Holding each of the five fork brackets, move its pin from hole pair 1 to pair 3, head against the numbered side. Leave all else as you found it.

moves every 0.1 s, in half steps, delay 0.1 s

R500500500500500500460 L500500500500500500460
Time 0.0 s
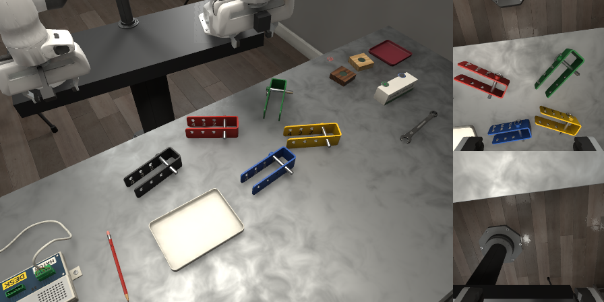C551 R389642417500600500409500457080e333535505 L512623444500600500591500542080e498539558

R510500500500498498460 L502504502500506500460
R525500501497496497460 L508512507502518498460
R552498503495490495500 L516526515501536496460
R581498505490484492473 L524540523503556493466
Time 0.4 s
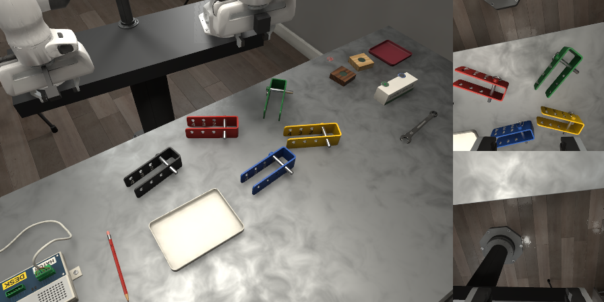C551 R395642417502600498411501454043e335535504 L514626445502600501596498529038e498538558

R602498506489482488500 L528550526502570491500
R608500507489480486500 L531554528502574491500
R610498504487480487500 L531554530502576491500
R610498506487480487500 L531554530502576491500
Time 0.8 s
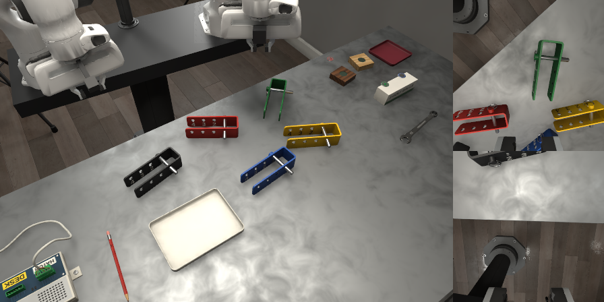C551 R418641418512599490419504441038e341536498 L521638451508600500596492473022e498538559

R612498506488478484500 L529556530504576491500
R612498506488478484500 L531556530506574490500
R612498506486480485500 L531556530508574490500
R610498506486480485500 L529554530510574490500
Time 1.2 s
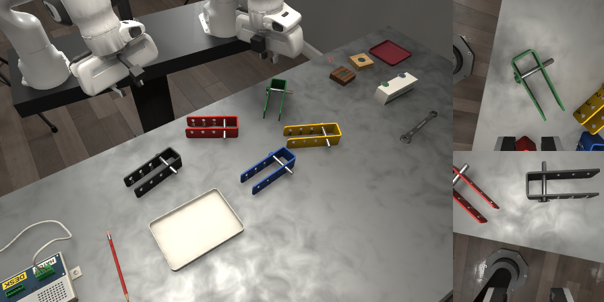C551 R442641419524596485430506429038e350538490 L528650458515599498564489424022e500539558

R610498506486480485500 L529552530512574487500
R612498504487480487500 L531554530512574487500
R612498506489478486500 L531554530512574489500
R612498506488478484500 L531552528512570489500
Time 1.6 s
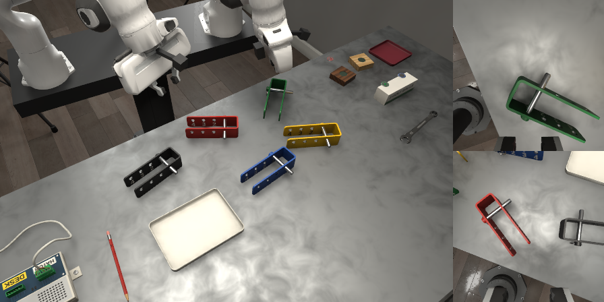C551 R466640420535592481442505418038e360544482 L534662464522598496510494401022e503540555

R610498506486480485500 L524542523510558492500
R612498506486480485500 L516530517507540494500
R608498507488480484500 L510516508503520495500
R604498506488480484500 L503508503502506498500
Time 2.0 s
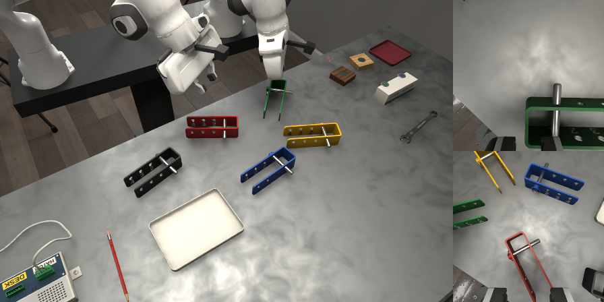C551 R490640421547586479456503410038e372553476 L538669468525597494477500403022e506541553

R585498504489484488500
R558498503492490492500 L500498500
R531498501496494493500
hold
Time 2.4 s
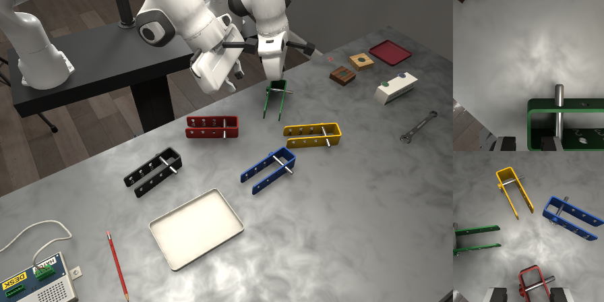C551 R504639422554581479464500407038e379559473 L538669468525597494476500403022e506541553

hold
hold
L500510500
R500500498 L500524500
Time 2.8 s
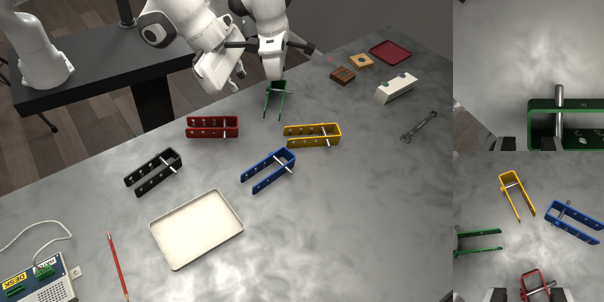C551 R504640422555581479465500406038e379560472 L538669468525597494477500403022e506541553

L498538500
L498544500
L498540500
L500528500
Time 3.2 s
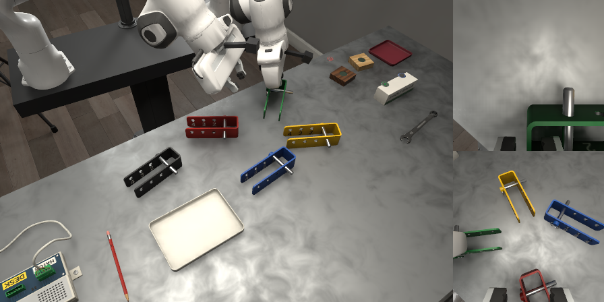C551 R504640422555581479465500407038e379560472 L538678468525597494477500403022e508545546

L500514500
hold
hold
L500500500500500500478
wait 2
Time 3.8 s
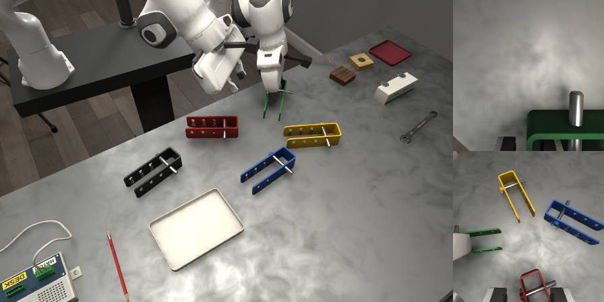C551 R504639422555581479465500407038e379560472 L538680468525597494477500403022e509546544

hold
hold
hold
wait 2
L500488500
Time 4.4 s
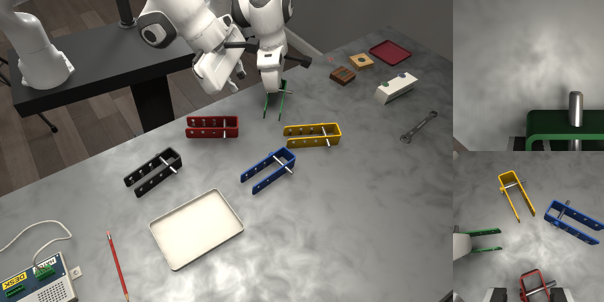C551 R504640422555581479465500407038e379560472 L538680468525597494477500403004e509546544

L500474500
L499448496
L498432492499500504500
L496434480500502510500
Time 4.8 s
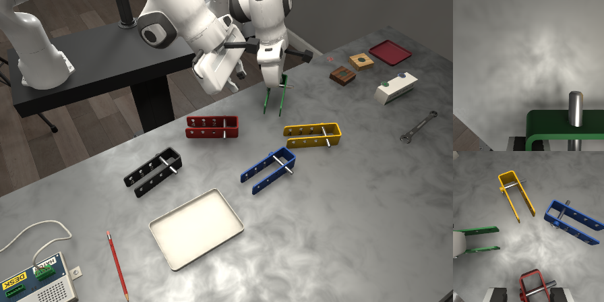C551 R504640422555581479465500407038e379560472 L538673468525597495477501403004e508544548

L488450466504502518500
L483468451508502525500
L479480441507504531500
R500500500 L478486437508504535500
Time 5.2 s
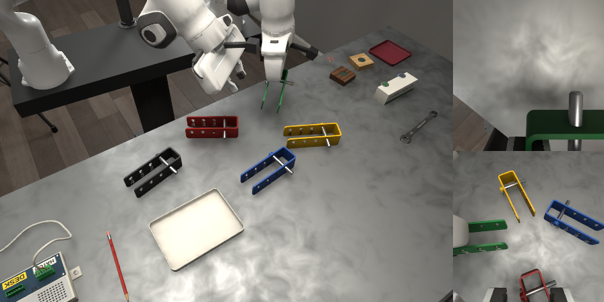C551 R504639422555581479465500406038e379560472 L534664458507600501473503404004e507543549

L478486437508504535500
R500500500 L476484436506504536500
R504504499 L478486437508504535500
R508510498 L480484437508502535500
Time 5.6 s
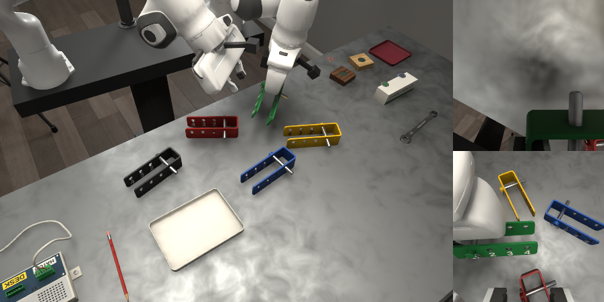C551 R505640422555581479465500407038e379560472 L529661445481598509469503405004e513550540

R511516495 L480486437508502535500
R513520495 L480486437508504535500
R515522495 L480488439508504535500
R515524495 L484488448507502531500
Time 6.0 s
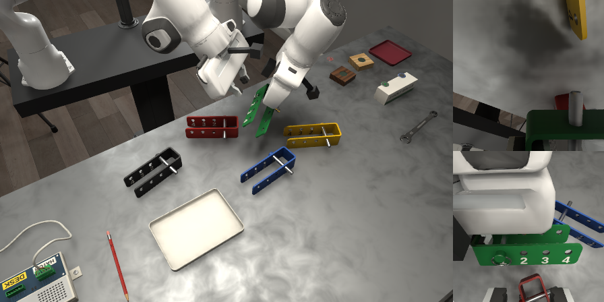C551 R507643421555581480465500406038e381562471 L525658433460590516466502406004e519558532

R513520495 L489490459506502525500
R509514496 L492494475503500516500
R505510497 L495498489
hold
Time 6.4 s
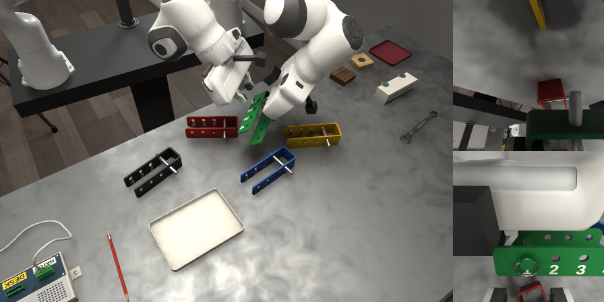C551 R510647420555581479465500407038e384567470 L522657425447582521465501406004e524570523

hold
R502500500 L502498500
L502498500497500503500
R500500500
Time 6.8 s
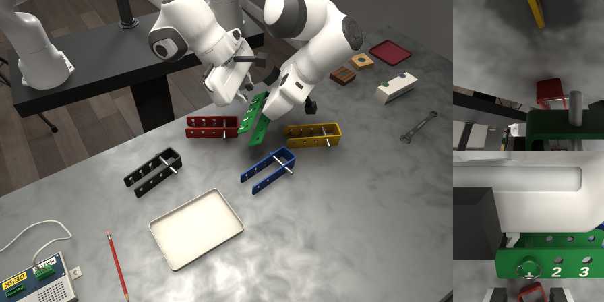C551 R510648420555581479465500406038e385567470 L522657425446582520465500406004e524570523

L502498500498500500500
R500500500
R504504499
R508508498
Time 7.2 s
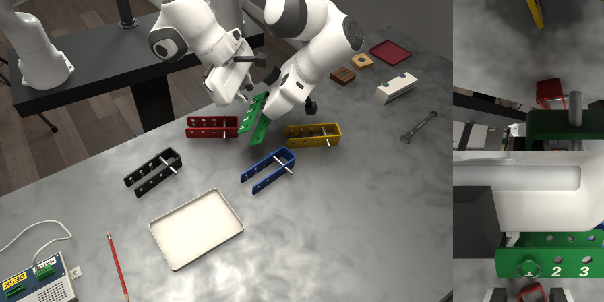C551 R510648420555581479465500406038e385567470 L522657425447582520465500406004e524570523

R511516495
R515518495
R513516495
R510512498
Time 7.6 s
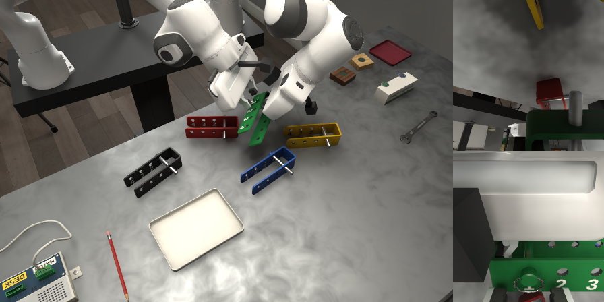C551 R513651419555581480465500406038e387571469 L522657425447582520465500406004e524570523

hold
hold
hold
R500500500500500500462
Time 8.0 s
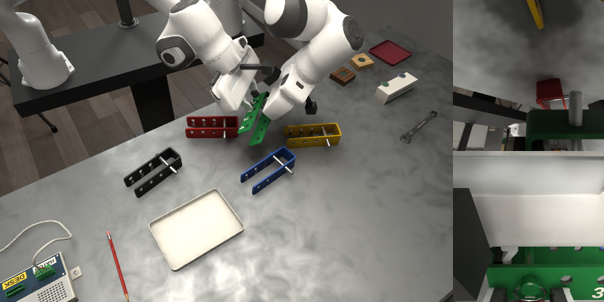C551 R514652419555581479465500406038e388572469 L522657425447582520465500406004e524570523

hold
hold
hold
hold
hold
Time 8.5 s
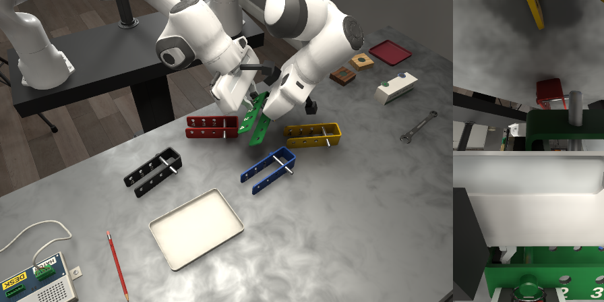C551 R514652419555581480464501407026e388572469 L522657425447582520465500406004e524570523

R500498500
hold
hold
hold
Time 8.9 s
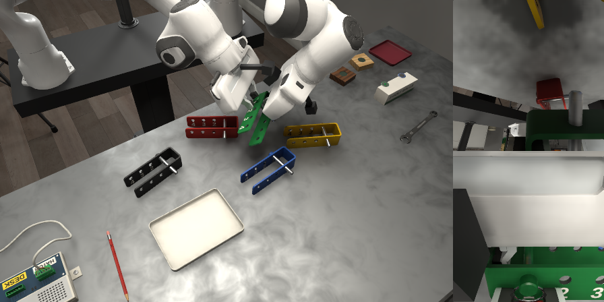C551 R514652418555581479464500407026e388572469 L522657425446582520465500406004e524570523

R497496503
R493490504
R487482505
R485478507
R483476508
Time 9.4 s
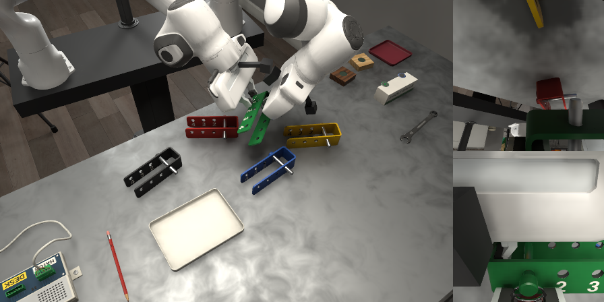C551 R512650419555581479464500407026e386569470 L522657425446582520464500407004e524570523

R483476508
R481474508
R479474509
R474466510
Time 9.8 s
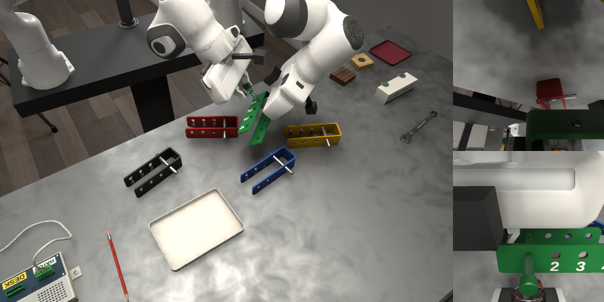C551 R508644421555581479464500407026e382563471 L522657425447582520465500406004e524570523

R468456511
R464454512
R468462511
R479478498
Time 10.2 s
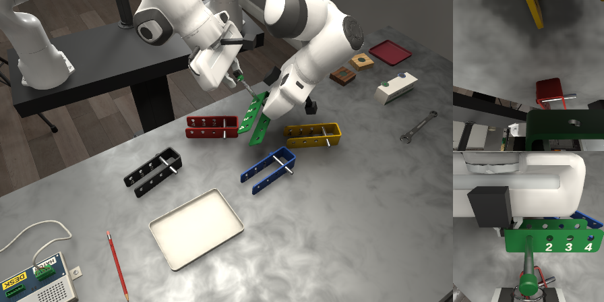C551 R501636424556581479465500406026e374555475 L522657425447582520465500406004e525570523

R488492484
R488506456500500498500
R483510434497500495500
R483510434499500494500 L500498498
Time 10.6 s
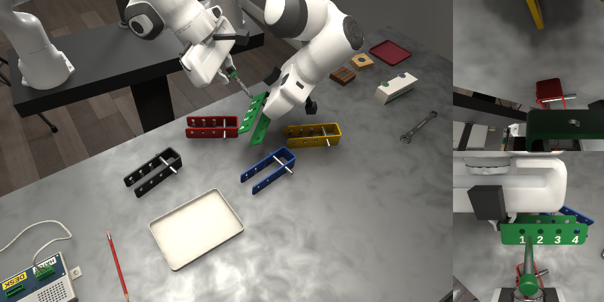C551 R497634417556580479465500406026e373556471 L522657425447582520465500406004e524570523

R490506453499500494500
R495502477
hold
hold
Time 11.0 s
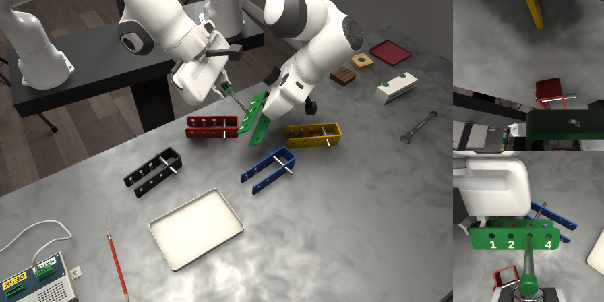C551 R495636409558578478465500406026e372558467 L522657425447582520465500406004e524570523

hold
R502502500500500502500
R504506499
R505508497502498502500
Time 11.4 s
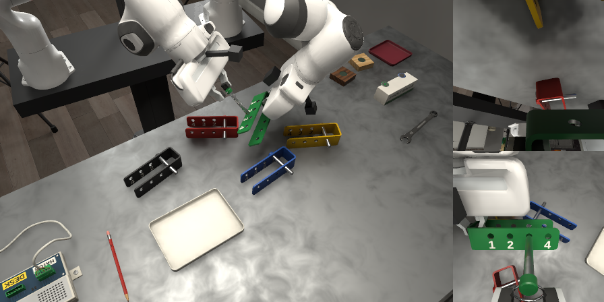C551 R496636409558579478465500406026e373558467 L522657425447582520465500406004e524570523

R503508497502498502500
R505510497
R510514498
R517520494
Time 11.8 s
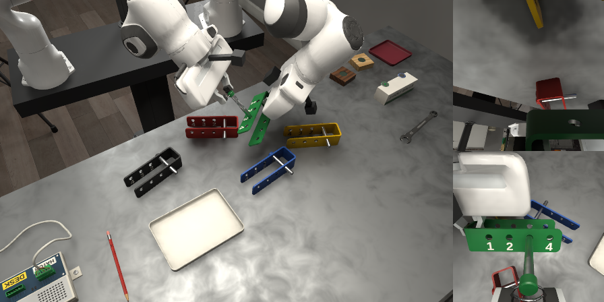C551 R497638408557580480466501406026e373559466 L522657425447582520465500406004e524570523

R523526493
R525532492
R525532490500500500500
R523528491500500502500
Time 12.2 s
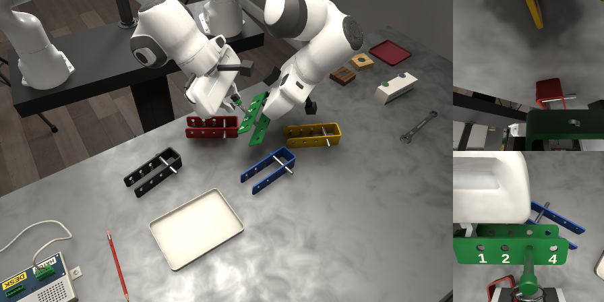C551 R502645406557580480466501406026e379566463 L522657425447582520465500406004e524570523

R519524494503500503500
R517522494507500511500
R517526494508500519500
R515522495506500519500
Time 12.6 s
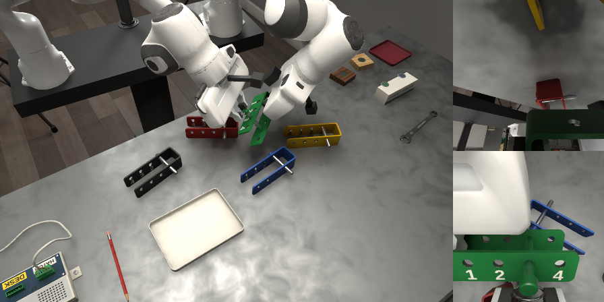C551 R506650405552584483466502406026e382571462 L522657425447582520465501406004e525570523

R511516495505500515500
R506508499
R502502500500500502500
hold
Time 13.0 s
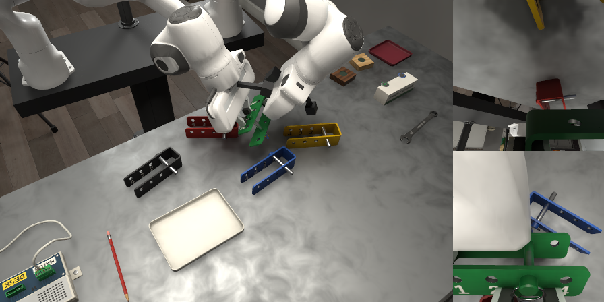C551 R508652404544589486466502406026e386576462 L522657425447582520465501406004e524570523

hold
R500502500500498502512
hold
R502502500500500500500
L500496500
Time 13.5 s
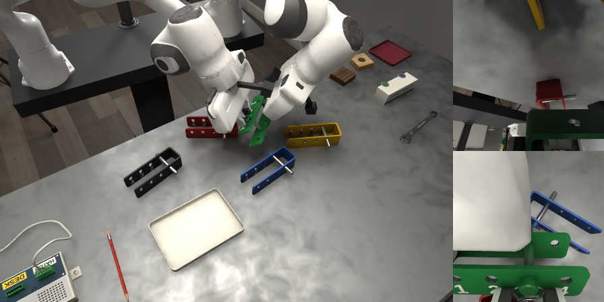C551 R508652404544589487467502406038e386576462 L522657425447582521465501406004e524570523

R500500500
hold
R494492501
R484480503
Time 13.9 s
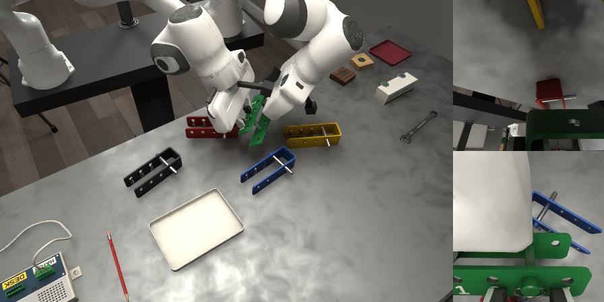C551 R508652404544589486466502406038e386575462 L522657425447582521465500406004e524570523

R469466509 L504498507495500497500
R454456512500500498500 L508502519494498491500
R438458514497500495500 L514504534492496483500
R425470513496502491500 L519508547490496474500
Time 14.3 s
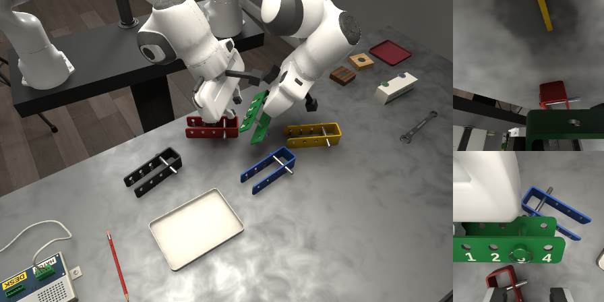C551 R498644406546588485466502406038e377564465 L524658429452586517466500406004e523564527

R417482512493502487500 L521508559489496468500
R414484511493502485500 L522508561488496466500
R426488508493502489500 L522508563488496466500
R452492505497500495500 L522510563488496466500
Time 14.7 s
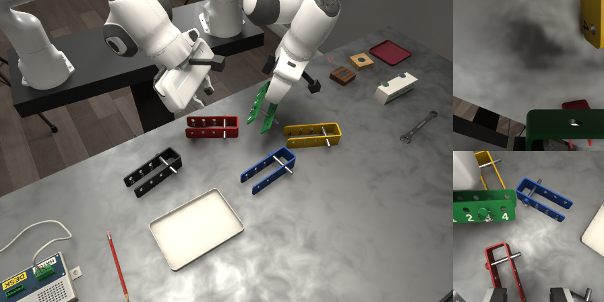C551 R480640409554582479464500407038e365552469 L528660442474596509470501405004e515552538

R476498503500500498500 L524510562488496464500
L524510560488496464500
L522508561488496466500
L524508562490496465500
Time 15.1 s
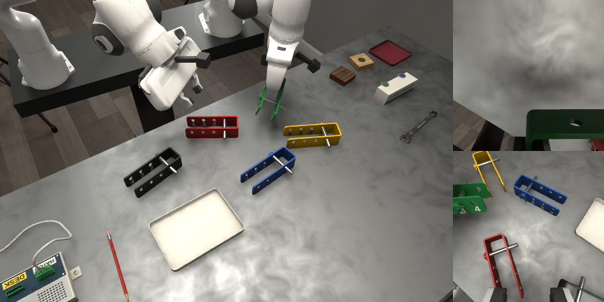C551 R477639409555581479464500407038e363551470 L533663456501600500474501403004e508544548

L521514559491496467500
R498500500 L518522551489498470500
L513536540491498477500
L507554523495500489500
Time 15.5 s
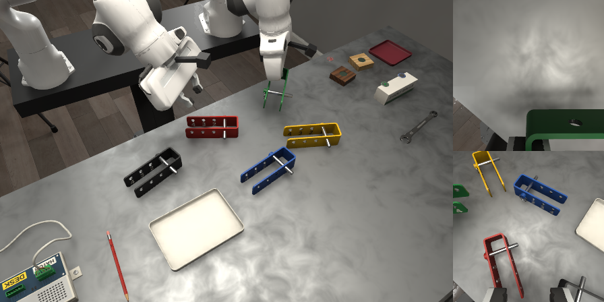C551 R477640409555581479464500407038e363551470 L537667466521598495476500403004e506541553

L504560509499500496500
L501548504
L500526500
L500512500
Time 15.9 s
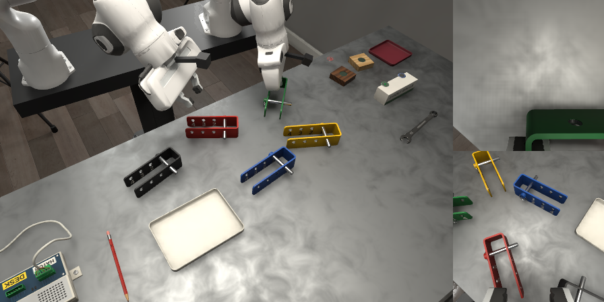C551 R477640409555581479464500407038e362551470 L538679468525597495477501403004e509545546

L500506500498500498518
hold
L498500500500500500500
hold
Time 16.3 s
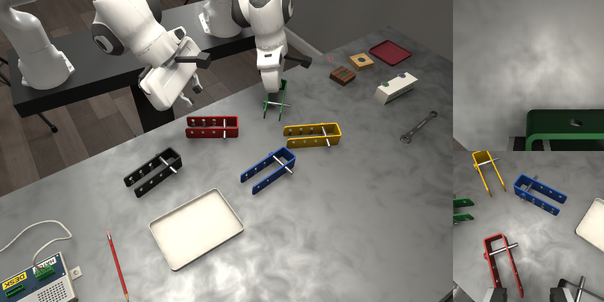C551 R477640409555581479464500407038e362551470 L538680468526596494477500403017e509546544

hold
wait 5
L500498500
L500490500
L500466500
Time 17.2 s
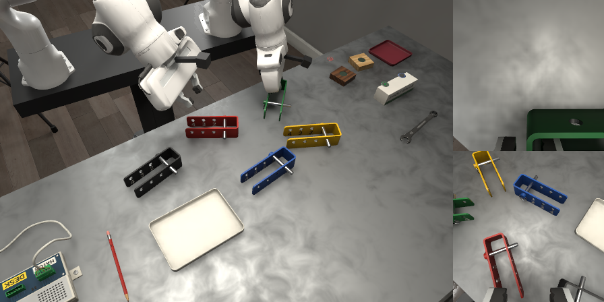C551 R477640409555581479464500407038e362551470 L538679468525597494477500403022e509546545

L500446498
L500440490500502500500
L499452478500506500500
L501474449500514500500
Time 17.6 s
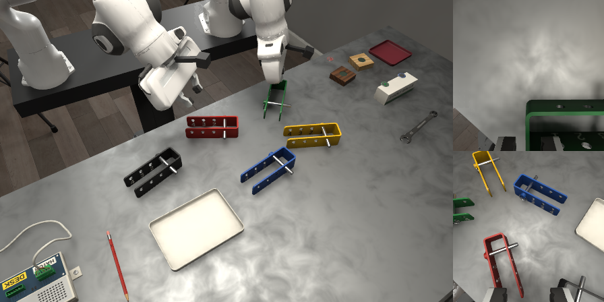C551 R477640409555581479464500407038e362551470 L538669467525596493475500403022e506542552

L501492420500520500500
L501504402502524500500
L499504396500526500500
L499504392498528500500
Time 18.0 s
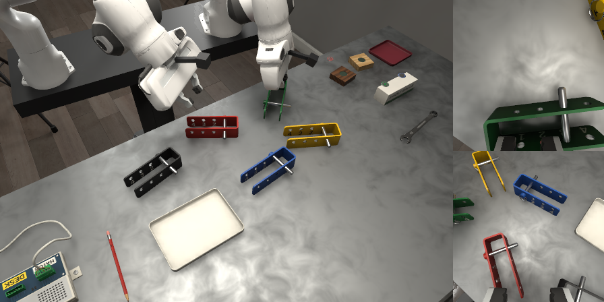C551 R477640409555581479464500407038e362551470 L538667449524597490460501408022e509548542

L501504393498528500500
L500504391498528498500
L499504392498528498500
L499504392498528500500
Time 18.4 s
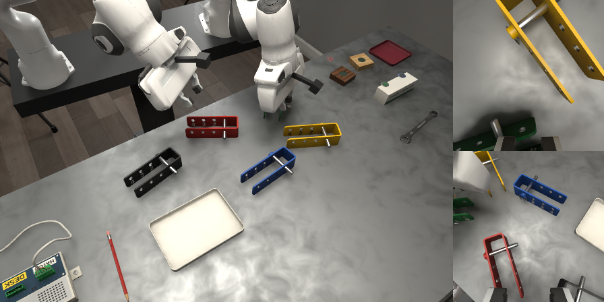C551 R477640409555581479464500407038e362551470 L538668425521597486442501419022e514558529

L501502393498528500500
L502504397498526498500
L499504404498524498500
L498504427498518498500
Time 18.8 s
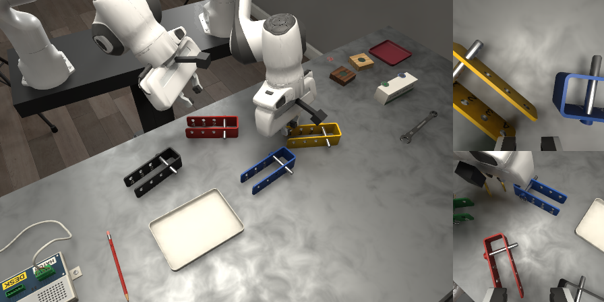C551 R477640409555581479464500407038e362551470 L538668405518597483428501431022e517569520

L500502455498512498500
L500500480
R500500500 L498500492
L500502498498500500500
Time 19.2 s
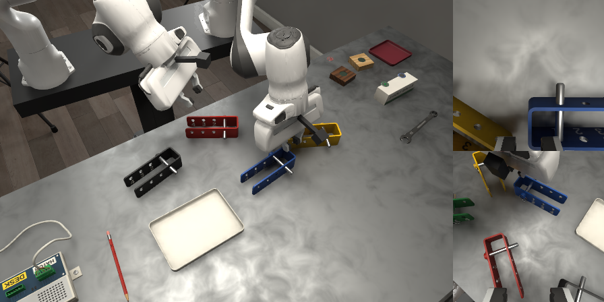C551 R477640409555581479464500407038e362551470 L538669394516597481421501438022e518579515

hold
hold
L500510500
L500522500
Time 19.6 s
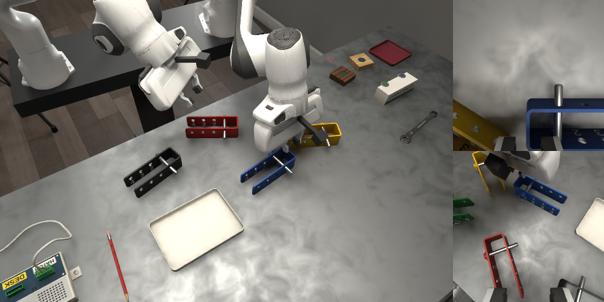C551 R477640409555581479464500407038e362551470 L537669394516597480421500438022e518579515

L500538502
L500544500
L500540500
L500530500
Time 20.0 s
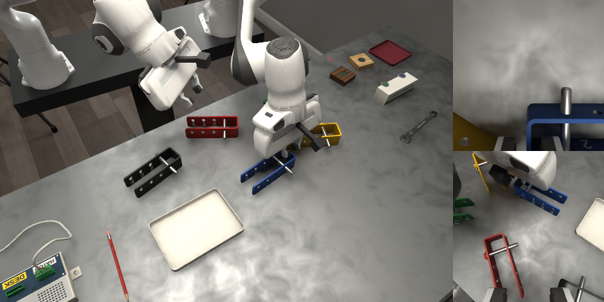C551 R477640409555581479464500407038e363551470 L537677394516597480421500438022e519583513

hold
L500504500
hold
L500500502500500500478
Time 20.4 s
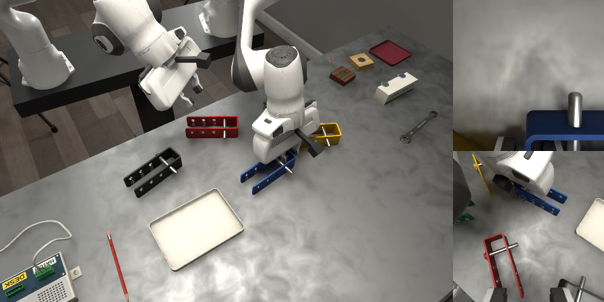C551 R477640409555581479464500407038e362551470 L537680394516597480421500438022e519584512

hold
L502500500
hold
hold
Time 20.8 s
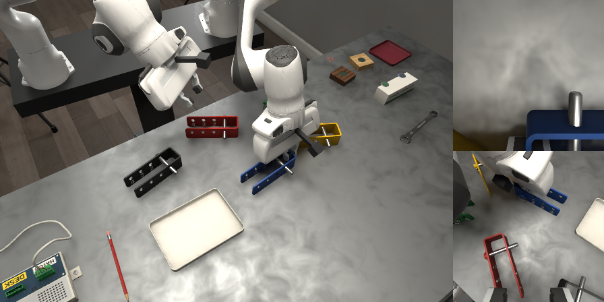C551 R477640409555581479464500407038e362551470 L538680394516597479421500439004e519584512

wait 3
L500490500
L500476500
L500448500
L496428501499498504500
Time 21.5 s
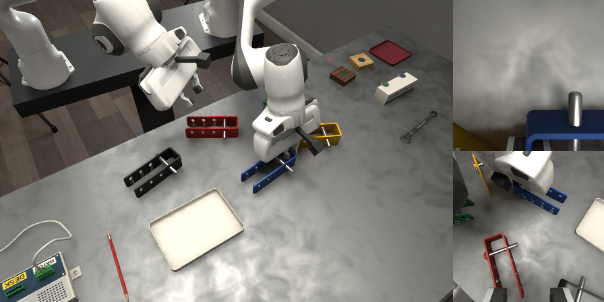C551 R477640409555581479464500407038e362551470 L538675394517597480421501439004e518582513

L494432510504494509500e496464517
L488452519510492516500
L484470528513486522500
L483480536516482525500
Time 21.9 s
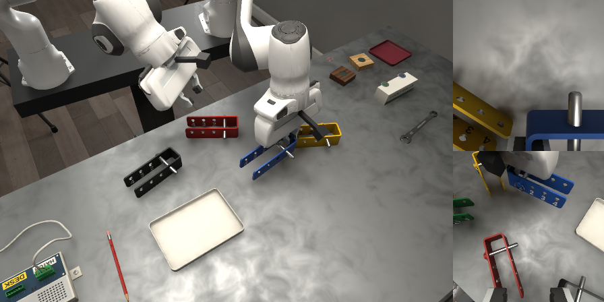C551 R477640409555581479464500407038e362551470 L535664398508599487426498433004e518575517

L482486539518482527500
L480488537518482527500
L482486537518482527500
R502500500 L482486537519482529500
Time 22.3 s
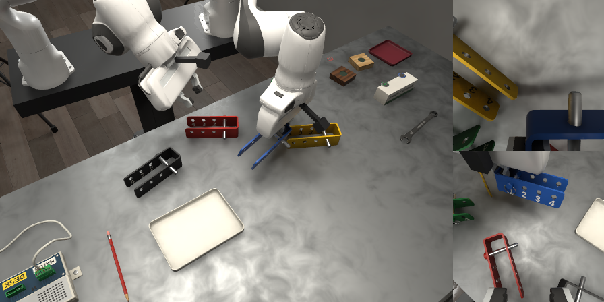C551 R477640409555581479464500407038e362551470 L531662407491600502436495423004e521573519

R507500503 L482486537519482529500
R515502505 L482486537518482527500
R538510514 L480486539518480527500
R562516521 L480488537519480529500
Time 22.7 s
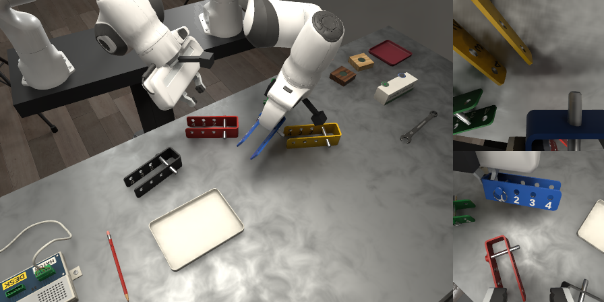C551 R481640410555581479464500407038e365552469 L527660415471595513449496414004e524572521

R582522529 L482488537517482529500
R590522529 L483486534516484527500
R591522533 L485486532515484523500
R585520530 L487490525512488518500
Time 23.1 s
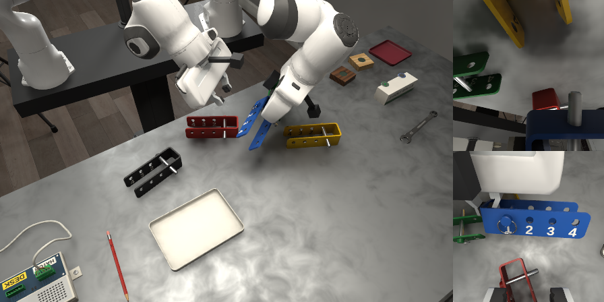C551 R498645416554581480464500407038e375558470 L524658422454587519460499408004e527572523

R562514523 L493494514507494513500
R539508512 L499494504501496506500
R517502504
R505502503
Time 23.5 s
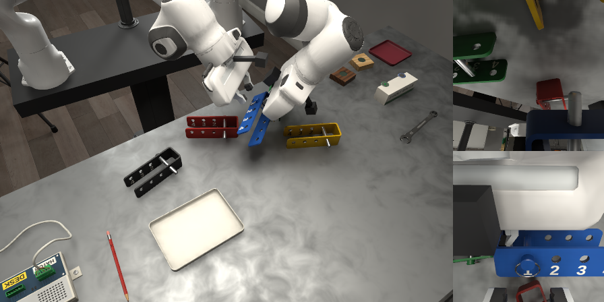C551 R510648420554581479464500407038e385567471 L522657425447582521465501406004e528571525

hold
L500500500
R500502500 L500498500497500503500
R504504499 L500498500
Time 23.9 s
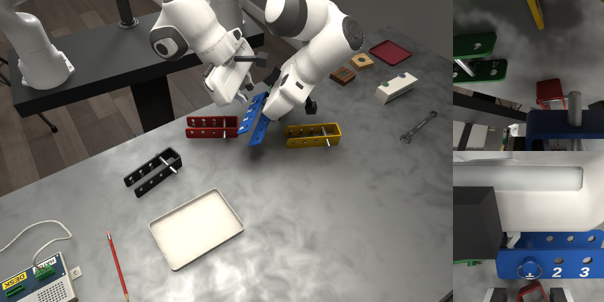C551 R510648420555581479464500407038e385567471 L522657425446582520465500406004e529571525

R507508496
R511514495
R513520495502498498500
R514516497
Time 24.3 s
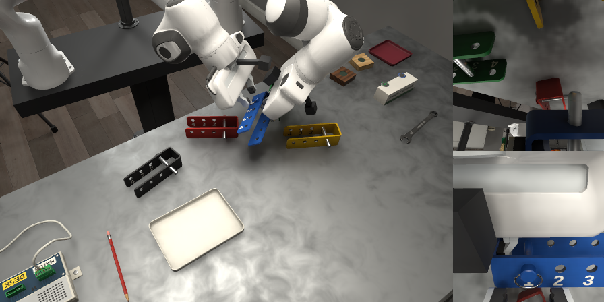C551 R512650419555581480465501406038e387570470 L522657425446582520465500406004e529571525

R509512494
hold
hold
hold
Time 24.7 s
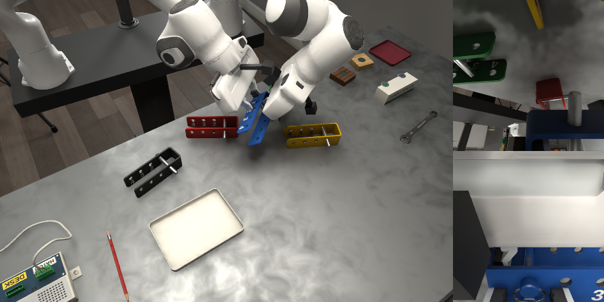C551 R513652419556581480465501406038e388572469 L522657425446582520465500406004e529571525

R500500500500500500462
R500500500
hold
hold
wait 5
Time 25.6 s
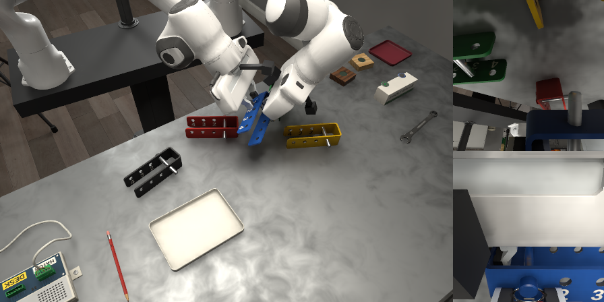C551 R514652418556581480465501406026e388572469 L522657425446582520465500406004e529571525

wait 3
R497496503
R493490504
R487482505
R485478505
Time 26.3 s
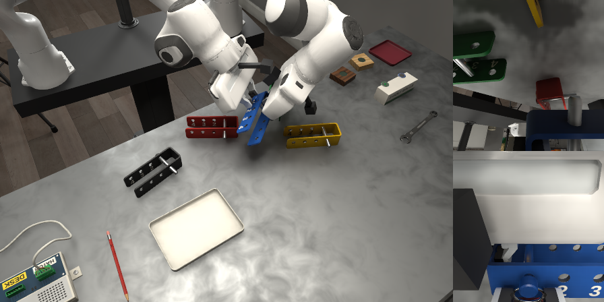C551 R512650419555581480465501406026e387570470 L522657425446582520464500407004e529571525

R483476508
R483476508
R481474506
R479472507
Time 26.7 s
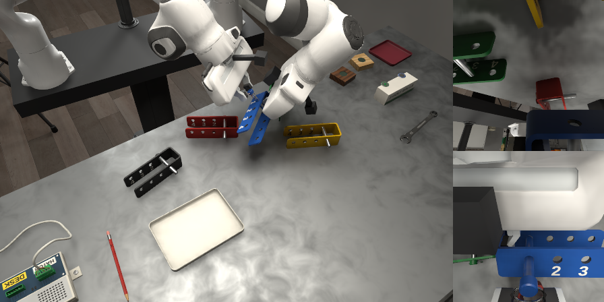C551 R508645420556580480465501406026e383564471 L522657425446582520465500406004e529571525

R472466510
R466458512
R464454512
R469460509
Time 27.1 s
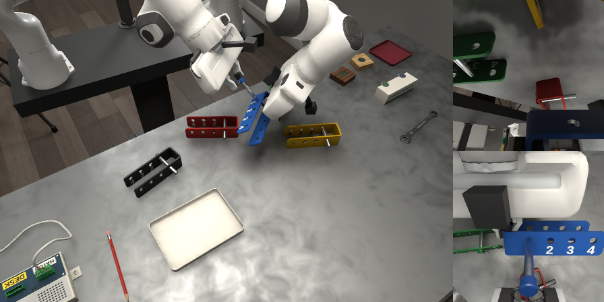C551 R501637423556580480465501406026e376556474 L522657425446582520465500406004e529571525

R480476500
R488494484500500500500
R488508456500500498500
R483510434499500494500
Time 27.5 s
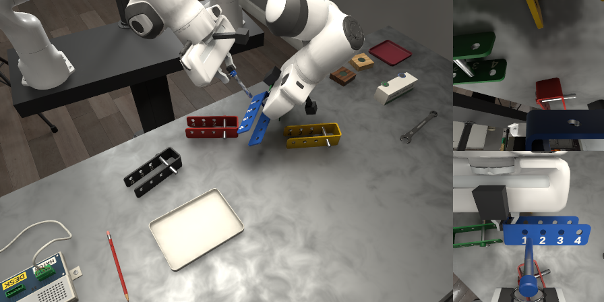C551 R498634419556580480465501406026e373555473 L522657425446582520465500406004e529571525

R483510434499500494500
R490506453499500494500
R497502478
hold
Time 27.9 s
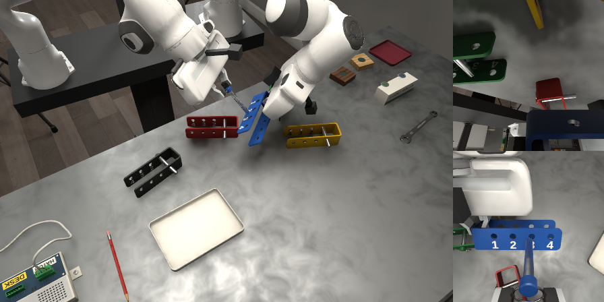C551 R495636409559578479465501406026e372558467 L522657425446582520465500406004e529571525

R500500500
hold
hold
R502502500
R504504499
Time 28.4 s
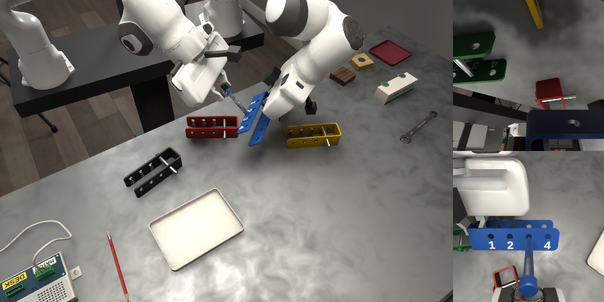C551 R495636409559578479465501406026e372558467 L522657425446582520465500406004e529571525

R506506499
R506506499500500500500
R508510498
R509514496
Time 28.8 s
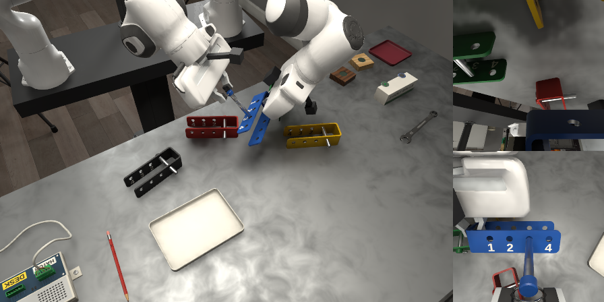C551 R497638408559578479465501406026e374559467 L522657425446582520465500406004e529571525

R515522495
R523526493
R527532492
R525532490500500500500
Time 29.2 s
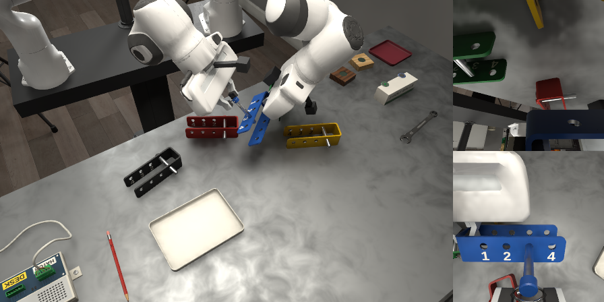C551 R501642407559578479465501406026e377563465 L522657425446582520465500406004e529571525

R521528491500500502500
R519524494501500504500
R517522494505500511500
R517526492508498517500
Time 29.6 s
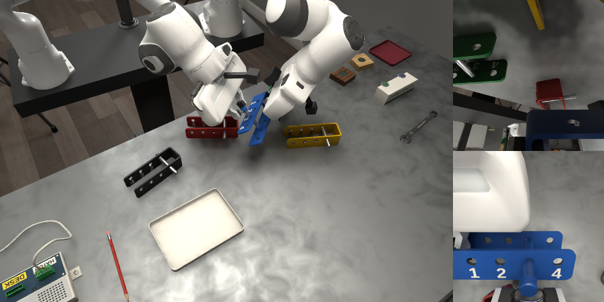C551 R506649405555581481466502406026e383570463 L522657425446582520465500406004e529571525

R515522493508498517500
R511518495505500513500
R506508499
R502502502500500502500
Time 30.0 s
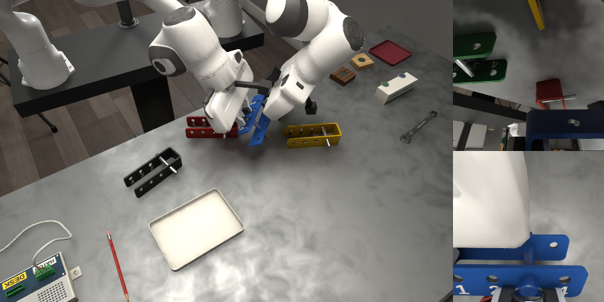C551 R508652404547587485466502406026e386575462 L522657425446582520465501406004e529571525

hold
hold
R500502500500500500512
hold
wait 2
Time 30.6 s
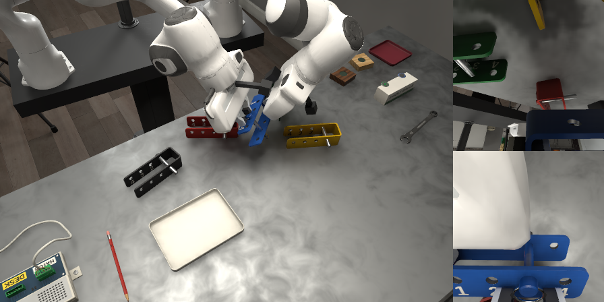C551 R508652404547587485466502406030e386575462 L522657425446582520465501406004e529571525

hold
hold
R498498500
R490486502
R477472507 L502496498496502501500
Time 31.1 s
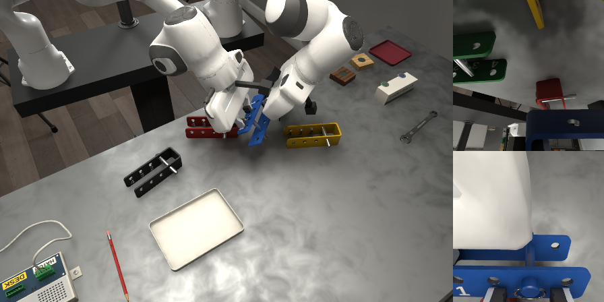C551 R507652404547587485466502406038e385574463 L522657425446582520465500406004e529571525

R462456513 L505498493495504495500
R448452516500500502500 L509502484492508490500
R431458513498502502500 L512506473486512483500
R423470513498502502500 L517508466481516480500
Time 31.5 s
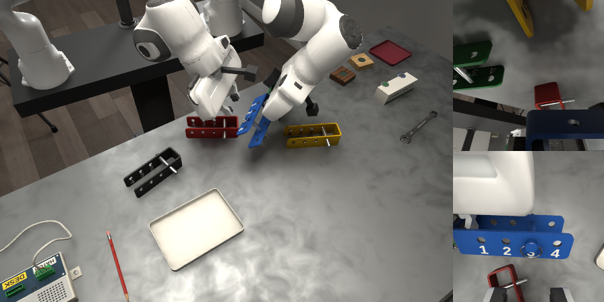C551 R496642407547587484465501406038e376561467 L524658422454587519459498409004e527572523

R423478513 L518508463478518476500
R433480511499500504500 L520510463478516474500
R457488508 L518508463480516474500
R480494504500500502500 L520508461480518476500
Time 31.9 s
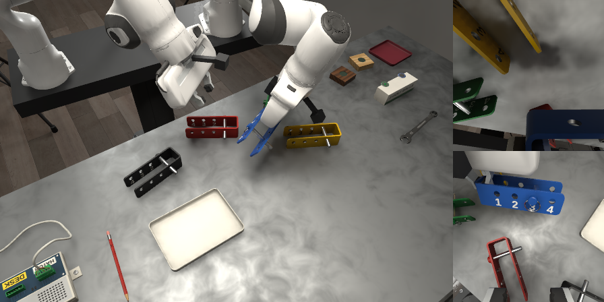C551 R482638410546587482465500406038e367552472 L528660414473596511447495415004e524573521

L520508459478518476500
L520510463478518474500
L518506461478518474500
L518508461478518474500
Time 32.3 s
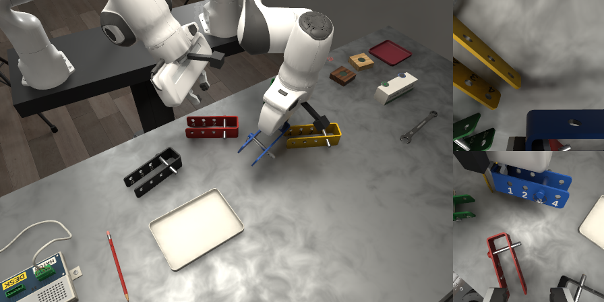C551 R481638410546587483465500406038e366551472 L532663405493600499434495425004e521574519

L520508461478518474500
L520508461480518476500
L517514464481516478500
L514526470482514482500
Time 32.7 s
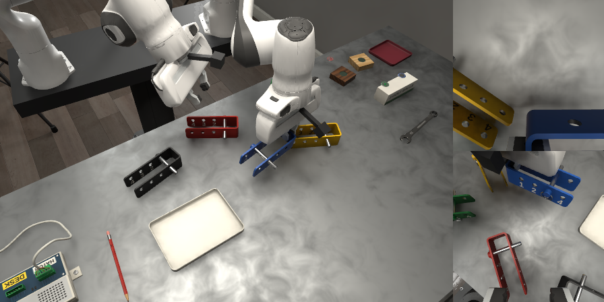C551 R482638410545587483465500406038e367552472 L536665397511598485424498435004e518576516

L510544481487510488500
L506558489492506493500
L501554496
L500538498
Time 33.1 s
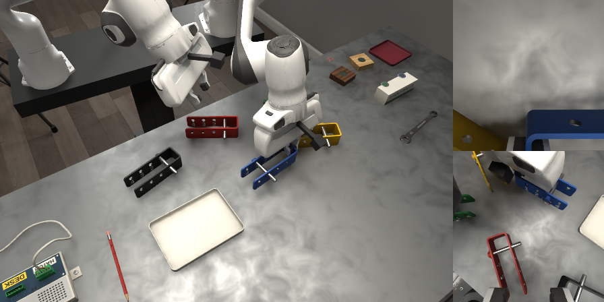C551 R482638410545587483465500406038e367551472 L537677394516597480421500439004e518582513

L502518500
L500514502500500502518
hold
hold
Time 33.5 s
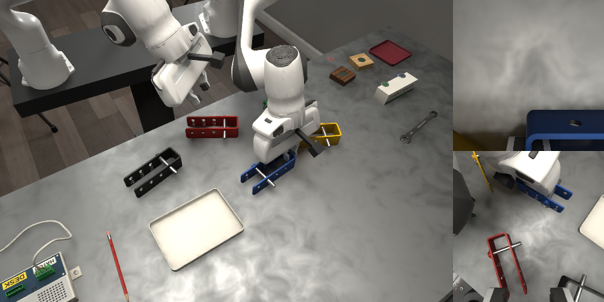C551 R482638410545587483465500406038e367551472 L538680394516597479421500439011e518584512

hold
hold
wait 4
L500498500
L500490500
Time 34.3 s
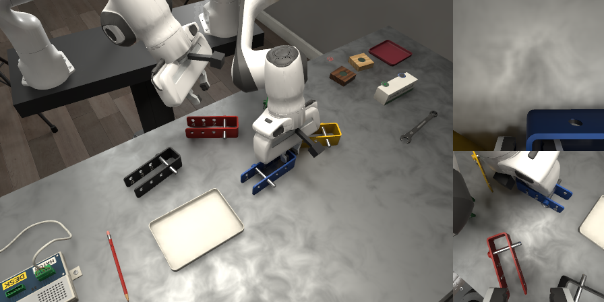C551 R482638410545587483465500406038e367551472 L538680394516597480421500439022e519584512

L500468500
L500448500
L505440503500502500500
R502500502 L514450509500506500500
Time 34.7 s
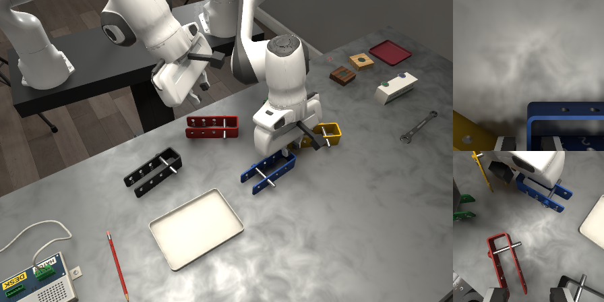C551 R482638410545587483465500406038e367551472 L538670394516597479420500439022e518579515

R518500508 L535472519500516500500
R539500518 L553494527500526500500
R564500531 L571506535502530500500
R580500540 L577506540500534502500
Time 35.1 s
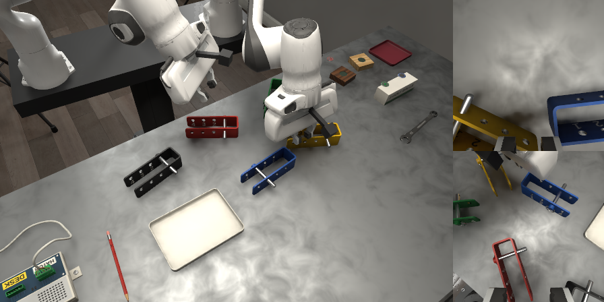C551 R490638413545588483465500406038e371554472 L549667400513597477411501454022e525575520

R587500542 L577504542500536502500
R582500539 L579506542500536500500
R559500528 L572506539500534500500
R537498518 L570506538500530502500
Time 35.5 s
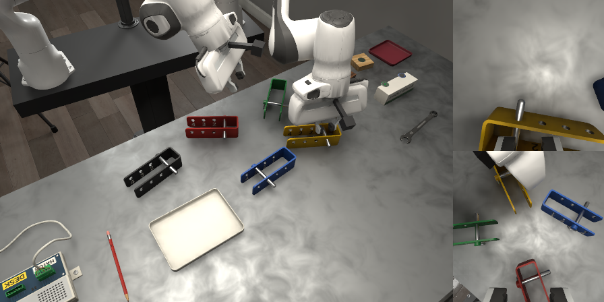C551 R505638421545588483465500406038e379560473 L563668408507597475403501478022e533574525

R516498507 L551504528500522502500
L530502516500514500500
L512500508
L507500503
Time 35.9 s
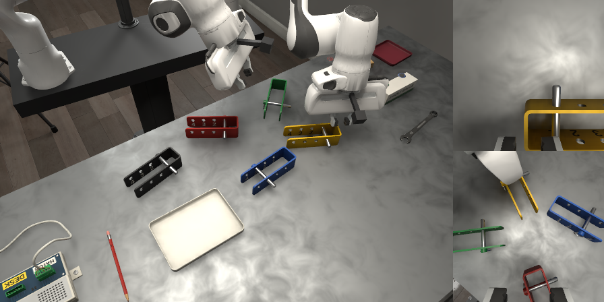C551 R508638422545588483465500406038e382562473 L573669413502597474400500493022e541575531

R500500500
hold
hold
R500500500
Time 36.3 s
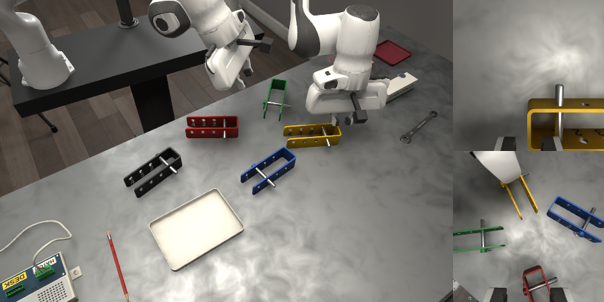C551 R508638422545587483465500406038e382562473 L573669413502597474400500492022e541575531

L500506500
L500516500
L500530502
L500542502
L500544502
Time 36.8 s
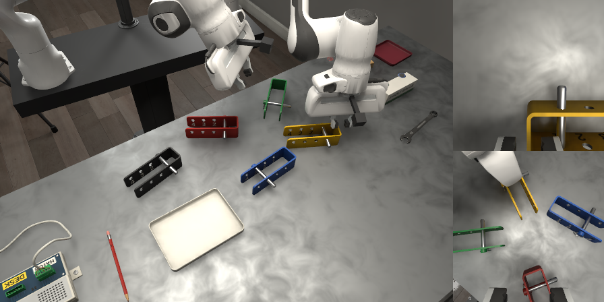C551 R508638422545587483465500406038e382562473 L573672413502597474400500492022e542577530

L500536500
L498520500e496508491
L498508498
hold
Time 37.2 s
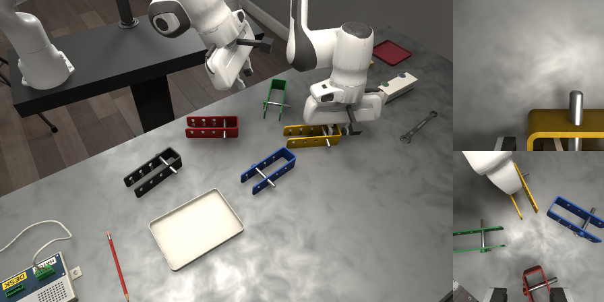C551 R509638422545587483465500406038e382562473 L573680413502597474400500492022e542581528

hold
L500500502500500500478
R500500500
hold
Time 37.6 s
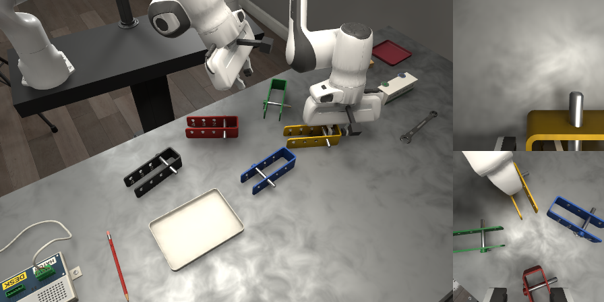C551 R508638422545587483465500406038e382562473 L573680413502597474400500492022e542580528

hold
hold
hold
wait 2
L500488498
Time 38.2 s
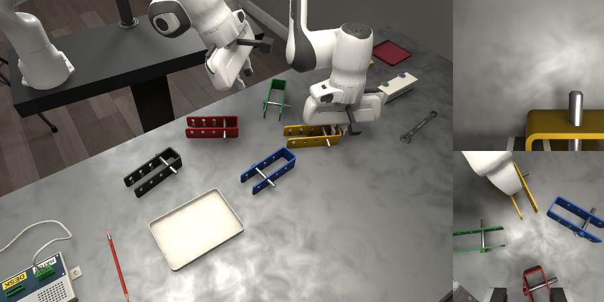C551 R509638422545587483465500406038e382562473 L573680414502597474400500492004e542580528

L500472500
L498446498500500502500
L496432501501498504500
L493436506506492507500
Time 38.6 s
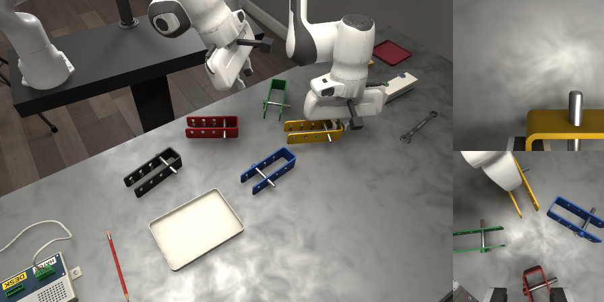C551 R509638422545587483465500406038e382562473 L573671414503597475400500492004e540575530

L484452510512486510500
L474472512518480515500
L470486515520476516500
L471490517520474518500
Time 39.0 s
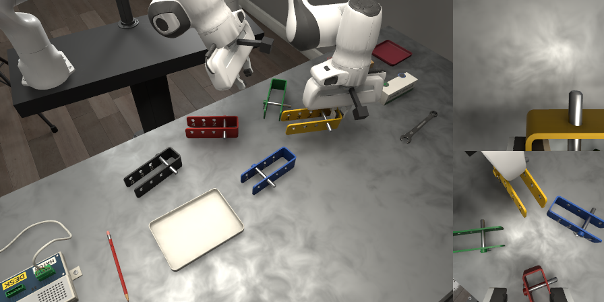C551 R509638422545587483465500406038e382562473 L568664416497599486403494477004e537572530

L469490517520474518500
L469488517520474518500
L467490518522476518500
L469490517522476518500
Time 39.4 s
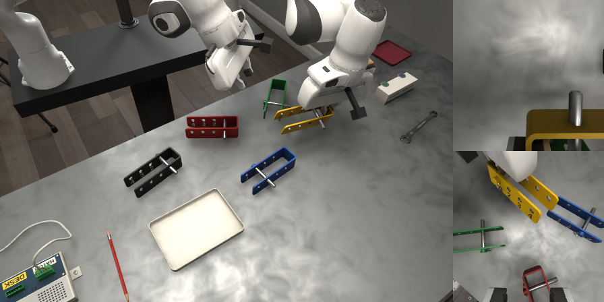C551 R509638422545587483465500406038e382562473 L562663420488599498410488459004e536572529

L469492515520474518500
L469492515520474518500
L469490517520476518500
L469490515520476518500
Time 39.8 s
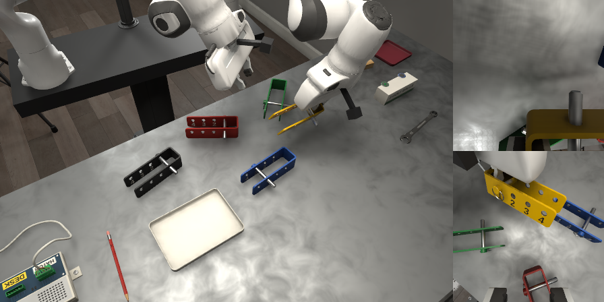C551 R509638422545587483465500406038e382562473 L555661424475596511421486440004e535573527

L470490515520474518500
R502502502 L469490515520474518500
R507504503 L469490517518476518500
R520510506 L469490515518476518500
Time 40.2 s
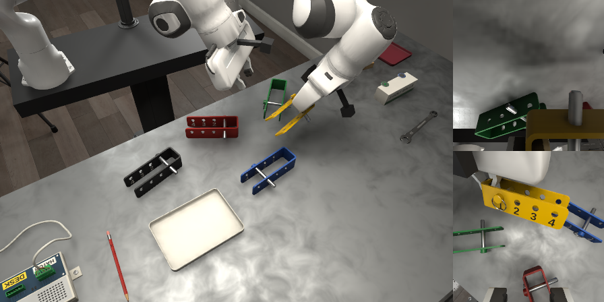C551 R509638423545587483465500406038e382562473 L548660427461590519437489423004e535575526

R534516507 L470490515520474518500
R546524512 L470490515520474518500
R551524515 L470490515518476518500
R551524515 L474492512516480515500
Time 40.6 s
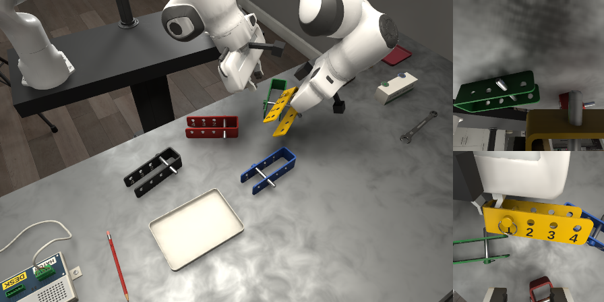C551 R517642424545588483465500406038e387568473 L542658431446581524454496411004e536576526

R546524514 L482492510511484512500
R535518511 L489494507506490509500
R524510505 L497496503
R511502502 L496498499500498502500
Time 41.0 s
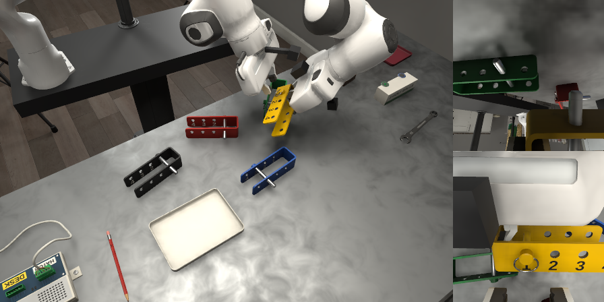C551 R526646427545588483465500406038e395579473 L538657433438575524464501407004e537576527

hold
L502498500496500501500
hold
R500500500
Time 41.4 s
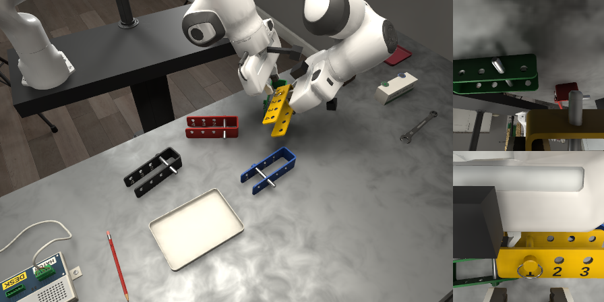C551 R527647427545588483465500406038e395579473 L538657433438575524464500407004e537576527

hold
R504504499
R508510498
R509520496 L502498500498500502500
R513522495 L500496500
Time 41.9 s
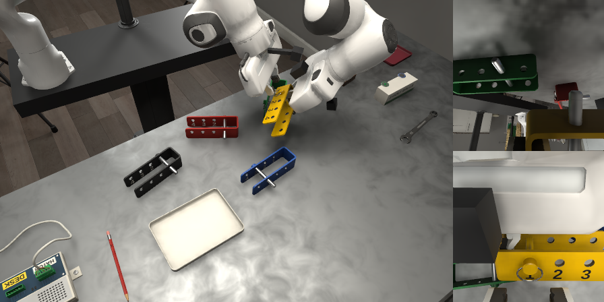C551 R528648427545588483465500406038e397581473 L538657433438575524464500407004e537576527

R511520495
R508512498
R504504499500502498500
hold
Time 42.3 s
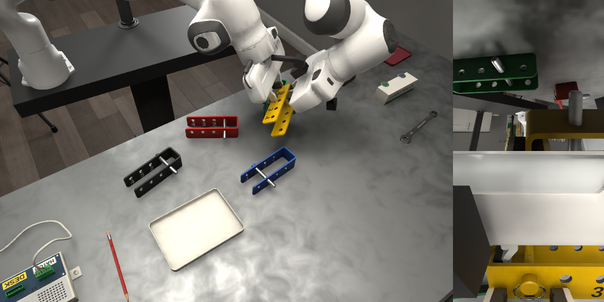C551 R530651426545587483465500406038e398585473 L538657433437574524464500407004e537576527

R500502500500500500500
R500500498500500500462
hold
R500502500
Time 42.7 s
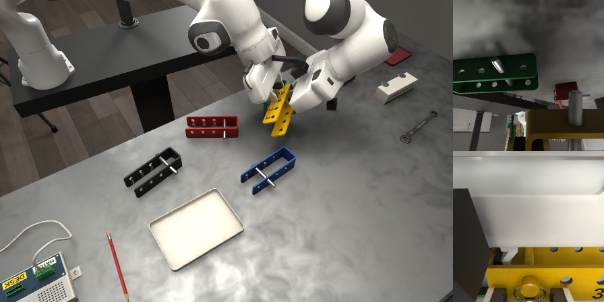C551 R530652426546587483464500407033e398585473 L538657433437574524465500407004e537576527

hold
hold
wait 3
R497496503
R495490503
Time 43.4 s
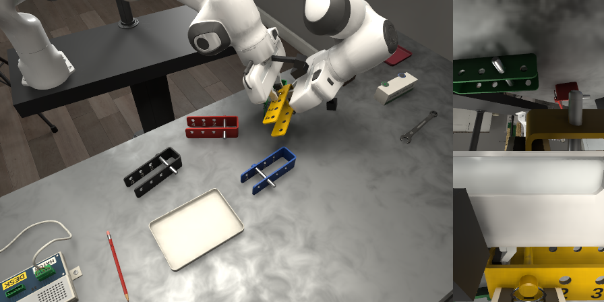C551 R530652426546587483464500407026e398585473 L538657433437574524464500407004e537576527

R491482504
R487474507
R485472507 L504500499
R485470507
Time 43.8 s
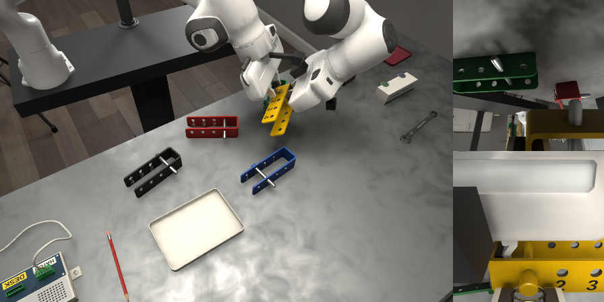C551 R527648427545587482464500407026e396580474 L537657433437574524464500407004e537576527

R485470507
R481468508
R475462510
R472454510
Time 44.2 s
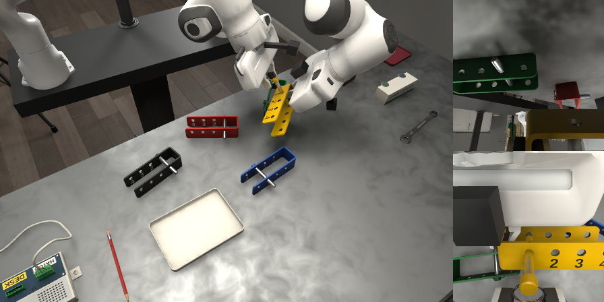C551 R524643428546587482464500407026e393574474 L538657433437574524464500407004e537576527

R472448510
R473456508
R481474498
R488492482500500500500
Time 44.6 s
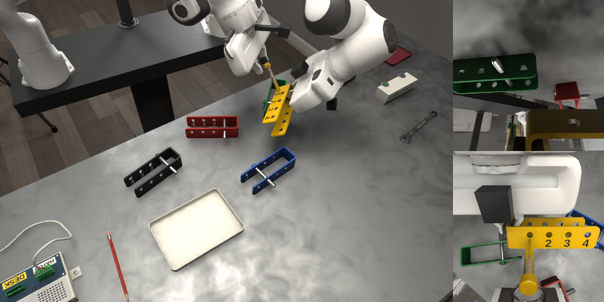C551 R518633430546587483464500407026e387565477 L538657433437574524464500407004e537576527

R486508456500500498500
R481510434499500494500
R484510436499500494500
R490508453499500496500
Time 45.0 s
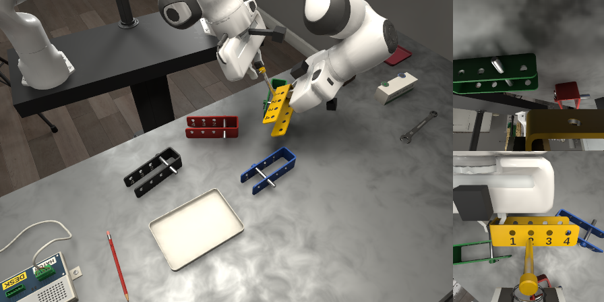C551 R514633420548586482464500407026e385566472 L538657433437574524464500407004e537576527

R495504479
hold
hold
hold
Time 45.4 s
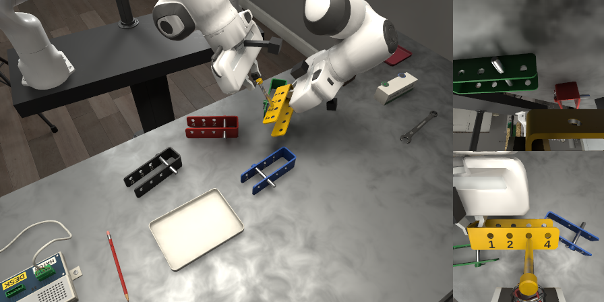C551 R513634415549585482464501407026e385566471 L538657433437574524464500407004e537576527

R502502498499500496500
R503504497498498492500
R504508499498498492500
R504508499499500494500
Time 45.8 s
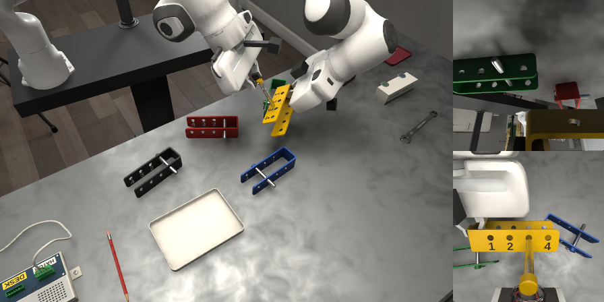C551 R514634415552583481465501406026e385567470 L538657433437574524464500407004e537576527

R506508499499500496500
R507512496
R513520495
R517528494
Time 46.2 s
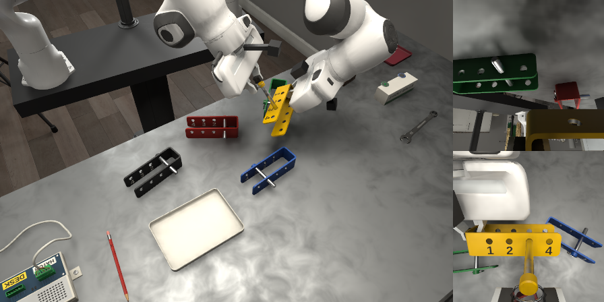C551 R515637415554582481465501406026e386569469 L538657433437574524465500406004e537576527

R521536493
R523536493
R521534493500500500500
R517528494502500502500
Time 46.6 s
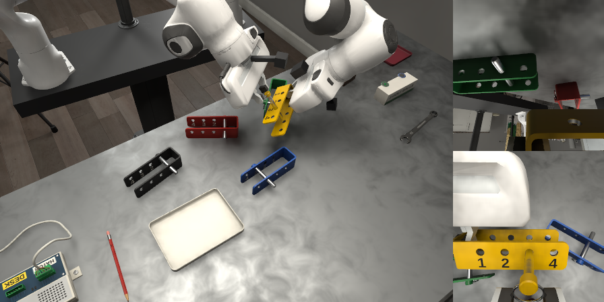C551 R520644413553583481465501406026e391577467 L538657433437574524464500407004e537576527

R515526495504500509500
R515528495506500517500
R513526495507498515500
R509520496505500511500
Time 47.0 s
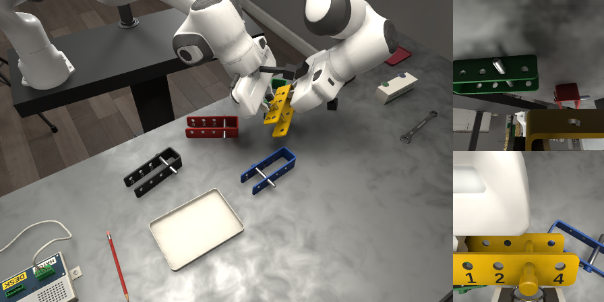C551 R523650412547587485466503406026e395586466 L538657433437574524465501406004e537576527

R504512499503500505500
hold
R500500500
hold
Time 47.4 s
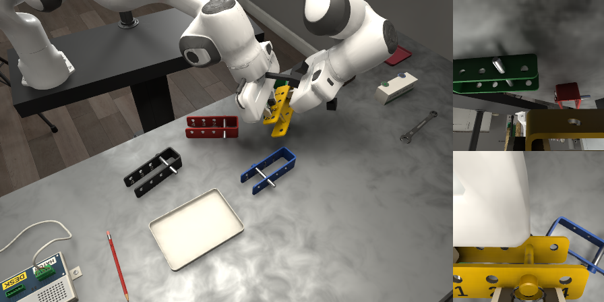C551 R524652411544589487466503406026e396588466 L538657433438574524465501406004e537576527

R500500500500500502512
hold
hold
hold
hold
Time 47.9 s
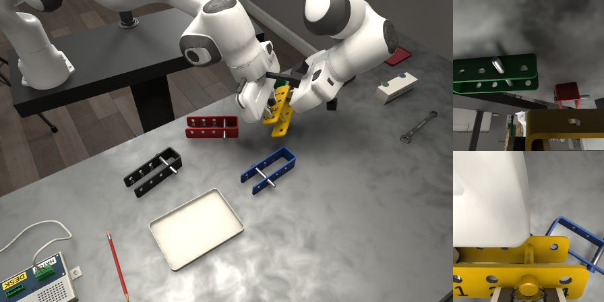C551 R524652411543589487466503406038e396589466 L538657433437574524465501406004e537576527

hold
R500498500
R491486504
R481468506 L502498500496502501500
R464452506 L507498496493506497500
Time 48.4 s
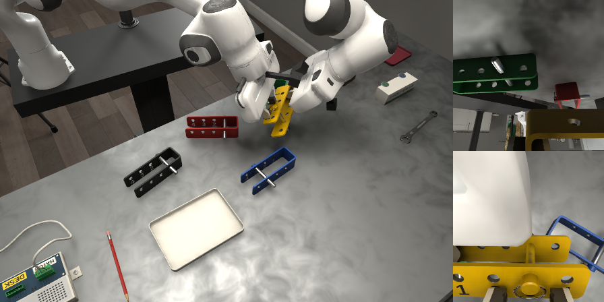C551 R523650412543589487466503406038e394584467 L538657433437574524464500407004e537576527

R449454503 L515500493490510494500
R431468493500500500500 L520502489483516489500
R416484484498500498500 L528506486479522486500
R403492478 L531506483478524484500
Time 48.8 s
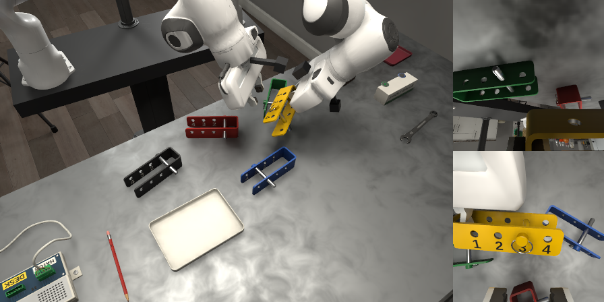C551 R511642412544589486465502406038e384568467 L541658431445580523455494411004e536576526

R399492477500500500500 L531506483478524484500
R396490476500500500500 L531504485478526484500
R396492476498500500500 L531504485478526484500
R396492474498500500500 L531506483476524485500
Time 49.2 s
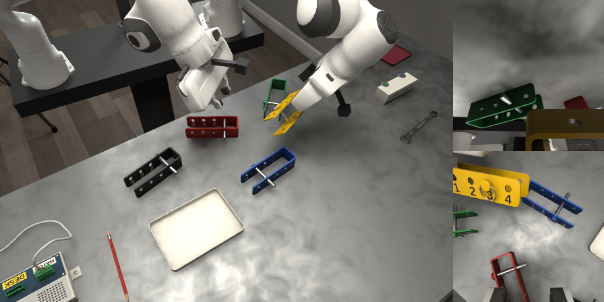C551 R488640407545588485465501406038e370555469 L548660427459589520437488423004e536575526

R399492477498502500500 L531506483476524485500
R409492479 L531504483476524485500
R427494483500500500500 L531504483478524484500
R454498488 L533504482478524484500
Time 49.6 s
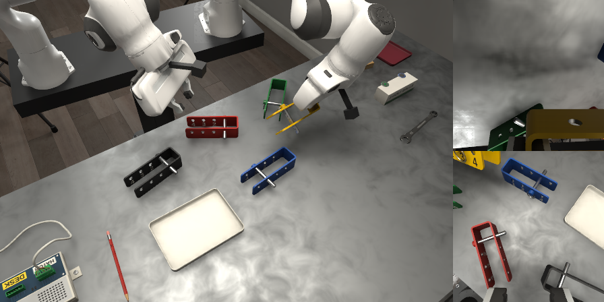C551 R468638402545587483465500407038e359548472 L555661424473596511422485439004e535574527

R478500495 L531504483477524487500
L531504483477524487500
L531504485478524484500
L529504483478526484500
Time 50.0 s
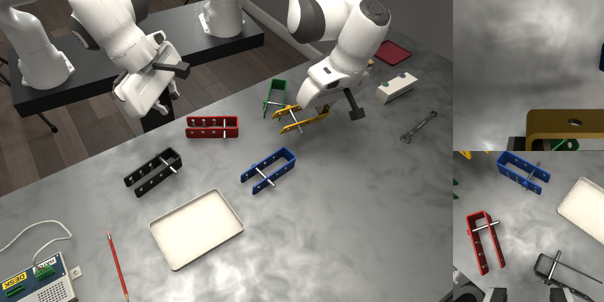C551 R463638401546587483465500406038e357547472 L562663420486599499410487458004e536572529

R500500500 L531504483477524487500
L531504483477524487500
L531506485479524486500
L528512486481522488500
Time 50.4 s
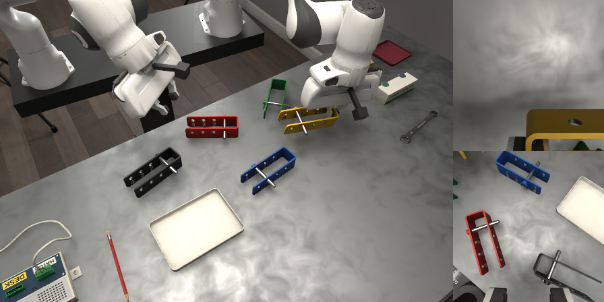C551 R463638401545587483465500406038e357547472 L568664416497599485402494479004e538572531

L526522488481518490500
L515544493486512493500
L507558494493508497500
L502556498
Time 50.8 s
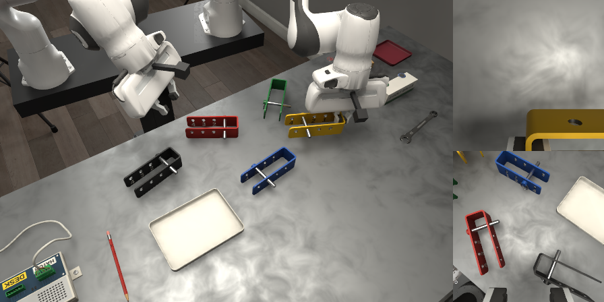C551 R463638401545587483465500406038e357547472 L573671414503597474400500491004e541577529

L500540500498500502500
L498520500
L498512500502500502518
hold
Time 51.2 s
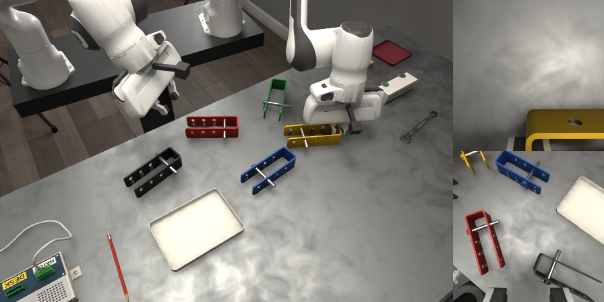C551 R463638401545587483465500406038e357547472 L573679413502596474400500492004e542580528

L500502500500500500500
hold
L500502502
hold
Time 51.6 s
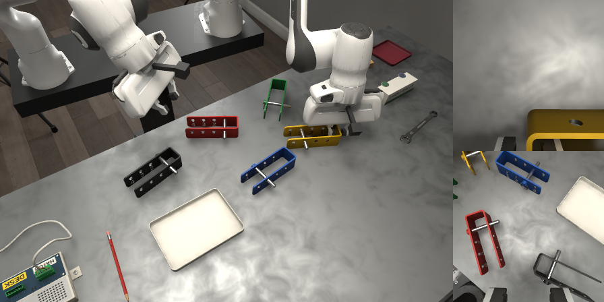C551 R463638401545587483465500406038e357547472 L573680413502597474400500492022e542581528

hold
L498500500
hold
L500500500
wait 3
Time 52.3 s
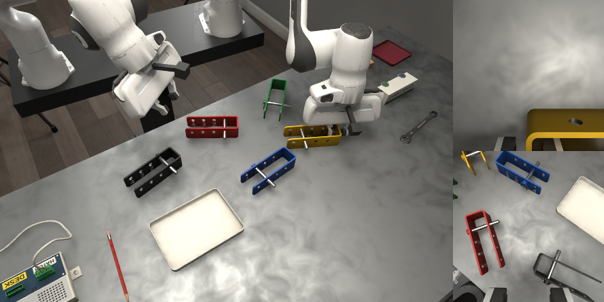C551 R463638401545587483465500406038e357547472 L573680413502597474400500492022e542581528

hold
L500498500
L500490500
L500470500
L498450500
L492440500
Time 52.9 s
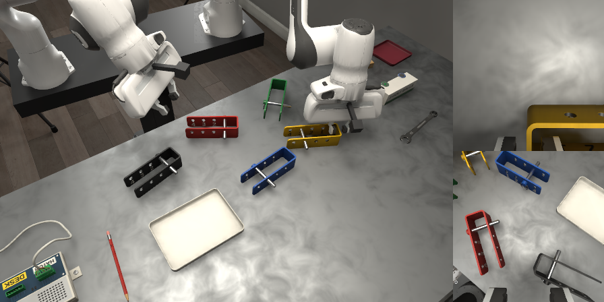C551 R463638401545587483465500406038e357547472 L573676413502597474400500492022e542579529

L480448500
L456470506
L432492509500502500500
L410502508500504500500
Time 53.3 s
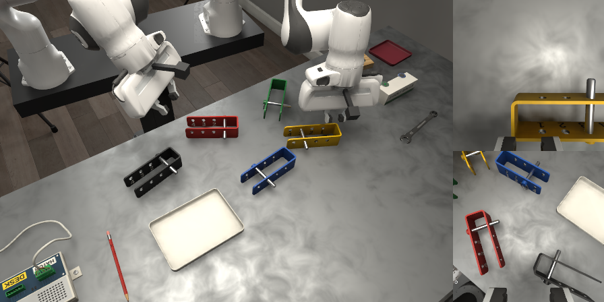C551 R463638401545587483465500406038e357547472 L564667415502596474400500493022e538570532

L399502508500504500500
L396502511500504502500
L396504513502504502500e458472497
L396506511502504500500
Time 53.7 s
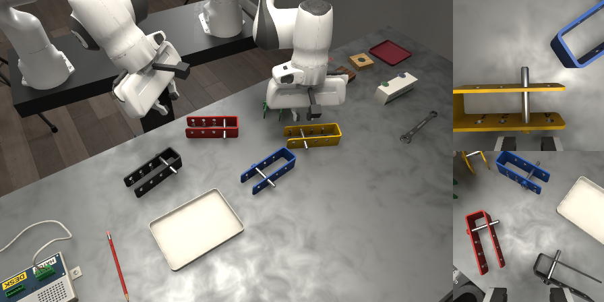C551 R463638401545587483465500406038e357547472 L542667417501597474400500495022e530564532

L393504509500504500500
L400504512500504500500
L400504512500504500500
L399502508500504500500
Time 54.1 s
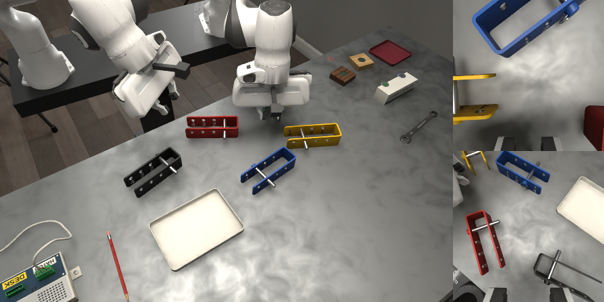C551 R463638401545587483465500406038e357547472 L519668420501596474400500498022e521559531

L410504510500504502500
L434504506500504502500
L458502505
L480500502
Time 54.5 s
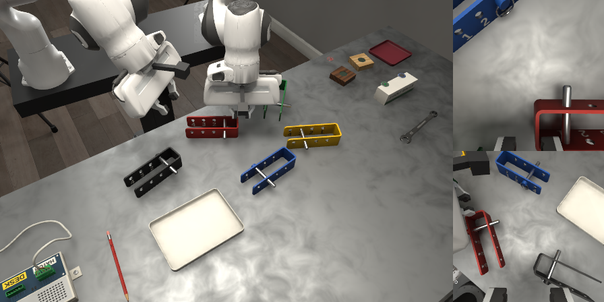C551 R463638401545587483465500406038e357547472 L504669421500596474400500500022e516558531

hold
hold
hold
L500512500
L500524500
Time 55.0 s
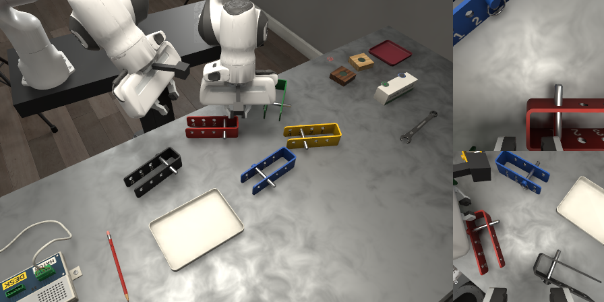C551 R463638401545587483465500406038e357547472 L503669421500596474400500500022e516558530

L502538502
L502544502
L500540502
L498530500
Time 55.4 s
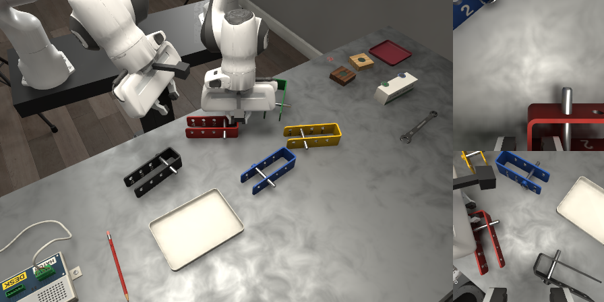C551 R463638401545587483465500406038e357547472 L503677422500597474400500500022e517562526

hold
L500506500
hold
L500500500500500500478
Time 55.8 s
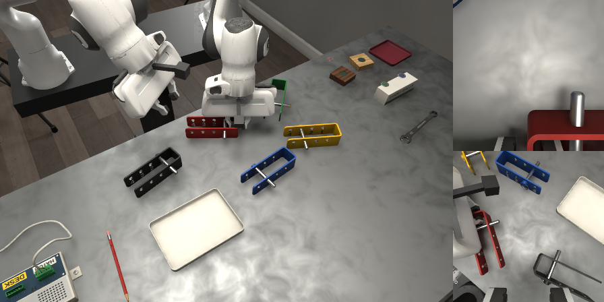C551 R463638401545587483465500406038e357547472 L503680421500597474400500501022e517563525

hold
hold
hold
hold
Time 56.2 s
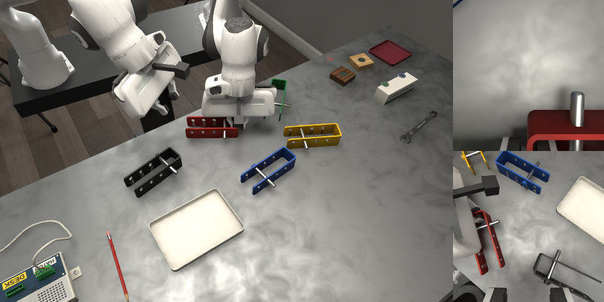C551 R463638401545587483465500406038e357547472 L503680421500597474400500501004e517563525

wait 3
L500486500
L500470500
L500446498
L500432500503498503500
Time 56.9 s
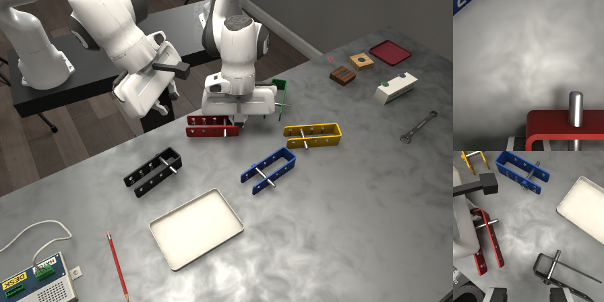C551 R463638401545587483465500406038e357547472 L503676422500597474400501501004e516560528

L502438500508490507500
L502456498515482511500
L502476498520478514500
L503484497520474516500
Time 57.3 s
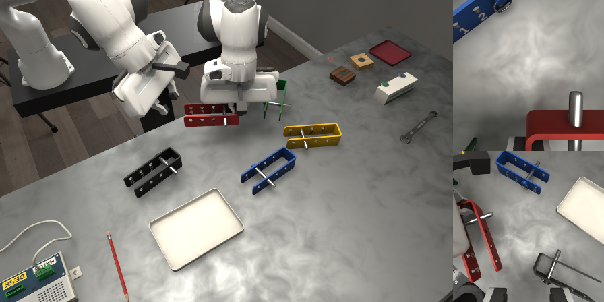C551 R463638401545587483465500406038e357547472 L504665421498598481400496491004e516557531

L502490498520474516500
L503490495520474516500
L503490497522472516500
L503490497522472518500
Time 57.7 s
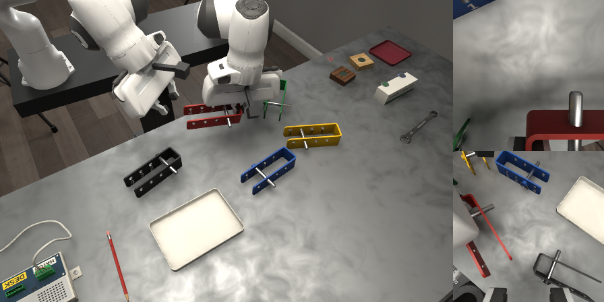C551 R463638401545587483465500406038e357547472 L504663421489599496405489469004e518560529

L502490498520474518500
L503490495520474516500
L503490495520474516500
L501490496520474516500
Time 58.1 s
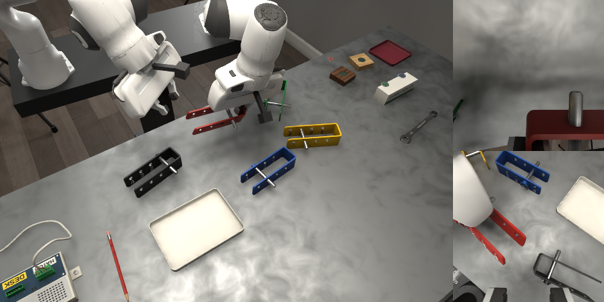C551 R463638401545587483465500406038e357547472 L505662420478597509416485448004e520565525

L503490497520472516500
L501490496520472516500
R502500502 L503490495520474518500
R509502504 L503492495520474518500
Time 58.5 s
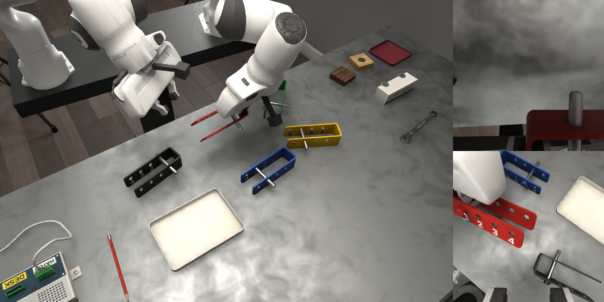C551 R463638401545587483465500406038e357547472 L505660419464592518431487429004e522570522

R531510512 L505492495520474516500
R555516518 L503490495520474516500
R578522528 L503490495520472518500
R589524531 L503490497520474516500
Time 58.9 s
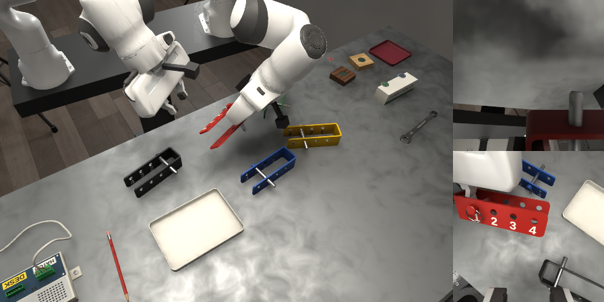C551 R472640404545588483465500406038e364551470 L506658418450583523448493415004e525576519

R594526535 L503492497518478515500
R587524532 L501492496513482512500
R567518524 L502494498506488509500
R540512516
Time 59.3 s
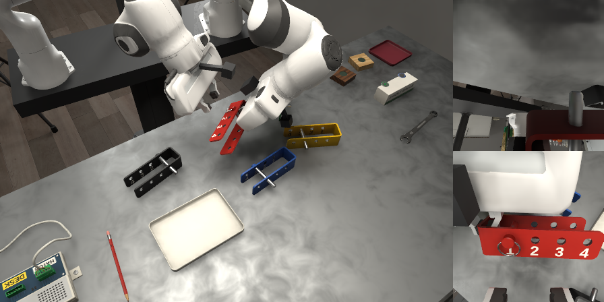C551 R489645410545588483465500407038e373557469 L506657418440576525462500407004e527579518

R518504506 L500496500498498502500
hold
hold
hold
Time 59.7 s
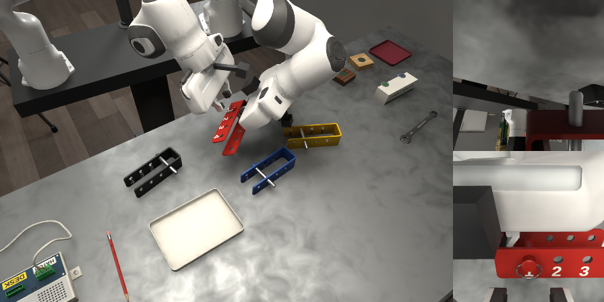C551 R495647412545588483465500406038e377560469 L506657418437574524465500406004e527579518

R504504499
R508510498
R512518497
R511520495
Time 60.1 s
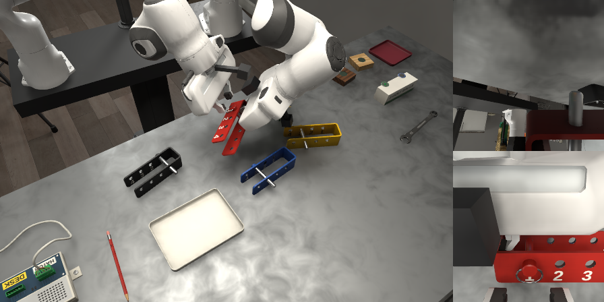C551 R496649412545588483465500406038e379562468 L506657418438574524465500406004e527579518

R511518495
R509512496
R504506499
R500502500502500500500
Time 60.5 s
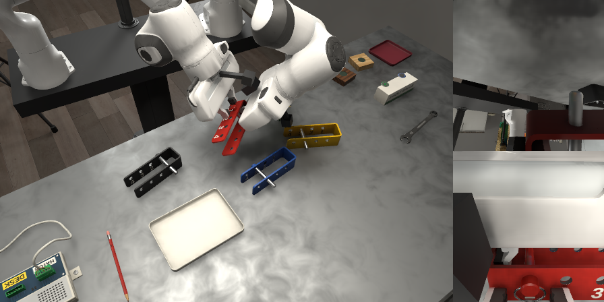C551 R498651411545588483465500406038e381565467 L506657418438574524465500406004e527579518

hold
R500500500500500500462
hold
hold
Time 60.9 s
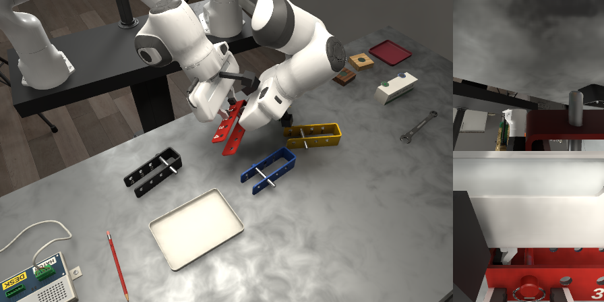C551 R498651411545588484465501406036e380565467 L506657418438574524465500406004e527579518

hold
hold
R500500500
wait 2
R496496501
R495490503
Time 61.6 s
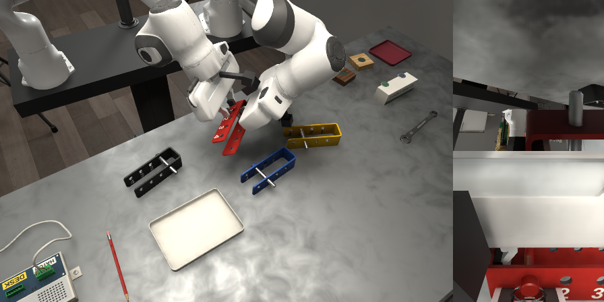C551 R498651411545588483465500406026e380564467 L506657418438574524465500406004e527579518

R491482504
R487476505
R485472505
R485472505 L502500500498500500500
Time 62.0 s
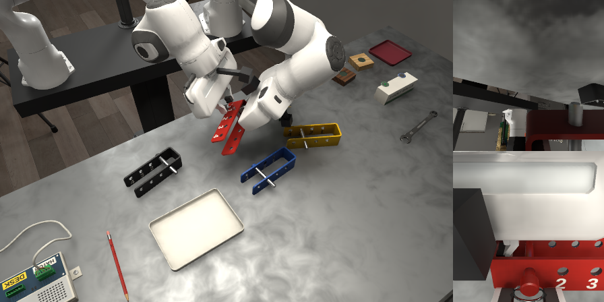C551 R496648412545588483465501406026e378561468 L506657418438574524464500407004e527579519

R485472505
R481472506
R475464508
R472452510
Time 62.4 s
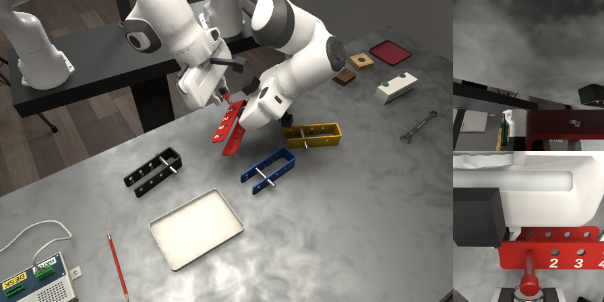C551 R493643413545588483465501406026e374557470 L506657418438575524464500407004e527579519

R472448510
R473456508
R482474500
R488492484500500500500
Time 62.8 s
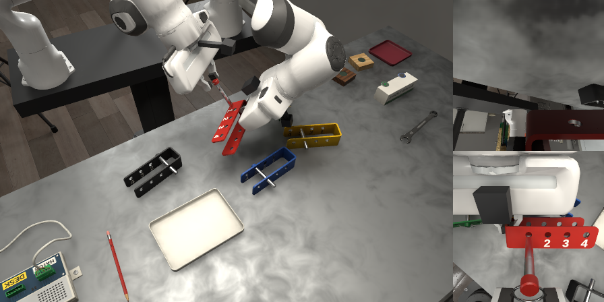C551 R486632415546587483465500406026e367550475 L506657418438575524464500407004e527579519

R489508457499500496500
R483510434499500494500
R483510434499500494500
R490506453
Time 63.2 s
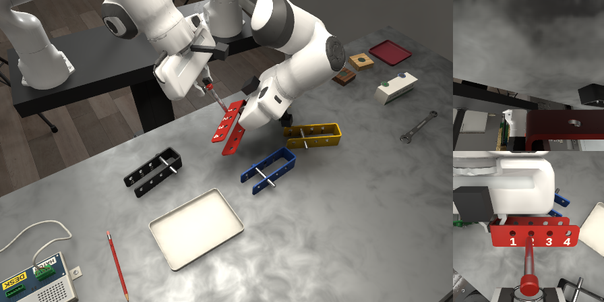C551 R484633407547587483465501406026e367552472 L506657418438575524464500407004e527579519

R495504479498500498500
R498500492498500498500
R498500500
hold
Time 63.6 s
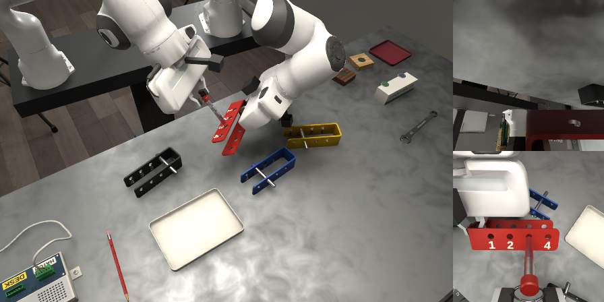C551 R482634400549585482465500406026e366553469 L506657418438575524464500407004e527579519

R500500500
R502502500
R502506500
R504508501
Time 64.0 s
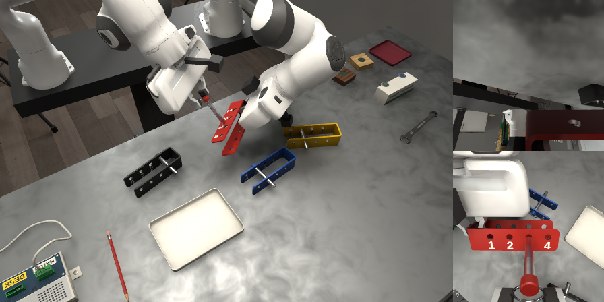C551 R482634400549585482465500406026e367553468 L506657418438575524464500407004e527579519

R504508501
R506510499498500502500
R507514496
R514524497500500500500
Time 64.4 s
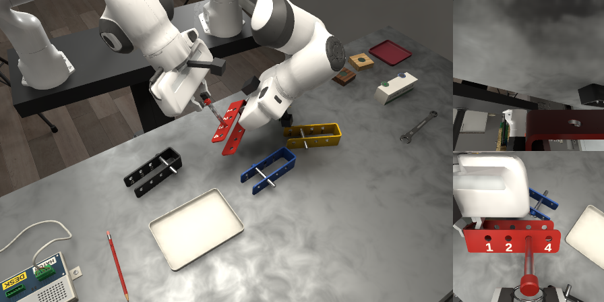C551 R484637400548586482465499406026e368555467 L506657418438575524464500407004e527579519

R517530494
R521536491
R523536493
R521530493500500502500
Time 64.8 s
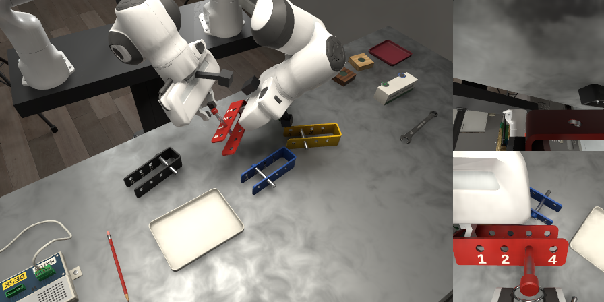C551 R488644398548586482465500406026e373560464 L506657418438575524464500407004e527579518

R517526494503500503500
R515524495507500511500
R513528495508500519500
R511522495506500519500
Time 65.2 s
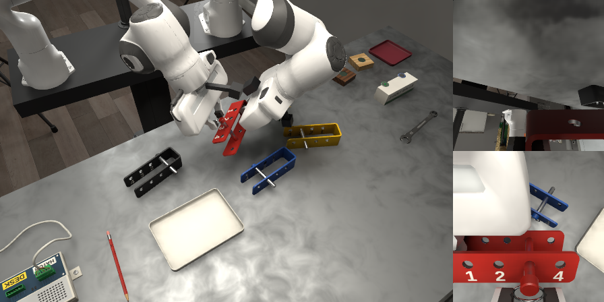C551 R491649397541590486465501406026e377566462 L506657418438575524465501406004e527579518

R510518498505500515500
R506510499504498509500
hold
R500500502500500500500
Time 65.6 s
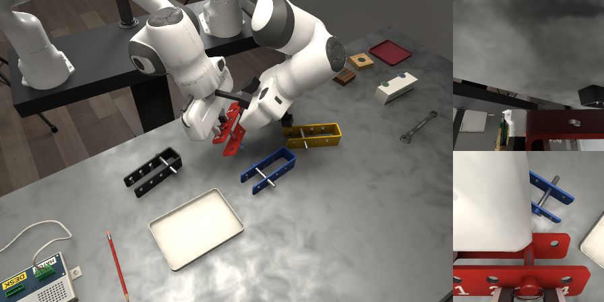C551 R493652397534593489466501406026e380569462 L506657418438575524465501406004e527579518

hold
R500502500500500500512
hold
hold
hold
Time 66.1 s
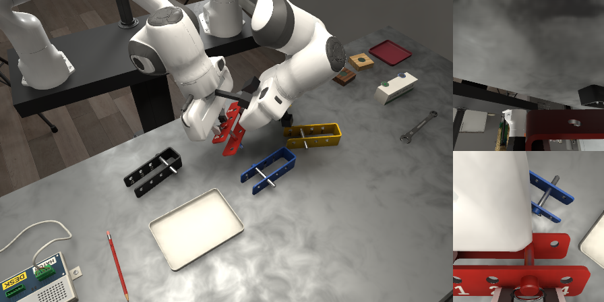C551 R493652397534593489466501406037e380569462 L506657418438575524465501406004e527579518

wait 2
R498498500
R490484502
R479468505 L502498500496502501500
R462454506 L502500500493506497500
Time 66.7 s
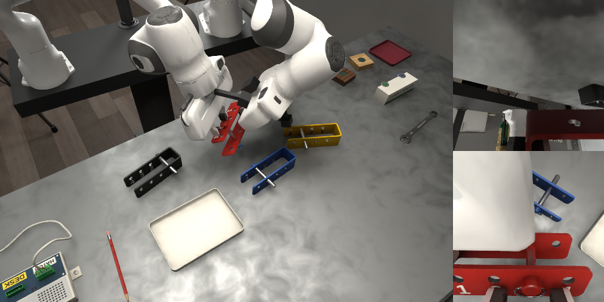C551 R491650397534593489466501406038e378566463 L506657418438575524464500407004e527579518

R448452503500500498500 L500502502489512494500
R428464489 L498502502484518491500
R413478478499500496500 L498504502479524486500
R404486472499500494500 L498506502478526484500
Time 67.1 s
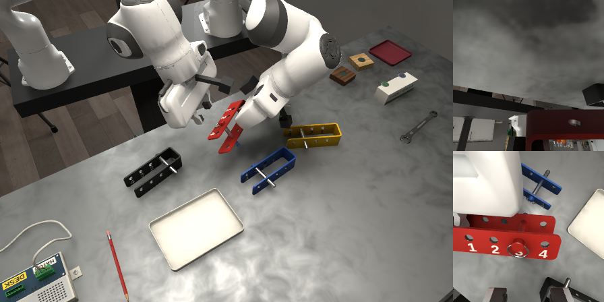C551 R478641396536593488466501406038e367555466 L506658418445580524454494412004e526576519

R397486472499500494500 L497504505476526485500
R397486470499500496500 L499504504477526487500
R395486470497502497500 L499506504479526486500
R395484470497502497500 L498506502478526484500
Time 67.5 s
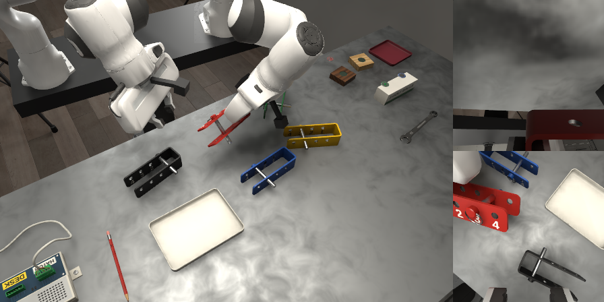C551 R456638390540591486466501406038e355547470 L505660419459589520435487425004e523571522

R395484470499500494500 L497504503476526485500
R395486470499500494500 L497502503477526487500
R397486470499502496500 L498504502477526487500
R408486473499502496500 L498504502477526487500
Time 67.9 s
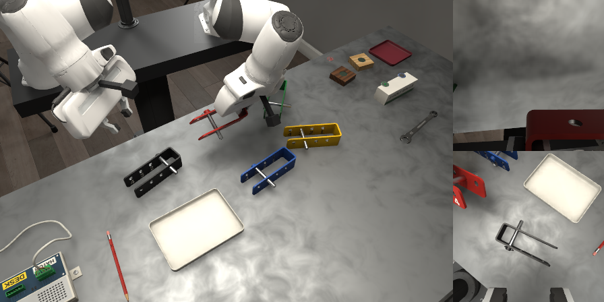C551 R433635384544588484465500406038e346542476 L505661420473596512420484442004e521565525

R421488478 L497504503477526487500
R450494487500500500500 L497504503479528486500
R478496493498500500500 L499504504479526486500e484480512
R493500497 L498504502477526487500
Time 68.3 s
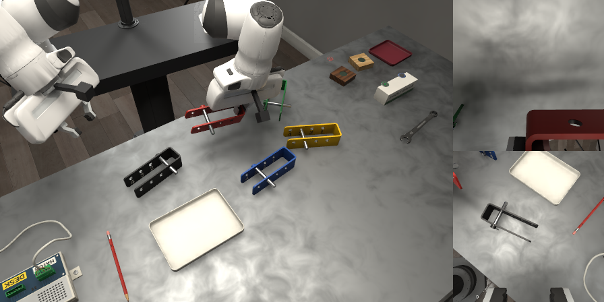C551 R419633380546587483465500406038e343540480 L504663420484599501409486461004e519562528

L495504503477526487500
L497504503479526486500
L498504502479526488500
L497510503479524488500
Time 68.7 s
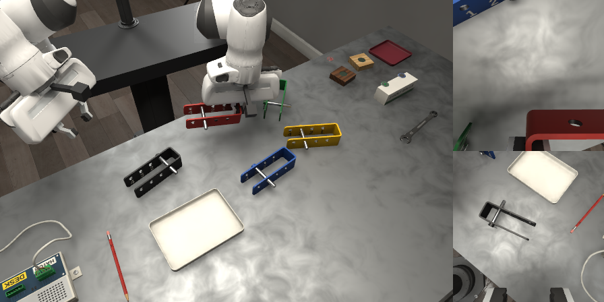C551 R418633380545587483465500406038e343540480 L504664421496599485401493485004e516557531

L498520502481522490500
L497542503489516494500
R500500500 L498558500493508497500
L500558500
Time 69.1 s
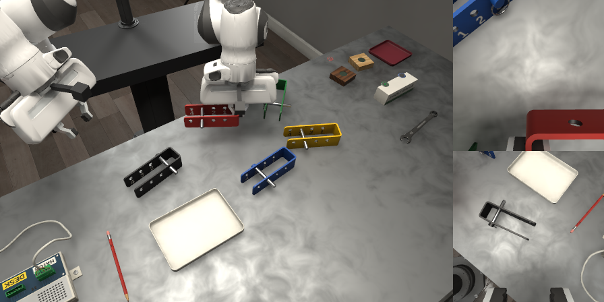C551 R418633380545587483465500406038e343540480 L503671421500597474400500500004e515560528

L498542500
L500522500
L500512500502500502518
hold
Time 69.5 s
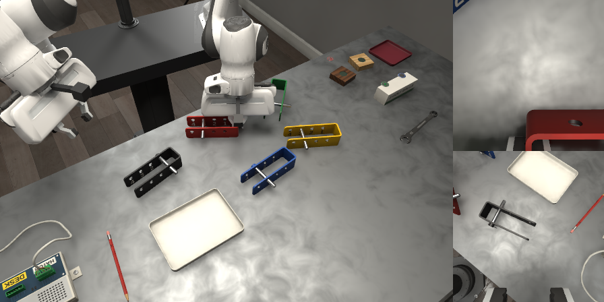C551 R418633380545588483465500406038e343540480 L503680421501596473400501500004e516563525

hold
hold
hold
hold
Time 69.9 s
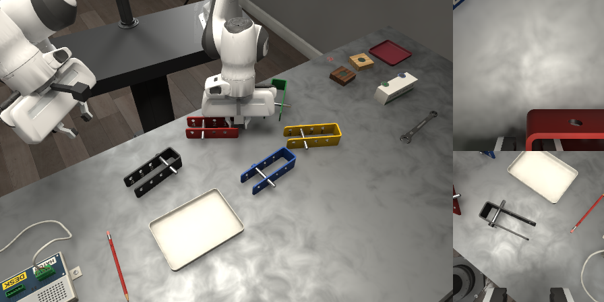C551 R418633380545588483465500406038e343540480 L503680421500597474400500500022e516563525

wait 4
L500498500
L500488500
L500464500
L498442500
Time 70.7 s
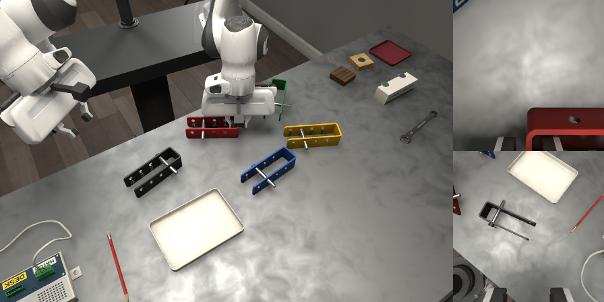C551 R418633380545588483465500406038e343540480 L503676421500597474400500500022e516561527

L491440496500496500500
L481456490500490500500
R500500500 L462478476500482500500
L445494465500472500500
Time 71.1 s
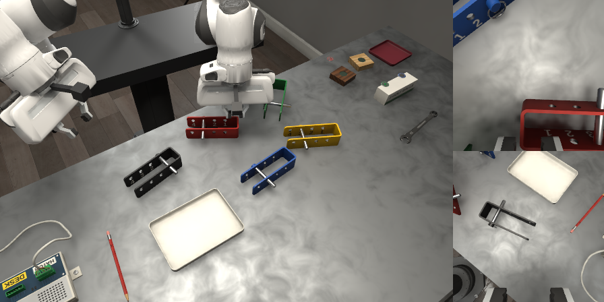C551 R418633380545588483465500406038e343540480 L499666419502596474400500492022e512558529

L436504459500466500500
L433504456500464500500
L428504454500462500500
L426504455500462498500
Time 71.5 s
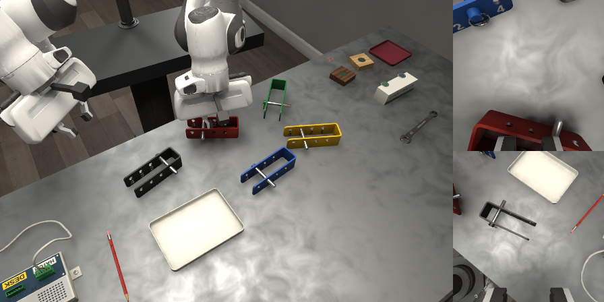C551 R418633380545588483465500406038e343540480 L485667409508597476406499465022e503563522

L429504456500464498500
L431504456498464498500
L433506456498464498500
L434506459500468498500
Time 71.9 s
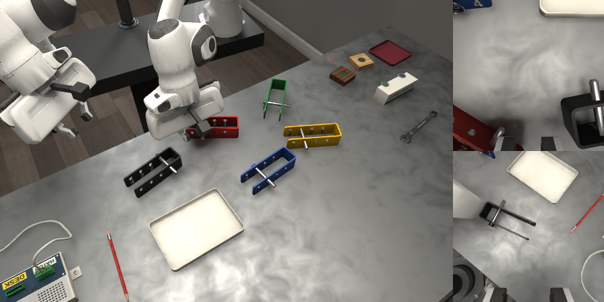C551 R418633380545587483465500406038e343540480 L469668400515597480420500440022e492572515

L452504470500476498500
L469502480498484500500
hold
R500500500
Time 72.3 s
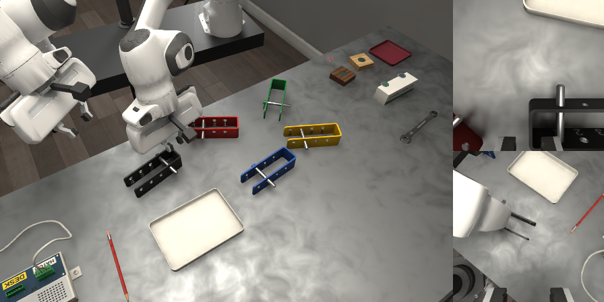C551 R418633380545588483465500406038e343540480 L462669395518597482429500430022e487578511

hold
L498500498
hold
L500502500
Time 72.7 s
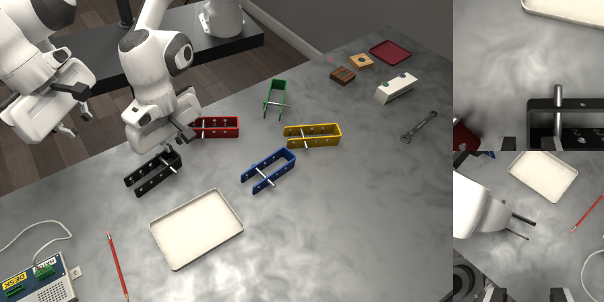C551 R418633380545588483465500406038e343540480 L462669395518597481428500430022e487578511

L500512500
L500524500
L500538502
L500544502
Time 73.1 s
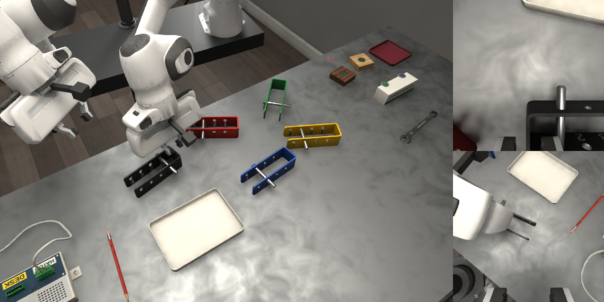C551 R418633380545588483465500406038e343540480 L462673395518597482428500430022e487580510

L498540502
L498530500
L500512498
hold
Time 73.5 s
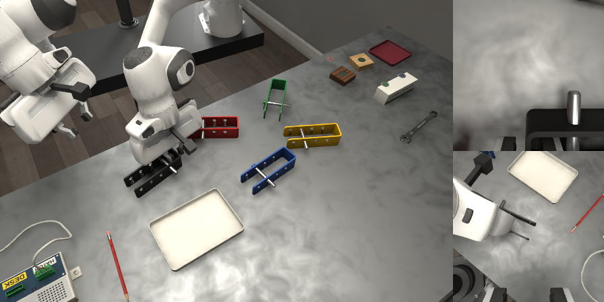C551 R418633380545588483465500406038e343540480 L462680396518597482428500430022e486583509

hold
L500500502500500500478
hold
L502500500
hold
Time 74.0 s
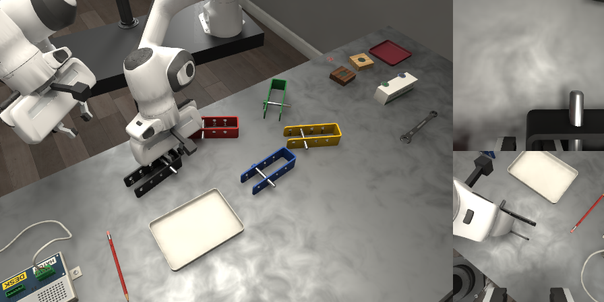C551 R418633380545588483465500406038e343540480 L462680396518597481428500431022e486583509

hold
hold
hold
hold
L500488500
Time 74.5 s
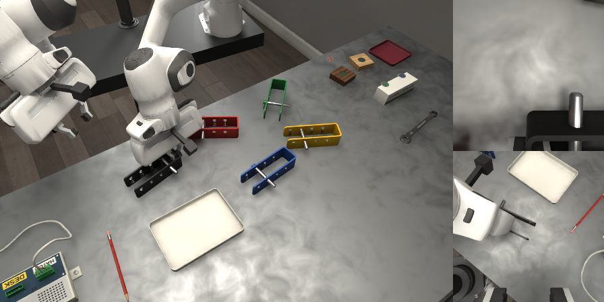C551 R418633380545588483465500406038e343540480 L462680396518597482428500430004e486584509

L500472500
L500446498
L502428500501498504500
L510432506505494511500
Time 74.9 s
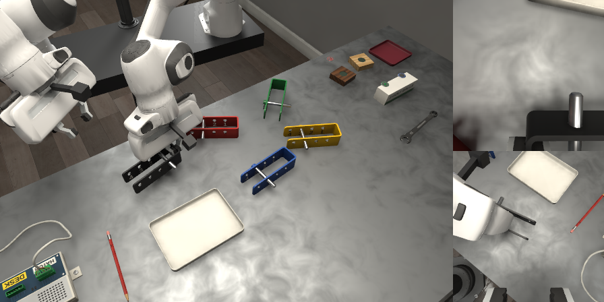C551 R418633380545588483465500406038e343540480 L462671396518597483428501430004e487579511

L519452510510490518500
L530474514514488526500
R504502501 L534484515517486531500
R518504508 L537488518520486533500
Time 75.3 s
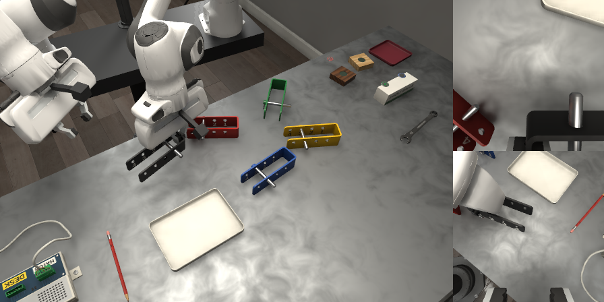C551 R418633380545587483465500407038e343540480 L467664398506600492433498425004e492576512

R538508516 L534488517520486533500
R563514527 L534488517517484531500
R584520535 L534488517517484531500
R597522540 L535488519520486533500
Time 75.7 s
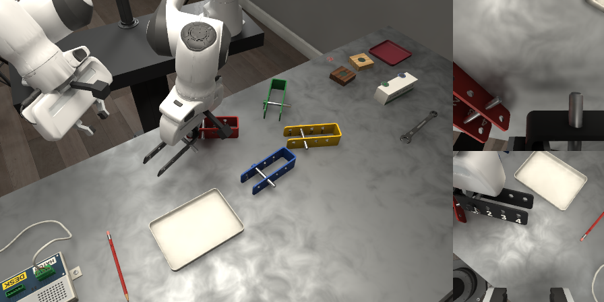C551 R429635384545588483465500406038e345541478 L474662402484599505443495418004e501576513

R599522540 L536488517520486533500
R599522541 L536486517520484533500
R597522542 L534488517519484531500
R599522541 L534486517517486531500
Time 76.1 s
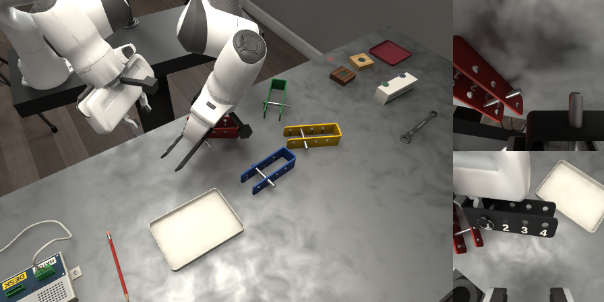C551 R453640394545588483464500407038e355546472 L483659407459589518455497411004e512579513

R597522540 L534488517517486531500
R595522538 L532488513517488529500
R588520536500500498500 L525490511513490524500
R566514528 L514494507507494515500
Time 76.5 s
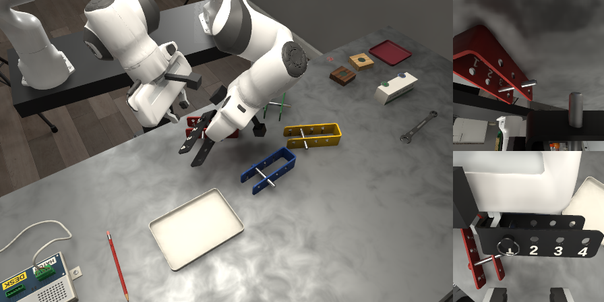C551 R471645401545588483464500407038e363551470 L489657410442578523462500407004e518583513

R541508518 L507496503
R517502504 L500498500500498502500
hold
L502498500497500503500
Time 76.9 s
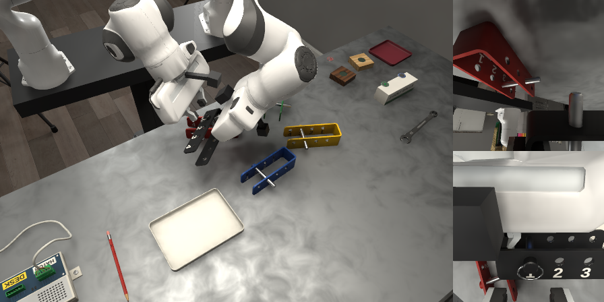C551 R479647405545588483464500407038e370555469 L490657410438575524465501406004e520584513

R498498500
R500500500
L500498500
R503506497
R506510499
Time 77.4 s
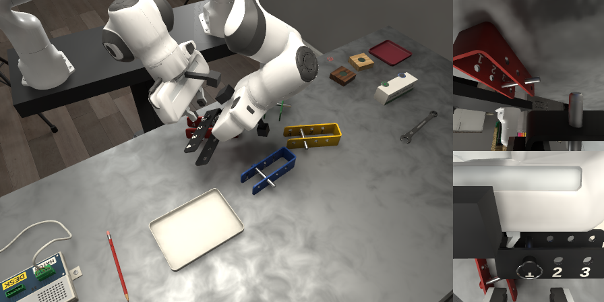C551 R479647405545587483464500407038e370555469 L490657410437574524465500407004e521584513

R510516498
R513518495
R511518495
R507514496
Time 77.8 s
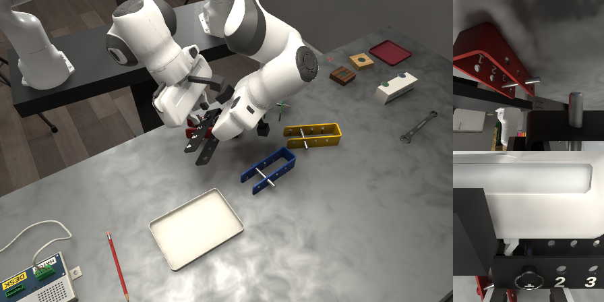C551 R482650404545588483464500407038e372558467 L490657410437574524465500406004e521584513

hold
hold
R500500500500500500462
R500500500
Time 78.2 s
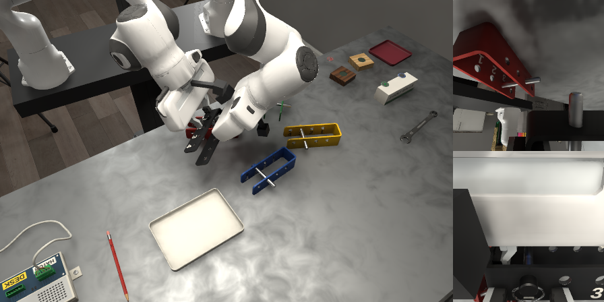C551 R482651403545588483464500407038e373558467 L490657410437574524465500406004e521584513

hold
hold
hold
hold
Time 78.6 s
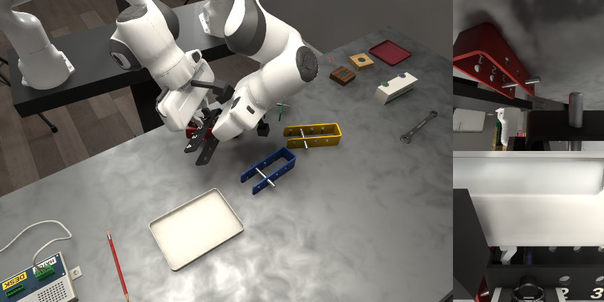C551 R482651403545588483464500407026e373558467 L490657410437574524465500406004e521584513

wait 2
R498494502
R495488503
R489480505
R487476505
R485476507
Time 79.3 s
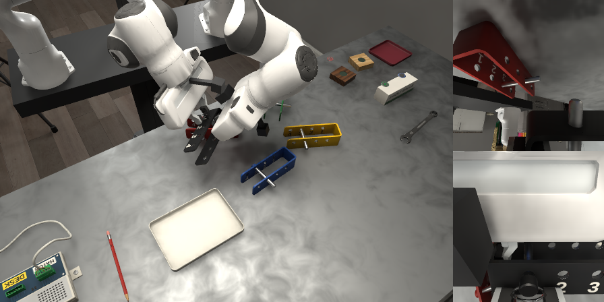C551 R481649404545588483464500407026e371556468 L490657410437574524464500407004e521584513

R485474507
R485472505
R483470506
R477462507
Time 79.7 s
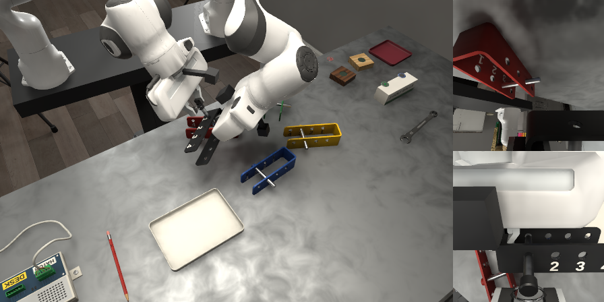C551 R477643405545588483464500407026e367552471 L490657410437574524465500406004e521584513

R472452510
R470450511
R474458510
R481476498502500500500
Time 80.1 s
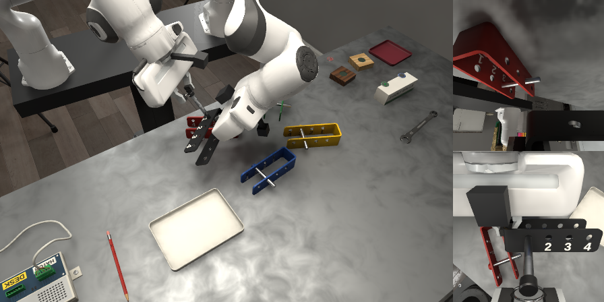C551 R471633408546587483464500407026e360546477 L490657410437574524465500406004e521584513

R488492484
R488506456499500496500
R484510436497500495500
R482512436499500494500
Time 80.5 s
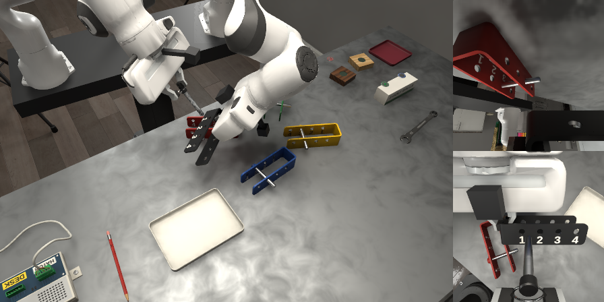C551 R469632403546587483465500406026e359546476 L490657410437574524465500407004e521584513

R488508454499500494500
R495502477
hold
hold
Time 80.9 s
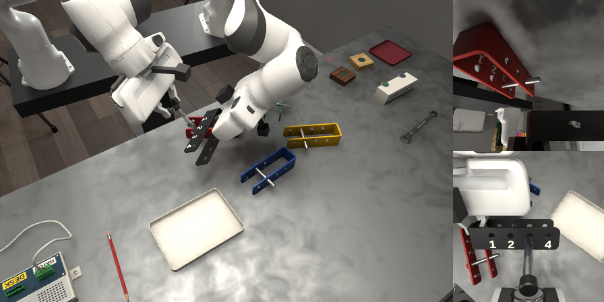C551 R466633393549585482465501406026e359549470 L490657410437574524465500406004e521584513

hold
R502504500500500502500
R504506499501500504500
R504508499501500504500
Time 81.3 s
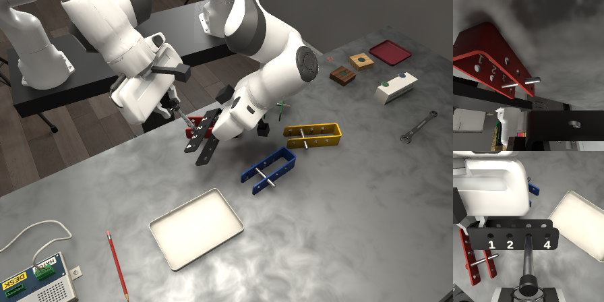C551 R466634393549585482465501406026e360549470 L490657410437574524465500406004e521584513

R504508499501502504500
R506512499
R510514498
R513520493
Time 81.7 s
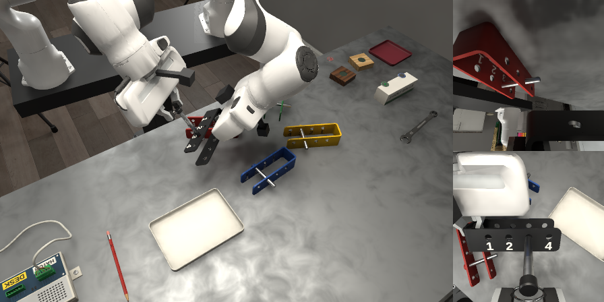C551 R467636393546587482464500407026e362551469 L490657410437574524465500406004e521584513

R519530494
R521536493
R523534493
R519530494500500502500
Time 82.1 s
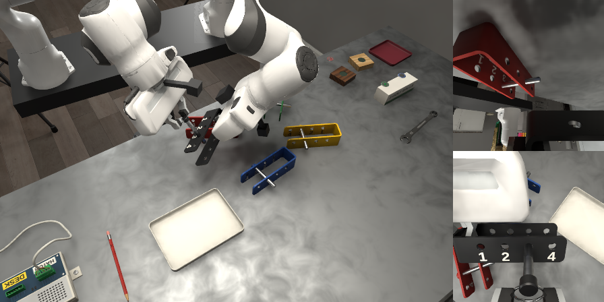C551 R471643391546587482464500407026e366555465 L490657410437574524465500406004e521584513

R517526494501498506500
R515526495505498513500
R515528495509500521500
R514524497509500521500
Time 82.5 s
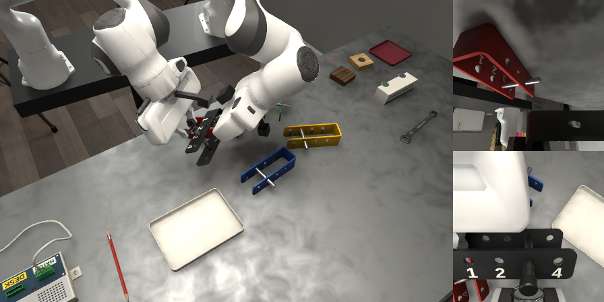C551 R475649390540591486465501406026e371560462 L491657410437574524465501406004e521584513

R510518498506500517500
hold
hold
hold
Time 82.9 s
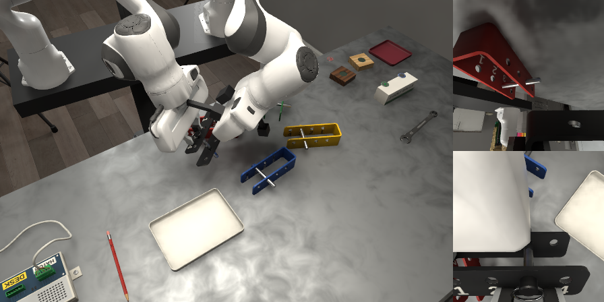C551 R477652389531595489465501406026e374563462 L491657410437574524465501406004e521584513

R500502500500498502512
hold
hold
hold
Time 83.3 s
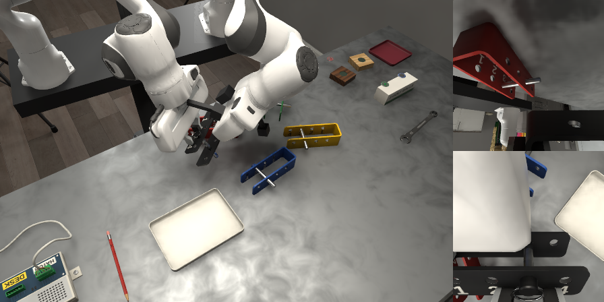C551 R477652389530595490466501406036e374563462 L490657410437574524465501406004e521584513

hold
hold
R497494503
R487478505
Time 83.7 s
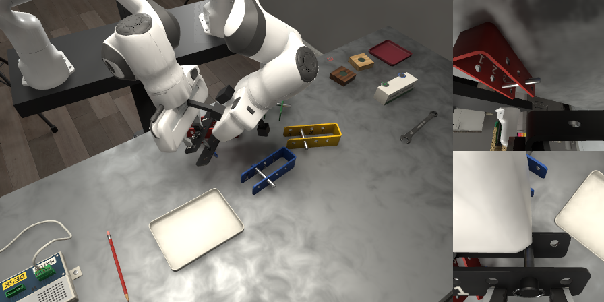C551 R476651389530595490466501406038e374563462 L490657410437574524465500406004e521584513

R470460505 L495498497495502497500
R455450500 L490502494492504492500
R441458491 L479504490488508484500
R427474475 L472508486483512477500
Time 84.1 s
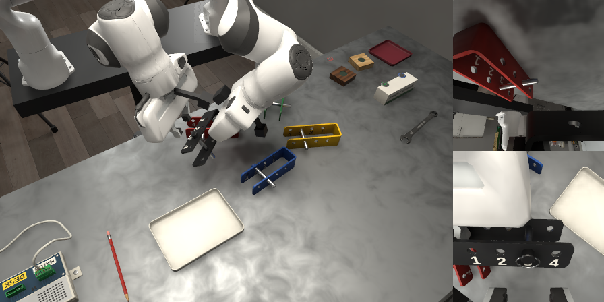C551 R467642389530595489466500406038e367555466 L488658409443579523461499408004e518583513

R414486462 L467508483479514472500
R406490455502502500500 L466508483479514470500
R404488454 L467506481477512470500
R402488454 L465508481477514472500
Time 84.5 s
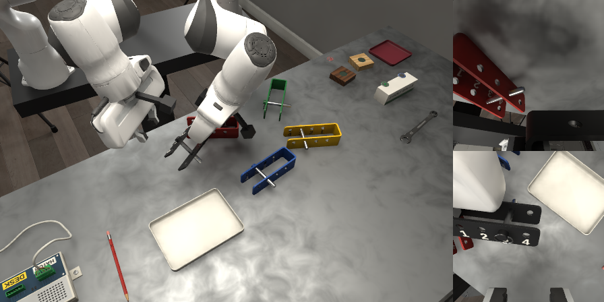C551 R447640380531595490465501406038e358550467 L481660405464592515452495413004e510578513

R409490459 L465508481479514472500
R425490465 L465508481479514470500
R448494477 L467506481477514470500
R473496488 L466506483477514472500
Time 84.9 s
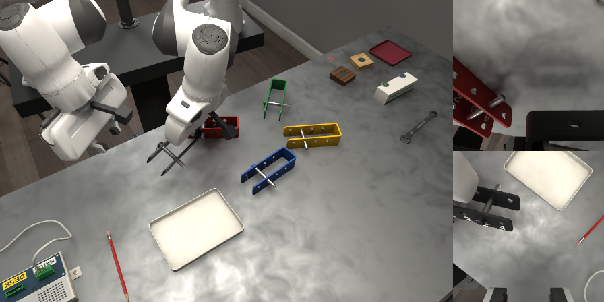C551 R431638373531595490465502406038e352547468 L473663402487599504441495419004e501576512

R490500494 L467506481477514472500
L467508481479514470500
L467510481479514472500
L467516483480514474500
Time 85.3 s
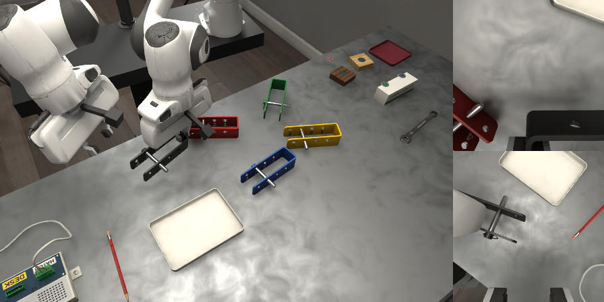C551 R429638372531595490465502406038e351547468 L465665398508599490433498426004e492576512

L477532487483510479500
L484552491489506488500
R500500500 L495560497495504495500
L502552498
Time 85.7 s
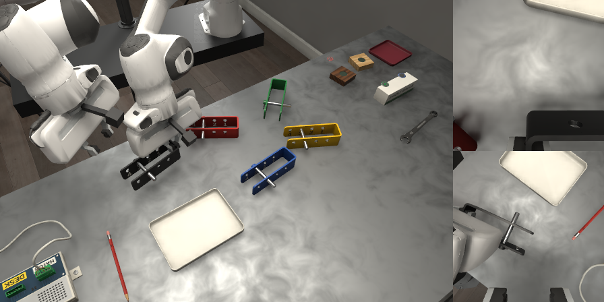C551 R430638372531595490465501406038e351547468 L462675396518597482428501430004e487581510

L500530498
L500514500
L500508500498500500518
hold
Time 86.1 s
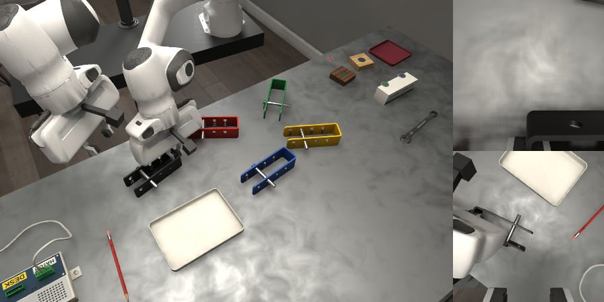C551 R430638372531595490465501406038e351547468 L462680395519596481428500430004e486584509

hold
hold
hold
hold
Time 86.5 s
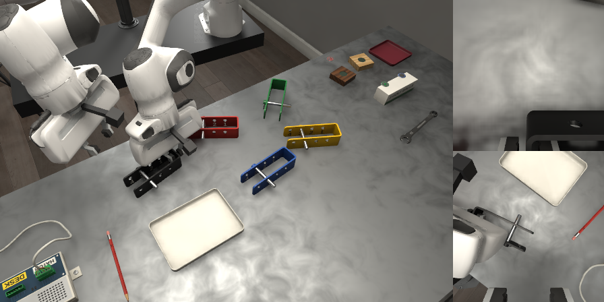C551 R430638372531595490465501406038e351547468 L462680395518596481428500430022e486584509

hold
hold
R500500500500500500540 L500488500
R500500500500500500540 L500474502
R498498500500500500540 L500450502e495472513
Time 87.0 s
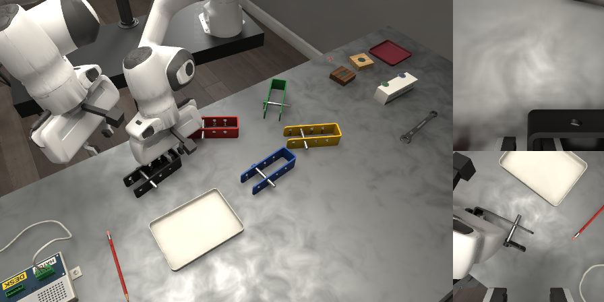C551 R430638372531595490465501406038e351547468 L462678396518596481428500430022e486583509

R500500500500500500540 L499436504502500500540
R500500500500500500540 L492430512500500500540
R500500500500500500527 L489436523500500500540
L485442532502500500540
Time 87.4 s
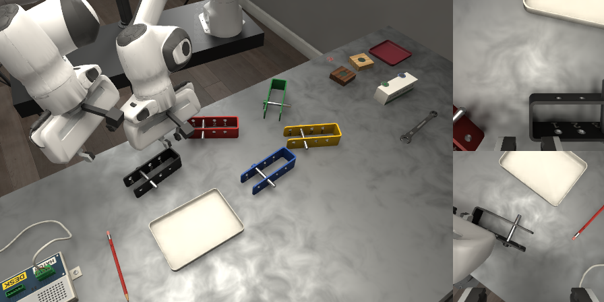C551 R430638372531595490465501406078e351547468 L461665398518596481428500430024e486575513

L483444534502500500540
L488460527500500500524
R500500500500500500500 L500500500500500500500
hold
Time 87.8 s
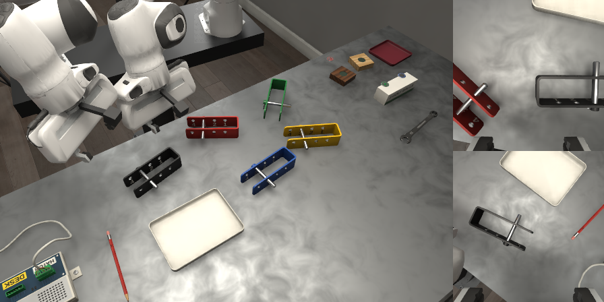C551 R429637372531595491465502406080e351547468 L459656403519596481428500430062e486567519

hold
hold
hold
L502502502
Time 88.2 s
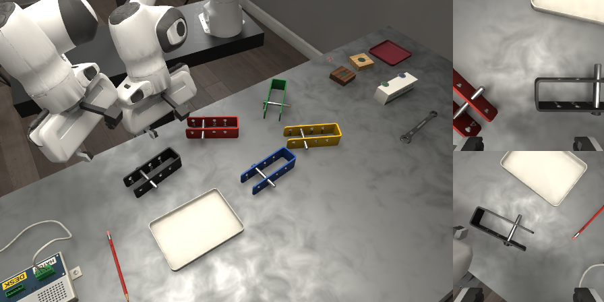C551 R429637372531595491465502406080e351547468 L459658402519597482428501430080e486568518

L510498506
L520492514
L537486527
L549478538
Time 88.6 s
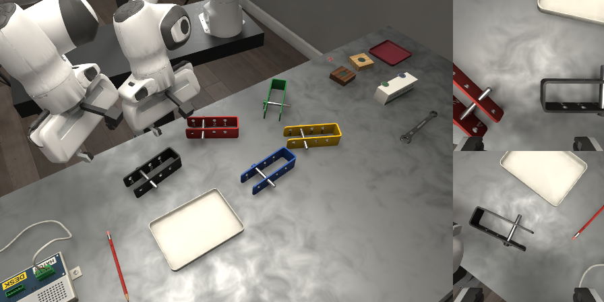C551 R429637372531595490465502406080e351547468 L464656406519596482428501430080e488564521

L557474545
L559474546
L559476544
L554476541
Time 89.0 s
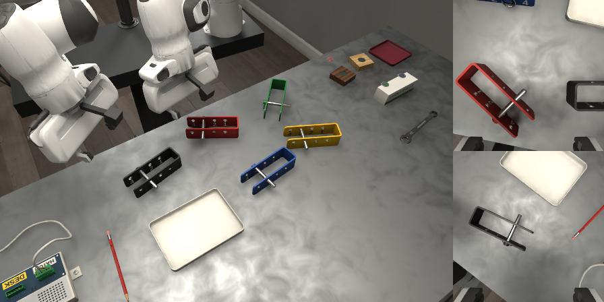C551 R429637372531595490465502406080e351547468 L475651414519596481428501430080e492556528

L539482530
L525490519
L512498510
L505498503
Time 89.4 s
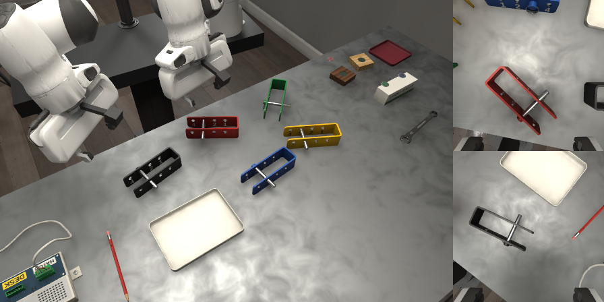C551 R429637372531595490465502406080e351547468 L483648420519597482428501430080e495550535

hold
hold
hold
hold
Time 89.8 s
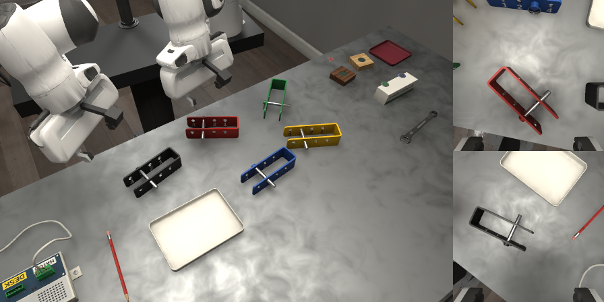C551 R429637372531595490465502406080e351547468 L483648420519597482428501430080e495550535

hold
hold
hold
hold
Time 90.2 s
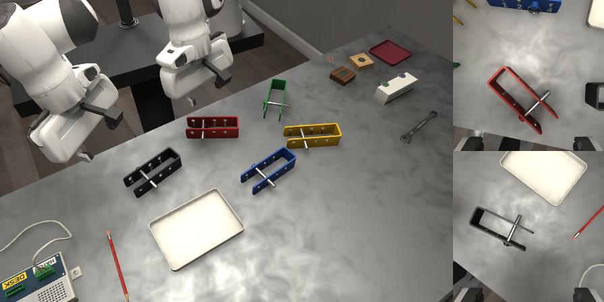C551 R429637372531595490465502406080e351547468 L483648420519597482428501430080e495550535

hold
hold
hold
hold
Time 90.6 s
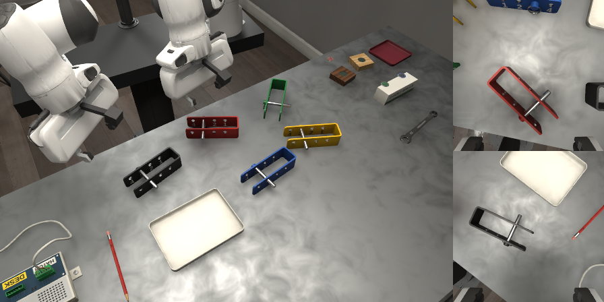C551 R429637372531595490465502406080e351547468 L483648420519597482428501430080e495550535

done
